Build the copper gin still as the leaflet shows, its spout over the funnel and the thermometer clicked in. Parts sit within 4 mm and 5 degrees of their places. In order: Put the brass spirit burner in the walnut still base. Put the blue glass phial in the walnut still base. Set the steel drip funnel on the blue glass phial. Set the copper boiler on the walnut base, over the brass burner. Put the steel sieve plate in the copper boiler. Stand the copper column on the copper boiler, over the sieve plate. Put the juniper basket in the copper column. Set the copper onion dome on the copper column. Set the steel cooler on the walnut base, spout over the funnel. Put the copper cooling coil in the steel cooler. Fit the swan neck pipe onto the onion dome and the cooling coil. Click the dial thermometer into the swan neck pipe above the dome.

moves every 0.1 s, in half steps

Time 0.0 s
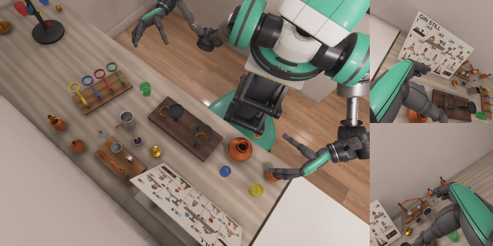C567 R472673407510544411401495486096t515488623i521606624m504606625r487607622l472604602e537726462 L582672297424542549535464586096t515512623i521394624m504394625r487393622l472396602e674708325

hold
Rm500498500
Ri498500500m500481499r500489501l500498501
Ri496500500m500456485r500458494l502476507
Ri495500500m502445462r502437467l506446496
Rm502460457r503451448l507440468
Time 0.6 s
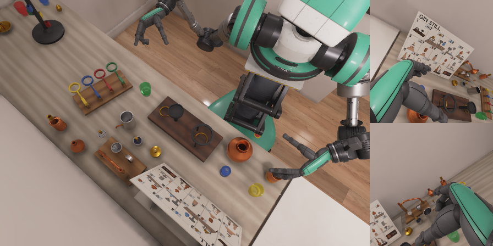C567 R472673407510544411401495486075t515488623i517605624m505552598r489549601l476561605e537726462 L582672297424542549535464586096t515512623i521394624m504394625r487393622l472396602e674708325

Ri498500500m502484470l505463455
Rl501490466
Rm500499494l500500486
Rm500500495r500500495l500501494
R500494500 L500494500
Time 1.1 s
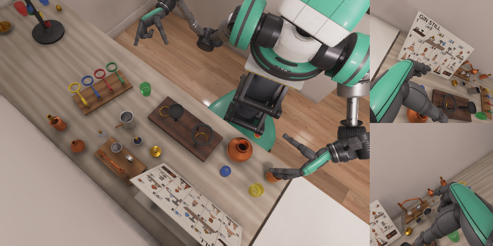C567 R472673407510544411401495486072t515488623i515605624m506544575r490540568l479539561e537726462 L582672297424542549535464586096t515512623i521394624m504394625r487393622l472396602e674708325

R501482503e500486500 L501482503e504480502
R501468503e503470499 L501466503e508460506
R503454504497500501500e504456500 L503450504497500501500e511444510
R503446504e498452504 L503444504e507440508
R501444503e493450505 L502444501e503440506
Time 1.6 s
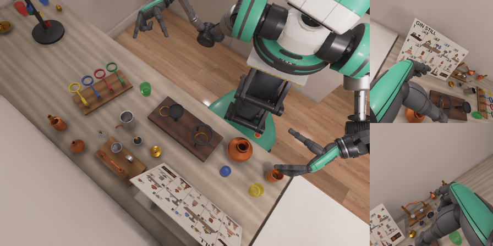C567 R472662407510543410401495486072t515488623i515606624m506544574r490540566l479539560e536718462 L583661298424543549536465587096t515512623i521394624m504394625r487393622l472396602e675698326

R498450499e495452504 L498450499e503444508
R498458499e501456503 L498458499e503450511
R500458500e502456501 L500460500e503452511
R500458500e502456501 L500460500e503452511
R501456498e499454502 L500458500e504450509
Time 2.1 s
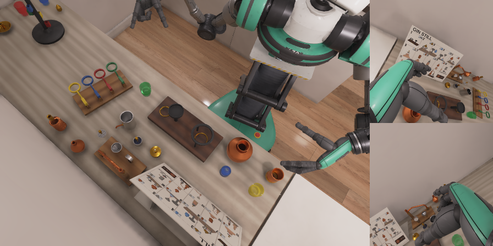C567 R472651407510543410401495486072t515488623i515606624m506544574r490540566l479539560e535706463 L582649298424543549536465587096t515512623i521394624m504394625r487393622l472396602e676685328

R501458498e502456501 L501460498e504452509
R500458500e500456500 L501458498e503452508
R500460500e500456500 L499460497e501454507
R498460499e500458500 L498462499e501454507
R499468497503500499500e506462497 L498470499e503460511
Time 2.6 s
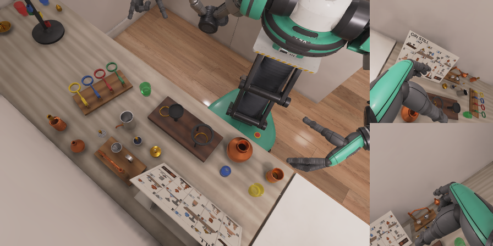C567 R472640407510543410401495486072t515488623i515606624m506544574r490540566l479539560e535695463 L582639297424543549536465587096t515512623i521394624m504394625r487393622l472396602e676673330

R499480497e510472494 L501482498503500499500e505470512
L501496498
R500502500
hold
hold
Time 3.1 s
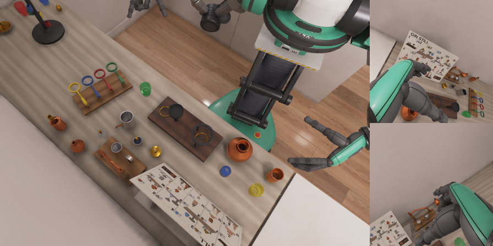C567 R472639407511544411401496486072t515488623i515606624m506544574r490540566l479539560e537692462 L582638297424542549535464586096t515512623i521394624m504394625r487393622l472396602e677669332

hold
B502500497
B509499487
B519497472
B528495458
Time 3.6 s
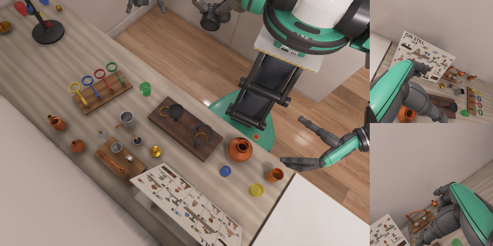C567 R470639411506544410401495491072t515488623i515606624m506544574r490540566l479539560e537692462 L574637296426542553540464584096t515512623i521394624m504394625r487393622l472396602e672669327

B535493448
L492504494 B538493444
B536493446
B530494454
B522496467
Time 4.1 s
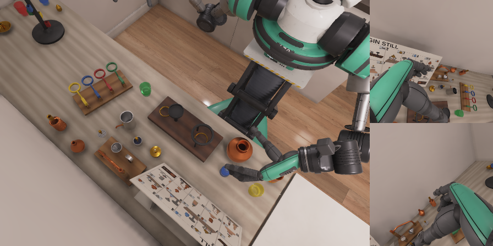C567 R458639423490544411400496509072t515488623i515606624m506544574r490540566l479539560e534692462 L540639291437542565554463576096t515512623i521394624m504394625r487393622l472396602e643669305

B511498483
hold
hold
hold
hold
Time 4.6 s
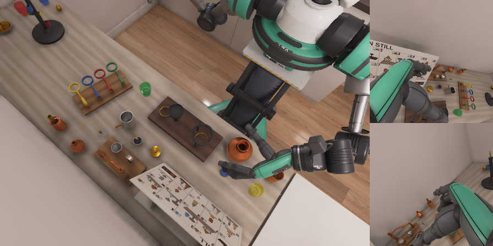C567 R458639425488544411401495511072t515488623i515606624m506544574r490540566l479539560e534691463 L538638292438542566556464575096t515512623i521394624m504394625r487393622l472396602e638669302

hold
hold
hold
hold
hold
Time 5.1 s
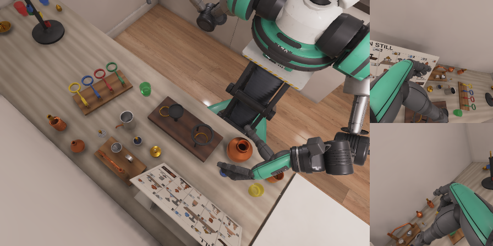C567 R458639425488544411401495511072t515488623i515606624m506544574r490540566l479539560e534691463 L538638291438542566556464575096t515512623i521394624m504394625r487393622l472396602e638669302

hold
R501516480505494503500t500504501i500497501
R504532459511488506500t500509502i500491502
R508552434517480511500t500511501i500489501
R512564418522476514500t500513500i500488500
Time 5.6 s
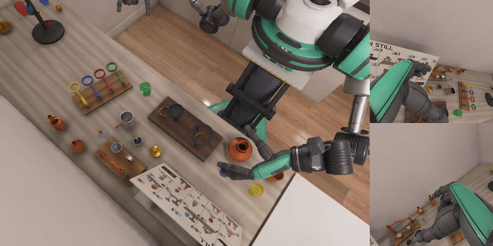C567 R459647415495551414401489500056t515498625i515595626m506544574r490540566l479539560e537693461 L538638291438542566555464575096t515512623i521394624m504394625r487393622l472396602e638669302

R513574407526472516500t500510500i500489500
R513576403525470518500t500511500i500488500
R512578400525470518500t500513500i500487500
R512578400527470517500t500511500i500488500
R512578400527470517500t500510500i500495500
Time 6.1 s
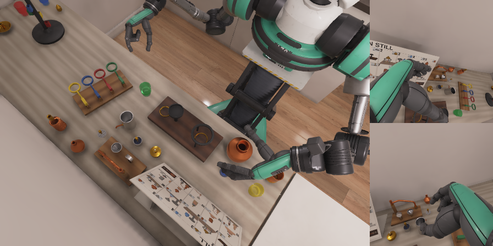C567 R464668391507569428407478471029t515516625i515576625m506544574r490540566l479539560e542695460 L538638291438542566555464575096t515512623i521394624m504394625r487393622l472396602e638669302

R513578398526470518500t500502500i500495500
R513580398525470518500t500502500
R513578398525470518500t500499500i500499500
R513578398527470517500t500508499i500493499m500500499r500501499l500500499
R513578398527472517500t500502500i500499500m500500501r500501500
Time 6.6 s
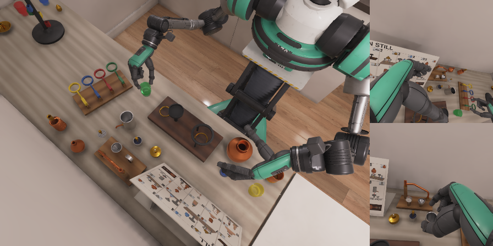C567 R468689366512585449422476442020t515522624i516570625m506544573r490540566l478539559e535694458 L538638291438542566555464575096t515512623i521394624m504394625r487393622l472396602e638669302

R514580397525472518500t500505499i500495499m500499500
R514580397525470518500t500499500i500503500m500500501e455498452
R514580397526470518500l501500501e455498440
R516578397526470518500e458496430
R516578397525472518500i499501500r500499500
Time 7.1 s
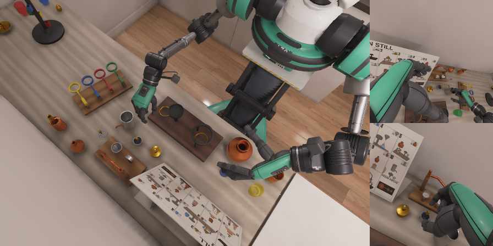C567 R473711341508596472445481419021t515522624i516572625m506544574r490541566l479539560e524693445 L538638291438542566555464575096t515512623i521394624m504394625r487393622l472396602e638669302

R514574401524472515500
R512568413522476514500
R511556427518480514500
R509544444512484511500
R506530458510488507500
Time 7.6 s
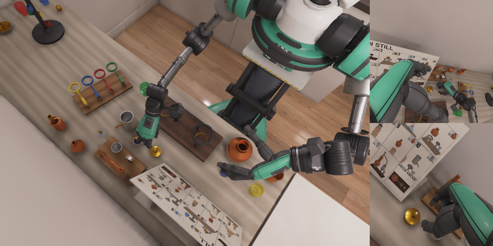C567 R476726323501599489463490408021t515522624i515572625m506544574r490540566l479539560e518691427 L538638291438542566555464575096t515512623i521394624m504394625r487393622l472396602e638669302

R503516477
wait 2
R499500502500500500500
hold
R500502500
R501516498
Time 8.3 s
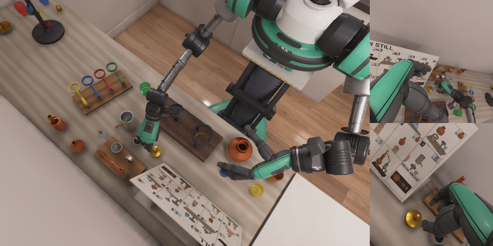C567 R476728321500600491465491407021t515522624i515572625m506544574r490540566l479539560e518690424 L538638291438542566555464575096t515512623i521394624m504394625r487393622l472396602e638669302

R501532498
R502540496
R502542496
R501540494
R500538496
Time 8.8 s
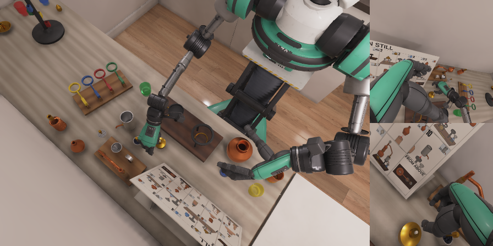C567 R476737320501600491465492407021t515522624i515572625m506544574r490540566l479539560e520691423 L538638291438542566555464575096t515512623i521394624m504394625r487393622l472396602e638669302

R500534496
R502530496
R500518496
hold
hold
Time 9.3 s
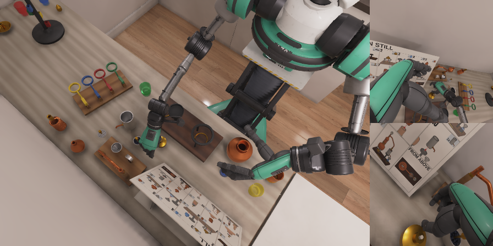C567 R476743319500600491465491407021t515522624i515572625m506544574r490540566l479539560e521691421 L538638291438542566555464575096t515512623i521394624m504394625r487393622l472396602e638669302

R501498503
hold
hold
R499480502
R501460507
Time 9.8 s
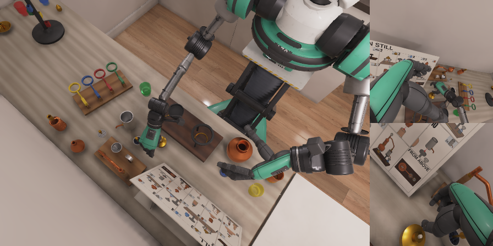C567 R476741320500600491465491407021t515522624i515572625m506544574r490540566l479539560e520691422 L538638291438542566555464575096t515512623i521394624m504394625r487393622l472396602e638669302

R504442518
R510440532
R518450548502500501500
R525470556
R523484551
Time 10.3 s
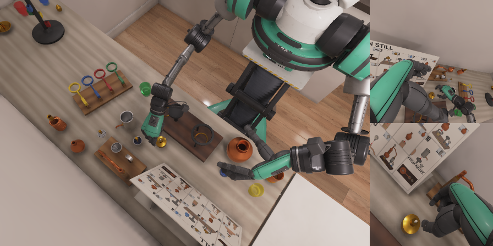C567 R480729330500600491465492407021t515522624i515572625m506544574r490540566l479539560e520692432 L538638291438542566556464575096t515512623i521394624m504394625r487393622l472396602e638669302

R517490536500500500500
R510494519
hold
hold
hold
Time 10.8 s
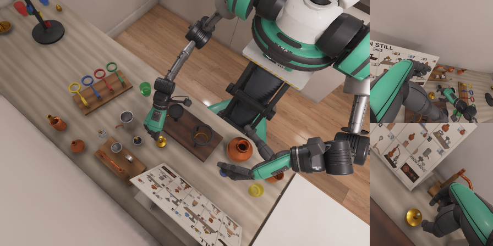C567 R482728333500600491465491407021t515522624i515572625m506544574r490540566l479539560e521692437 L538638291438542566556464575096t515512623i521394624m504394625r487393622l472396602e638669302

R499514497
R501530494
R502540492
R502540492498500499500
R501540494
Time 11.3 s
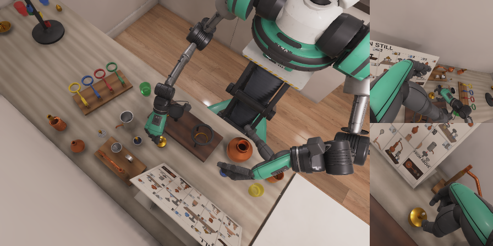C567 R482736332500600491465491407021t515522624i515572625m506544574r490540566l479539560e522693436 L538638291438542566555464575096t515512623i521394624m504394625r487393622l472396602e638669302

R501538494
R500534496
R500528496
R501516498
hold
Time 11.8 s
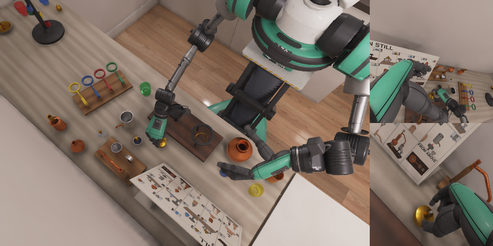C567 R482743331500600490465491407021t515522624i515572625m506544574r490540566l479539560e524694435 L538638291438542566555464575096t515512623i521394624m504394625r487393622l472396602e638669302

hold
R500500500t500503500i500499500
Rt500505500i500496500
hold
Rt500504500i500496500
Rt500504500i500496500
Ri500496500
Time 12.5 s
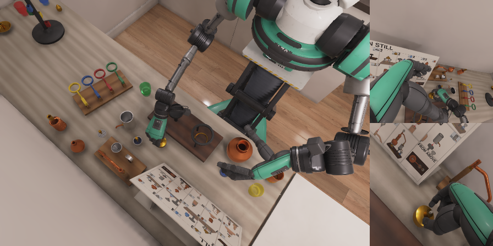C567 R482743331500600490465491407013t515528624i515568625m506544574r490540566l479539560e524694435 L538638291438542566555464575096t515512623i521394624m504394625r487393622l472396602e638669302

Rt500504500i500496500
Rt500499500i500496500
Ri500496500
Ri500496500
Ri500496500
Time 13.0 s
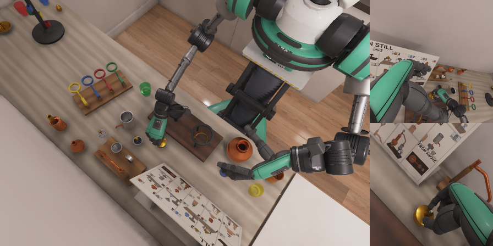C567 R482743331500600490465491407010t515528624i515562625m506544574r490540566l479539560e524694435 L538638291438542566555464575096t515512623i521394624m504394625r487393622l472396602e638669302

Ri501496500
Rt500504499i500498499l500500499
Rt500509498i501494498m500500498r500501498l500500498
Rt500512497i501491497m500500497r500500497l500500497
Rt501510498m500500497r500500497
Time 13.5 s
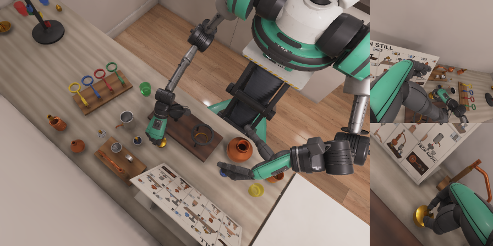C567 R482743331500600490465491407006t515530624i516559625m506544573r490540564l479539558e524694435 L538638291438542566555464575096t515512623i521394624m504394625r487393622l472396602e638669302

R500494500i501491497m500500497r500500497l501500497
R500478500m500500497r500500497
R504456502m500500497r500500497l501501498
R517432502500496500500m500500497r500500497l500500498
R535416503500492500500
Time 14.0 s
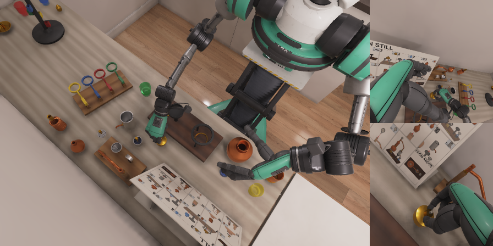C567 R483736331500600490465491407006t515531624i516559625m506544568r491540560l479540554e523694436 L538638291438542566556464575096t515512623i521394624m504394625r487393622l472396602e638669302

R555408502500486500500m500500497r500501497l500500498
R572408504500482500500e498498508
R586416505501480498500m500500497r499501498l500501498
R595426505501480498500
R604452505502480501500m500501498r499501499l500501499
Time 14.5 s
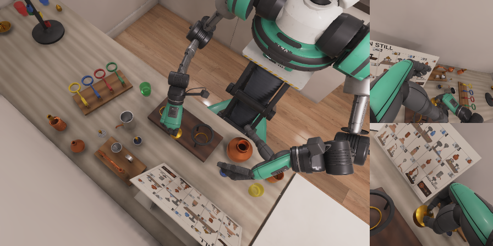C567 R502714332502600490479491403006t515531624i516559625m506544564r490541557l479540552e522693438 L538638291438542566556464575096t515512623i521394624m504394625r487393622l472396602e638669302

R605476506502480501500
R599498505501482498500
R582508503501484498500m500500499r500502499l500501500
R562514503501488498500
R542512502500492500500
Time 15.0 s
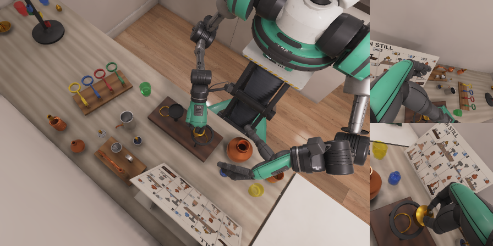C567 R524713333503600491493492401006t515531624i516559625m506545563r490543556l478542551e527695440 L538638291438542566556464575096t515512623i521394624m504394625r487393622l472396602e638669302

R522508500
R509502500
hold
hold
R502514501501500498500
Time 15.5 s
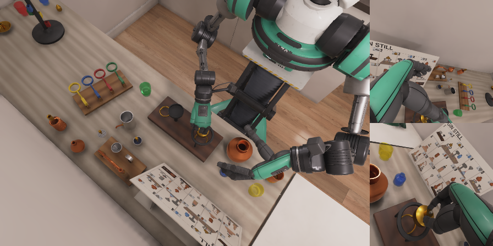C567 R527714333503600491495491401006t515531624i516559625m506545563r490543556l478542551e528695441 L538638291438542566556464575096t515512623i521394624m504394625r487393622l472396602e638669302

R504530500
R506544501503500499500
R504548500503500499500
R503550499
R500548500
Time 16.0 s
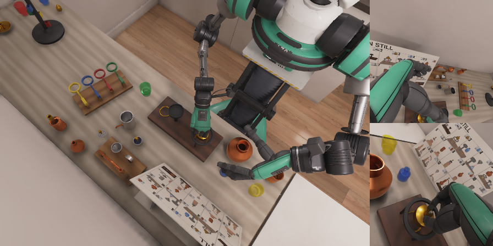C567 R528724334504600493495493400006t515531624i516559625m506545563r490543556l478542551e530696443 L538638291438542566555464575096t515512623i521394624m504394625r487393622l472396602e638669302

R500542500
R500536500
R500530500
R500526500
R500516500
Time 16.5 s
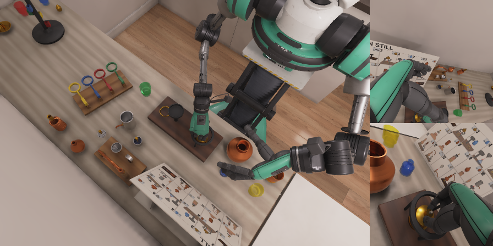C567 R528734334504600493495493400006t515531624i516559625m506545563r490543556l478542551e532697444 L538638291438542566555464575096t515512623i521394624m504394625r487393622l472396602e638669302

hold
hold
hold
R502500501
R502504501
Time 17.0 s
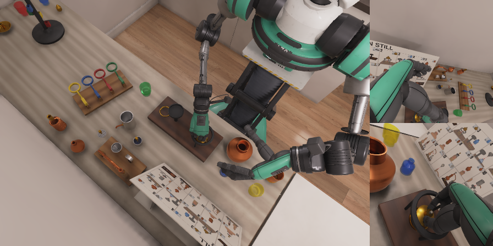C567 R528735334504600493495493400006t515531624i516559625m506545563r490543556l478542551e532697444 L538638291438542566555464575096t515512623i521394624m504394625r487393622l472396602e638669302

R500508500
R500508500
R500508500
R500506500
R500504500
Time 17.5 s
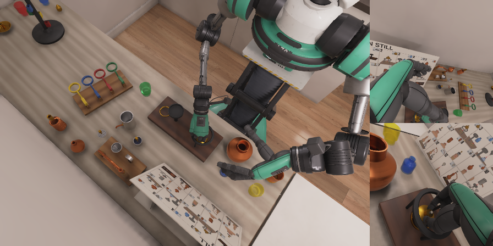C567 R528737334504600493495493400006t515530624i516558625m506545563r490543556l478542551e532697444 L538638291438542566556464575096t515512623i521394624m504394625r487393622l472396602e638669302

R500504500t500510497
R500504500
R500504500
hold
hold
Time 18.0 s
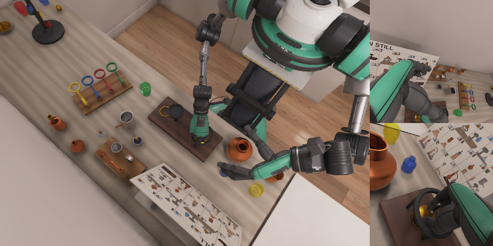C567 R528737334504600493495493400006t514531624i516559625m506545563r490543556l478542551e533697444 L538638291438542566556464575096t515512623i521394624m504394625r487393622l472396602e638669302

Rt501507498i501494498
Rt500502499i500498499
Rt500499500i500501500
Rt500499500i500501500
Rt500498500i500501500
Rt500497500i500502500
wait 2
R499498502t500497500
R501486503
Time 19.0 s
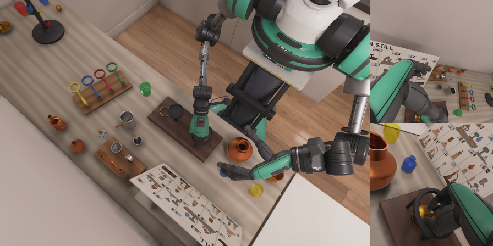C567 R528737333504600493495494400010t514529624i516562625m506545563r490543556l478542551e532697444 L538638291438542566555464575096t515512623i521394624m504394625r487393622l472396602e638669302

R501470503t500496501
R501460503497500501500
R500458500t500499500i499501500m500500502r500499502l500499501
R500454500t500502500i499502500m500499505r500498504l501498503
R499450497501500498500t501502500i500502500m500497506r500497505l500499503e495502488
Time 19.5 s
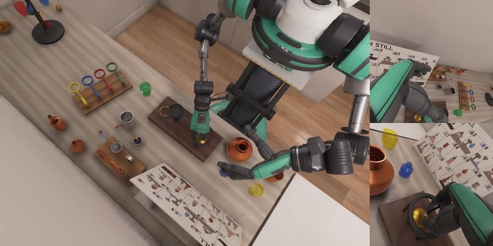C567 R528728334504600492495493400013t514526624i515564625m506545565r490542558l478541552e531696444 L538638291438542566556464575096t515512623i521394624m504394625r487393622l472396602e638669302

R495448493501500485500i500502500m500500505r500499506l501499505
R491452484502498467500m500501504
R483468477502496454500m500501504r500500504l500500503
R480486474501496446500m500500502l500500502
R481498472500498444500m500500502r500500502
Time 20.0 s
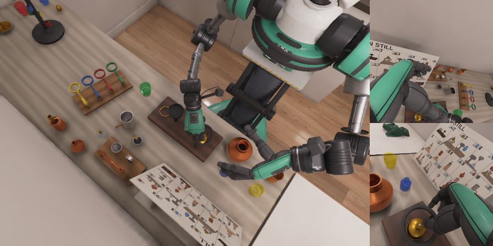C567 R526719329532595495494496400013t515527624i515566625m507544572r490540565l478540558e527696435 L538638291438542566555464575096t515512623i521394624m504394625r487393622l472396602e638669302

R481502472500498444500m500500502r500500501
R484502475499498450500l501500501
R486502479499498459500m500500502
R490502485501498469500
R494500490500500478500
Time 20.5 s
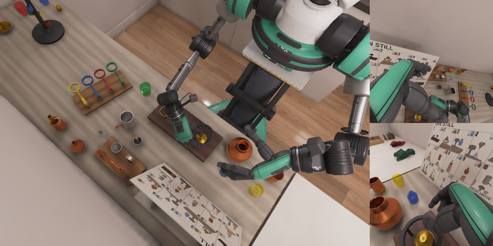C567 R524719324567574496495499400012t515527624i515566625m507544574r490540566l479540559e525695425 L538638291438542566555464575096t515512623i521394624m504394625r487393622l472396602e638669302

R497500494499500488500
hold
R500500500500500500500
hold
hold
Rt500496501i500506502m499500504
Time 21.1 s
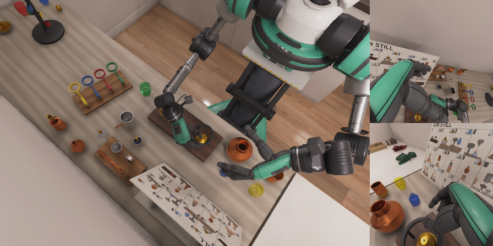C567 R523719323571571496495500400012t515527624i515566625m507544574r490540566l479540559e525694423 L538638291438542566555464575096t515512623i521394624m504394625r487393622l472396602e638669302

Rt500484502i501516502m498505522
Rt500472501i504529501m498526543
Rt500468498i504530498m500551544
Rt500476497i506521497m502556526
Rt500487497i505511497m501532506
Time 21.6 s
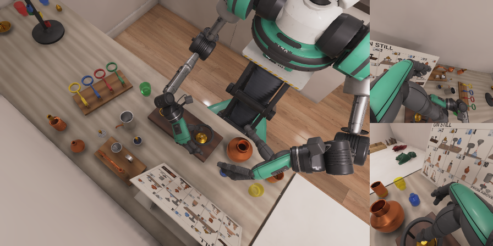C567 R523719323570571496495500400088t515493624i520602625m505590626r490540566l479540559e525694423 L538638291438542566555464575096t515512623i521394624m504394625r487393622l472396602e638669302

Rm501516499
hold
hold
hold
hold
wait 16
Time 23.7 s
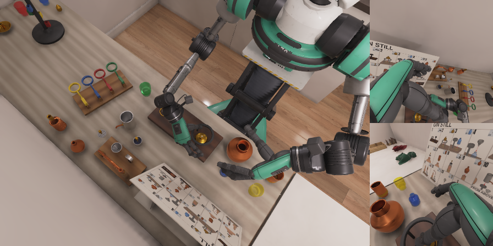C567 R523719323570571496495500400096t515488623i524606624m506606625r490540566l479540559e525694423 L538638291438542566555464575096t515512623i521394624m504394625r487393622l472396602e638669302

R513498480t500506501i500495501m500498500
R528498456t500512501i500488501m500493500
R545498427t500516501i500485501m500488500e503490447
R555504409t500514500i500487500m500488500e488480442
R558524406500500500500t500506500i500494500m500488500e478472439
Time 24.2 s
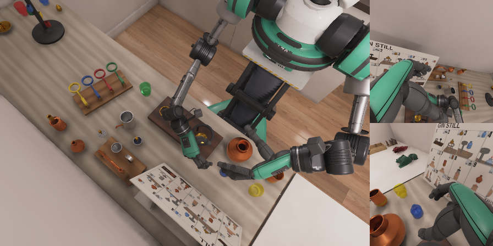C567 R533720307570571497495500400070t515506624i524589625m506593625r490540566l479540559e525692414 L538638291438542566555464575096t515512623i521394624m504394625r487393622l472396602e638669302

R550552418500500500500t500504500i500495500m500495500e481470442
R532572447500500500500m500495500e492478455
R515578472t500505500i500498500m500499500e506490467
R505570491t500509500i500497500m500497500r500500498l500500498
R502550496t500499500i500499500r500500501l500499500
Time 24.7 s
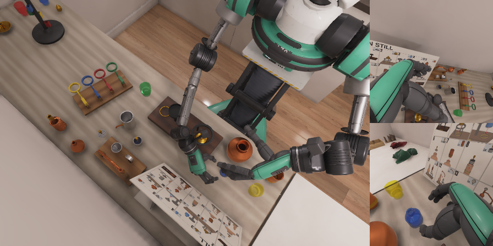C567 R539737298571571497496500400058t515513624i524584625m506587625r490540565l479540558e524688403 L538638291438542566555464575096t515512623i521394624m504394625r487393622l472396602e638669302

R500526500t500497500r500500501
R500510500i500501500r500500501l500500501
hold
hold
R512506502
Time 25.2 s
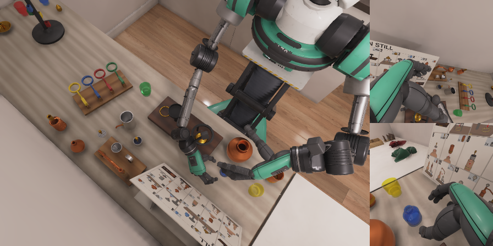C567 R539739298570571497495500400062t515509624i524585625m506586625r490540566l479539559e526688402 L538638291438542566555464575096t515512623i521394624m504394625r487393622l472396602e638669302

R526514502
R535518503
R536518501498500499500
R536516501
R534514500
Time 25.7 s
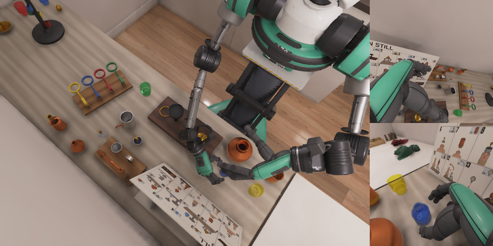C567 R547743298571571496495499400062t515509624i524585625m506586625r490540566l479539559e529690403 L538638291438542566556464575096t515512623i521394624m504394625r487393622l472396602e638669302

R530512498
R526510498
R516506499
hold
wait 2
Rt500506500i500495500m500495500
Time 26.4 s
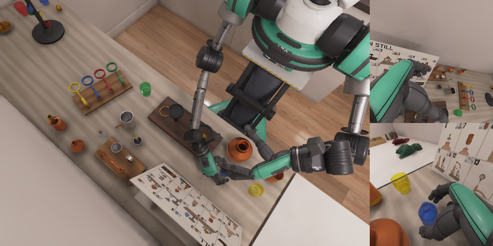C567 R552745298571571496495499400062t515509624i524585625m506586625r490540566l479539559e532691404 L538638291438542566556464575096t515512623i521394624m504394625r487393622l472396602e638669302

hold
Ri500495500m500495500
Rt500504500i500495500m500495500
Rt500504500i500495500m500495500
Ri500495500m500495500
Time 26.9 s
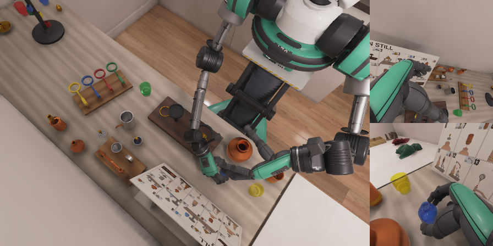C567 R552745298571571496495499400046t515516624i524577625m506577625r490540566l479539559e532691403 L538638291438542566555464575096t515512623i521394624m504394625r487393622l472396602e638669302

Rt500504500i500495500m500495500
Rt500504500i500495500m500495500
Rt500499500i501500500m500495500
Rt500502500i500499500m500499500
Rt500509499i499497499m500498499r500500498l500500499
Rt501515498i499494499m500496498r500500497l501500497
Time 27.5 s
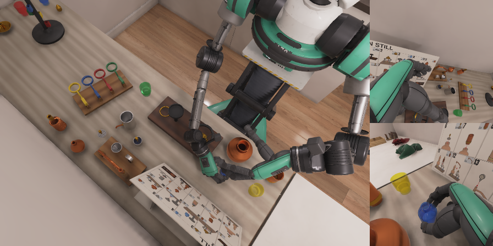C567 R552745298571571496495499400039t515518624i524573625m506573625r490540565l479539559e532691403 L538638291438542566555464575096t515512623i521394624m504394625r487393622l472396602e638669302

R500488500t501515497i499493499m500494498r500500497
R497466501t501515497i499492499m500492498r500500497l501501497
R483446507500506500500r500500497
R456432515500512500500i499491498r500500497l500500498e461498540
R428430525502520501500r500500497l500500498e450494553
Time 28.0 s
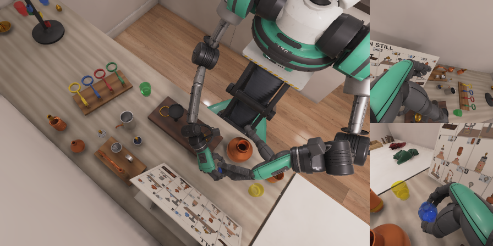C567 R546734300570571492490499401038t515519624i523572625m506572625r490540560l479540555e528692408 L538638291438542566556464575096t515512623i521394624m504394625r487393622l472396602e638669302

R407432530500526500500e451492558
R398440534501530498500i500492499r500501497l500501498
R398442534501530498500
R407444530500526500500
R418450527500522500500r500501499l500501499
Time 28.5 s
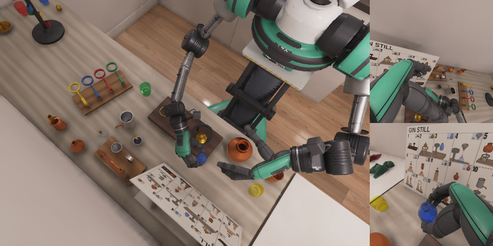C567 R521719307566571476466500406038t515519624i524572626m506572625r490541557l479541552e517689422 L538638291438542566556464575096t515512623i521394624m504394625r487393622l472396602e638669302

R434462522500518500500
R451474515500514500500
R470484509500510500500r499501499l500500499
R488492505
hold
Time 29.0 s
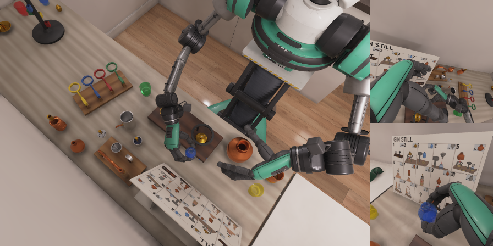C567 R512714309564571470457500410038t515519624i524572626m506572625r490542556l478542551e514688427 L538638291438542566555464575096t515512623i521394624m504394625r487393622l472396602e638669302

hold
hold
B500497500
R500498500 B500488500
B500475500
B500463500
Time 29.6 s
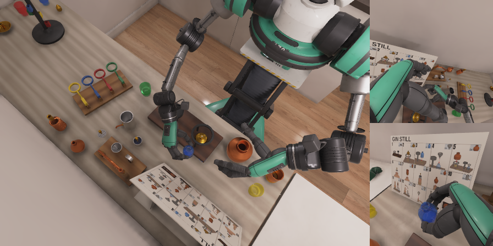C567 R508714312563571470457500410038t515519624i524572626m506572625r490542556l478542551e510688430 L534638294438542566556464575096t515512623i521394624m504394625r487393622l472396602e634669305

B501453500
B501446501
B501443501
B500445501
B500450500
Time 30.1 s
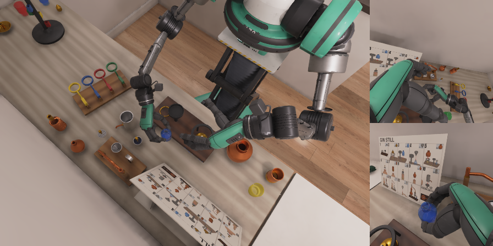C567 R486714330564571470457500410038t515519624i524572626m506572625r490542556l478542551e489688446 L511638312438542566555464575096t515512623i521394624m504394625r487393622l472396602e614669321

B500459500
B500469500
B500482500
hold
hold
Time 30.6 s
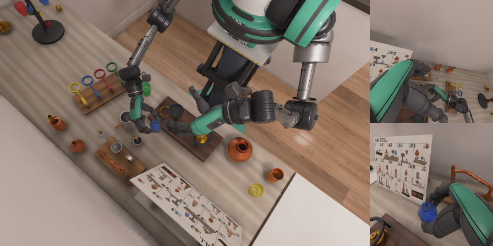C567 R477714337564571470457500410038t515519624i524572626m506572625r490542556l478542551e479688455 L502638319438543566555464575096t515512623i521394624m504394625r487393622l472396602e603669330

hold
hold
hold
hold
hold
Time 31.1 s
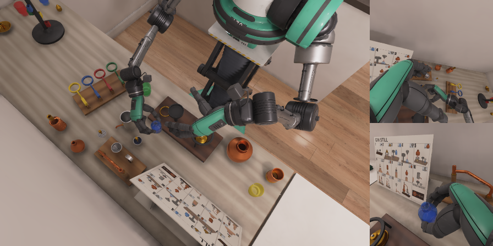C567 R477714337564571470457500410038t515519624i524572626m506572625r490542556l478542551e479688454 L503638319438542566555464575096t515512623i521394624m504394625r487393622l472396602e603669329

hold
hold
Rt502515497i498492498r500501500
R498500504
R496506520500506500500
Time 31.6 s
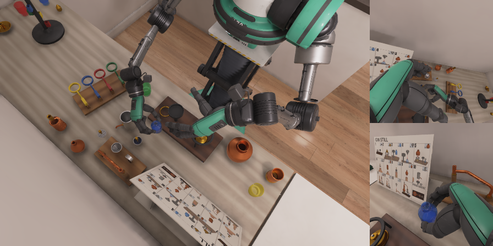C567 R477714337564571470457500410038t515519624i524572625m506572625r490543556l478542551e479688454 L503638319438542566555464575096t515512623i521394624m504394625r487393622l472396602e603669329

R492516541500512500500
R490530570500520500500
R491540590500526500500
R501550600500530500500
R517554597499532502500
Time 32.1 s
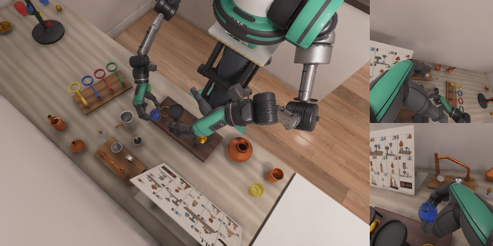C567 R476723356556571457439500421038t516519624i523572625m506572625r490543556l478542551e484690475 L503638319438542566555464575096t515512623i521394624m504394625r487393622l472396602e603669330

R532554580500530500500
R541546560502524501500
R540536539502518501500
R533526524500512500500
R519516512500508500500
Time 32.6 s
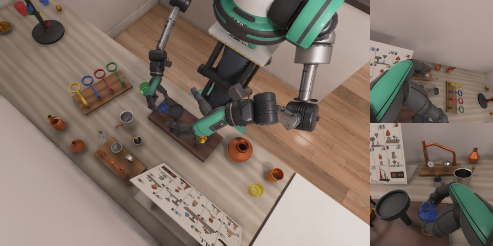C567 R484732368547571448427499432038t516519624i523572625m506572625r490543556l478542551e501692491 L503638319438542566555464575096t515512623i521394624m504394625r487393622l472396602e603669330

hold
R500500500500500500500
hold
hold
hold
R502502501
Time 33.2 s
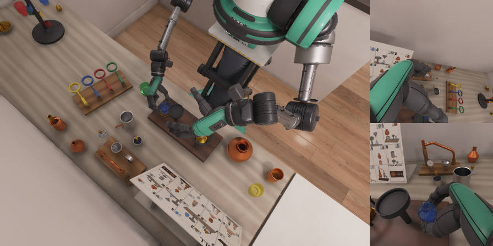C567 R485733369547571448426499433038t516519624i523572625m506572625r490543556l478542551e503692492 L503638319438542566555464575096t515512623i521394624m504394625r487393622l472396602e603669330

R502506501
R504510502
R502510501
R502510501502500501500
R502510501
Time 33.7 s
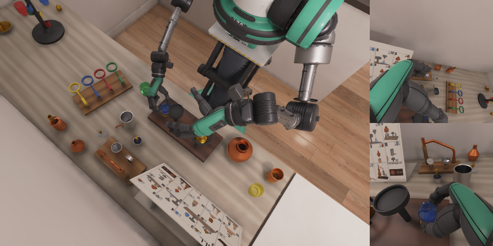C567 R485735369547572448426499433038t516519624i523572625m506572625r490543556l478542551e503692492 L503638319438542566555464575096t515512623i521394624m504394625r487393622l472396602e603669330

R502510501
R502510501t500515497
R500508500
R500506500
R500506500
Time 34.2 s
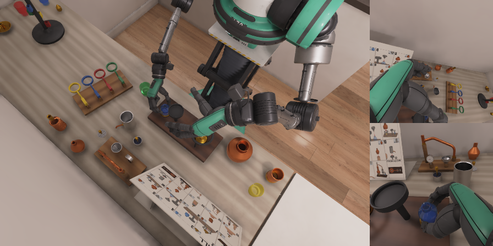C567 R485738369547572448426499433038t515519624i523572625m506572625r490543556l478542551e503692491 L503638319438542566555464575096t515512623i521394624m504394625r487393622l472396602e603669330

R500506500
R500504500
R502504501
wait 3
Rt501508499i500496499m500496499
Rt500501500i500499500m500499500
Rt500499500i500501500m500501500
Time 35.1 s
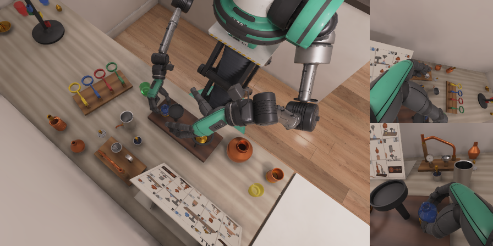C567 R485739369546572448426499433040t515518624i524573625m507573625r490543556l478542551e503692491 L503638319438542566555464575096t515512623i521394624m504394625r487393622l472396602e603669330

Rt500499500i500501500m500501500
Rt500498500i500502500m500502500
Rt500497500i500502500m500503500
Rt500492500i499508500m500509500r500499502l500499501
Ri500510500m500510500r500500504l501498506
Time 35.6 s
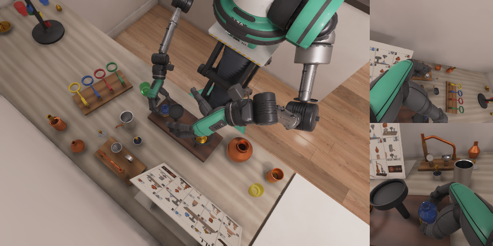C567 R486739369547572448426499433053t515512624i523579625m507580626r490542557l478541551e503692491 L503638319438542566555464575096t515512623i521394624m504394625r487393622l472396602e603669330

Rr500499504l500499504
Ri500503500r500497504l500499503
Rr500497504l500500502
Rr500499505
R496492503l501500502
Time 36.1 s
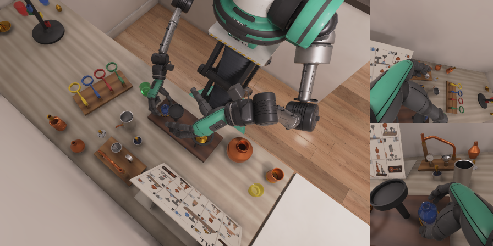C567 R486739369547572448426499433061t515509624i524585625m507585625r490540565l478540557e503692491 L503638319438542566555464575096t515512623i521394624m504394625r487393622l472396602e603669330

R489478512
R483464520l500500502
R480456525l500500502
R480454525
R483460520
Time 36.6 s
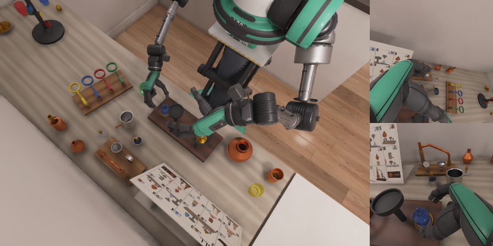C567 R481729374546572448426499433061t515509624i524585625m507585625r490540566l478540559e500688496 L503638319438542566555464575096t515512623i521394624m504394625r487393622l472396602e603669330

R488474514
R494486506
hold
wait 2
Rt500499500i500501500m500499500
Rt500495501i499506501m499491498
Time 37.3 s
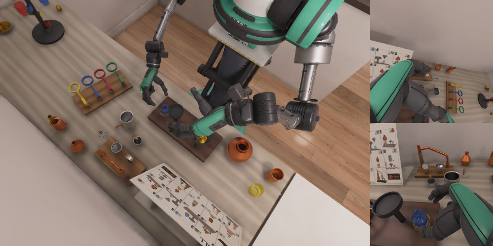C567 R480727375547572448426499433061t515508624i523585626m507584625r490540566l478540559e498687498 L503638319438542566555464575096t515512623i521394624m504394625r487393622l472396602e603669330

Rt500488501i496513501m498473483
Rt500483499i494517499m499462462
Rt500485498i494513497m501472457
Ri495507498m501488469
Rm501499488
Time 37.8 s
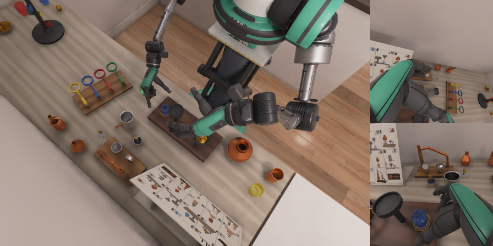C567 R480727375547572448426499433071t515489623i516606624m506544577r490540566l478540559e498687498 L503638319438542566555464575096t515512623i521394624m504394625r487393622l472396602e603669330

Rm500499495
hold
R492496494500502500500t500504501i500496501
R477490479500506500500t500510501i500491501
R455480461500512500500t500513501i500488500
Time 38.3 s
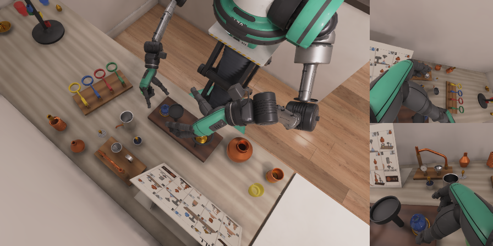C567 R477726373545572447424499435058t515495624i515594627m506543574r490540566l478540559e498688496 L503638319438542566555464575096t515512623i521394624m504394625r487393622l472396602e603669330

R436470441500516500500t500513500i500494499
R421464427498520499500t500510500i500497498
R413462420498524499500t500505500i500499499
R411468419499526497500t500503500i500496500
R409480420500526500500t500504500
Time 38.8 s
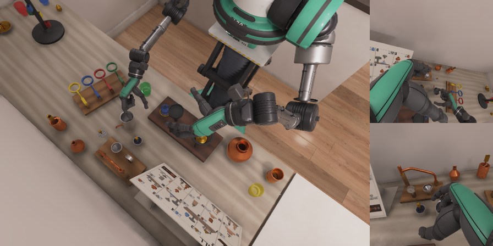C567 R456718353536571439414500450043t515507624i515587625m506543574r490540566l478540559e494695475 L503638319438542566555464575096t515512623i521394624m504394625r487393622l472396602e603669329

R408504422500526500500t500501500i500498500
R408528426500528500500t500503500i500496500
R418548436498526499500t500499500i500499500
R432558453500524500500
R447558468500518500500
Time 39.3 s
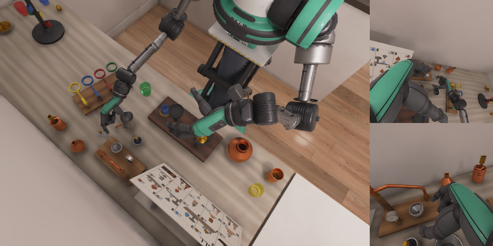C567 R435727337523571433405501468040t515509624i515585625m506543574r490540566l478540559e491695451 L503638319438542566555464575096t515512623i521394624m504394625r487393622l472396602e603669330

R464546479499514502500
R479532489499510502500
R491518495
R498506499
hold
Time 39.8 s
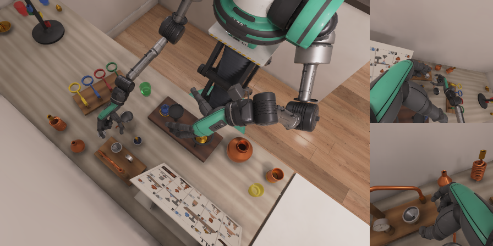C567 R431732334519570432404500473041t515508624i515585625m506543574r490540566l478540559e492694444 L503638319438542566555464575096t515512623i521394624m504394625r487393622l472396602e603669329

hold
hold
R505506487e493496492
R510514473e488490485
R512516464e484486478
R512516464e485486476
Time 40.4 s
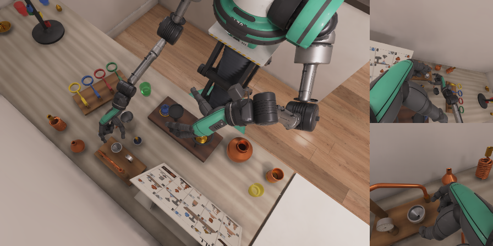C567 R433735329519571432404500473041t515508624i515585625m506543574r490540566l478540559e490692442 L503638319438542566555464575096t515512623i521394624m504394625r487393622l472396602e603669330

R512516464e486486475
R511516467e489486474
R509512471e494486472
R507508474
R506504485
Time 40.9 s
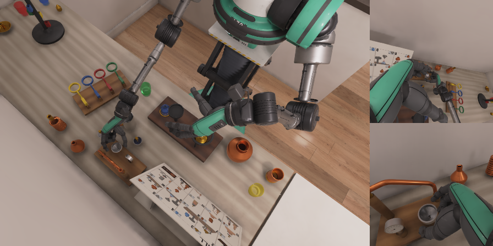C567 R435739321519571432404500473041t515508624i515585625m506543574r490540566l478540559e488689435 L503638319438542566555464575096t515512623i521394624m504394625r487393622l472396602e603669330

R503502495
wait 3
Rt500502500i500497500
Rt500504500i500495500
Rt500504500
Rt500504500i500495500
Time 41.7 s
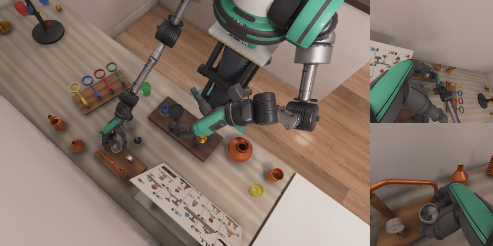C567 R435739321519571432404500473036t515511624i515581625m506543574r490540566l478540559e488688434 L503638319438542566555464575096t515512623i521394624m504394625r487393622l472396602e603669330

Rt500504500i500495500
Ri500495500
Rt500504500i500495500
Rt500504500i500495500
Rt500504500i500495500
Rt500502500i500497500
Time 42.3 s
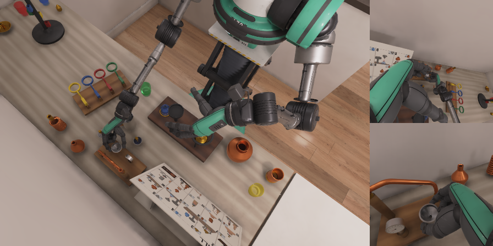C567 R435739321519571432404500473027t515516625i515574626m506543574r490540566l478540559e488688434 L503638319438542566555464575096t515512623i521394624m504394625r487393622l472396602e603669330

Rt500506499i500493499m500500498r500500499l501500499
Rt501511498i501489497m500500497r500500497l501500497
Rm500500497
R500490500t500512498i501488498m500500497r500500497l501500497
R500480500m500500497r500500497
R499470502m500500497l500500498
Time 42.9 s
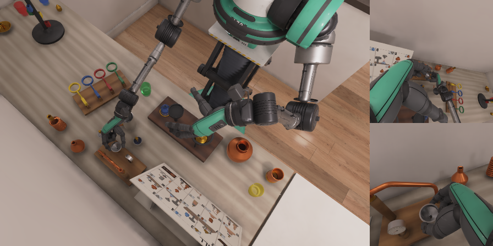C567 R435736321519571432404500473025t515517624i515573625m506543569r490540561l479540555e488689435 L503638319438542566555464575096t515512623i521394624m504394625r487393622l472396602e603669330

R503466504t501512499m500500497r500500497l500500498e490500515
R511452510500498500500e486502527
R521442520500494500500m500500497r500501497l500501498e487508541
R548446546500486500500e494518571
R574458571500478500500e497522600
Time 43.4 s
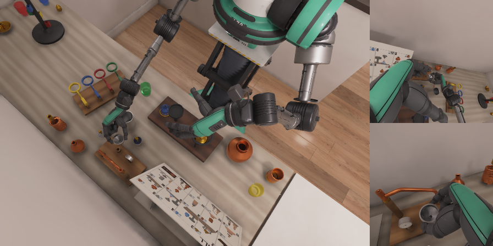C567 R442724327523571433405500468025t515517625i515573626m506543565r490541558l478541553e486690444 L503638319438542566555464575096t515512623i521394624m504394625r487393622l472396602e603669330

R589466583500474500500t501512498m500501498r500501498l500501498e498516614
R595470586500474500500e498504614
R596478587500472500500
R596484587500472500500m500501499r499502499
R595490586500472500500
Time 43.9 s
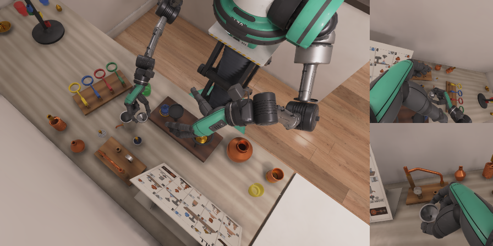C567 R466718350536571440415499448026t515518624i515573626m506545563r490542556l478542551e486691472 L503638319438542566555464575096t515512623i521394624m504394625r487393622l472396602e603669330

R592494583501474498500
R582498575501476498500
R572500565500478500500
R555500550500484500500e492466554
R539500534500488500500
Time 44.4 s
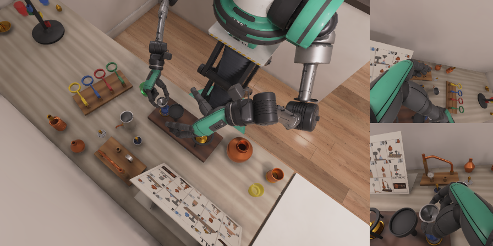C567 R484717367546571447425500434026t515518624i515573626m506545563r490543556l478542551e487684493 L503638319438542566555464575096t515512623i521394624m504394625r487393622l472396602e603669330

R519500519
hold
hold
hold
R500502500501500498500
R498508499
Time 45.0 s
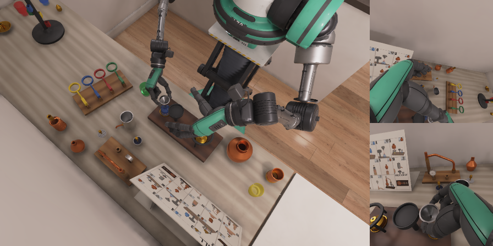C567 R486718368548571448426501433026t515518624i515573626m506545563r490543556l478542551e486682495 L503638319438542566555464575096t515512623i521394624m504394625r487393622l472396602e603669329

R498510499
R498512499
R501512498499500497500
R501512498
R500510500
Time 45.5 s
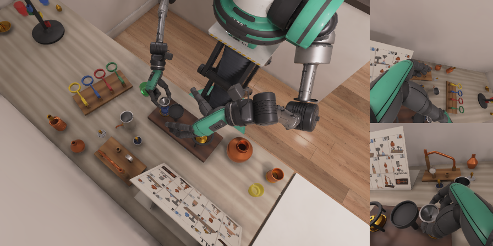C567 R486721368549570448426501433026t515518624i515573626m506545563r490543556l478542551e486682495 L503638319438542566555464575096t515512623i521394624m504394625r487393622l472396602e603669329

R500510500
R500510500
R500508500
R500506500
R500508500
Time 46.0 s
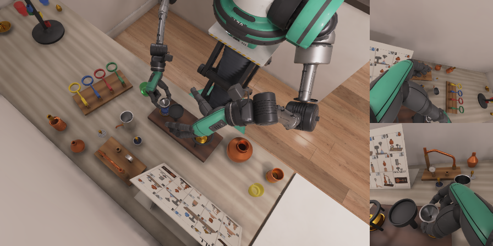C567 R486723368549570448426501433026t515518624i515573626m506545563r490543556l478542551e487683494 L503638319438542566555464575096t515512623i521394624m504394625r487393622l472396602e603669329

R500508500
R500510500
R500510500
R500508500
R500506500
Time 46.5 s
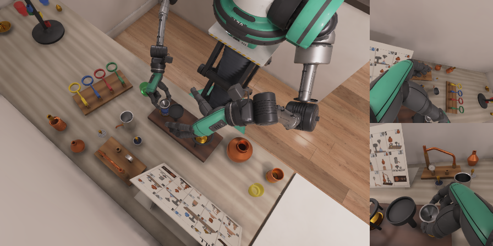C567 R486726368549570448426501433026t515518624i515573626m506545563r490543556l478542551e487683494 L503638319438542566555464575096t515512623i521394624m504394625r487393622l472396602e603669329

R500506500
hold
hold
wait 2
R500502500 Li501500500r500508501l500501501
Li502500500m501500500r500538496l502520507
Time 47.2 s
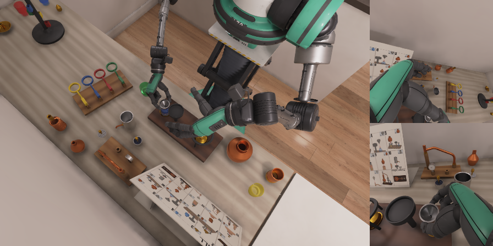C567 R485726368549570448426501433026t515518624i515573626m506545563r490543556l478542551e487684494 L503638319438542566555464575096t515512623i522395624m504394625r487399622l472397603e603669329

Lm502500500r502562471l505552498
Rt499511498 Li502500500r502552451l507562471
Lr503525452l505539452
Ll502512463
Ll500499483
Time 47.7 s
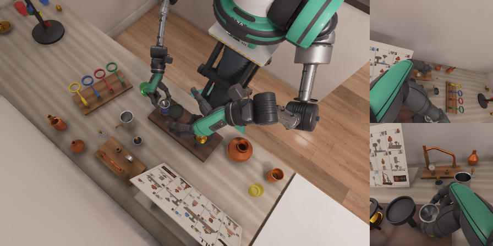C567 R485726368549570448426501433026t515517624i515572626m506545563r490543556l478542551e487684494 L503638319438542566555464575096t515512623i524395624m506394625r490460568l479461563e603669329

hold
Rt500506499i501494499 L509508500t500495501i500509501m500506500r500499499
Rt501500500i500500501 L523524499496498500500t500489501i500514501m500511500
Rt500499500i500501500 L544546498494496499500t500489501i500513500m500512500
Rt500499500i500501500 L563562497489494499500t500494500i500504500m500510500
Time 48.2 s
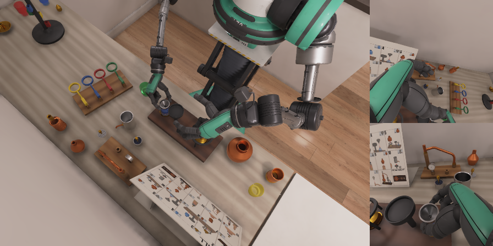C567 R485726368549570448426502433029t515516624i515574626m506545563r490543556l478542551e487684494 L509645319437545564554466577079t515501624i524409625m506406625r490460566l479461560e609672331

R502500501t499498500i500502499 L577576495489494499500t500495500i500502500m500505500
Rt500497500i500503500 L583584496487494500500i500503500m500501500l500500499
Rt500492500i500510500m500499504r500498504l500499503 L587588498487494500500t500489501i499507500m500503500r500500498l500500498
Rt500491500i500511500m500499506r500499504 L587588498488494498500t500497500i500501500m500501500r500501500l501500500
R495490504t500495500m500500506r500498507l501498506 L587588498488494498500t500501500i500498500e588526585
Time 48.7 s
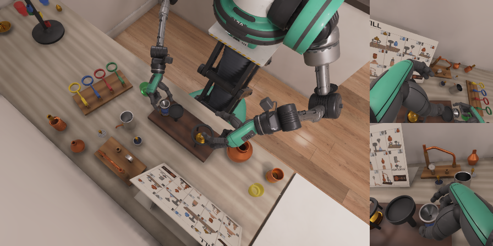C567 R486726368549570448426501433042t515507624i515585626m506544567r490542559l478540554e487684494 L530666318434552554549475584067t515494625i524413625m506410625r490460566l479461559e635680346

R489476512m500500506l501500504 L585590497488494498500t500503500r500500501l500500501e578524596
R482462522m500500505r500500503 L585592497486494497500t500502500i500498500e568520602
R478454525m500499504r500500502l500500502 L585590497486494497500
R481458524r500500502 L587590498488494498500
R483464520 L587590498488494498500
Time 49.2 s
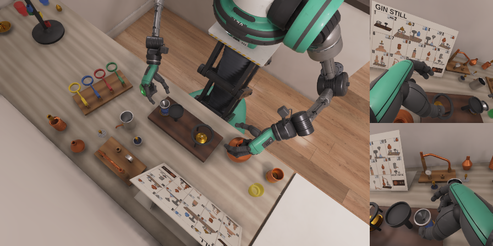C567 R481717373548570448426501433043t515507624i515587626m506543574r490541565l478540558e482677499 L552689317432559544544485589071t515496625i524410625m506410625r490460566l478461560e652685372

R488474514m500500501r500500502l501500501 L587592498488492498500
L586590496486492497500
Rl501499501 L585588497486494497500
L582586498488494498500
L576580497490494497500
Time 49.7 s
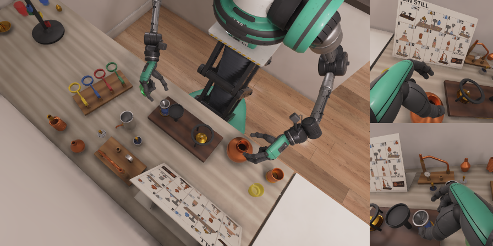C567 R480715375549570448426502433043t515507624i515587626m506543574r490541566l479539560e481673501 L573712316430564532538495592071t515496625i524410625m506410625r490460566l478461560e657683395

L564570498490494497500
L551556498490496497500
L540542501494498499500
L525526500496498500500
L512512499
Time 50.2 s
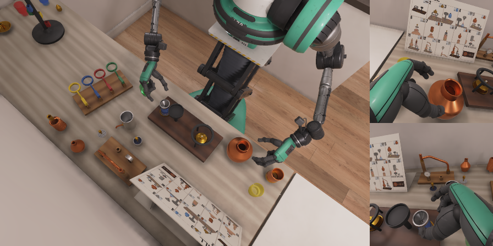C567 R480715375549570448426502433043t515507624i515587626m506543574r490541566l479539560e481673501 L584723315430567526535500594071t515496625i524410625m506410625r490460566l478461560e656683404

hold
hold
hold
hold
L484502505
L467504507
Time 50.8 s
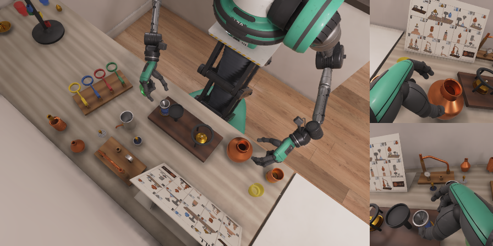C567 R480715375549570448426502433043t515507624i515587626m506543574r490541566l479539560e481673501 L582723316430567526535500594071t515496625i524410625m506410625r490460566l478461560e656683404

L459506510
L459506510
L460510511
L464510513
L469508511
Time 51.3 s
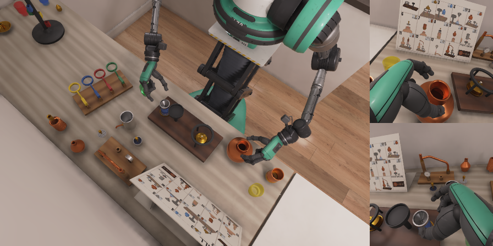C567 R480715375549570448426502433043t515507624i515587626m506543574r490541566l479539560e481673501 L573726318430567526535500594071t515496625i524410625m506410625r490460566l478461560e653686403

L475506509
L484504505
hold
L499500502
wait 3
L504498500
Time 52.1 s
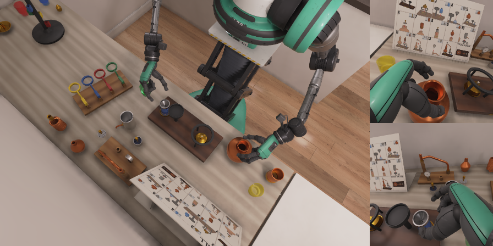C567 R480715375549570448426502433043t515507624i515587626m506543574r490541566l479539560e481673501 L570727320430567526535500594071t515496625i524410625m506410625r490460566l478461560e651687404

L509496500
L507496499
hold
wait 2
Lt500496500i500505500m500505500
hold
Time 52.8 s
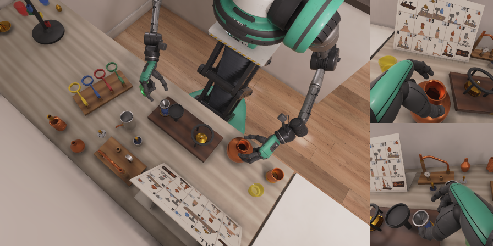C567 R480715375549570448426502433043t515507624i515587626m506543574r490541566l479539560e481673501 L571726319430567526535500594069t515496625i524411625m506411625r490460566l478461560e652686404

Li500505500m500505500
Lt500496500i500505500m501505500
Li500505500m501505500
Lt500496500i500505500m500505500
Lt500496500i500505500m500505500
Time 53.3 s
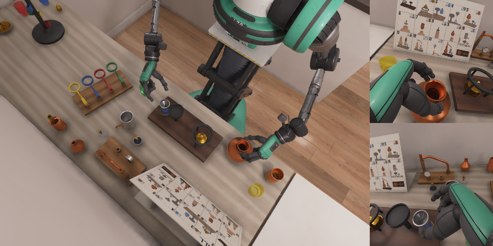C567 R480715375549570448426502433043t515507624i515587626m506543574r490541566l479539560e481673501 L571726319430567526535500594055t515490625i524420625m507420625r490460566l478461560e652686404

Lt500496500i500505500m500505500
Lt500501500i500505500m500505500
Li500505500m500505500
Li500501500m500505500
Lt500489499i500504499m500504499r500500499l500500499
Lt501477497i499509498m500508497r500500497l501500497
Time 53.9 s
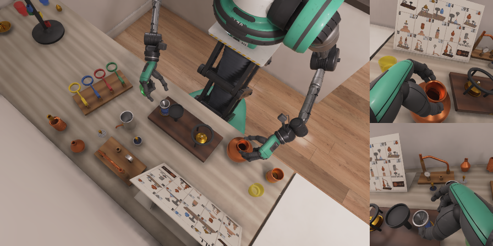C567 R480715375549570448426502433043t515507624i515587626m506543574r490541566l479539560e481673501 L571726319430567526535500594048t515489625i524426625m507427626r490460566l478461560e652686404

Lt502468494i499513497m499512496
L500488500t502470494m499512496r500500497l501499497
L500468500t502469493i498516496m499515495r500500497l501499497
L493444501498504499500r500500497
L481422506498508499500t504470493r500500497l500500498
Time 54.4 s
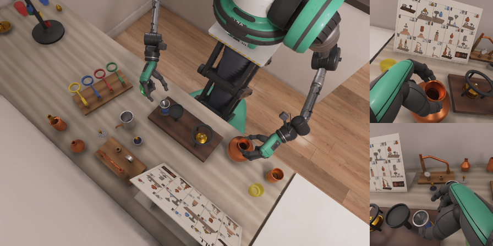C567 R480715375549570448426502433043t515507624i515587626m506543574r490541566l479539560e481673501 L570721320431567526536500593045t514487624i523427625m506427625r490460561l479460555e653685404

L462408512500512500500
L446402517502514501500r500499497l500500498
L430412522500518500500
L415428528500522500500
L402452532500522500500r499499499l500499499
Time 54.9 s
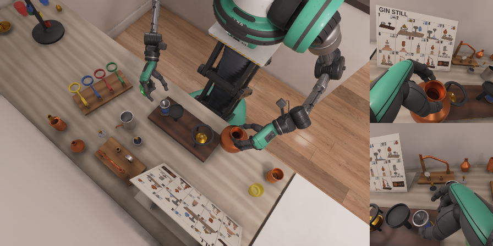C567 R480715375549570448426502433043t515507624i515587626m506543574r490541566l479539560e481673501 L556700325436568536548500588045t514487624i523427625m506427625r491459558l479460553e654686391

L396476533502522501500e453526430
L402498532502518501500e446528444
L414508527499516502500r500499499l500499499
L432512521499512502500
L451510515499508502500
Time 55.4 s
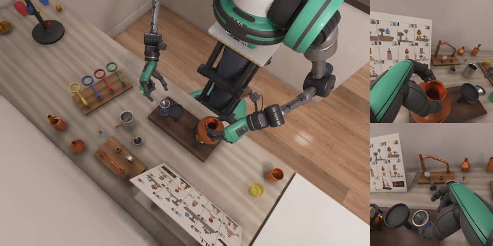C567 R479715375549570448426502433043t515507624i515587626m506543574r490541566l479539560e481673501 L533698332442567546561500579045t515487624i523427625m506427625r490458556l478458551e642692376

L470508509500504500500
L486502504
hold
hold
hold
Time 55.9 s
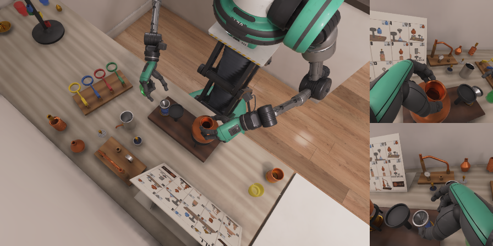C567 R480715375549570448426502433043t515507624i515587626m506543574r490541566l479539560e481673501 L529700333443568547563500578045t515487624i523427625m506427625r490458556l478458551e639693375

L498502499
L496504495
L494506494
L496506495
L498508499501500498500
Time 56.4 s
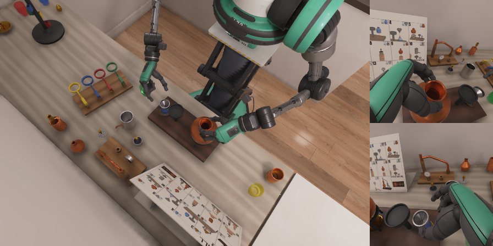C567 R479715375549570448426502433043t515507624i515587626m506543574r490541566l479539560e481673501 L528701332443567547563500578045t515487624i523427625m506427625r490458556l478458551e638694375

L500506500
L500506500
L500506500
L500506500
L500504500
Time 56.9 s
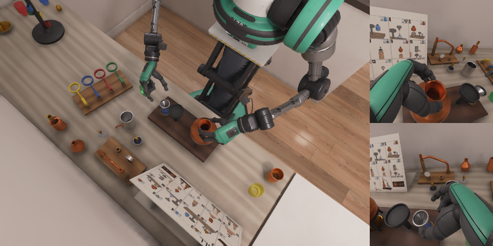C567 R480715375549570448426502433043t515507624i515587626m506543574r490541566l479539560e481673501 L528704332443568547563499578045t515487624i523427625m506427625r490458556l478458551e638694375

L502504501
L502504501
hold
L500502500
hold
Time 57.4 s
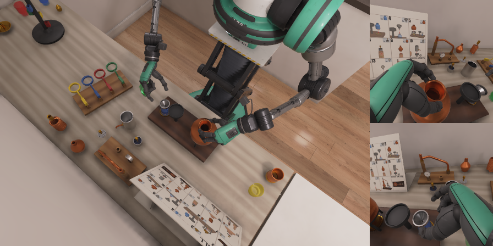C567 R480715375549570448426502433043t515507624i515587626m506543574r490541566l479539560e481673501 L528705332443568547563499578045t515487624i523427625m506427625r490458556l478458551e638694375

hold
hold
Rt500499500i501501500
Rt500495500i502506500m500501511
Rt500489500i505512500m499510531
Rt500485499i506516499m499539546
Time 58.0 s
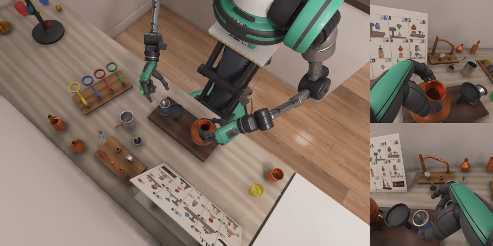C567 R480715375549570448426502433058t515499625i518596626m505548598r490541566l479539560e481673501 L528705332443568547563499578045t515487624i523427625m506427625r490458556l478458551e638694375

Rt500486498i506510499m501559536
Ri504506499m501544517
Ri502503499m501524501
Rm500510500
hold
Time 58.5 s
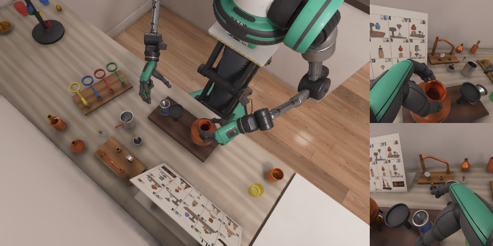C567 R480715375549570448426502433096t515488623i523603625m506604625r490541566l479539560e481673501 L528705332443568547563499578045t515487624i523427625m506427625r490458556l478458551e638694375

hold
Rm500501500
hold
hold
hold
hold
L500500500
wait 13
R479498493504504502500t500512502i500496500m500495500 L500502500t501484498i499508499m500507498
R455498483507510504500t500518502i500490500m500489500 Lt500499500i500501500m500501500
R426498472512516504500t500517501i501491500m500488500 Lt500501500i500499500m500499500
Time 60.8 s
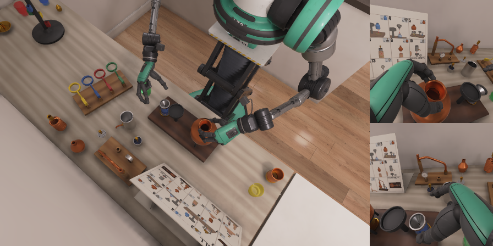C567 R475715373546572448424502435086t515498624i523597627m506601625r490541566l479539560e480675499 L528705332443568547563499578046t515488624i523426625m506427625r490458556l478458551e639694375

R410500464515522506500t500512500i501494498m500488500 Lt500501500i500498500m500498500
R397498459518526509500t500512500i500493499m500488500 Lt500501500i500498500m500498500
R391498458518528509500t500514500i500489500m500488500 Lt500502500i500497500m500497500
R389498457518528509500t500512500i500488500m500488500 Lt500506500i500491500m500491500r500500503l501502502
R389500457518528509500t500503500i500488500m500488500 L500498500t500510500i500486500m500486500r500501504l501503503
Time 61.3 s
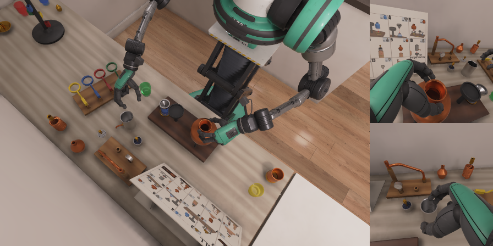C567 R449715363530582451412505453047t515519624i524581626m506581625r490541566l479539560e475681481 L528705332443568547563499578056t515492624i523421625m506421625r490458557l478459552e639694375

R390504456519528510500t500502500i500493500m500495500 Lt500506500m500488500r500503505l500502505
R390512456520528509500t500502500i500495500m500495500 L501496498r500501505
R396526457520528509500i500496500m500497500 L509484491t500499500i500498500r500500504l500500502
R403540460519528510500t500503499m500497499r500500499 L520468483r500499503l501500502
R423548466517526511500t500501500m500499500 L531458476r500500502
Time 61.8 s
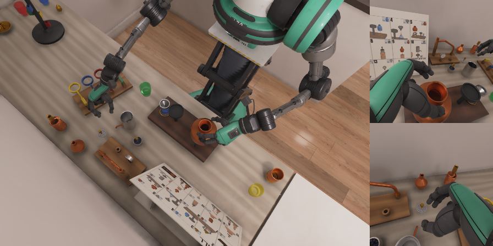C567 R421721352513591461403504476034t515522624i524572625m506572625r490540566l479539560e472682456 L530702331443568547563499578073t515497625i524410625m506410625r490459564l478461557e640693374

R441550475513522509500 L538458470500496500500r500500502l500500502
R459544483510516507500 L555478459498484499500l500500502
R473536490507510504500 L575504452498472499500
R488520496505506503500 L589530447498462499500
R496508500 L592546447499456497500e524498583
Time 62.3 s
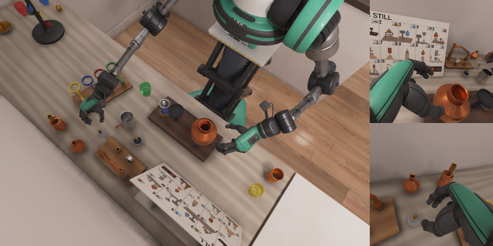C567 R411730348505595468401501488034t515522624i524571625m506572625r490540566l479539560e473680443 L545699320436568536548499587073t515497625i524410625m506409625r490459566l479461559e648690380

L592552447499454497500
L586550448497456496500
L576546454497462496500
L563540461499468497500
L548530469499476497500
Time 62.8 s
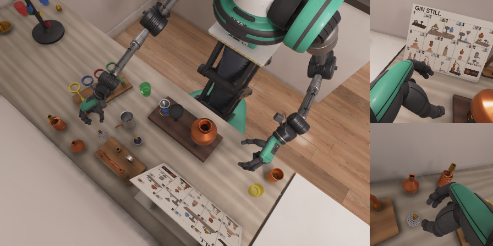C567 R411731348504595468401500488034t515522624i524571625m506572625r490540566l479539560e473680442 L565711307430570511516500599073t515497625i524410625m506409625r490459566l479461559e649690397

L534520479498482499500
L517510489
L506504497500496500500
hold
hold
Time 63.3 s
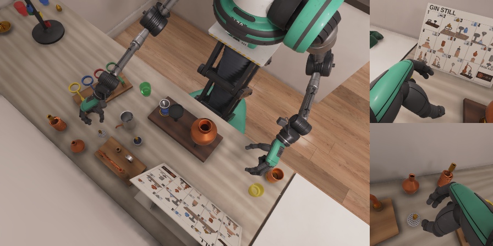C567 R411731348504595468401500488034t515522624i524571625m506572625r490540566l479539560e473680442 L570714304429571505507500600073t515497625i524410625m506409625r490459566l479461559e648690399

hold
hold
R501514494
R502528488497502501500
R505538482
R503538481
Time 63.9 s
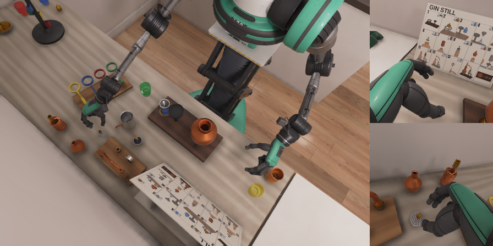C567 R412736345503594467401500489034t515522624i524571625m506572625r490540566l479539560e474681440 L570714304429571505507500600073t515497625i524410625m506409625r490459566l479461559e648690399

R503536481
R502534483
R502530483
R503526486
R500514491
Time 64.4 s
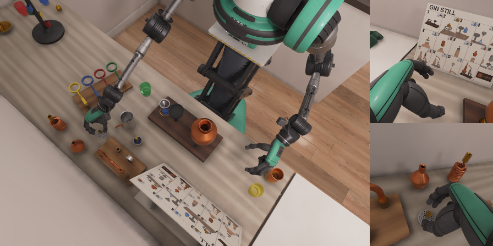C567 R412744342503594467401500489034t515522624i524571625m506572625r490540566l479539560e477680433 L570714304429571505507500600073t515497625i524410625m506409625r490459566l479461559e648690399

hold
hold
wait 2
R499502502
R500506504501500498500
R500506504
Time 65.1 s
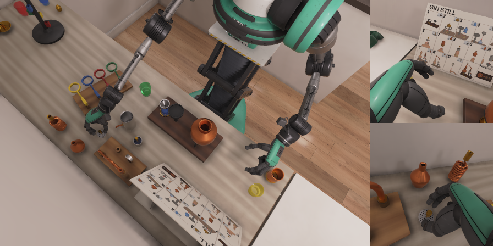C567 R412745342504594467401500489034t515522624i524571625m506572625r490540566l479539560e477679432 L570714304429571505507500600073t515497625i524410625m506409625r490459566l479461559e648690399

hold
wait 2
Rt500505500i500495500m500495500
hold
Rt500505500i500495500m500495500
Rt500505500i500495500m500495500
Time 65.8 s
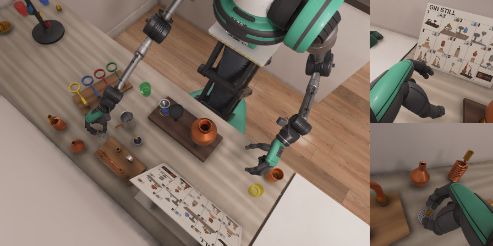C567 R412745342504594467401500489024t515527624i524566625m506567625r490540566l479539560e477679432 L570714304429571505507500600073t515497625i524410625m506409625r490459566l479461559e648690399

Rt500504500i500495500m500495500
Rt500504500i500494500m500495500
Rt500504500i500494500m500495500
Rt500505500i500494500m501495500
Rt500505500i500494500m501495500
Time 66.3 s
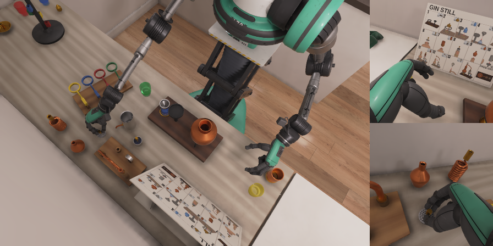C567 R412745342504594467401500489010t515534625i524558626m506559626r490540566l479539560e477679432 L570714304429571505507500600073t515497625i524410625m506409625r490459566l479461559e648690399

Rt500505500i500494500m500494500
Rt500502499i500498499m500499499
Rt500507497i499497498m499497498r500500499l500500499
Rt501512496i498496498m499496497r500500497l500500497
Rl501500497
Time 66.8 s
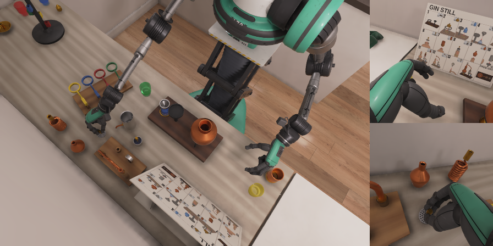C567 R412745342504594467401500489005t515536624i524555626m506557625r490540565l479539558e477679432 L570714304429571505507500600073t515497625i524410625m506409625r490459566l479461559e648690399

R500488500i499495498m500495498r500500497
R502466501500498500500i499494498r500500497l501501497
R512444499500492500500e484500530
R534428495500484500500r500500497l500500498e483504541
R559422491500474500500r500501497l500500498e487506545
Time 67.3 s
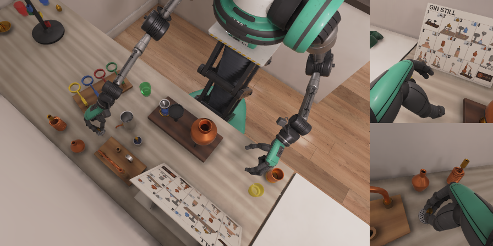C567 R415736341505595468401500484004t515536624i524555626m506557625r490540560l479540554e474680437 L570714304429571505507500600073t515497625i524410625m506409625r490459566l479461559e648690399

R580422486500466500500e490508545
R593424483500460500500
R596426481500456500500r500501498l500501499
R596424481500456500500
R596424481500456500500
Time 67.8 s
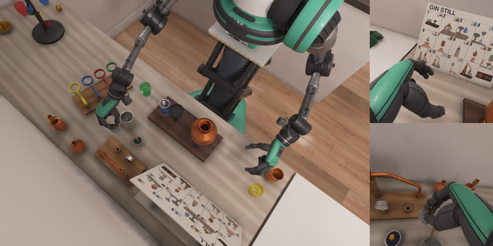C567 R437717338515595471412499453004t515536624i524555626m506557625r490542557l478540552e472681446 L570714304429571505507500600073t515497625i524410625m506409625r490459566l479461559e648690399

R598424482501458498500r500501499l500501499
R596424481501458498500
R596424481501456498500
R598424482500456500500e489480478
R601432483500456500500e491480475
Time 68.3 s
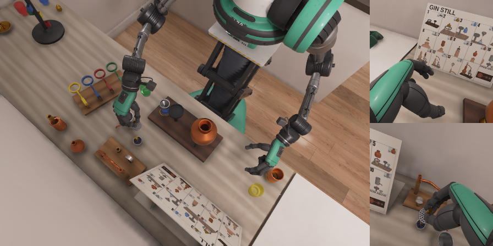C567 R462698333524595479435500424004t515536624i524555626m506557625r490542556l478541551e470678444 L570714304429571505507500600073t515497625i524410625m506409625r490459566l479461559e648690399

R607440486500456500500
R612454489501454498500
R617466492501454498500
R620484495500454500500
R623498499500456500500
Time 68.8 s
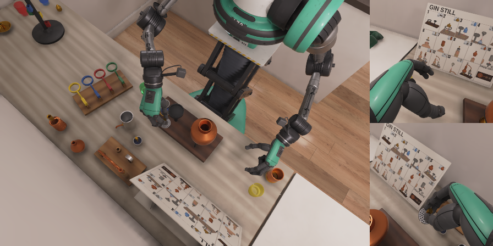C567 R491687332531595490469500405004t515536624i524555626m506557625r490542556l478541551e471676436 L570714304429571505507500600073t515497625i524410625m506409625r490459566l479461559e648690399

R620508504500458500500
R617512505501460498500
R608514505501462498500
R595514505500468500500
R572512504500474500500
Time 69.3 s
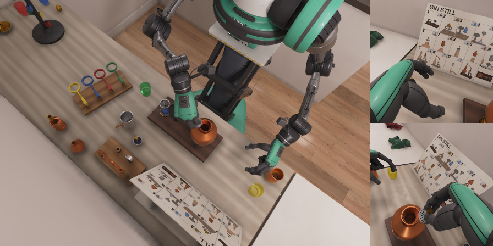C567 R520690334532595501502501400004t515536624i524555626m506557625r490542556l478541551e477679430 L570714304429571505507500600073t515497625i524410625m506409625r490459566l479461559e648690399

R554508504500482500500
R533504502501488498500
R515502501
hold
hold
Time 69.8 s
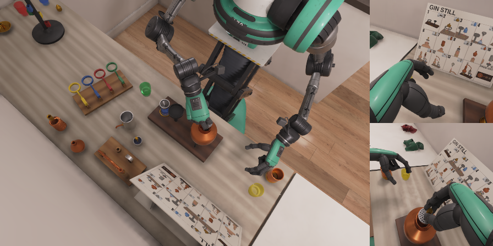C567 R528692334532595505512501401004t515536624i524555626m506557625r490542556l478541551e479679428 L570714304429571505507500600073t515497625i524410625m506409625r490459566l479461559e648690399

hold
R500498500
Rt500509497i498493497
hold
R500498500
hold
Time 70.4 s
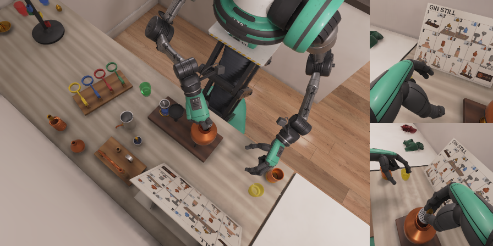C567 R528691334532595505512501401004t514536624i523554625m506557625r490542556l478541551e479679428 L570714304429571505507500600073t515497625i524410625m506409625r490459566l479461559e648690399

Rt501510497i499495498
hold
hold
R500502500499500502500
R500508500501500503500
R499510502503500504500
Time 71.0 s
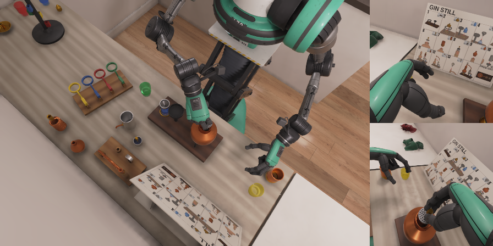C567 R528692334531595505511501401004t514536624i524554625m506557625r490542556l478541551e479679428 L570714304429571505507500600073t515497625i524410625m506409625r490459566l479461559e648690399

R499510502
R500510500503500504500
R500512500
R500510500503500504500
R499510502
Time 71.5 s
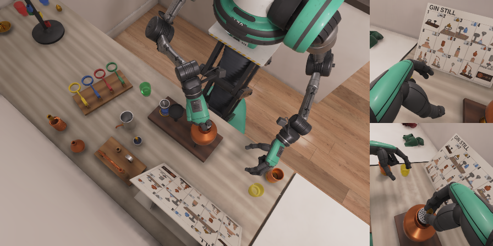C567 R528695335528596507512504401004t514536624i524554625m506557625r490542556l478541551e480679428 L570714304429571505507500600073t515497625i524410625m506409625r490459566l479461559e648690399

R500510500
R498512499502500501500
R498510499
R500508500
R502506501t502510497
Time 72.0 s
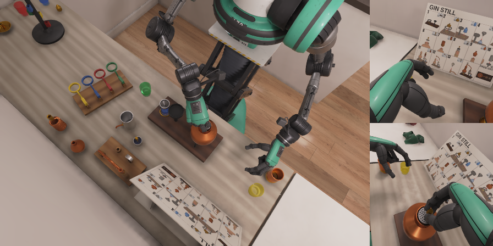C567 R527698334528596508511505401004t514536624i524554625m506557625r490542556l478541551e480680428 L570714304429571505507500600073t515497625i524410625m506409625r490459566l479461559e648690399

R500506500
R500508500
R500510500
R500510500
R500510500
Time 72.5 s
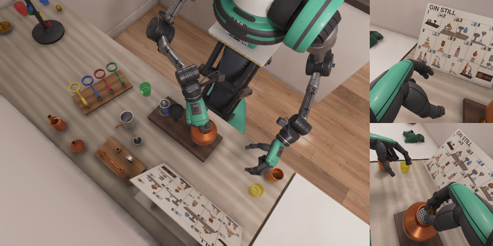C567 R527700334528596508511505401004t515536624i524554625m506557625r490542556l478541551e480680429 L570714304429571505507500600073t515497625i524410625m506409625r490459566l479461559e648690399

R499510502
R499512502
R500510500
R500510500
R500508500
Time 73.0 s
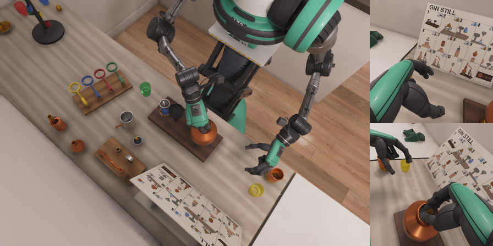C567 R527703335528596508512505401004t515536624i524554625m506557625r490542556l478541551e481681430 L570714304429571505507500600073t515497625i524410625m506409625r490459566l479461559e648690399

R500508500
R500506500
R500506500
hold
hold
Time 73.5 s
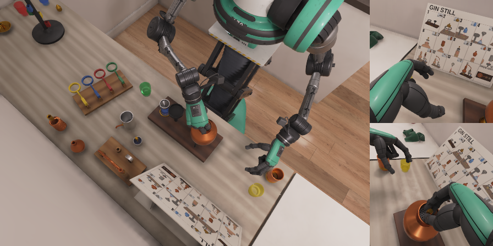C567 R528704335528596507512504401004t515536624i524554625m506556625r490542556l478541551e481681430 L570714304429571505507500600073t515497625i524410625m506409625r490459566l479461559e648690399

R498500499
hold
hold
R500500500
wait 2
Rt501506498i499497499m500497499 L523502492500498500500
R499500502t500501500i500499500m500499500 L550504483499496502500
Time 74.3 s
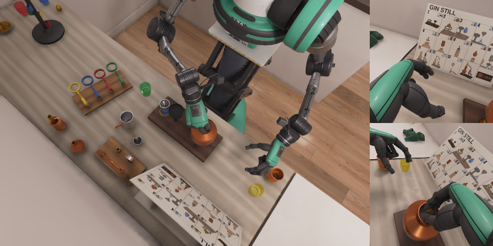C567 R527704334528596508511505401004t515536624i524554625m506556625r490542556l478541551e481681430 L571714303429571505507500600073t515497625i524410625m506409625r490459566l479461559e648689400

Rt500499500i500501500m500501500 L580508472500492504500
Rt500499500i500501500m500502500 L600510465500490504500
Rt500498500i500502500m500503500 L613518465500488504500
R500498500t500498500i500503500m500503500 L619526468500488504500
R498490499t500495499i500507499m500506500r500499502l500499501 L619538477502488505500e510488515
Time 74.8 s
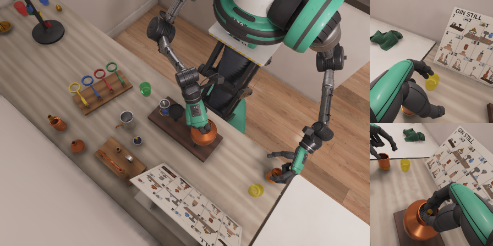C567 R527703335528596508511505401009t515533624i524557625m506558625r490542556l478541551e481681430 L596717295426568499499501600073t515497625i524410625m506409625r490459566l479461559e656683402

R498478499t500495500i500506500m500507501r500499504l500499503 L611546486502488505500
R494460499t500497500l501497504 L594552498500488504500
R485446499t500500501m500501500r500499506l501499505 L575552503500490504500
R462448512497506496500t500501500 L554544506
R437462525496512491500r500499505l500500503 L535534507500496500500
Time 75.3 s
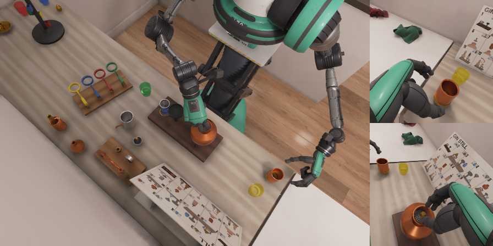C567 R524694335529596507510504401019t515529625i524563625m506564625r490541563l479539557e478679429 L619729294424564493490500600073t515497625i524410625m506409625r490459566l479461559e654684405

R415494546495520484500r500500502 L518518505
R404522558495524479500r500500502l500500502 L505506503500498500500
R399540567495528479500
R399542567493528478500
R400540565493528478500
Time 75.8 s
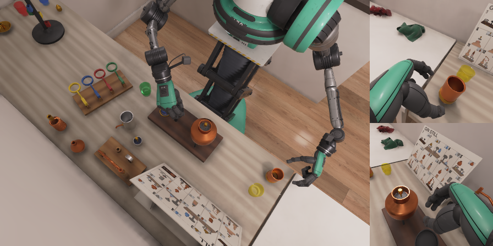C567 R501698348544589494489499401018t515530624i524563625m506564625r490540566l478539559e472682455 L621732295424564491489500599073t515497625i524410625m506409625r490459566l479461559e653685405

R401540563493526478500
R401540563495526479500
R400542565495526479500
R403540564494526481500
R407538560494526481500
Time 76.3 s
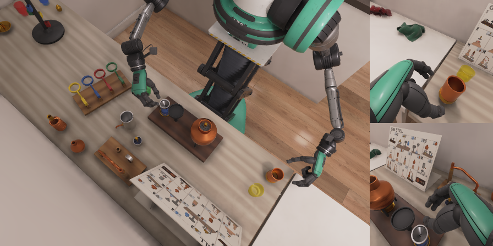C567 R475708364557579477465498406018t515530624i524563625m506564625r490540566l478539559e473680480 L621732295424564491489500599073t515497625i524410625m506409625r490459566l479461559e653685405

R420534553494522481500
R433528546495518484500
R448522534497514489500
R463514523499510493500
R480508512500506496500
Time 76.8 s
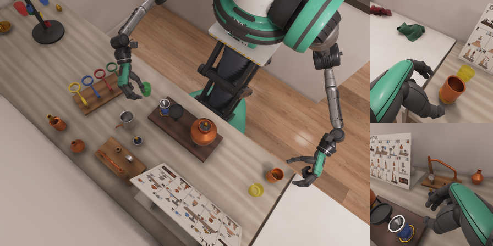C567 R459714374561571465451500413018t515530624i524563625m506564625r490540566l478539559e476679488 L621732295424564491489500599073t515497625i524410625m506409625r490459566l479461559e653685405

hold
hold
hold
hold
L484498496
L468498492
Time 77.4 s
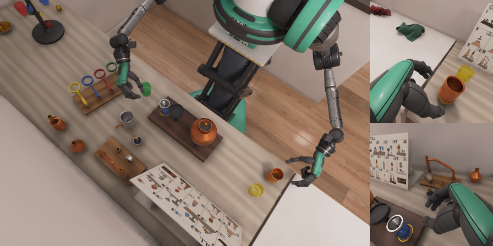C567 R459714374561571465450500413018t515530624i524563625m506564625r490540566l478539559e477679488 L619732294424564492489500599073t515497625i524410625m506409625r490459566l479461559e653685405

L458498489
L457500491
L459502492
L462506496
L466506496498500499500
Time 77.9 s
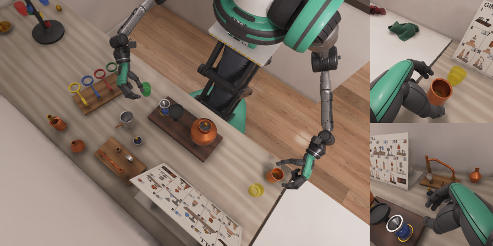C567 R459714374561571465450500413018t515530624i524563625m506564625r490540566l478539559e476679488 L609732292424564492489500599073t515497625i524410625m506409625r490459566l479461559e652686403

L471506496
L483502498
L493500501
hold
hold
Lt500498500i500503500m500503500
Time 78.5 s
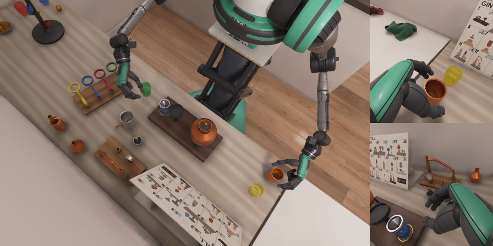C567 R459714374561571465450500413018t515530624i524563625m506564625r490540566l478539559e476679488 L606733292424565491489501599073t515497625i524410625m506409625r490459566l479461559e650687403

Lt500496500i500505500m500505500
Lt500496500i500505500m500505500
Lt500496500i500505500m500505500
Lt500496500i500505500m500505500
Lt500496500i500505500m500505500
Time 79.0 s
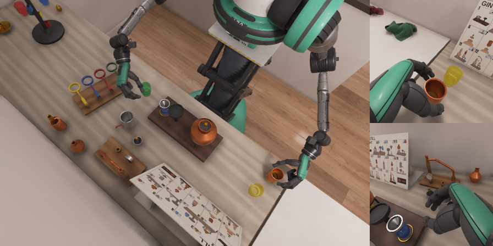C567 R459714374561571465450500413018t515530624i524563625m506564625r490540566l478539559e477679488 L606733292424565491489501599060t515492625i523417625m506417625r490459566l479461559e650687403

Lt500496500i500505500m500505500
Lt500496500i500505500m500505500
Lt500496500i500505500m500505500
Lt500496500i500505500m500505500
Lt500501500i501500500m501505500
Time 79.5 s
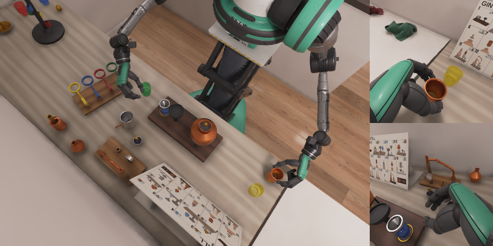C567 R459714374561571465450500413018t515530624i524563625m506564625r490540566l478539559e477679488 L606733292424565491489501599048t515488625i524424625m506424625r490459566l479461559e650687403

Lt500493499i500503499m500503499r500500499
L500500500t501483498i499506499m500505498r500500497l501500498
Lt501476496i499510498m500508497
L500496500r500500497l501500497
L500476500t502478496i499512498m500512497r500500497
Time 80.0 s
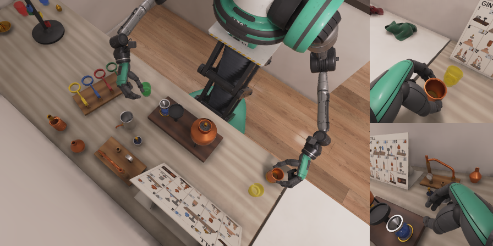C567 R459714374561571465450500413018t515530624i524563625m506564625r490540566l478539559e477679488 L606733292424565491489500599045t514485624i524424625m506424625r490460563l479461557e651687403

L495454502500502500500r500500497l501500497
L473434513500510500500r500500497
L448424525500520500500
L426420538500526500500t502477496m499511497r500499497l500500498
R500500500 L411422544501532503500
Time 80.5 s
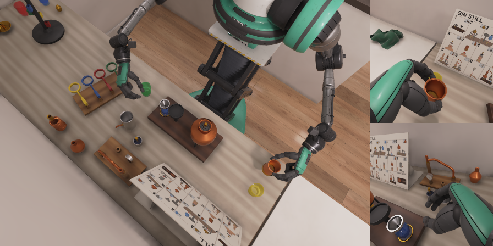C567 R459714374561571465450500413018t515530624i524563625m506564625r490540566l478539559e476679488 L594715298424565502503500600045t515485624i524425625m506425625r491459558l479461553e655684403

L405426547501534503500
L405426547500534500500r499499498l500499499
L405426547500534500500
L405426547499534502500
L403426546499534502500t503477496r500498499l500499499e508494429
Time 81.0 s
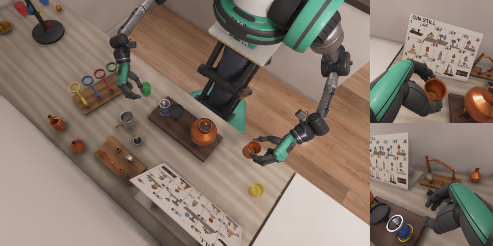C567 R459714374561571465450500413018t515530624i524563625m506564625r490540566l478539559e477679488 L570697311428565524532501595045t515485624i524425625m506425625r490458556l479460552e658682394

L403426546502534501500
L402428548502534501500
L402430548501534503500
L399442551499536502500
L396454551499536502500
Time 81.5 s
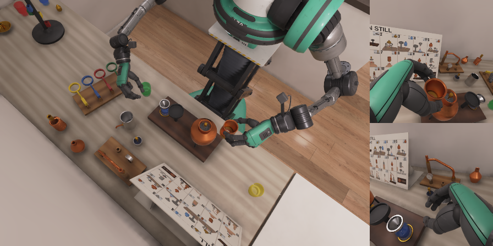C567 R459714374561571465450500413018t515530624i524563625m506564625r490540566l478539559e476679488 L545681324439565545559500581045t515485624i524425625m506425625r490457556l478459551e656680370

L405478547500534500500
L418498540500528500500
L438512531501520503500
L457514521501514503500
L478510511
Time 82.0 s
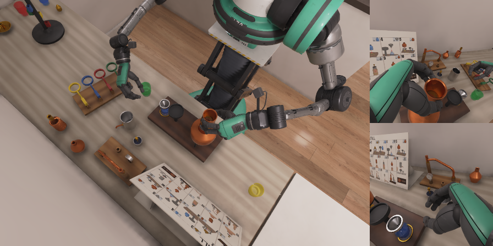C567 R459714374561571465450500413018t515530624i524563625m506564625r490540566l478539559e476679488 L528682332449564557574500567045t515485624i524425625m506425625r490457556l478459551e645680354

hold
hold
hold
L498500499498500499500
L496504498496500498500
L496508498497500496500
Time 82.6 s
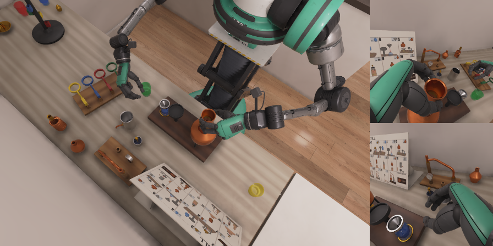C567 R459714374561571465450500413018t515530624i524563625m506564625r490540566l478539559e476679488 L528682332449565556574500567045t515485624i524425625m506425625r490457556l478459551e644681354

L498510499497500496500
L498508499497500496500
L500508500
L500508500
L500508500
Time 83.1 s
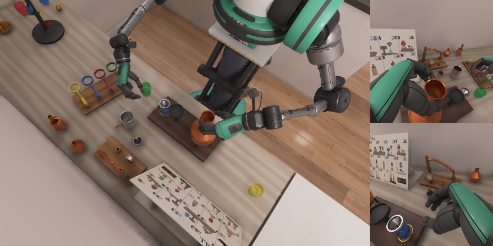C567 R459714374561571465450500413018t515530624i524563625m506564625r490540566l478539559e476679488 L527685332450567555574500567045t515485624i524425625m506425625r490457556l478459551e644681353

L500506500
L500506500
L502508501
L502508501
L500508500
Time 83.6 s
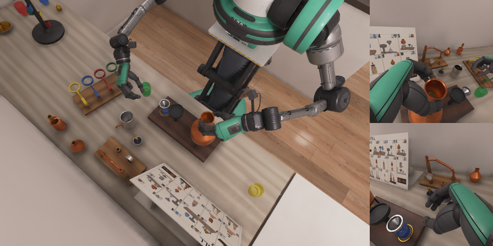C567 R459714374561571465450500413018t515530624i524563625m506564625r490540566l478539559e476679488 L528687332450567555574500567045t515485624i524425625m506425625r490457556l478459551e644681354

L500508500
L500508500t501477496l500499500
L500506500
L500506500
L502504501
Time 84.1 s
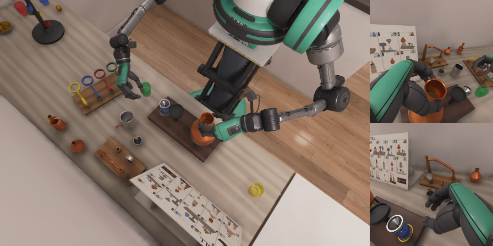C567 R459714374561571465450500413018t515530624i524563625m506564625r490540566l478539559e476679488 L527689332450567555574500567045t515485624i524425625m506425625r490457556l478458551e644682355

L500504500
hold
L500500500
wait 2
R496500478503500506500t500494500i500506500m500506500 Lt501488499i500506500m500505499
R489502451508500515500t500492500i500508500m500507500 Lt500499500i500500501m500501500
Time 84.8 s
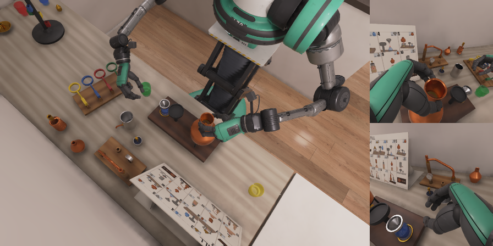C567 R458714373561572465450500413021t515529624i524565625m506565625r490540566l478539559e476679487 L528689332450567555574500567046t515486624i524425625m506425625r490457556l478458551e644682355

R481508420513500523500m500506500 Lt500501500i500499500m500499500
R478516400516500529500 Lt500501500i500499499m500498500
R476522388517502532500 Lt500502500i500498499m500498500
R477524386519502533500 Lt500502500i500497500m500497500
R480520397516502529500 Lt500508500i500491501m500491500r500502503l500501503
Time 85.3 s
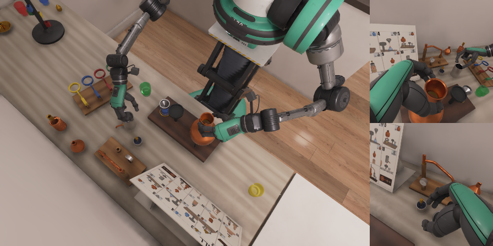C567 R452720349542588477451500413034t515522624i524571625m506571625r490540566l478539559e470681462 L528690332450567555574500567052t515489625i524422625m506422625r490457556l478458551e644682355

R483516412513500527500 L501498498t500509500i500488500m500488500r500501503
R486514436511500522500 L509484491t500506500r500502506l501502506
R490510454508502515500 L519468481r500501503l501501503
R494506477504502509500 L527456471500498500500l500500503
L533456463500496500500r500500502l500500502
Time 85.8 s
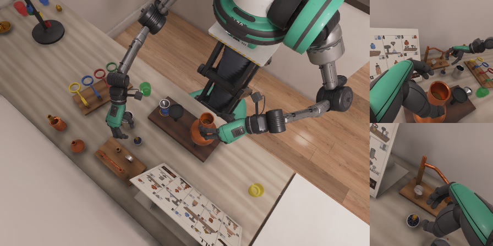C567 R449723334527595485451500413034t515522624i524571625m506571625r490540566l478539559e471679444 L531684329450567555574500568071t515497625i524410625m506410625r490459561l478460557e646679354

R500500500 L546480447498484499500
L561510432499470497500r500500502
L569536421499458497500r500500502l501500501
L572548418499454497500m501499500r500500502
L572554420497452496500
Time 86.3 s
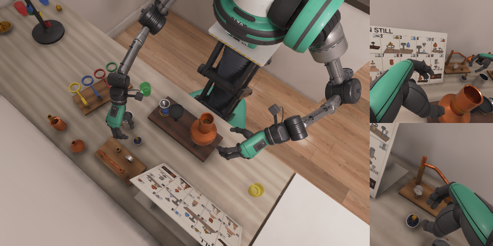C567 R449723334526595485451500413034t515522624i524571625m506571625r490540566l478539559e471679444 L545687311439568539553499584072t515497625i524410625m506410625r490459565l479460559e654677361

L568552423497454496500r500501501
L559548432497460496500r500501501
L549540442497466496500
L537530456499472497500
L525522470499480497500
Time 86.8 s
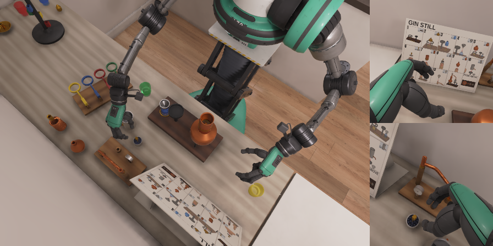C567 R449723334526595485451500413034t515522624i524571625m506571625r490540566l478539559e471679444 L559698294431570517523500597072t515497625i524410625m507409625r490460566l479460559e656681371

L513512484
L504504493500496500500
hold
hold
R507514499
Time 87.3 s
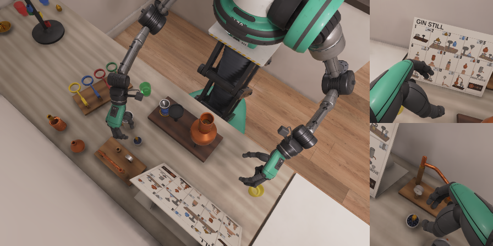C567 R449723334526595485451500413034t515522624i524571625m506571625r490540566l478539559e471679444 L561700292431571513518500598072t515497625i524410625m507409625r490460566l479460559e655682372

R513530498
R518540496499500497500
R517540493
R517538493
R515534492
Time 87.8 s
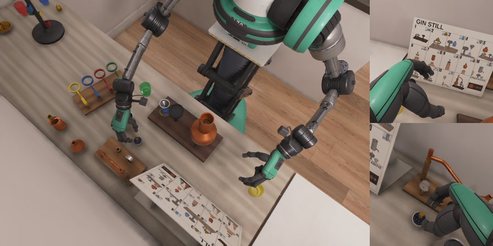C567 R453732333527595484451500413034t515522624i524571625m506571625r490540566l478539559e474682443 L561700292431571513519500598072t515497625i524410625m507409625r490460566l479460559e655682372

R515530492
R513526493
R509516496
R503506499
hold
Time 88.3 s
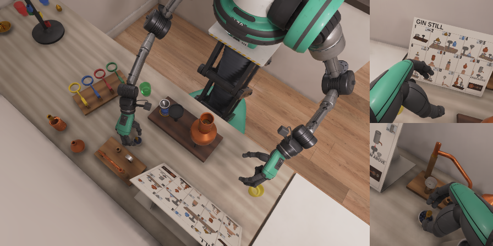C567 R455737331527595484451500413034t515522624i524571625m506571625r490540566l478539559e476683441 L561700292431571513519500598072t515497625i524410625m507409625r490460566l479460559e655682372

hold
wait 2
Rt500505500i500495500m500495500
hold
Rt500505500i500494500m500495500
Rt500504500i500494500m500495500
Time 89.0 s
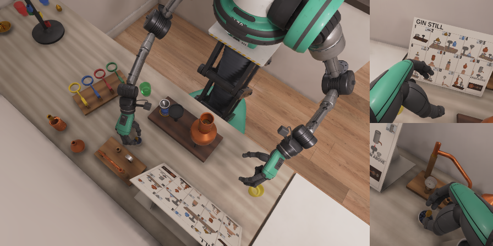C567 R455737331527595484451500413024t515527624i524566626m506566625r490540566l478539559e476683441 L561700292431571513519500598072t515497625i524410625m507409625r490460566l479460559e655682372

Rt500504500i500494500m500495500
Rt500504500i500494500m500495500
Rt500504500i500494500m500495500
Rt500504500i500494500m500495500
Rt500504500i500494500m500495500
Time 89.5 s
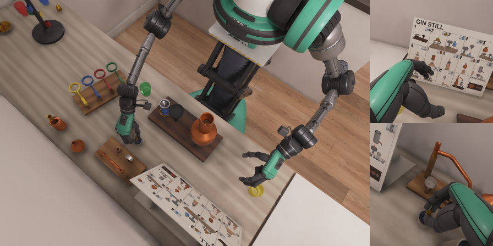C567 R455737331527595484451500413010t515533624i524557626m506558625r490540566l478539559e476683441 L561700292431571513519500598072t515497625i524410625m507409625r490460566l479460559e655682372

Rt500504500i500494500m500495500
Rt500499500m500497500
Rt500504499i499497499m500498499r500500499
Rt501509497i498497498m500497498r500500497l501500498
Ri499498498m500498498
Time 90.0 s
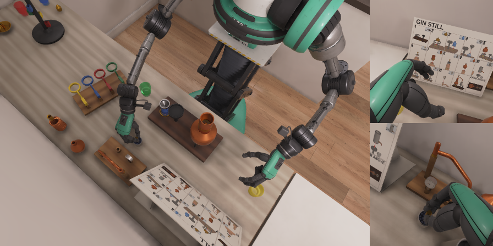C567 R455737331527595484451500413004t515534624i524552626m506556626r491540565l479539559e476683441 L561700292431571513519500598072t515497625i524410625m507409625r490460566l479460559e655682372

R500488500t501510498i499497499m500495498r500500497l501500497
R502464501i499496499r500500497
R514436499500496500500t500508498l500500498
R536418496500490500500i499495498r499500497l500500498
R558408492500486500500t500509497m499494497l500500498
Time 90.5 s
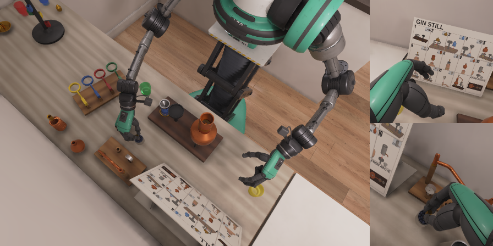C567 R458727331528595485453500412004t515535625i524552626m507556626r490540561l479539555e474682443 L561700292431571513519500598072t515497625i524410625m507409625r490460566l479460559e655682372

R575402490500482500500t501511497i499495498r500500497l500501498
R585400488502478501500t501511496m499493497r500501497l500501498
R588402488502476501500l500501498
R590402489501478498500m500493497l500501498
R589404490501478498500r500501499
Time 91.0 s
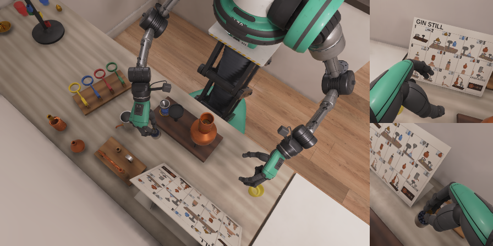C567 R479702329529595490469500405003t515536624i524552625m506556626r490541557l478541552e473679438 L561700292431571513519500598072t515497625i524410625m507409625r490460566l479460559e655682372

R587402489500478500500
R587402489500476500500
R588402488500478500500t500510497r499502499l500501500
R589404490501478498500
R593410495501476498500
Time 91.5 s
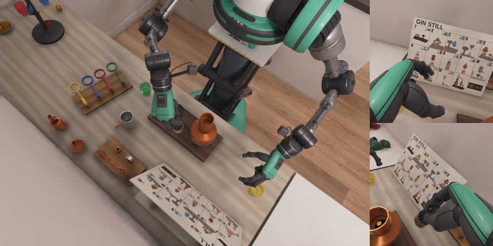C567 R502677326531595496488500401003t515536624i524552625m506556626r490543556l478542551e474672425 L561700292431571513519500598072t515497625i524410625m507409625r490460566l479460559e655682372

R598420502500474500500e509462448
R597442513500476500500e497460467
R588472526500478500500e494476486
R569498532501482498500
R549514531501488498500
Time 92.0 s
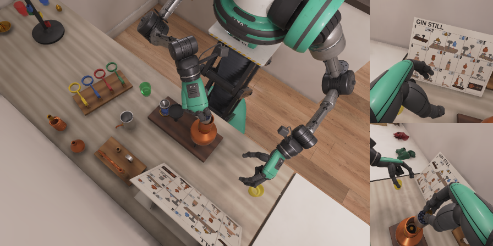C567 R524666331531595502508500400003t515536624i524552625m506556626r489543556l478542551e475665417 L561700292431571513519500598072t515497625i524410625m507409625r490460566l479460559e655682372

R527514521501492498500
R511508510
hold
hold
R497500501494500506500
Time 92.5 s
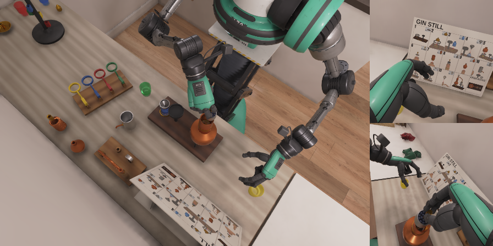C567 R528668333531595504511500401003t515536624i524552625m506556626r489543556l478542551e475667418 L561700292431571513519500598072t515497625i524410625m507409625r490460566l479460559e655682372

R496500503490500511500
R497500505489500512500
R496500503493500510500
Ri499496499m500492496
R500500500499500502500
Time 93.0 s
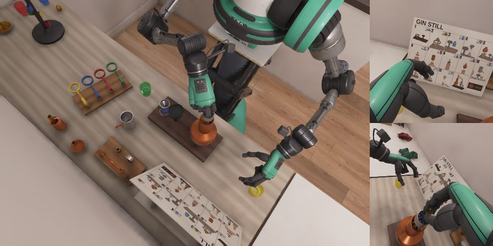C567 R527668334524597497512495401003t515536624i524552625m506556626r489543556l478542551e474667420 L561700292431571513519500598072t515497625i524410625m507409625r490460566l479460559e655682372

hold
hold
R499500502
hold
R500502500
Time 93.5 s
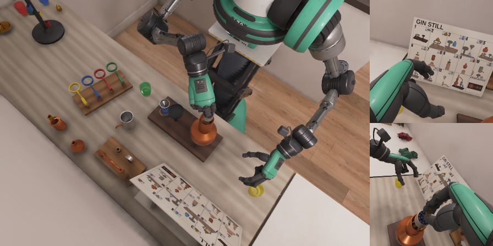C567 R527668334524597497512494401003t515536624i524551626m506556626r489543556l478542551e474667420 L561700292431571513519500598072t515497625i524410625m507409625r490460566l479460559e655682372

R500506500
R500510500
R500510500
R500510500501502498500
R499510502
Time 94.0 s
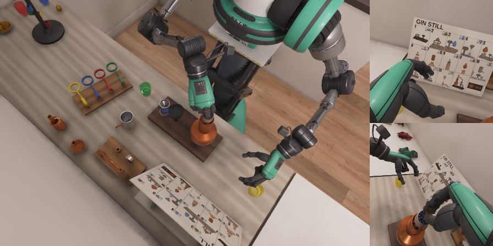C567 R527671334524597498511495401003t515536624i524551626m506556626r489543556l478542551e474668421 L561700292431571513519500598072t515497625i524410625m507409625r490460566l479460559e655682372

R499510502
R500508500
R498508499
R498508499
R500508500
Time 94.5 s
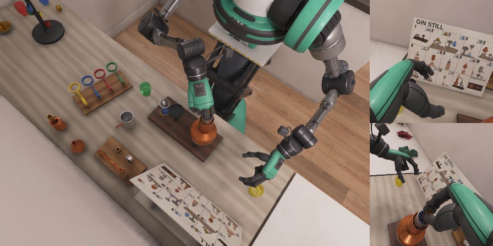C567 R527673334524597498511495401003t515536624i524551626m506556626r489543556l478542551e474670422 L561700292431571513519500598072t515497625i524410625m507409625r490460566l479460559e655682372

R500508500
R500510500
R499510502
R499508502
hold
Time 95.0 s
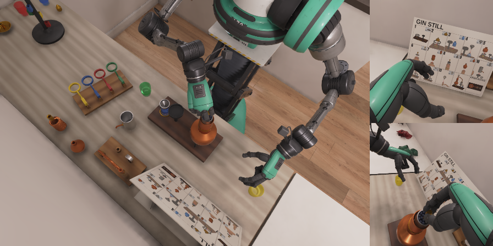C567 R526675334524597498511495401003t515536624i524551626m506556626r489543556l478542551e474671423 L561700292431571513519500598072t515497625i524410625m507409625r490460566l479460559e655682372

hold
Ri499498499m499491495
hold
R502508501
R503522499502498501500
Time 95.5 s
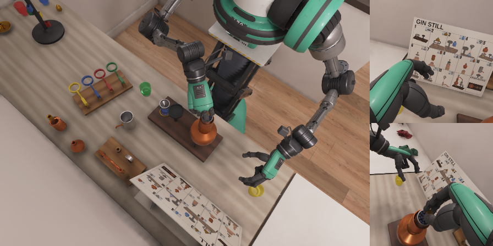C567 R527676334524597498511495401003t515536624i524552626m506555625r489543556l478542551e474671423 L561700292431571513519500598072t515497625i524410625m507409625r490460566l479460559e655682372

R503534499
R501536498
R500530500
R500520500
R502514501
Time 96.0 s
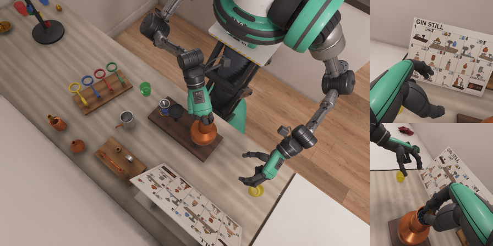C567 R527684334524597499512496401003t515536624i524552626m506555625r489543556l478542551e475674426 L561700292431571513519500598072t515497625i524410625m507409625r490460566l479460559e655682372

R500510500
R500508500
hold
hold
hold
Rt499505499i499499500m500496498
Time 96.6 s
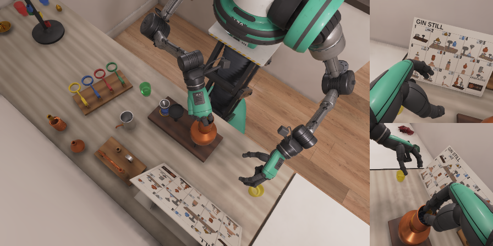C567 R527685334524597499512496401003t515536624i524552626m506555625r489543556l478542551e475674426 L561700292431571513519500598072t515497625i524410625m507409625r490460566l479460559e655682372

Rt500499500i500499500m500499500
Ri500501500m500501500
Rt500499500i500502500m500502500
Rt500499500i500503500
Rt500497500i500503500m500503500
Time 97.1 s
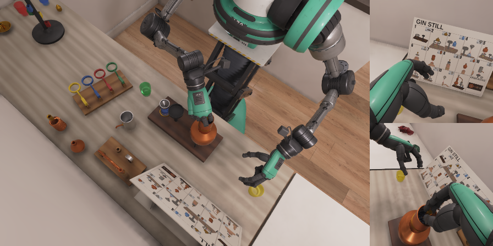C567 R527685334524597499512496401007t515533624i524554626m506558626r489543556l478542551e475674426 L561700292431571513519500598072t515497625i524410625m507409625r490460566l479460559e655682372

Rt500495500i500510500m500506500r500498503l501498502
Ri500508500m500505500r501497504l500499503
Rt500499500r500498507l501498505
Rt500501500r500499505l500499503
R499494502r500499503
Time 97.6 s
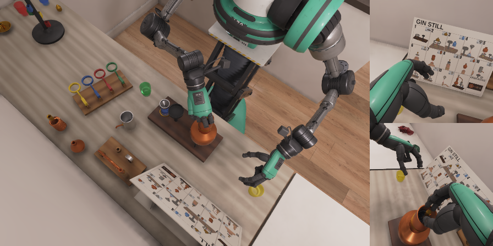C567 R527685334524597499512496401018t515530624i524563626m506563626r490540563l478540556e475674426 L561700292431571513519500598072t515497625i524410625m507409625r490460566l479460559e655682372

R499484502t500501500r500500502l500500502
R497468501r500500502
R493452501r500500502
R474446502499504497500r500500502l501500502
R447450502497514494500
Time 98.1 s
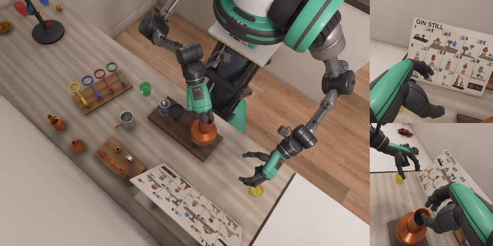C567 R525677334524597498511495401017t515531624i524563626m506563626r490540566l478540558e474671424 L561700292431571513519500598072t515497625i524410625m507409625r490460566l479460559e655682372

R418472502493526487500
R394504500491536484500l500499501
R382528501490542481500
R380536500490546481500
R383536499490546481500
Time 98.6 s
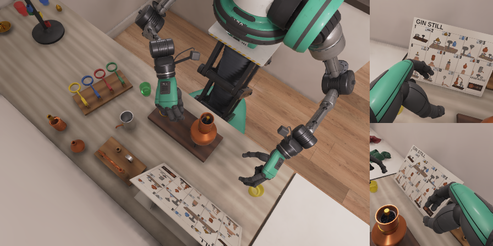C567 R499677333535592482479489403017t515531624i524563626m506563626r490540566l478539560e469675438 L561700292431571513519500598072t515497625i524410625m507409625r490460566l479460559e655682372

R383536499489546483500
R383536499489544483500
R383536499489544483500
R383536499490546481500
R383536499490546481500e507512522
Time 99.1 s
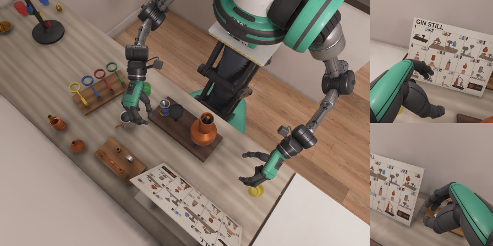C567 R470686332537583459441487420017t515531624i524563626m506563626r490540566l478539560e471680450 L561700292431571513519500598072t515497625i524410625m507409625r490460566l479460559e655682372

R384536497490546481500
R384536497489546483500
R387534499489546483500
R390534498489544483500
R399532499491540484500
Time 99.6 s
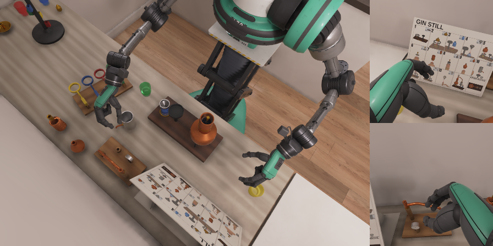C567 R440695330530573438413493450017t515531624i524563626m506563626r490540566l478539560e473683451 L561700292431571513519500598072t515497625i524410625m507409625r490460566l479460559e655682372

R413528497492536485500
R431520498492530489500
R452514497495522493500
R470508498497514496500
R488504498499506497500
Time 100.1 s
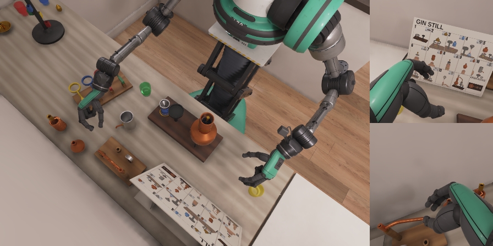C567 R423700329521567429404500471017t515531624i524563626m506563626r490540566l478539560e475683445 L561700292431571513519500598072t515497625i524410625m507409625r490460566l479460559e655682372

hold
hold
R500498500
R500504500 L500504500e495510504
R500518500e511526492 L500518500e490526506
R500538500e519552485 L500536500e489544508
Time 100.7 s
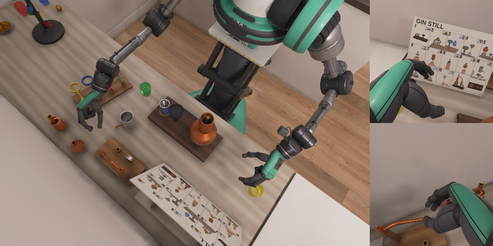C567 R423701329521567429404500472017t515531624i524563626m506563626r490540566l478539560e476685445 L561701292431571513519500598072t515497625i524410625m507409625r490460566l479460559e654684373

R500554500e523566483 L500552500e489556508
R500562500e522568484 L500558500501500498500e488558510
R500554500e516562486 L500552500e489554508
R500544500e511558488 L500544500e493550505
R499538502e508556489 L500538500e494548503
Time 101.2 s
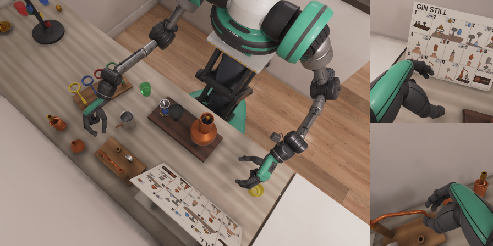C567 R423715329521567429404500472017t515531624i524563626m506563626r490540566l478539560e481701441 L561715292431571514519499598072t515497625i524410625m507409625r490460566l479460559e651698375

R499536502e511556488 L500536500e494548503
R500526500e510556485 L500526500499500502500e494548503
R502510501e510540485 Le495534502
Re507516490
R500492500
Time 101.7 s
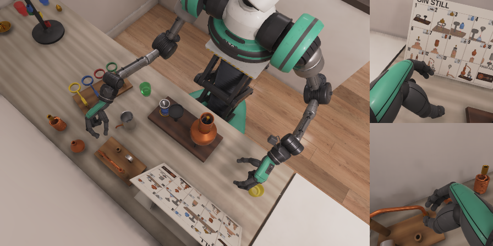C567 R423720329521567429404500472017t515531624i524563626m506563626r490540566l478539560e483712438 L561720292431571513519500598072t515497625i524410625m507409625r490460566l479460559e650707375

L501500503
hold
R497502501500502500500t500498500i499502500m500501500
R486504509500508500500t500493500i499507500m500507500
R470506518500514500500t500488500i500512500m500512500
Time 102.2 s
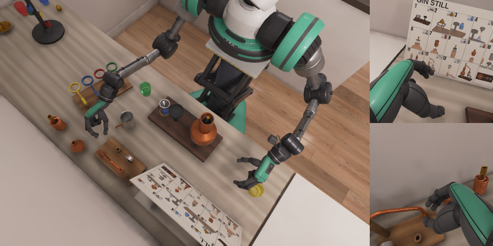C567 R422720330519567428403500474022t515528624i524565626m506565626r490540566l478539560e484712438 L561720292431571513519500598072t515497625i524410625m507409625r490460566l479460559e650707375

R448512527500524500500t500484500i500516500m500516500
R429520528500534500500t500483500i500517500m500517500e494496494
R419528521500540500500t500482500i500517500m500518500e487490486
R417534508502542501500t500486500i500513500m500514500e481482476
R427534497500538500500i500508499e478476468
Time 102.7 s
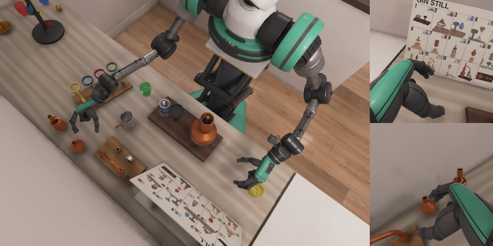C567 R404726335499567426400500502073t515503625i524591626m506592626r490540566l478539560e482710435 L561720292431571513519500598072t515497625i524410625m507409625r490460566l479460559e650707375

R439532491500530500500e484474462
R454526489500522500500e486476466
R470518489502516501500e484478475
R483510493502510501500e488486489
Re495494497
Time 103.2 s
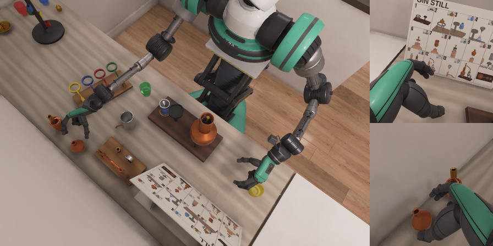C567 R392732332485567427402500520080t515499625i524595625m506595626r490540566l478539560e477704429 L561720292431571513519500598072t515497625i524410625m507409625r490460566l479460559e650707375

R499502502500502500500
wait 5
R500500500
hold
hold
R500512491
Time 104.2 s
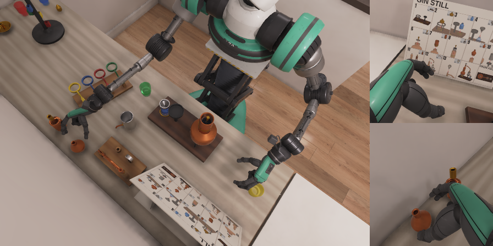C567 R392732333485567428402500520080t515499625i524595625m506595626r490540566l478539560e477704428 L561720292431571513519500598072t515497625i524410625m507409625r490460566l479460559e650707375

R499526481e493488487
R498534474e488480485
R496534478497500501500e490480481
R496532478
R497532480
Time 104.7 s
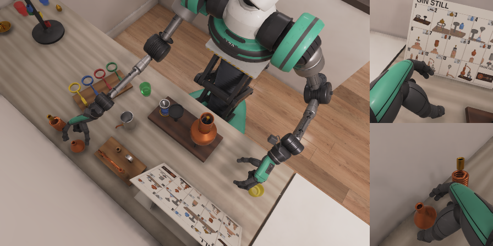C567 R391740327485566427402500520080t515499625i524595625m506595626r490540566l478539560e476700424 L561720292431571513519500598072t515497625i524410625m507409625r490460566l479460559e650707375

R497526480
R497524485
R498514490
hold
hold
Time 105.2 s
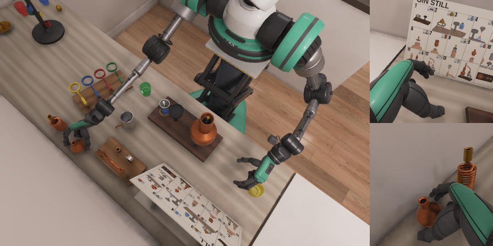C567 R391745324485566427402500520080t515499625i524595625m506595626r490540566l478539560e475696418 L561720292431571513519500598072t515497625i524410625m507409625r490460566l479460559e650707375

hold
Rt500502500i500496501m500498500
Rt500504500i500494501m500496500
Ri500495500m500496500
Rt500504500m500496500
Rt500504500i500497500m500495500
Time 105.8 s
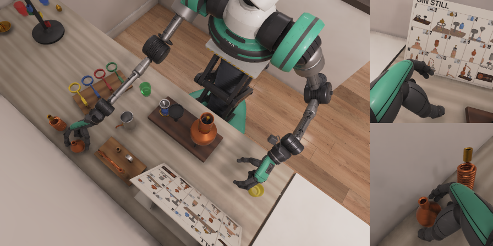C567 R391745324485566427402500520071t515503625i524589626m506590626r490540566l478539560e475696418 L561720292431571513519500598072t515497625i524410625m507409625r490460566l479460559e650707375

Rt500504500i500496500m500495500
Rt500504500i500496500m500495500
Rt500504500i500496500m500495500
Rt500504500i500496500m500495500
Rt500504500i500496500m500495500
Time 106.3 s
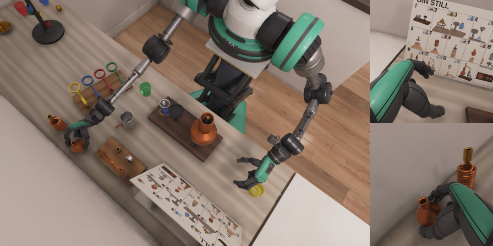C567 R391745324485566427402500520058t515509625i524583626m506582626r490540566l478539560e475696418 L561720292431571513519500598072t515497625i524410625m507409625r490460566l479460559e650707375

Rt500504500i500495500m500494500
Rt500504500i500495500m500494500
Rt500500499i500500499m500499500
Rt500507500i500498500m500497499r500500499l501500499
Rt501515499i499495500m500495498r500500497l501500497
Rt501519498i499492499m500492497
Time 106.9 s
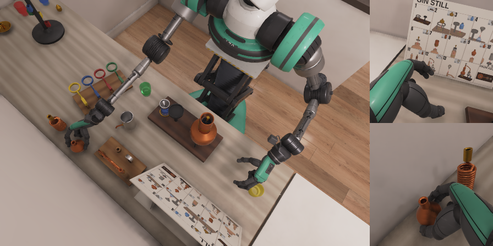C567 R391745324485566427402500520052t515512625i524580626m506578626r490540565l479539559e475696418 L561720292431571513519500598072t515497625i524410625m507409625r490460566l479460559e650707375

R500494500t501517498r500500497l501500497
R502476501t501518498i499490499m500490498r500500497l501501497
R506452501500498500500r500500497
R530434507500488500500r500500497l500500498
R560428511500478500500t501518497r500500497l500500498
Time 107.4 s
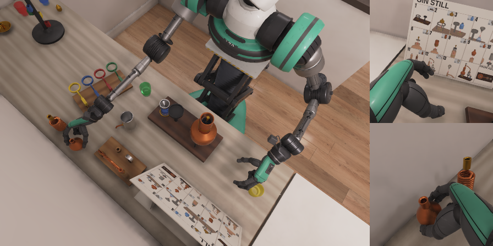C567 R393737324487566426402500518051t515513625i523579626m506577625r490540561l479540554e476699423 L561720292431571513519500598072t515497625i524410625m507409625r490460566l479460559e650707375

R589430515500470500500e506548578
R603432516500464500500
R610436515500462500500r500501498l500501498
R611436513500460500500
R612436514500460500500
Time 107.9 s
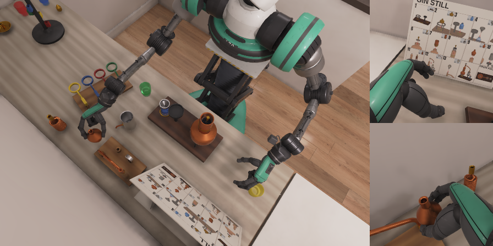C567 R419720328508567426401500489050t515513624i523579626m506577625r490540557l479540552e477709441 L561720292431571513519500598072t515497625i524410625m507409625r490460566l479460559e650707375

R611436516500460500500r500501499l500501499e488502553
R611438513500460500500e486496544
R611438513500460500500e484494535
R611436513500462500500r499502499e485492524
R611436513501462498500
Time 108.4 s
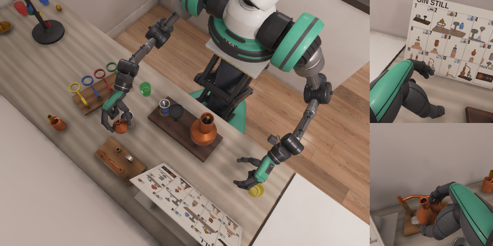C567 R448704333531567433409500458050t515513624i523579626m506577625r490542556l478541551e474708451 L561720292431571513519500598072t515497625i524410625m507409625r490460566l479460559e650707375

R611436513501460498500
R609436512500460500500
R609436512498462499500
R610436510498462499500
R612438511501462498500
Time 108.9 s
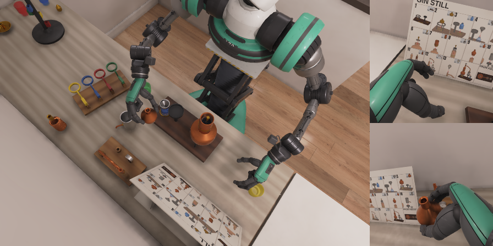C567 R476689337552566446428500431050t515513624i523579626m506577625r490543556l478541551e472706450 L561720292431571513519500598072t515497625i524410625m507409625r490460566l479460559e650707375

R612436511500462500500
R613436510500460500500
R614440506500460500500
R615452497501460498500
R615466488501460498500
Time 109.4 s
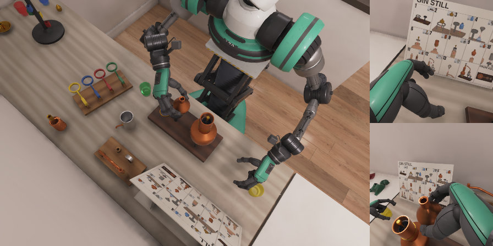C567 R506674340567567467455500411050t515513624i523579626m506577625r490543556l478541551e470702437 L561720292431571513519500598072t515497625i524410625m507409625r490460566l479460559e650707375

R602486477501462498500
R586504471500468500500
R562514469498476499500
R541516474498484499500
R519510485
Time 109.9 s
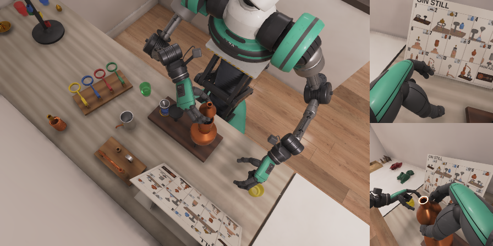C567 R526674334573566485479500402050t515513624i523579626m506577625r490543556l478541551e475700425 L561720292431571513519500598072t515497625i524410625m507409625r490460566l479460559e650707375

hold
hold
hold
R500502500
R500506500
R499510502
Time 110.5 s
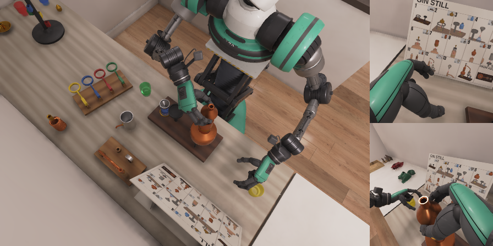C567 R527676333573566485479500402050t515513624i523579626m506577625r490543556l478541551e476701425 L561720292431571513519500598072t515497625i524410625m507409625r490460566l479460559e650707375

R499510502499500497500
R499510502
R500510500
R500510500
R500512500
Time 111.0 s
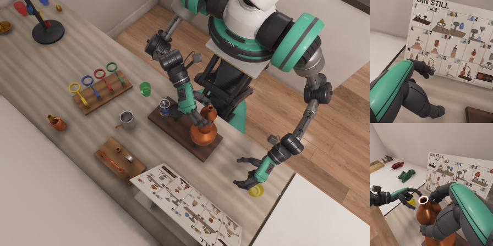C567 R527678334574565485480500402050t515513624i523579626m506577625r490543556l478541551e476702427 L561720292431571513519500598072t515497625i524410625m507409625r490460566l479460559e650707375

R498510499
R500508500
R499508502
R499508502
R500506500
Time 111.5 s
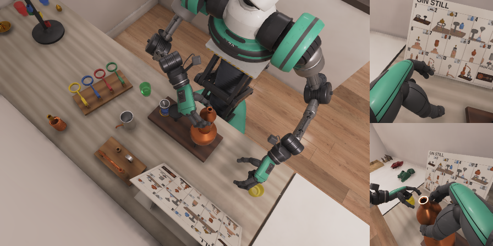C567 R526681334574565485479500402050t515513624i523579626m506577625r490543556l478541551e477704428 L561720292431571513519500598072t515497625i524410625m507409625r490460566l479460559e650707375

R500508500
R500510500
R500510500
R502508501
R502506501
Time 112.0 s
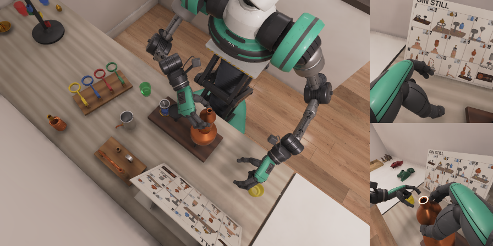C567 R527683334574565485479500402050t515513624i523579626m506577625r490543556l478541551e477705430 L561720292431571513519500598072t515497625i524410625m507409625r490460566l479460559e650707375

R500506500
R500506500
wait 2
Rt501514499i500493499m500493499
Rt500505500i500498500m500498500
Rt500499500i500501500m500501500
Rt500499500m500501500
Rt500498500i499502500m500502500
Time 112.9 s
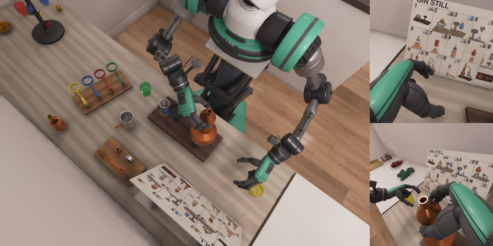C567 R527685334574565485479500402055t515510624i524581626m506579626r490543556l478541551e477705430 L561720292431571513519500598072t515497625i524410625m507409625r490460566l479460559e650707375

Rt500498500i500502500m500502500
Rt500495500i500505500m500507500r500499501l500499501
Rt500491500i500510500m500512500r500497503
Rt500490500i500511500m500513500r500498506l500499504
hold
Rt500497500r500500503l501499506
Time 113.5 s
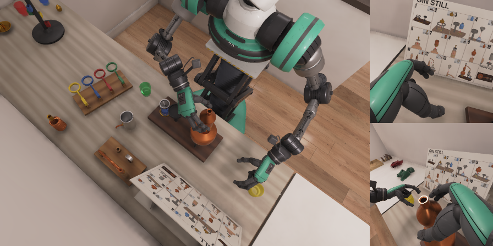C567 R527685334574565485479500402079t515500624i524593626m506594626r490540561l478540554e477705430 L561720292431571513519500598072t515497625i524410625m507409625r490460566l479460559e650707375

Rr500500502
R497498501r500500502l501499504
R486482504r500500502l500500502
R471466507r500500502
R456456511r500500502
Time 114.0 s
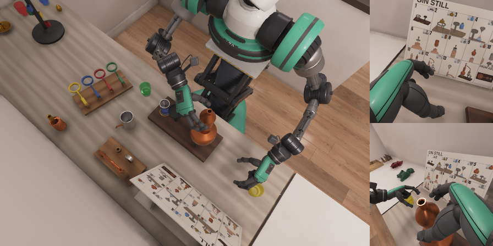C567 R524681334574565485479500402080t515499624i524594626m506595626r490540564l478539559e476704430 L561720292431571513519500598072t515497625i524410625m507409625r490460566l479460559e650707375

R443460513
R423488521500502500500
R404520528502506501500
R392546533501508503500
R390554532501508503500
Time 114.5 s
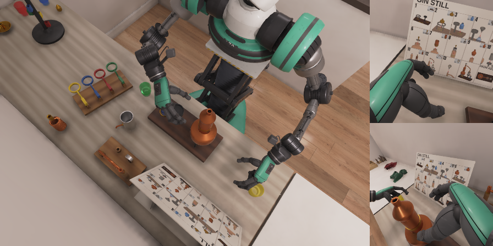C567 R503681339573566482476500403080t515499624i524594626m506595626r490540566l478539559e470702439 L561720292431571513519500598072t515497625i524410625m507409625r490460566l479460559e650707375

R390558532501508503500
R390560532501508503500
R390560532501508503500
R390560532501508503500
R388560532501508503500
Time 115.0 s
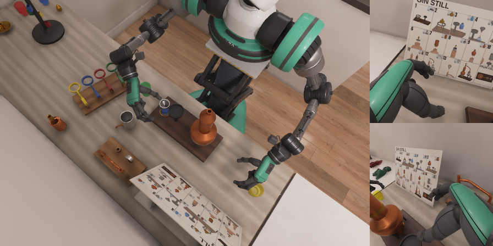C567 R475696347570568477469500405080t515499624i524594626m506595626r490540566l478539559e468703454 L561720292431571513519500598072t515497625i524410625m507409625r490460566l479460559e650707375

R388560532501508503500
R391562531501510503500
R396566531503510504500
R399570528501508503500
R405572527501508503500
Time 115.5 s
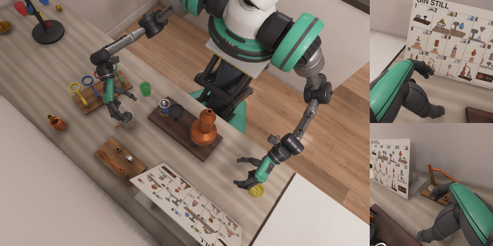C567 R447713355567569472462500408080t515499624i524594626m506595626r490540566l478539559e467702459 L561720292431571513519500598072t515497625i524410625m507409625r490460566l479460559e650707375

R418568522501508503500
R433562519501508503500
R452548513
R468536510501504503500
R482518504
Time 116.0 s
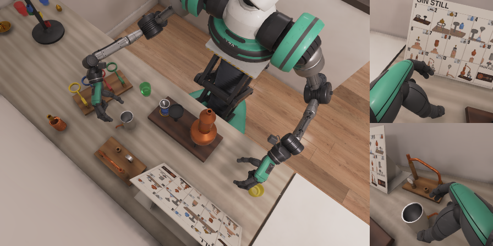C567 R431728359564570469457500410080t515499624i524594626m506595626r490540566l478539559e466701457 L561720292431571513519500598072t515497625i524410625m507409625r490460566l479460559e650707375

hold
R500500500500500500500
hold
R503500499
R513504493
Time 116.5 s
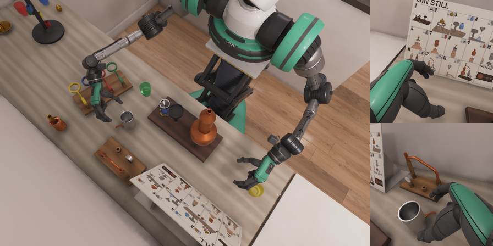C567 R430729359564571469456500410080t515499624i524594626m506595626r490540566l478539559e466701456 L561720292431571513519500598072t515497625i524410625m507409625r490460566l479460559e650707375

R524512488
R533516484500502500500
R535516485
R535516485
R533514486
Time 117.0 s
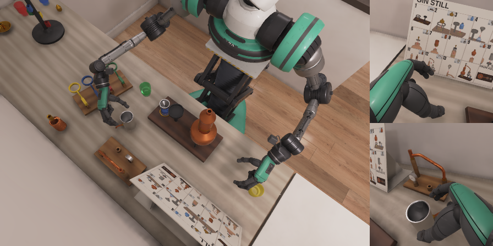C567 R438732356563571469456500410080t515499624i524594626m506595626r490540566l478539559e470705457 L561720292431571513519500598072t515497625i524410625m507409625r490460566l479460559e650707375

R528514485
R523510487
R515506492
hold
hold
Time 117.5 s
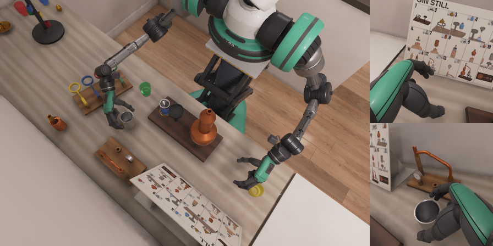C567 R443735353564571469456500410080t515499624i524594626m506595626r490540566l478539559e472706457 L561720292431571513519500598072t515497625i524410625m507409625r490460566l479460559e650707375

hold
Rt500505500i500496500m500496500
hold
Ri500496500m500496500
Rt500504500i500496500m500495500
Rt500504500i500496500
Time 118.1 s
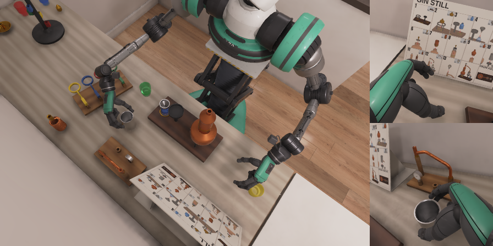C567 R443735353564571469456500410068t515505624i524588626m506588626r490540566l478539559e472706457 L561720292431571513519500598072t515497625i524410625m507409625r490460566l479460559e650707375

R500500500t500504500i500496500m500495500
Rt500504500i500496500m500495500
Rt500504500i500496500m500495500
Rt500504500i500496500m500495500
Rt500499500i500495500m500495500
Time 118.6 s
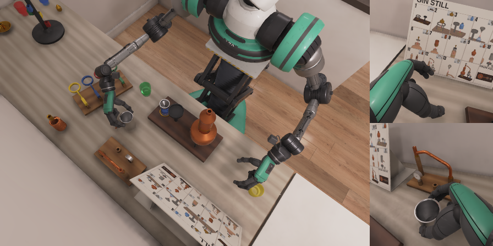C567 R443735353564571469456500410056t515510624i523582626m506581626r490540566l478539559e472706457 L561720292431571513519500598072t515497625i524410625m507409625r490460566l479460559e650707375

Ri500495500m500494500
Ri500495500m500499500
Ri500495500
Ri500498500
Rt500512499i500495499m500493498r500500499l501500499
Rt501523498i499491498m500488497r500500497l501500497
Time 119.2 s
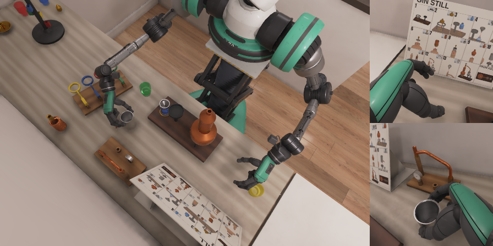C567 R443735353564571469456500410054t515508624i524576626m506578625r490540565l478539559e472706457 L561720292431571513519500598072t515497625i524410625m507409625r490460566l479460559e650707375

Rt502531495i499486497m500485496
Rr500500497l501500497
R500488500t502531495i499484497m500484496r500500497
R500470500i498484497l500500498
R494444494500508500500r500500497l500500498
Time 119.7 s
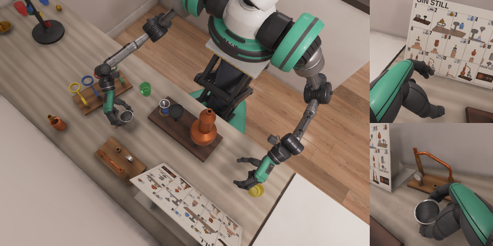C567 R443732353563571469456500410051t515510624i524575625m506576625r490540561l479539555e471706458 L561720292431571513519500598072t515497625i524410625m507409625r490460566l479460559e650707375

R485426485500518500500
R476416474500532500500t503531494r500501497l500501498
R466412462500544500500
R463412455500550500500
R462412453500554500500r500501499l500501498
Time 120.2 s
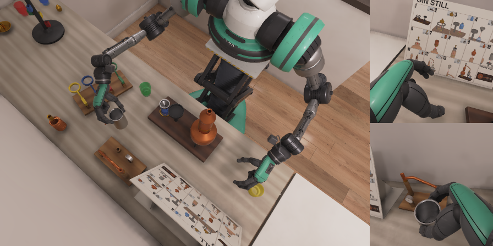C567 R436712345552571452432500427051t515510624i524575625m506576625r490541557l478540553e468703456 L561720292431571513519500598072t515497625i524410625m507409625r490460566l479460559e650707375

R463414451500554500500
R463414451498552499500
R466422457498548499500r500501499l500501500
R472432463498542499500
R479448471500532500500
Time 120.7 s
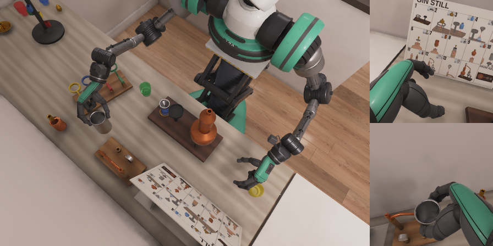C567 R426692332527570435408500461051t515510624i524575625m506576625r490542556l478542551e465699443 L561720292431571513519500598072t515497625i524410625m507409625r490460566l479460559e650707375

R484462478501524498500
R489476487501516498500
hold
R498496499
hold
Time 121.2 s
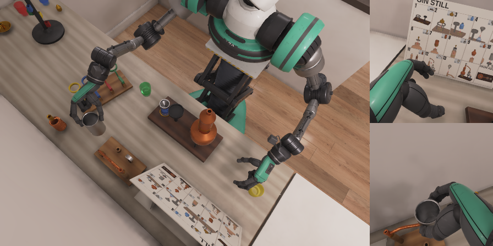C567 R423687329520571432404500473051t515510624i524575625m506576625r490542556l478542551e465696437 L561720292431571513519500598072t515497625i524410625m507409625r490460566l479460559e650707375

hold
B498501500
B491505500
B481510500
R507494504499500502500 B471515501
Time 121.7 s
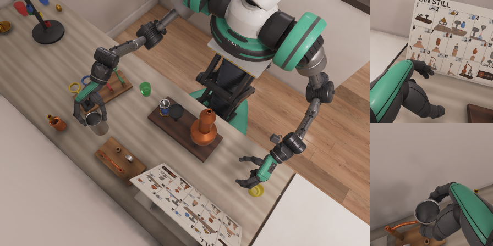C567 R427688331520571432404501472051t515510624i524575625m506576625r490542556l478542551e468696439 L565720294431571514519499598072t515497625i524410625m507409625r490460566l479460559e654707377

B463520501
B456524501
B450527501
Rt504531494r499501500 B447528501
B446528501
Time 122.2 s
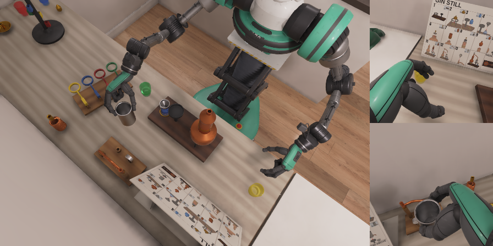C567 R453687341520571432404500472051t516510624i524576625m506576625r490543556l478542551e492696449 L591720305431571513518500598072t515497625i524410625m507409625r490460566l479460559e677707387

B447528501
R499498502 B450526501
B455524501
B462520501
B470516501
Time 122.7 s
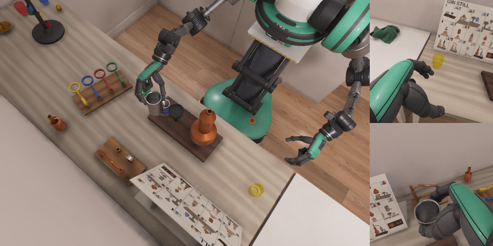C567 R478686352520571432404500472051t516510624i524576625m506576625r490543556l478542551e517696459 L616720316430571513518500598072t515497625i524410625m507409625r490460566l479460559e703707398

B479511500
B489506500
hold
hold
hold
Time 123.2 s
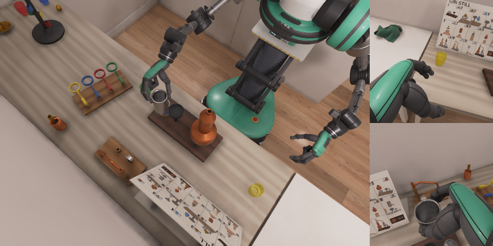C567 R482687353520571432404500472051t516510624i524576625m506576625r490543556l478542551e523696462 L620720317431571513518500598072t515497625i524410625m507409625r490460566l479460559e709707401

hold
Rt501531494
hold
hold
hold
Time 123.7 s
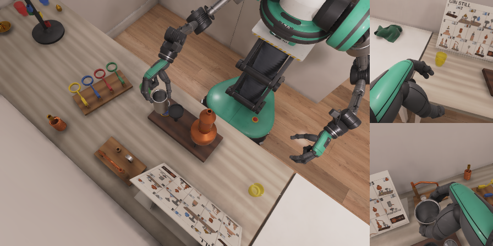C567 R482687353520571432404500472051t515510624i524576625m506576625r490543556l478542551e523696462 L620720317431571513518500598072t515497625i524410625m507409625r490460566l479460559e709707401

R519512508500506500500
R540526514502514501500
R559540517501520503500
R562542519501520503500
R556538518502518501500
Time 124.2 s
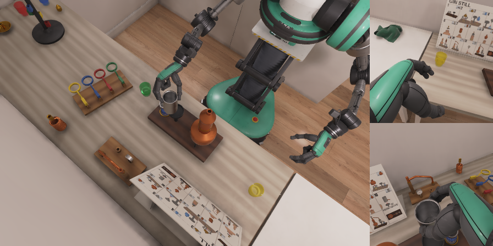C567 R493695357510571430401499485051t515510624i524576625m506576625r490543556l478542551e528703466 L620720317431571513518500598072t515497625i524410625m507409625r490460566l479460559e709707401

R541526513502514501500
R521514507
hold
R500498500
hold
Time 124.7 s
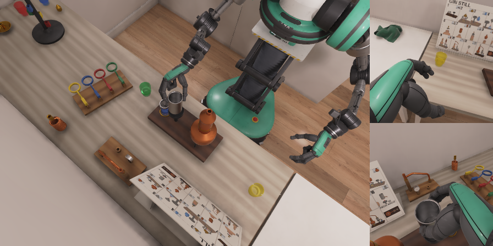C567 R497697358506572430401498489051t515510624i524576625m506576625r490543556l478542551e532707468 L620720317431571513518500598072t515497625i524410625m507409625r490460566l479460559e709707401

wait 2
R500500500
R500504500501500498500
R503508499503500499500
R503510499503500499500
R503510499503502499500
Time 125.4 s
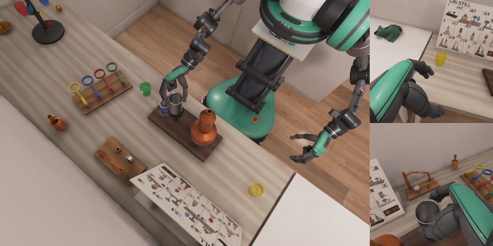C567 R497699358507573432401499489051t515510624i524576625m506576625r490543556l478542551e532707467 L620720317431571513518500598072t515497625i524410625m507409625r490460566l479460559e709707401

R501510498504502497500
R501508498
R501508498
R502508501
R502508501
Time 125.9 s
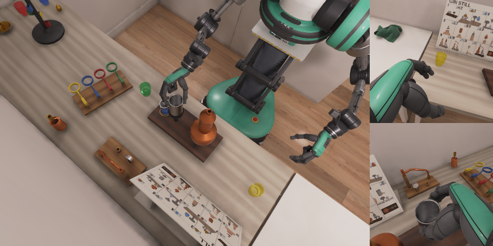C567 R498702358507574433401500490051t515510624i524576625m506576625r490543556l478542551e533707467 L620720317431571513518500598072t515497625i524410625m507409625r490460566l479460559e709707401

R499506502
R500506500
R500506500
R500504500
R500504500
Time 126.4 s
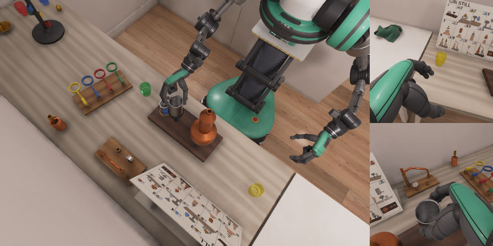C567 R498704358507574433401500490051t515510624i524576625m506576625r490543556l478542551e533708467 L620720317431571513518500598072t515497625i524410625m507409625r490460566l479460559e709707401

R500504500
R502504501
R501502503
R499502502
hold
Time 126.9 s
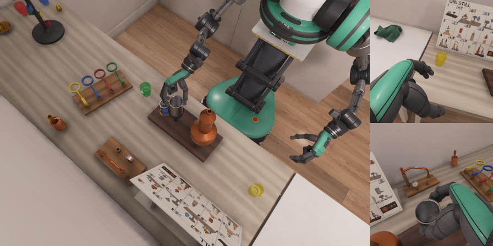C567 R498705358507573432401500490051t515510624i524576625m506576625r490543556l478542551e533708468 L620720317431571513518500598072t515497625i524410625m507409625r490460566l479460559e709707401

R500502500
R500502500
hold
Rt501516499i499492499m500492498
Rt501500500i499500500m500499500
Rt500499500i500501500m500501500
Rt500499500i500502500m500502500
Rt500499500i500502500m500502500
Rt500498500i500503500m500503500
R500500500t500494500i500510500m500509500r500499502l501498502
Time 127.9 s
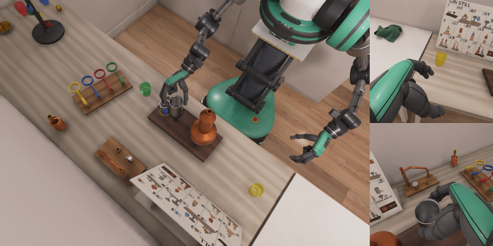C567 R498705358507574433401500490057t516506624i524579626m506579626r490543556l478542551e534708468 L620720317431571513518500598072t515497625i524410625m507409625r490460566l479460559e709707401

Rt499491500i500514500m500514500r500498506l500499503
Ri500513500m500513500r500499505l501498505
Rt500498500
Rr500500502l500500502
Rt500501500r500500502l500500502
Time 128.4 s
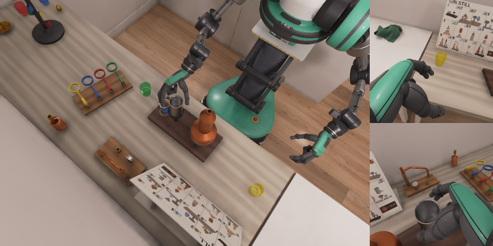C567 R498705358507574433401500490080t515499624i524594626m507595626r490541563l478540556e534708468 L620720317431571513518500598072t515497625i524410625m507409625r490460566l479460559e709707401

R499488506r500500502
R499472520r500500502
R496454534l501500501e481488515
R493448544502498501500
R472454553506496501500r500499501l500500501
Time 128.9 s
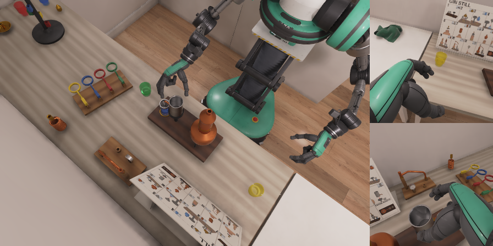C567 R496696365507574433401500489080t515499624i524594626m507595626r490541565l479540558e531706471 L620720317431571513518500598072t515497625i524410625m507409625r490460566l479460559e709707401

R443476565515494501500
R417500572523492503500
R406520575527490505500
R403532576527488505500e467466555
R404540574527488505500
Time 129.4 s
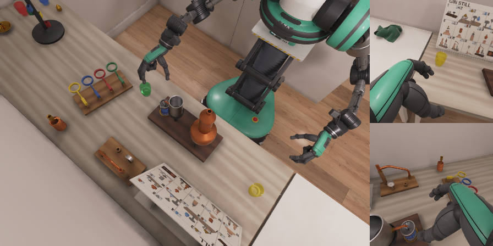C567 R474700384509586450402500481080t515499624i524594626m507595626r490540566l478540559e522700481 L620720317431571513518500598072t515497625i524410625m507409625r490460566l479460559e709707401

R405544572527490505500
R409550570527490505500
R416548564524490506500
R425542556522492505500
R440532545518494505500
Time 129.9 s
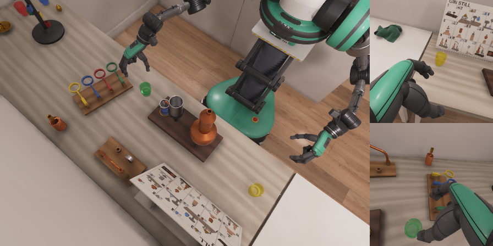C567 R453712400509595470404500473080t515499624i524594626m507595626r490540566l478540559e517693489 L620720317431571513518500598072t515497625i524410625m507409625r490460566l479460559e709707401

R457524534514496503500
R475516521508498502500
R489506508
hold
hold
hold
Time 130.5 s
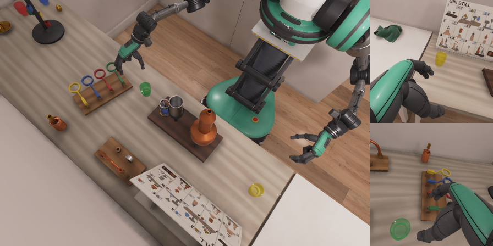C567 R448714404508597475404500471080t515499624i524594626m507595626r490540566l478540559e516691489 L620720317431571513518500598072t515497625i524410625m507409625r490460566l479460559e709707401

hold
hold
B502494506
B506484516
R497502501 B511472529
B516461539
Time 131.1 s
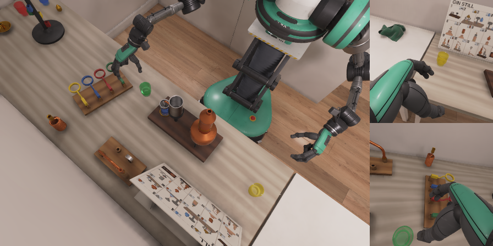C567 R444714397509597476406500466080t515499624i524594626m507595626r490540566l478540559e509691487 L621720319430571509512500599072t515497625i524410625m507409625r490460566l479460559e705707406

B520451548
B523444556
B525440562
B527437565
B527436565
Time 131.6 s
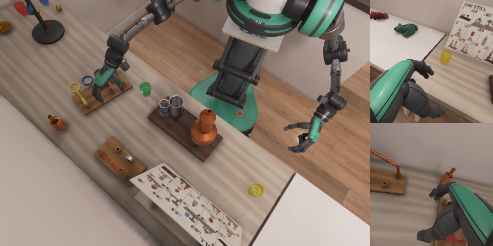C567 R428714367514597478415500448080t515499624i524594626m507595626r490540566l478540559e476691470 L617720328430571494492500600072t515497625i524410625m507409625r490460566l479460559e683707429

B527438564
B525442560
B522448554
B518456545
B513466535
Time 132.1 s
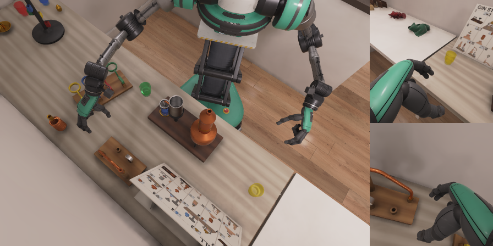C567 R419715337518597481426501432080t515499624i524594626m507595626r490540566l478540559e446691446 L612720335432571481473500596072t515497625i524410625m507409625r490460566l479460559e657707448

B509477523
B504489511
hold
hold
hold
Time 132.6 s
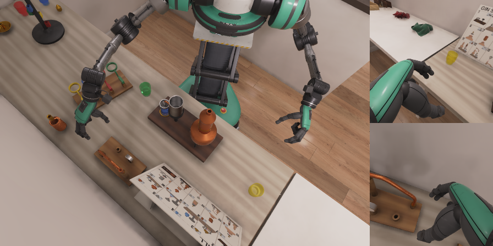C567 R420714333518597482428500430080t515499624i524594626m507595626r490540566l478540559e440691440 L613720336433571479470500595072t515497625i524410625m507409625r490460566l479460559e652707451

hold
hold
R480500508500504500500t500504500i500497500m500496500
R460496515500510500500t500510500i500491500m500490500
R434494526500518500500t500512500i500489500m500488500
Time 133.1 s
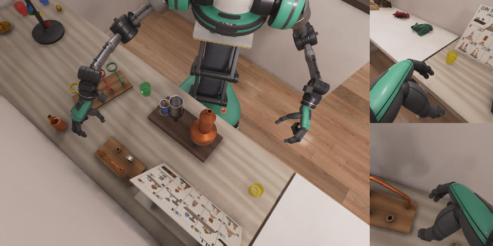C567 R414714335518597481425501433067t515506625i524588626m506588626r490540566l478540559e440691441 L612720336433571479470500595072t515497625i524410625m507409625r490460566l479460559e651707451

R414496534500522500500t500511500i500489500m500488500
R401496538500526500500t500510500i500489500m500488500
R395496540500526500500t500509500i500495500m500494500
R395494540500528500500t500502500i500495500m500496500
R394494542500528500500t500503500i500497500
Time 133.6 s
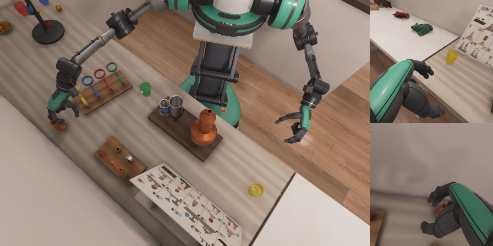C567 R388713344513596477412501452043t515517625i524576626m506575626r490540566l478540559e436687443 L612720336433571479470500595072t515497625i524410625m507409625r490460566l479460559e652707451

R397496541500526500500m500497499
R402496536499524502500t500509499i500495499m500495499r500500498l501500499
R415496532501522503500t500501500i500498500m500499500r500500501l501499501
R430496526502520501500i500501500m500502500r500500501
R447496519502514501500i500502500l500500501
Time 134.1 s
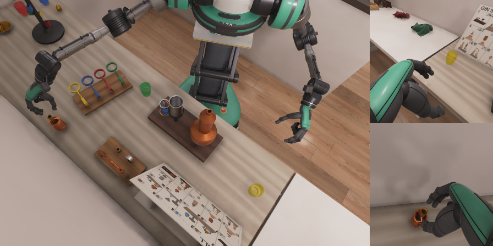C567 R366712352509597476405501470038t515521624i524573626m506573625r490540566l479539560e434681440 L612720336433571479470500595072t515497625i524410625m507409625r490460566l479460559e652707451

R463498514499510502500
R480498508499506502500
hold
hold
hold
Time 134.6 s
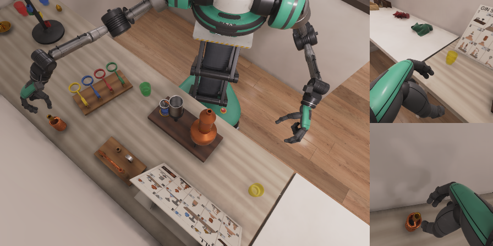C567 R362712353507597475404500473039t515520625i524574625m506574625r490540566l478539560e434680439 L612720336433571479470500595072t515497625i524410625m507409625r490460566l479460559e652707451

hold
hold
R502500501
hold
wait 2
R501518494
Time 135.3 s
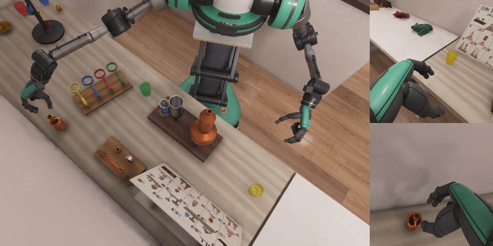C567 R362712353507597475404500473039t515520625i524574625m506574625r490540566l478539560e434680439 L612720336433571479470500595072t515497625i524410625m507409625r490460566l479460559e652707451

R504538488
R507550483
R505548482
R504544484
R503536486
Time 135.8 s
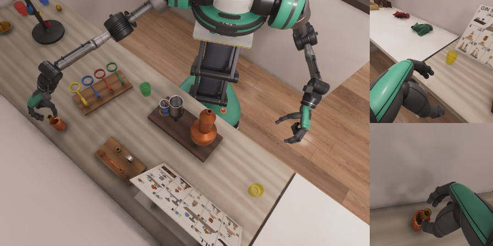C567 R363724350507597475404500473039t515520625i524574625m506574625r490540566l478539560e437682435 L612720336433571479470500595072t515497625i524410625m507409625r490460566l479460559e652707451

R503520490
R502506496
hold
hold
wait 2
Rt500506500i500495500m500496500
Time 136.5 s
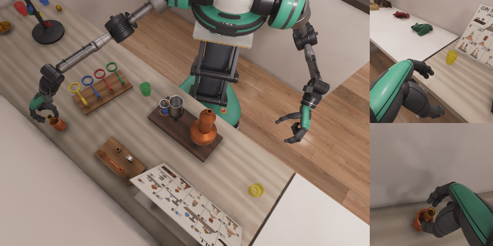C567 R363726349507597475404500473039t515520625i524574625m506574625r490540566l478539560e437683434 L612720336433571479470500595072t515497625i524410625m507409625r490460566l479460559e652707451

hold
Rt500506500i500495500m500496500
Rt500505500i500495500m500496500
Rt500504500i500495500m500496500
Rt500505500i500495500m500496500
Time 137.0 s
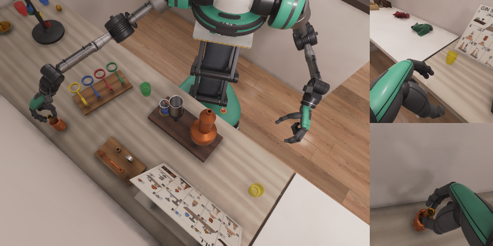C567 R363725349507597475404500473022t515528625i524565625m506567625r490540566l478539560e437683434 L612720336433571479470500595072t515497625i524410625m507409625r490460566l479460559e652707451

Rt500505500i500495500m500496500
Rt500505500i500495500m500496500
Rt500505500i500495500m500496500
Rt500505500i500495500m500495500
Rt500500499m500500501
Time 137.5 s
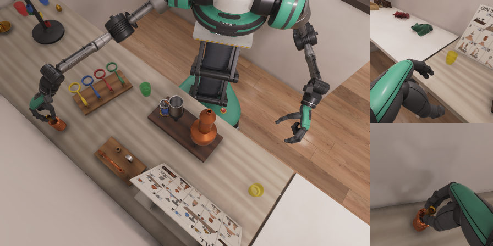C567 R364725349507597475404500473013t515533625i524558626m506562626r490540566l478539560e437683434 L612720336433571479470500595072t515497625i524410625m507409625r490460566l479460559e652707451

Rt500507498i499498499m500499499r500500499l500500499
Rt501512496i499497498m500497498r500500497l500500497
Rt501516495i499496498m499494497l501500497
R500488500t501513496i499495498r500500497
R502466501i499494498r500500497l501501498
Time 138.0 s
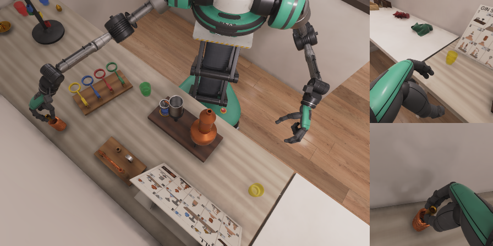C567 R363724349507597475404500473010t515535624i524558625m506563625r490540563l479539557e437683434 L612720336433571479470500595072t515497625i524410625m507409625r490460566l479460559e652707451

R517442502500494500500m500493497l501501498
R543430505502486501500r500500497l500500498e485496542
R572428509501478503500l500500498e484504557
R594432511502472501500r500501497l500500498e485506562
R605436510500466500500
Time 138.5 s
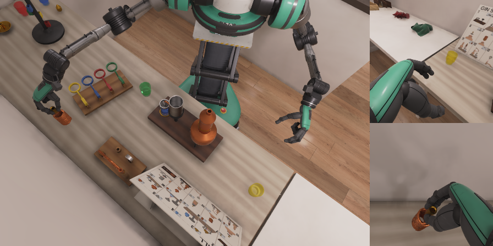C567 R379708350509597477409499458010t515535624i524558625m506562625r490541559l479540553e434683444 L612720336433571479470500595072t515497625i524410625m507409625r490460566l479460559e652707451

R611438509500464500500r500501498l500501498
R611436509502464501500
R611436509503464499500
R611438509503464499500r500501499l500501499
R611438509500466500500
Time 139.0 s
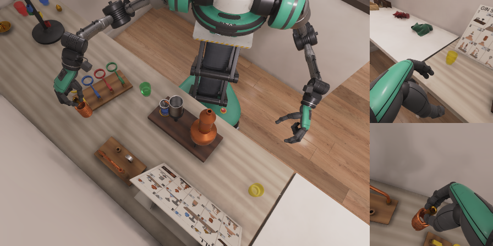C567 R407693352515597482426499433010t515535624i524558625m506562625r490542557l478542551e432683453 L612720336433571479470500595072t515497625i524410625m507409625r490460566l479460559e652707451

R610438510500466500500
R611438509501464498500r500501499
R611438509503464499500
R611438509502464501500
R611438509502464501500
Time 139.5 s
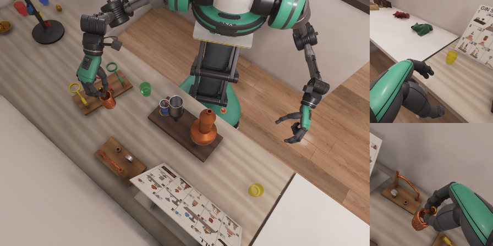C567 R435678355519597488449499414010t515535624i524558625m506562625r490543556l478542551e431680452 L612720336433571479470500595072t515497625i524410625m507409625r490460566l479460559e652707451

R612438507500464500500
R613442508500464500500
R616448507500464500500
R620460504503464499500
R624472500503464499500e512486443
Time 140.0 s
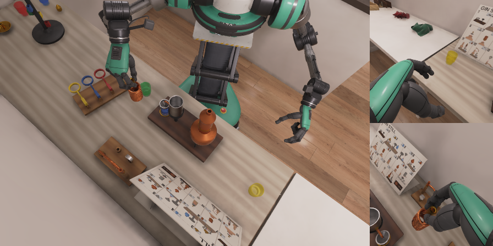C567 R464666357521598495477500403010t515535624i524558625m506562625r490543556l478542551e432677441 L612720336433571479470500595072t515497625i524410625m507409625r490460566l479460559e652707451

R625486498500464500500e511484449
R622498496500464500500e517494450
R611510495500468500500
R598512495500472500500
R577516495501478498500
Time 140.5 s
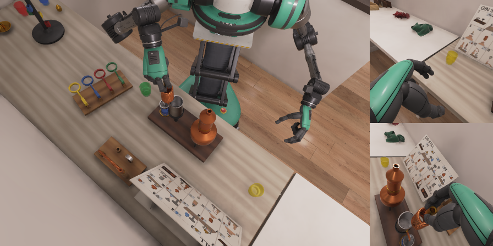C567 R492667357520598501505500400010t515535624i524557625m506562625r490543556l478542551e437676428 L612720336433571479470500595072t515497625i524410625m507409625r490460566l479460559e652707451

R557512499501484498500
R535506498500490500500
R516502499
hold
hold
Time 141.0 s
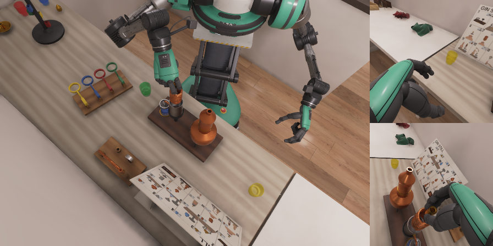C567 R499668356520598503511501401010t515535624i524557625m506562625r490543556l478542551e440677423 L612720336433571479470500595072t515497625i524410625m507409625r490460566l479460559e652707451

hold
R499500502499500497500
R501504503
R500508504
R498508504498500499500
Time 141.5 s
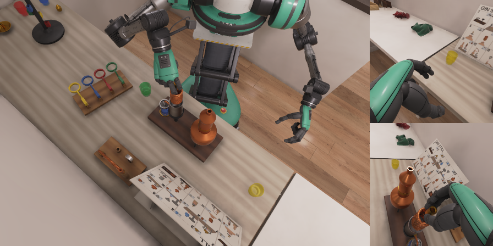C567 R499670357521598502511500401010t515535624i524557625m506562625r490543556l478542551e440678425 L612720336433571479470500595072t515497625i524410625m507409625r490460566l479460559e652707451

R498510504
R501510503498500499500
R501510503498500499500
R499510502
R499508502
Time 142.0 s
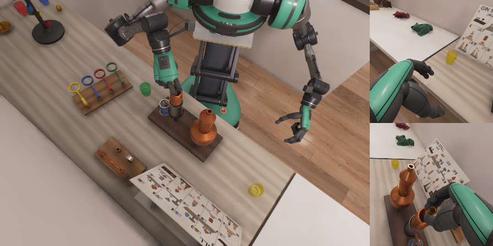C567 R499673357522598501511498401010t515535624i524557625m506562625r490543556l478542551e439680428 L612720336433571479470500595072t515497625i524410625m507409625r490460566l479460559e652707451

R500508500
R500508500
R500508500
R500508500
R502508501
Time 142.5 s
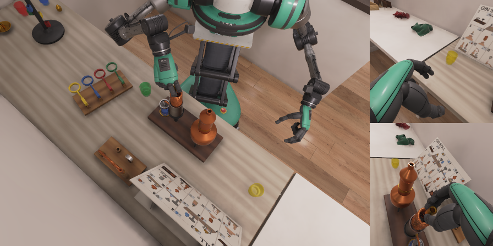C567 R499675357522597501511499401010t515535624i524557625m506562625r490543556l478542551e439681429 L612720336433571479470500595072t515497625i524410625m507409625r490460566l479460559e652707451

R501510503
R499510502
R500508500
hold
hold
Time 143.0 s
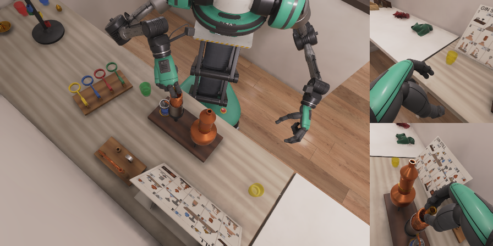C567 R499677358522598501511498401010t515535624i524557625m506562625r490543556l478542551e439682430 L612720336433571479470500595072t515497625i524410625m507409625r490460566l479460559e652707451

Rt500511496m500492496
hold
R499506502
R500520500
R500534500
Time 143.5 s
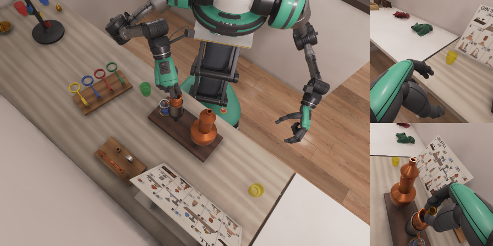C567 R499680358522598501511499401010t515535624i524557625m506562624r490543556l478542551e438682432 L612720336433571479470500595072t515497625i524410625m507409625r490460566l479460559e652707451

R500538500
R498538499
R500538500
R500538500
R500534500
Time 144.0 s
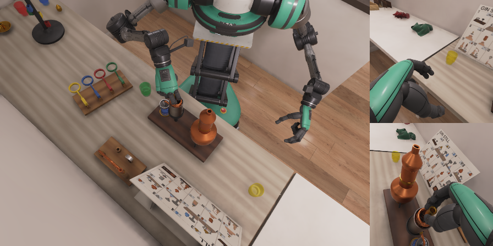C567 R499690358522597501511499401010t515535624i524557625m506562624r490543556l478542551e438686437 L612720336433571479470500595072t515497625i524410625m507409625r490460566l479460559e652707451

R500526500
R499518502
R499512502
R497510501
R497508501
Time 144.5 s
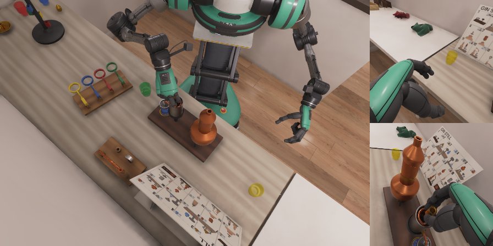C567 R498694358522597501511499401010t515535624i524557625m506562624r490543556l478542551e438687440 L612720336433571479470500595072t515497625i524410625m507409625r490460566l479460559e652707451

hold
hold
hold
Rt500506499i499498500m500496499
Rt500501500i500499500m500499500
Rt500499500i500501500m500501500
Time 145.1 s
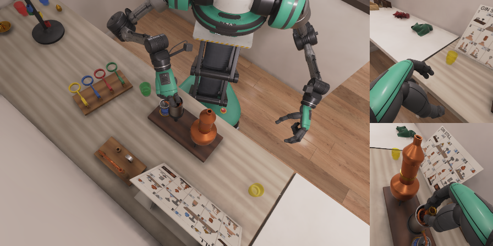C567 R498695358522597501511498401012t515533625i524557625m506563625r490543556l478542551e437687441 L612720336433571479470500595072t515497625i524410625m507409625r490460566l479460559e652707451

Rt500499499i500502499m500502499
Rt500498499i500503499m500502499
Rt500498500i500503500m500503500
Rt500491501i500510501m500508501r500500503l500499503
Rt500491501i500511501m500508501r500499504
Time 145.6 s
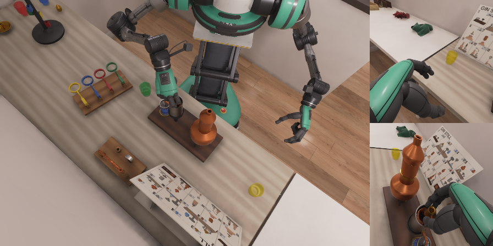C567 R498695358522598501511498401025t515527625i524566625m506569625r490542558l478541552e437687441 L612720336433571479470500595072t515497625i524410625m507409625r490460566l479460559e652707451

Rm500505500r500498507l501498506
Rm500501500l500499503
Rr500500503l500500503
Rr500500502l500500502
R497488501r500500502
R495468502
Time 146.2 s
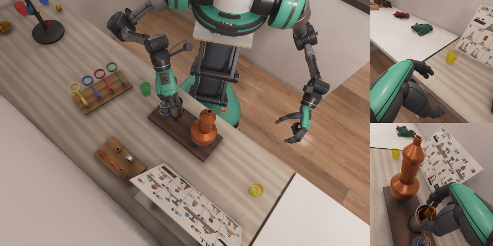C567 R498694358522597501511498401034t515522625i524572625m506572625r490541564l478540558e437687440 L612720336433571479470500595072t515497625i524410625m507409625r490460566l479460559e652707451

R489448499r500500502l501500501
R486438497500502500500
R467450485499508497500
R439478466498516495500l500499501
R413510447499524493500
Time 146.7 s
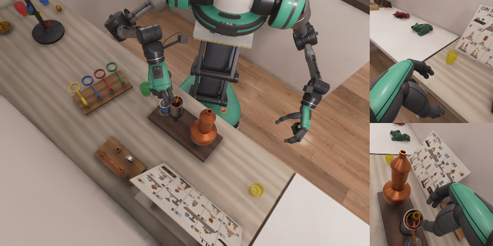C567 R491683354524597499505498400034t515522625i524572625m506572625r490541566l479540559e436683437 L612720336433571479470500595072t515497625i524410625m507409625r490460566l479460559e652707451

R400530436498530490500
R399540433497532489500
R400542432497532489500
R399542433497532489500
R399542433497532489500
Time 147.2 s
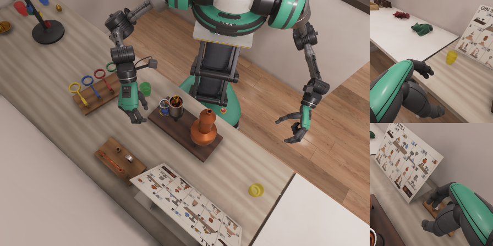C567 R466692337531594491479497402034t515522625i524572625m506572625r490541566l479539560e437685439 L612720336433571479470500595072t515497625i524410625m507409625r490460566l479460559e651707451

R400544432496532491500
R400544432496534491500
R400544432496534491500
R402542433498532490500
R411540437497530492500
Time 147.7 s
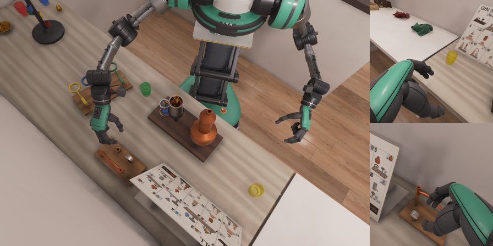C567 R441703320536591480452499412034t515522625i524572625m506572625r490541566l479539560e441686431 L612720336433571479470500595072t515497625i524410625m507409625r490460566l479460559e652707451

R424534446497526494500
R438528458496522495500
R454520467497516496500
R473512479499510497500
R489504490
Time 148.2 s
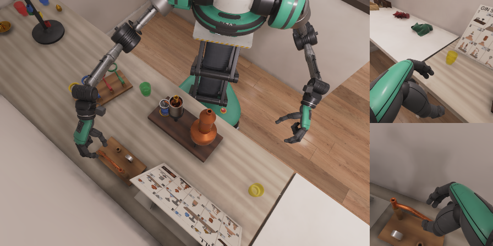C567 R426709309536589472439500421034t515522625i524572625m506572625r490541566l479539560e445684422 L612720336433571479470500595072t515497625i524410625m507409625r490460566l479460559e651707451

hold
R500500500
R500500500
hold
R505506496
R507520490
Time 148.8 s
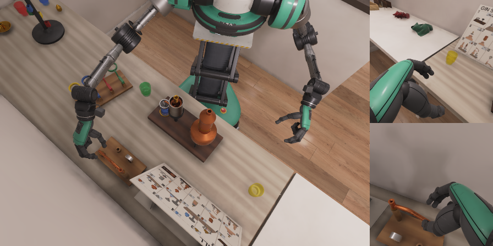C567 R426710309536589472438500421034t515522625i524572625m506572625r490541566l479539560e445684422 L612720336433571479470500595072t515497625i524410625m507409625r490460566l479460559e652707451

R513530484500502500500
R516534483
R517532482
R517532484
R516528486
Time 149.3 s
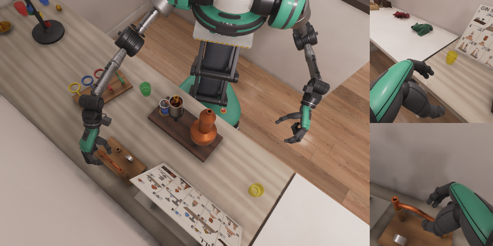C567 R430718305536589472437500422034t515522625i524572625m506572625r490541566l479539560e449686419 L612720336433571479470500595072t515497625i524410625m507409625r490460566l479460559e652707451

R515526488
R512516490
R507506495
hold
hold
hold
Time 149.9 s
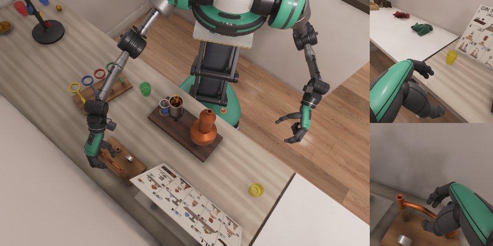C567 R432722303535589472437500422034t515522625i524572625m506572625r490541566l479539560e451687418 L612720336433571479470500595072t515497625i524410625m507409625r490460566l479460559e652707451

hold
Rt500507499i500495500m500496500
hold
Rt500506500i500494500m500496500
Rt500504500i500494500m500496500
R500500500t500503500i500494500m500496500
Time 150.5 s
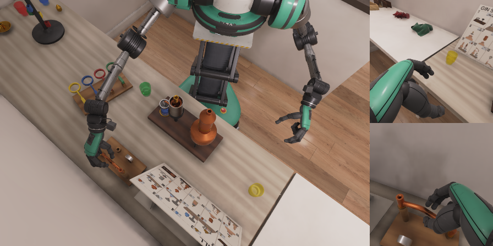C567 R432722303535589472437500422020t515530624i524563626m506566625r490541566l479539560e451687418 L612720336433571479470500595072t515497625i524410625m507409625r490460566l479460559e652707451

Rt500504500i500494500m500496500
Rt500504500i500494500m500496500
Rt500504500i500494500m500496500
Rt500504500i500494500m500495500
Rt500499500i499499499m500495500
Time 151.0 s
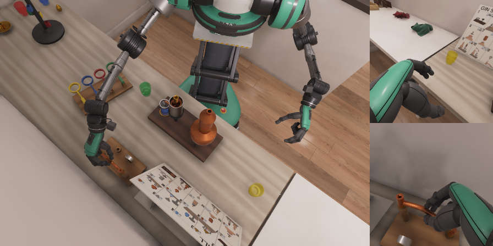C567 R432722303535589472437500422010t515533625i525557626m506559625r490541566l479539560e451687418 L612720336433571479470500595072t515497625i524410625m507409625r490460566l479460559e652707451

Rm500495500
Rt500500499m500495500
Rm500495500
Rt501506499i500499500m500499499
Rt501511497i500497499m500498498r500500498l500501498
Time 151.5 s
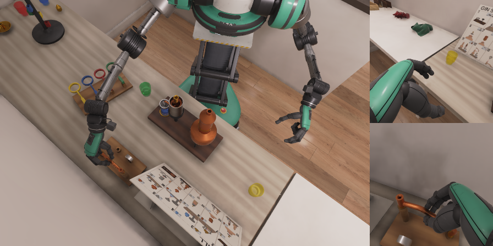C567 R432722303535589472437500422009t515533624i523557625m506556626r490541566l479539560e451687418 L612720336433571479470500595072t515497625i524410625m507409625r490460566l479460559e652707451

Rt502515496i499495498m500496497r500500497l501500497
Rt501513496i499494498m500494497l501500497
Rr500500497l501501497
Rt501511497m499494497r500500497l501500497
Rl500500498
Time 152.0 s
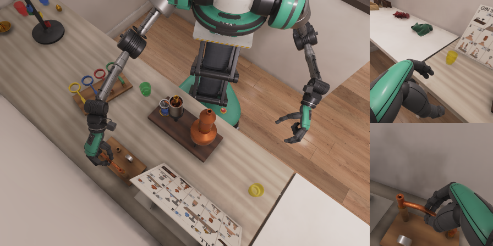C567 R432722303535589472437500422007t515534624i524556625m506556625r491541561l479540555e451687418 L612720336433571479470500595072t515497625i524410625m507409625r490460566l479460559e652707451

Rr500500497l500500498
hold
Rr499500497l500501498
Rt501506498i499497499m500497498r500500499l500500499
Rt500500499i500499500m500499500r500500501l500500501
Rt500499500i500501500m500501500
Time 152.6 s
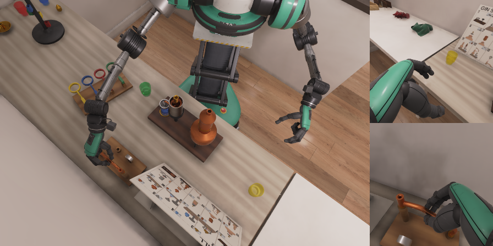C567 R432722303535589472437500422009t515533624i524557625m506557625r490540559l479540553e451687418 L612720336433571479470500595072t515497625i524410625m507409625r490460566l479460559e652707451

Rt500499500i500502500m500502500
Rt500499500i500503500m500503500r500500501
Rt500498500i500503500m500503500
Rt500496500i500505500m500506500r500500502l500500502
Rt501498500r500500503l501498503
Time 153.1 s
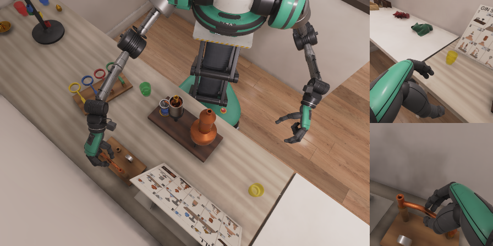C567 R432722303535589472437500422018t514529624i524562625m506562625r490540561l479540555e451687418 L612720336433571479470500595072t515497625i524410625m507409625r490460566l479460559e652707451

Ri500503500r500501503
Rr500500502l500499502
R499498502i500501500r500500502
R497496501l500500501
Rr499500502l500500501
hold
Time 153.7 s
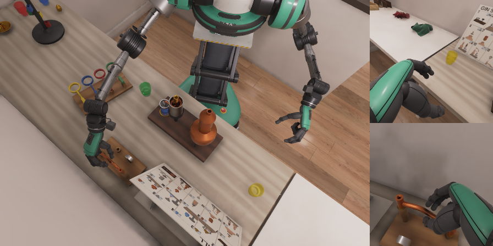C567 R432721303535589472437500422020t515529624i524564625m506564625r490540565l479538558e451687418 L612720336433571479470500595072t515497625i524410625m507409625r490460566l479460559e652707451

Rr500500501l500501501
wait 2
Rt500505500i500496500m500495500
hold
Ri500495500m500495500
Rt500504500i500495500m500495500
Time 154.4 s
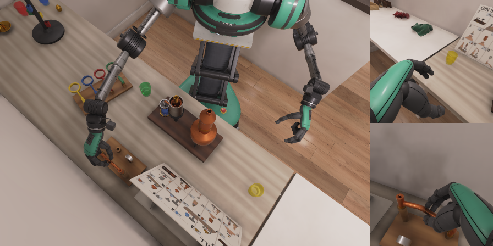C567 R432721303535589472437500422011t515533624i524560625m506560625r490540566l478539559e451687418 L612720336433571479470500595072t515497625i524410625m507409625r490460566l479460559e652707451

Rt500504500i500495500m500495500
Rt500499500i500495500m500499500
Rt500505498i500499499m500498498
Rt501511497i499498499m500497498r500500498l500500498
Rt501515495i499497498m500495497r500500497l501500497
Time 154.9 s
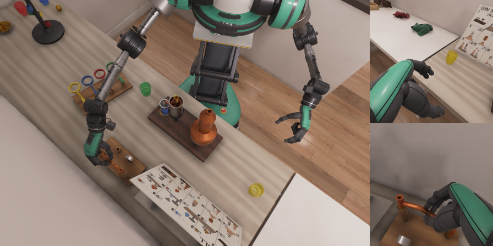C567 R432721303535589472437500422009t515534624i524557625m506557625r490540566l478539559e451687418 L612720336433571479470500595072t515497625i524410625m507409625r490460566l479460559e652707451

Rt501513496i499495498
Ri499494497m499493497r500500497l501501497
Ri499493498r500500497
Ri499494498l500500498
Rr500500497l500500498
hold
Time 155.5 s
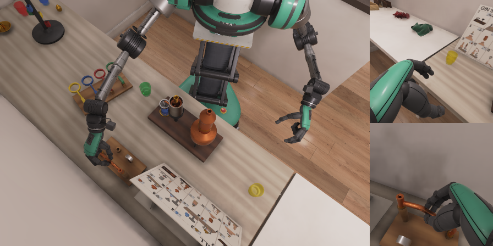C567 R432721303535589472437500422007t515535624i524557625m506557625r491540560l479540553e451687418 L612720336433571479470500595072t515497625i524410625m507409625r490460566l479460559e652707451

hold
R499490502r499501498l500501498
R499480502
R500472500
R502468501r500501499l500501499
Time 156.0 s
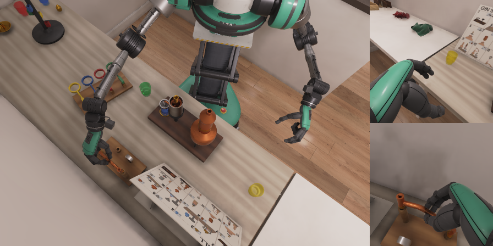C567 R432718303535589472437500422007t515535624i524557625m506557625r490541557l478541551e450686418 L612720336433571479470500595072t515497625i524410625m507409625r490460566l479460559e652707451

R504452500
R510436498500498500500
R532420494500492500500m500494498r500501499
R559414491500488500500
R580412486500484500500
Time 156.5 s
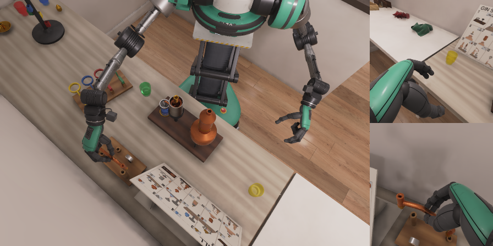C567 R440700301537589473442500419007t515535624i524557625m506557626r490542556l478542551e449682415 L612720336433571479470500595072t515497625i524410625m507409625r490460566l479460559e652707451

R590418484500482500500
R598432482500482500500
R603450480500482500500e521482468
R598470482500484500500
R584484483500486500500
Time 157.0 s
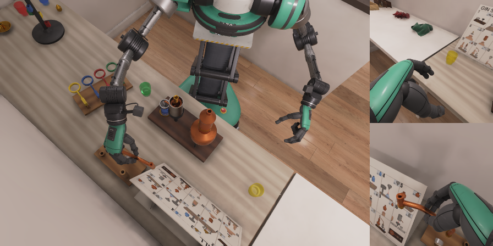C567 R465687297540589479455500411007t515535624i524557625m506557626r490542556l478542551e455678408 L612720336433571479470500595072t515497625i524410625m507409625r490460566l479460559e652707451

R563492488500490500500
R545496492500494500500
R525500495500496500500
R510500498
hold
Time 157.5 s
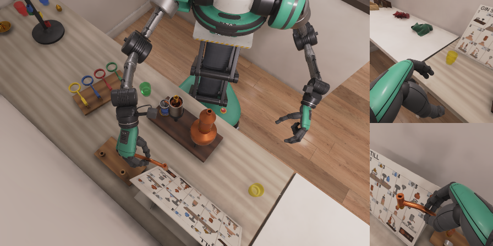C567 R473687295541589481459500409007t515535624i524557625m506557626r490542556l478542551e458678405 L612720336433571479470500595072t515497625i524410625m507409625r490460566l479460559e652707451

hold
hold
hold
B498502497
B493506486
B485511471
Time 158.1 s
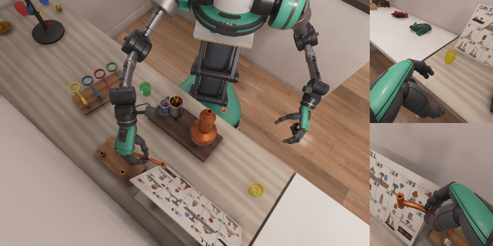C567 R470687298541589480456500410007t515535624i524557625m506557626r490542556l478542551e459678407 L610720335432571481472499596072t515497625i524410625m507409625r490460566l479460559e652707451

B478516455
B472522443
B467526433
B464529426
B463529423
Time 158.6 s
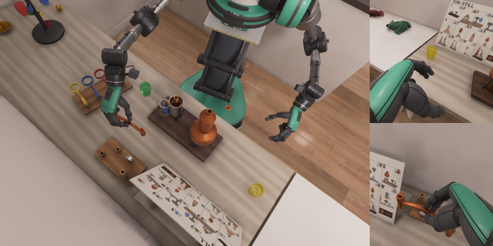C567 R453687333535589472438500422007t515535624i524557625m506557626r490542556l478542551e464678439 L597720339430571496494500600072t515497625i524410625m507409625r490460566l479460559e662707442

B464529424
B466527429
B470524437
B475520449
B482514463
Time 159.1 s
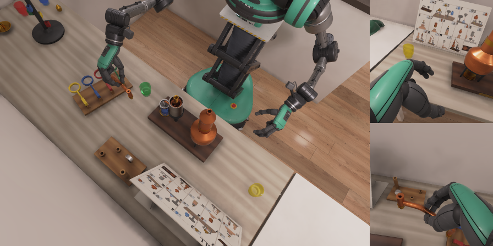C567 R443686371528589464422499438007t515535624i524557625m506557626r490542556l478542551e477678474 L585720345430571512516500599072t515497625i524410625m507409625r490460566l479460559e671707430

B489508478
hold
hold
hold
hold
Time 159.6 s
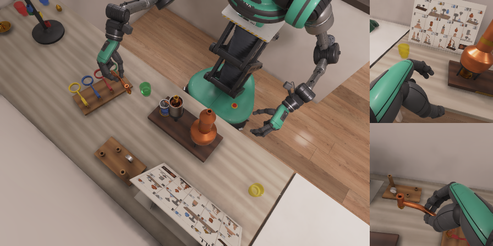C567 R441687375527589464420500440007t515535624i524557625m506557626r490542556l478542551e480678479 L583720345431571514519500598072t515497625i524410625m507409625r490460566l479460559e673707428

hold
R523486494500498500500
R544476485500496500500
R570462474499494502500
R589452468499492502500
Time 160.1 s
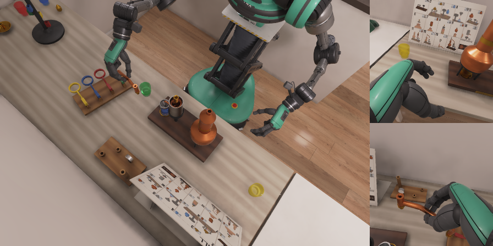C567 R452681372528589464422499437007t515535624i524557625m506557626r490542556l478542551e481678477 L583720345431571513519500598072t515497625i524410625m507409625r490460566l479460559e673707428

R603444464502490501500
R608442462502490501500
R608442462500490500500
R609444460499490502500
R611448457499490502500
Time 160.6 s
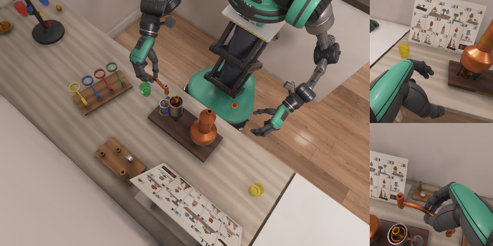C567 R480667362530590467428498431007t515535624i524557625m506557626r490542556l478542551e486674467 L583720345431571513519500598072t515497625i524410625m507409625r490460566l479460559e673707428

R613456453500490500500e519458456
R610464450500490500500e521454457
R605472447500490500500e533462454
R594482450500490500500e542474454
R580490456500492500500
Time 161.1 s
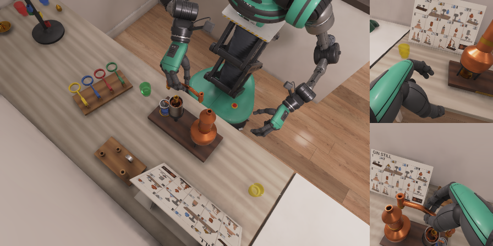C567 R506660350532590470434498425007t515535624i524557625m506557626r490542556l478542551e494664455 L583720345431571513519500598072t515497625i524410625m507409625r490460566l479460559e673707428

R561496466500494500500
R543498475
R521498486
hold
hold
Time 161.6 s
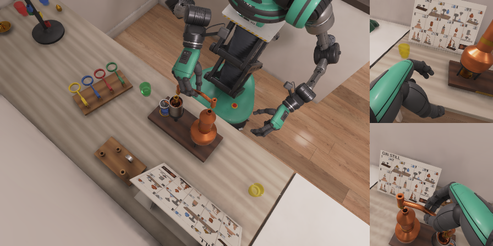C567 R514660345533590470436498423007t515535624i524557625m506557626r490542556l478542551e500662450 L583720345431571514519500598072t515497625i524410625m507409625r490460566l479460559e673707428

hold
hold
R502500501499498502500
R499500502
R496498503500500500500
hold
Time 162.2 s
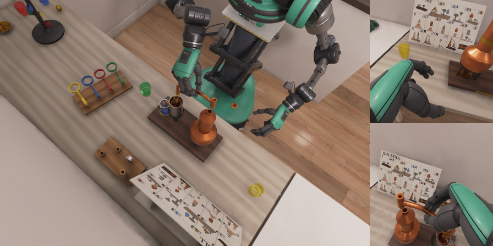C567 R513660345532590470436498423007t515535624i524557625m506557626r490542556l478542551e500662450 L583720345431571513519500598072t515497625i524410625m507409625r490460566l479460559e673707428

hold
hold
R500504500499500502500
R498508499
R496512498499500502500i498493498m500493497r500501500
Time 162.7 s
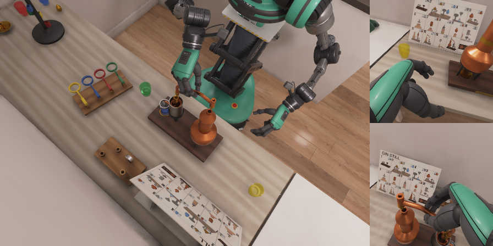C567 R513661345532590470436497423007t515535624i524557625m506557626r490543556l478542551e499663450 L583720345431571513519500598072t515497625i524410625m507409625r490460566l479460559e673707428

R496510498501500503500
R496510498
R498508499499500502500
R498506499
R500502500499500502500
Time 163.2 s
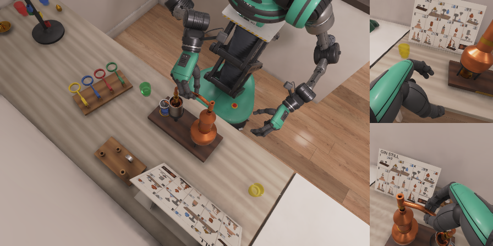C567 R512664345530590470436496423007t515535624i523557625m507557626r490543556l478542551e499664451 L583720345431571513519500598072t515497625i524410625m507409625r490460566l479460559e673707428

hold
hold
hold
R498502499498500499500
R497506501496500498500
R497508501
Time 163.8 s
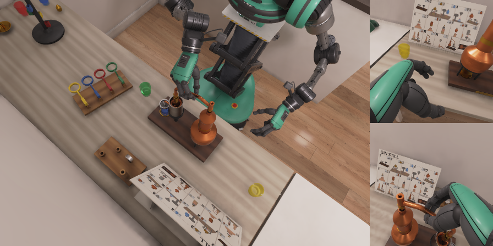C567 R512665345531590469436495423007t515535624i523557625m507557626r490543556l478542551e499665451 L583720345431571513519500598072t515497625i524410625m507409625r490460566l479460559e673707428

R499506502
R500504500
R500506500
R500506500
R502508501
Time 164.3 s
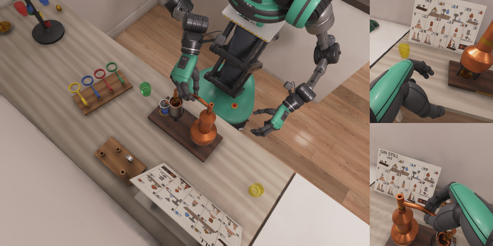C567 R512666344531590468436495423007t515535624i523557625m507557626r490543556l478542551e499667452 L583720345431571513519500598072t515497625i524410625m507409625r490460566l479460559e673707428

R500508500
R500510500
R499508502
R499506502
R500502500
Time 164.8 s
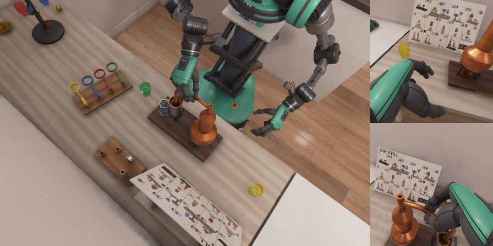C567 R512668345531590468436495423007t515535624i523557625m507557626r490543556l478542551e499668452 L583720345431571513519500598072t515497625i524410625m507409625r490460566l479460559e673707428

R500502500
hold
hold
R500502500t501509497i500495498m499495497
Rt500503499i500498499m500498499
Rt500499500i500501500m500501500
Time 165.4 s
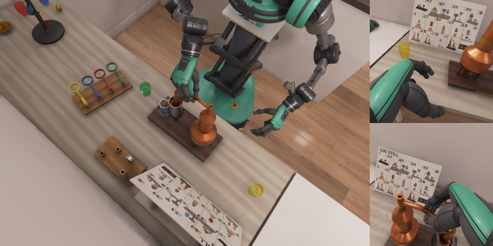C567 R512669344531590468436495423009t516534624i524557625m507557625r490543556l478542551e499668452 L583720345431571513519500598072t515497625i524410625m507409625r490460566l479460559e673707428

Rt500499500i499502500m500502500
Rt500499500i499502500m500502500
Rt500498500i500503500m500503500
Rt500495500i500506500m500507500r500499501l500499501
Rt500492500i500509500m500509500r500500503
Rt500494500i500507500r500498506l500499504
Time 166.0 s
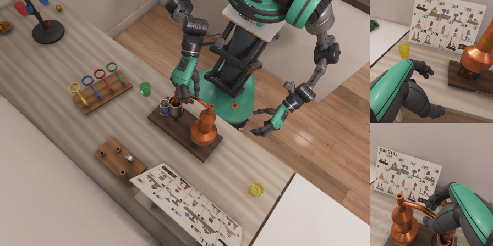C567 R512669344531590469436495423022t515528624i523565625m507565625r490543557l478541551e499668452 L583720345431571513519500598072t515497625i524410625m507409625r490460566l479460559e673707428

Rr500499503
Ri501501500r500497504l501499506
Rr500498504
R499496502l501499504
R494480506
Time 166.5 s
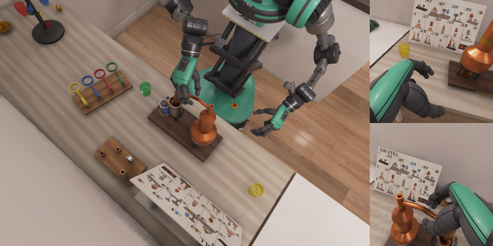C567 R512669344531590469436495423029t515525624i524568625m507569625r490539564l479539558e499668452 L583720345431571513519500598072t515497625i524410625m507409625r490460566l479460559e673707428

R489460512r500501501
R484446517r500501501
R475446521499500497500
R449470528495500493500
R423502534491500486500e457520543
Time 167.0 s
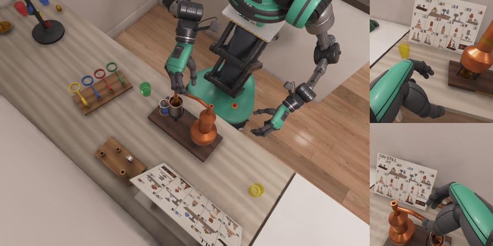C567 R506658349532589467436495423029t515525624i524568625m507569625r490540566l479539559e496664454 L583720345431571513519500598072t515497625i524410625m507409625r490460566l479460559e673707428

R410544534489500483500e449544562
R410572529486498479500e460560567
R421594526487498477500
R433602524486500479500
R444608520486500479500
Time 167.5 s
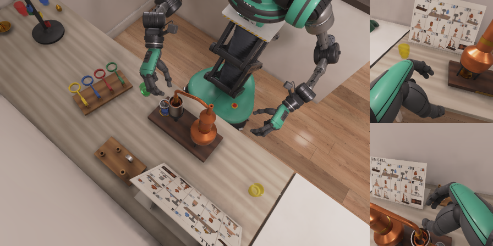C567 R486676356547578459436498423029t515525624i524568625m507569625r490540566l479539559e487679469 L583720345431571513519500598072t515497625i524410625m507409625r490460566l479460559e673707428

R450606517485500481500
R456594515489500483500
R462580512491500486500
R473560508492500489500
R481542506495500493500
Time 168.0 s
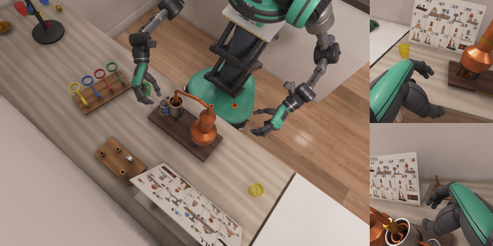C567 R476698359558566452436500423029t515525624i524568625m507569625r490540566l479539559e489691478 L583720345431571513519500598072t515497625i524410625m507409625r490460566l479460559e673707428

R491522504497500496500
hold
hold
hold
B502500500
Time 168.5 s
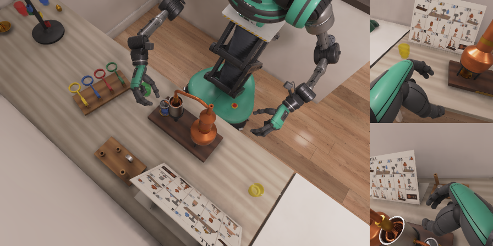C567 R475701359559564451436500423029t515525624i524568625m507569625r490540566l479539559e490693479 L583720345431571513519500598072t515497625i524410625m507409625r490460566l479460559e673707428

B506501500
B513503500
B519506500
B526508500
B531509500
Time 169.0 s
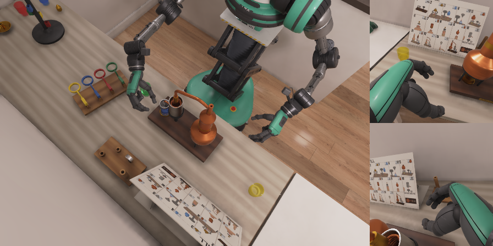C567 R471701351559564451436500423029t515525624i524568625m507569625r490540566l479539559e487693472 L580720337431571513519500598072t515497625i524410625m507409625r490460566l479460559e670707421

B536510500
B539511500
B542512500
B544512500
B544512500
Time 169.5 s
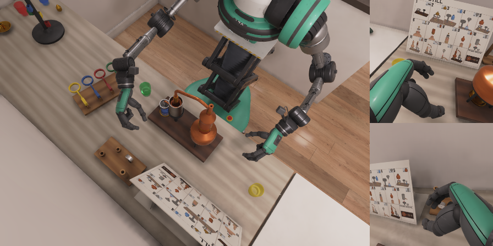C567 R463701331559564451436500423029t515525624i524568625m507569625r490540566l479539559e479693453 L571720317431571513519500598072t515497625i524410625m507409625r490460566l479460559e661707402

B543512501
B541512501
B538511500
B534509500
B529508500
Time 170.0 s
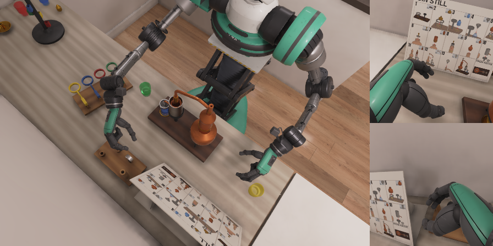C567 R455701312559565451436501423029t515525624i524568625m507569625r490540566l479539559e471693433 L563720298431571514519499598072t515497625i524410625m507409625r490460566l479460559e653707383

B524507500
R501498503 B517505500
B511503500
hold
hold
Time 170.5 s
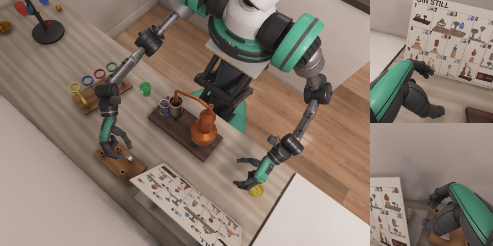C567 R452701306559564451436501423029t515525624i524568625m507569625r490540566l479539559e467693425 L561720292431571514519499598072t515497625i524410625m507409625r490460566l479460559e650707375

hold
hold
hold
R491518504t500499500i500501500m500501500
R481538515t500497500i500504500m500504500
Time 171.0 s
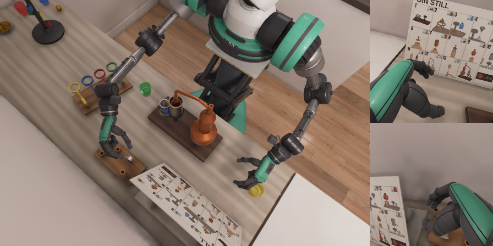C567 R451703307559565451436500423030t515524624i524569625m507569625r490540566l479539559e467693426 L561720292431571513519500598072t515497625i524410625m507409625r490460566l479460559e650707375

R469562524
R462576530
R457588534t500499500
R457590534498498499500
R462580530
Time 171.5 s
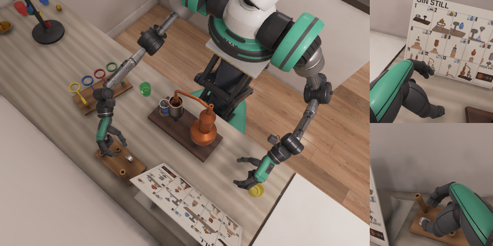C567 R441724315560564451437500423036t515522624i524572625m507573625r490540566l479539559e469697430 L561720292431571513519500598072t515497625i524410625m507409625r490460566l479460559e650707375

R467566523
R475548518
R484536514
R492520507
hold
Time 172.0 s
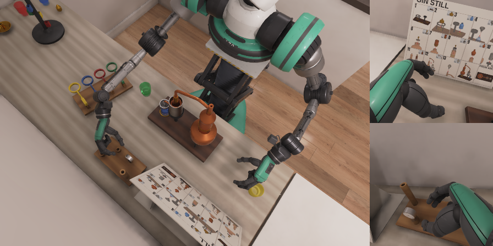C567 R436734318559564451436500423036t515522624i524572625m507573625r490540566l479539559e470698430 L561720292431571513519500598072t515497625i524410625m507409625r490460566l479460559e650707375

hold
hold
hold
R514502491500502500500
R525506482
R534510475500502500500
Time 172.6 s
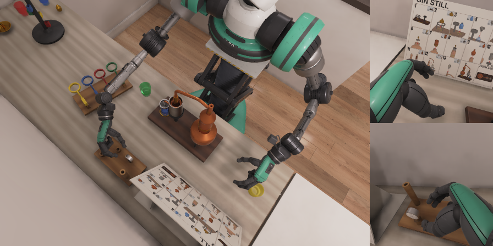C567 R440734316559564451436500423036t515522624i524572625m507573625r490540566l479539559e471699430 L561720292431571513519500598072t515497625i524410625m507409625r490460566l479460559e650707375

R532510474499502502500
R531510476
R528508476500502500500
R525508479
R522506480
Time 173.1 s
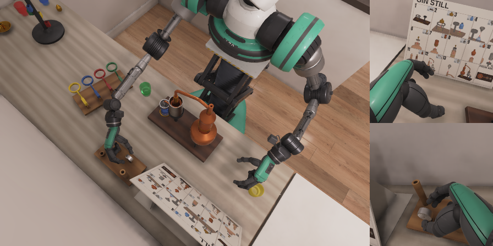C567 R447737310558564450435500424036t515522624i524572625m507573625r490540566l479539559e474701427 L561720292431571513519500598072t515497625i524410625m507409625r490460566l479460559e650707375

R513504489
hold
hold
hold
Rt500505500i500495500m500495500
hold
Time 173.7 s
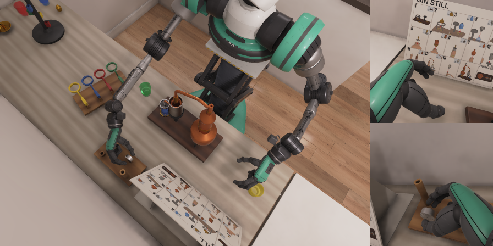C567 R448737309558564450435500424031t515524624i524570625m507570626r490540566l479539559e475701426 L561720292431571513519500598072t515497625i524410625m507409625r490460566l479460559e650707375

Rt500505500i500495500m500495500
Rt500504500i500495500m500494500
Rt500504500i500495500m500494500
Rt500504500i500495500m500494500
Rt500504500i500495500m500494500
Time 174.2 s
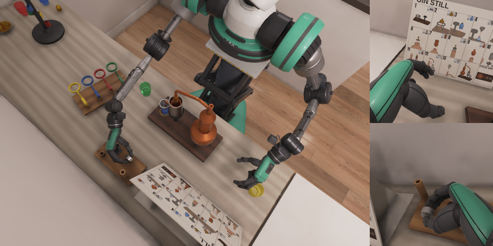C567 R448737309558564450435500424016t515530624i524562625m507561626r490540566l479539559e475701426 L561720292431571513519500598072t515497625i524410625m507409625r490460566l479460559e650707375

Rt500504500i500495500m500494500
Rt500504500i500495500m500494500
Rt499500500i500494500m499499500
Rt500506498i499497499m499497498
Rt501516495i498495497m499493496r500500498l500500498
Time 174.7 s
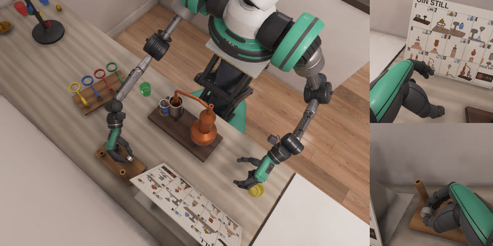C567 R448737309558564450435500424011t515531625i524557626m506557626r490540566l479539559e475701426 L561720292431571513519500598072t515497625i524410625m507409625r490460566l479460559e650707375

Rt503526490i498491495m499488494r500500497
Rt503527490i498489496m499487494l501500497
R500494500t503525490i498488496r500500497
R500486500r500500497l501501497
R500476500
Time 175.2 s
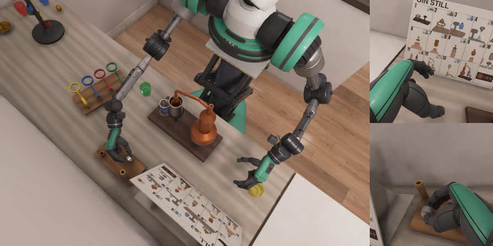C567 R448735309558564450435500424008t515534624i524557625m506557626r491540561l479540555e475701426 L561720292431571513519500598072t515497625i524410625m507409625r490460566l479460559e650707375

R500468500i497488495r500500497l500500498
R501454503l500500498
R501438503r500501497l500500498
R499416502
R500394500e470474505
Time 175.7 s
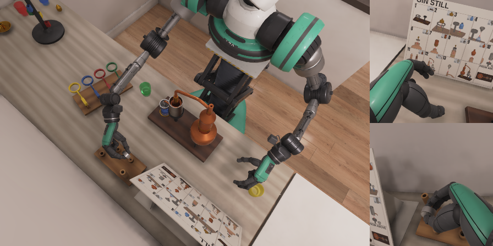C567 R448720309558564450435500424008t515534624i523558625m505557626r491541557l479540552e472699428 L561720292431571513519500598072t515497625i524410625m507409625r490460566l479460559e650707375

R500380500t502524490r499501499l500501499
R502374501
R501374503
R501376503502500501500r500501499l500501499
R501386503
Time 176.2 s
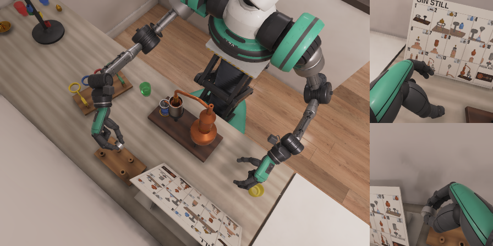C567 R448689309558565450434500424008t515534624i523557625m505557626r490542556l478541551e465690426 L561720292431571513519500598072t515497625i524410625m507409625r490460566l479460559e650707375

R502402501
R500422500
R500442500
R500464500
R502484501
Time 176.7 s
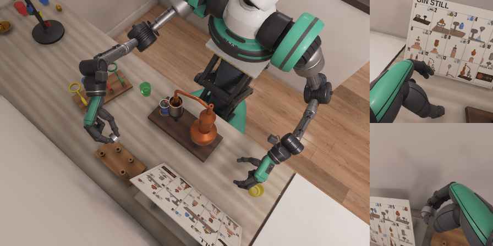C567 R448673309558565450435500424008t515534624i523557625m505557626r490542556l478542551e462682422 L561720292431571513519500598072t515497625i524410625m507409625r490460566l479460559e650707375

hold
hold
hold
B497500500
B487500500
B473500500
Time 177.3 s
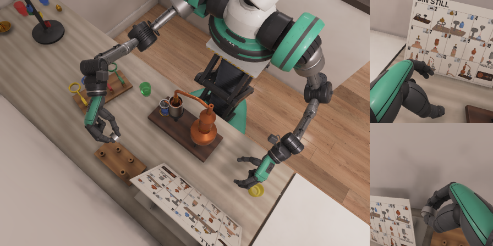C567 R449674310558565451435501424008t515534624i523557625m505557626r490542556l478542551e463682424 L562721294431571514519499598072t515497625i524410625m507409625r490460566l479460559e651707377

B459500500
B447500500
B439501500
Rt501524490r500501500 B435501501
B435501501
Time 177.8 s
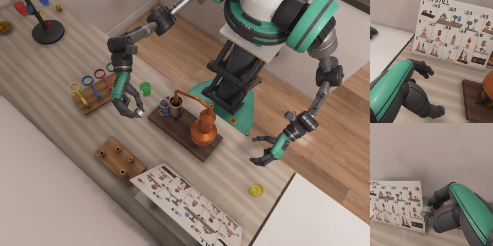C567 R468673334558565450435500424008t515534624i523557625m505557626r490543556l478542551e480682444 L581720317431571513519500598072t515497625i524410625m507409625r490460566l479460559e668707397

B438500500
R498500499 B445500500
B455500500
B468500500
B482500500
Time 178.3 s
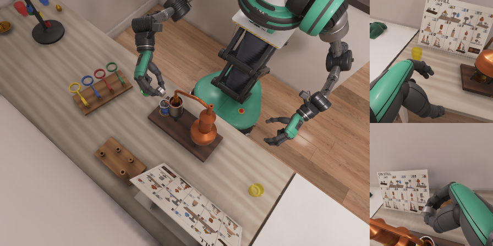C567 R484672353558565450435500424008t514534624i523557625m505557626r490543556l478542551e496682464 L596719336430571513519500598072t515497625i524410625m507409625r490460566l479460559e684707418

hold
hold
hold
hold
hold
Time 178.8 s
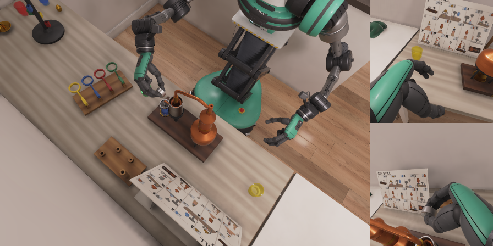C567 R483673352558565450435500424008t514534624i523557625m505557626r490543556l478542551e497682465 L596720335431571513518500598072t515497625i524410625m507409625r490460566l479460559e685707419

hold
hold
hold
hold
hold
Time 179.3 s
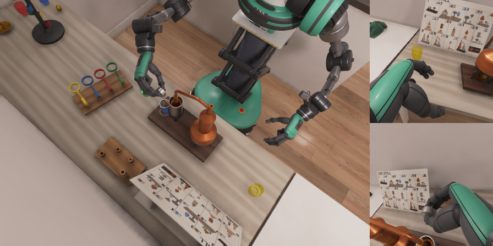C567 R483673352558565450435500424008t514534624i523557625m505557626r490543556l478542551e497682465 L596720336431571513518500598072t515497625i524410625m507409625r490460566l479460559e685707419

R515480497
R532460487
R552438478499498502500
R566426474499498502500
R580418468
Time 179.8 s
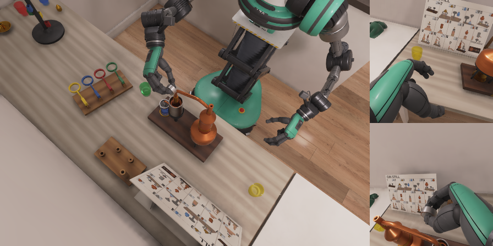C567 R494660347558565450435499424008t514534624i523557625m505557626r490543556l478542551e498678460 L596720336431571513518500598072t515497625i524410625m507409625r490460566l479460559e685707419

R589422464497498501500
R597436458
R599450457497498501500e514458465
R593468461e502454479
R579482467e502464483
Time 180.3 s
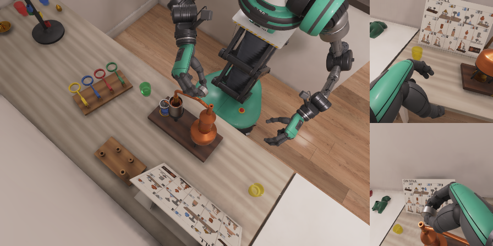C567 R518647337558564450437497423008t514534624i523557625m505557626r490543556l478542551e502667451 L596720336431571513518500598072t515497625i524410625m507409625r490460566l479460559e685707419

R560494475e509482482
R543498482497500501500e513494484
R523498490
R508500497
hold
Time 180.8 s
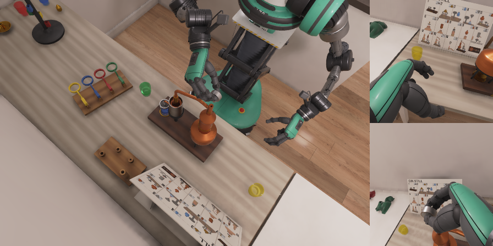C567 R526647334558564449437496423008t514534624i523557625m505557626r490543556l478542551e504665448 L596720336431571513519500598072t515497625i524410625m507409625r490460566l479460559e685707419

hold
hold
R498502499
R498506499500502500500
R496510500
R496510500500504500500
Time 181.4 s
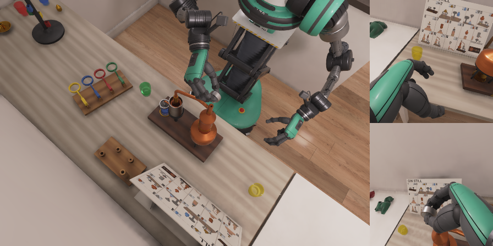C567 R526648334557564449436496423008t514534624i523557625m505557626r490543556l478542551e504666448 L596720336431571513518500598072t515497625i524410625m507409625r490460566l479460559e685707419

R496510500
R498510499501502503500
R498510499
R500508500
R499508502
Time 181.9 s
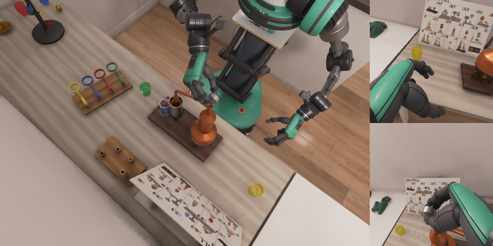C567 R525651334556565448435496424008t514534624i523557625m505557626r490543556l478542551e504667448 L596720336431571513518500598072t515497625i524410625m507409625r490460566l479460559e685707419

R499506502
R500506500
R500506500
R500508500
R500510500
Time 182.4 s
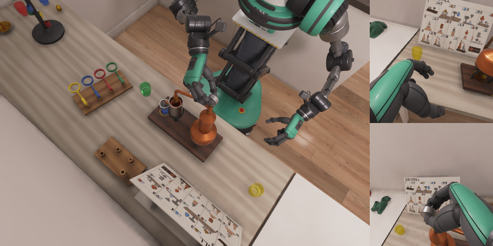C567 R525652334556565448435496424008t514534624i523557625m505557626r490543556l478542551e504668449 L596720336431571513518500598072t515497625i524410625m507409625r490460566l479460559e685707419

R500510500
R499508502t501523491m500487493
R499508502
R498508499
hold
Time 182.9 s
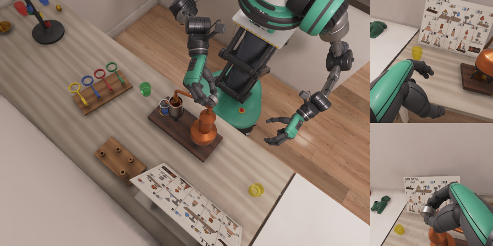C567 R525654334556565448435496424008t515534624i523557625m507557626r490543556l478542551e504669449 L596720336431571513518500598072t515497625i524410625m507409625r490460566l479460559e685707419

hold
hold
R500506500
R500510500
R500514500
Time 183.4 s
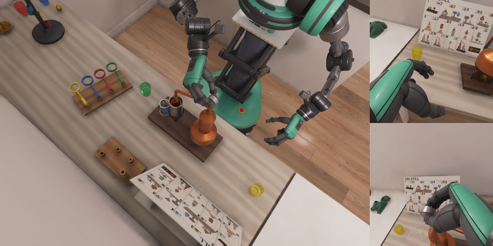C567 R525654334556565448435496424008t515534624i523557625m507557625r490543556l478542551e504670450 L596720336431571513518500598072t515497625i524410625m507409625r490460566l479460559e685707419

R501516498
R499516497
R498518499
R498520499
R499518497503502499500
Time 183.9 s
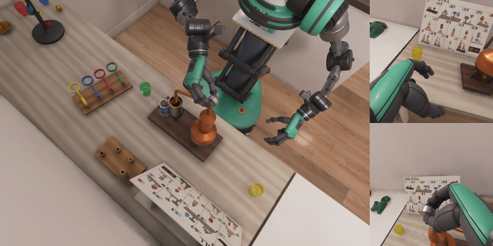C567 R525655334556564447435495424008t516534624i523557625m507557625r490543556l478542551e504671450 L596720336431571513518500598072t515497625i524410625m507409625r490460566l479460559e685707419

R499518497
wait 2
R499502497500500500500
hold
R499502497
hold
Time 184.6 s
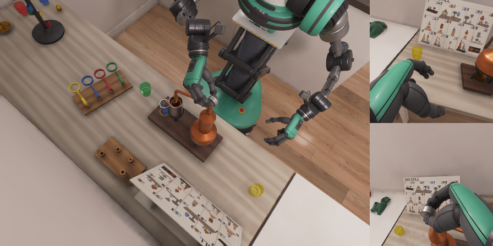C567 R525655334556564447434495425008t515534624i523557625m507556625r490543556l478542551e504671450 L596720336431571513518500598072t515497625i524410625m507409625r490460566l479460559e685707419

hold
R500500500
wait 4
R500500500
hold
hold
Rt499521492i499489496m499488494
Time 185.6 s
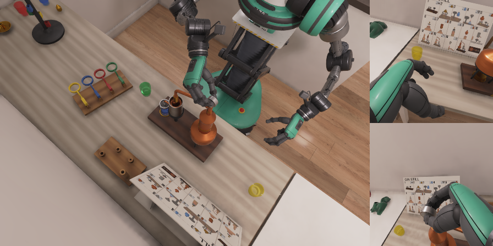C567 R525655334556564447434495425008t515534624i523557625m507556625r490543556l478542551e504671450 L596720336431571513518500598072t515497625i524410625m507409625r490460566l479460559e685707419

Rt499510497i499495498m499495497
Rt500499500i499500500m499500500
Ri499501500m500501500
Rt500499500i500502500m500502500
Rt500499500i500502500m500502500
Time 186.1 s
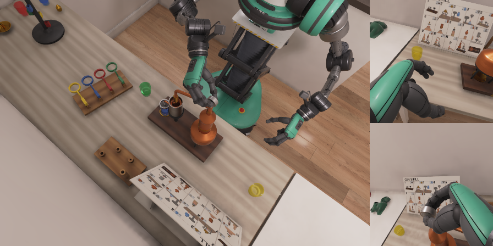C567 R525655334556564447434495425013t515531624i523559625m507559625r490543556l478542551e504671450 L596720336431571513518500598072t515497625i524410625m507409625r490460566l479460559e685707419

Rt500497500i500504500m500504500
Rt500491500i500510500m500511500r500498503l500498504
Ri501510500r500497504l500499503
Rt500495500r500499505l501498506
Rt500499500r500499503
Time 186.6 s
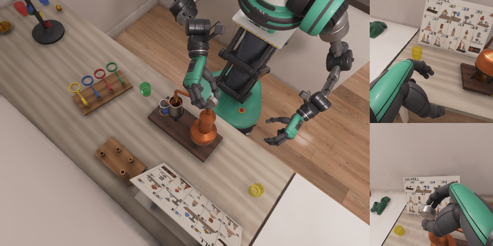C567 R525655334556564447434495425032t515523624i524570625m507570625r490541561l479539556e504671450 L596720336431571513518500598072t515497625i524410625m507409625r490460566l479460559e685707419

Rl500500503
Rr500500502l500500502
R494496506502500501500r500500502l500500502
R485492515r500500502
R476478524r500500502
R472466528r500500502
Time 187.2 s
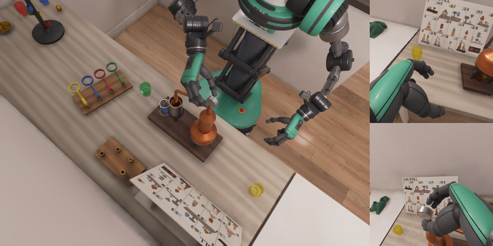C567 R522653336556564447434495425032t515523624i524570625m507570625r490540564l478539559e502670451 L596720336431571513518500598072t515497625i524410625m507409625r490460566l479460559e685707419

R464456533504500500500
R456454540508498502500
R448460543510500503500
R448468543511500506500
R456478536512500504500
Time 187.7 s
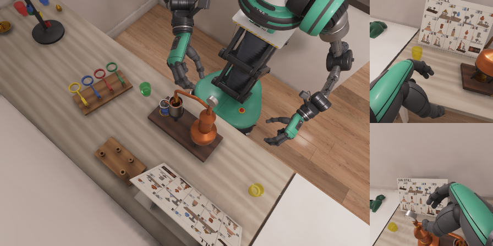C567 R511643346554569451434499425032t515523624i524570625m507570625r490540566l479539559e497664455 L596720336431571513518500598072t515497625i524410625m507409625r490460566l479460559e685707419

R468484526508500502500
R481492515505500503500
hold
hold
hold
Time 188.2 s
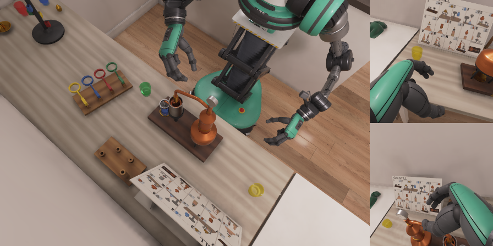C567 R506641349553572454434501425032t515523624i524570625m507570625r490540566l479539559e496661456 L596720336431571513518500598072t515497625i524410625m507409625r490460566l479460559e685707419

hold
hold
hold
R502498501
hold
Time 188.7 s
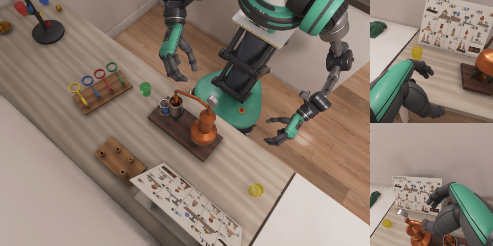C567 R506641349553572454434501425032t515523624i524570625m507570625r490540566l479539559e496661456 L596720336431571513518500598072t515497625i524410625m507409625r490460566l479460559e685707419

hold
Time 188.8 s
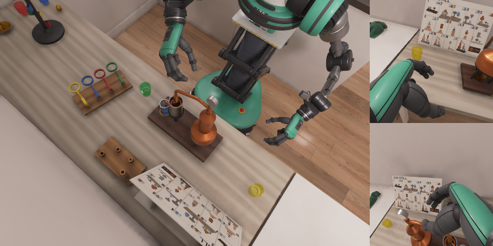C567 R506641349553572454434501425032t515523624i524570625m507570625r490540566l479539559e496661456 L596720336431571513518500598072t515497625i524410625m507409625r490460566l479460559e685707419

hold
R500500500
done
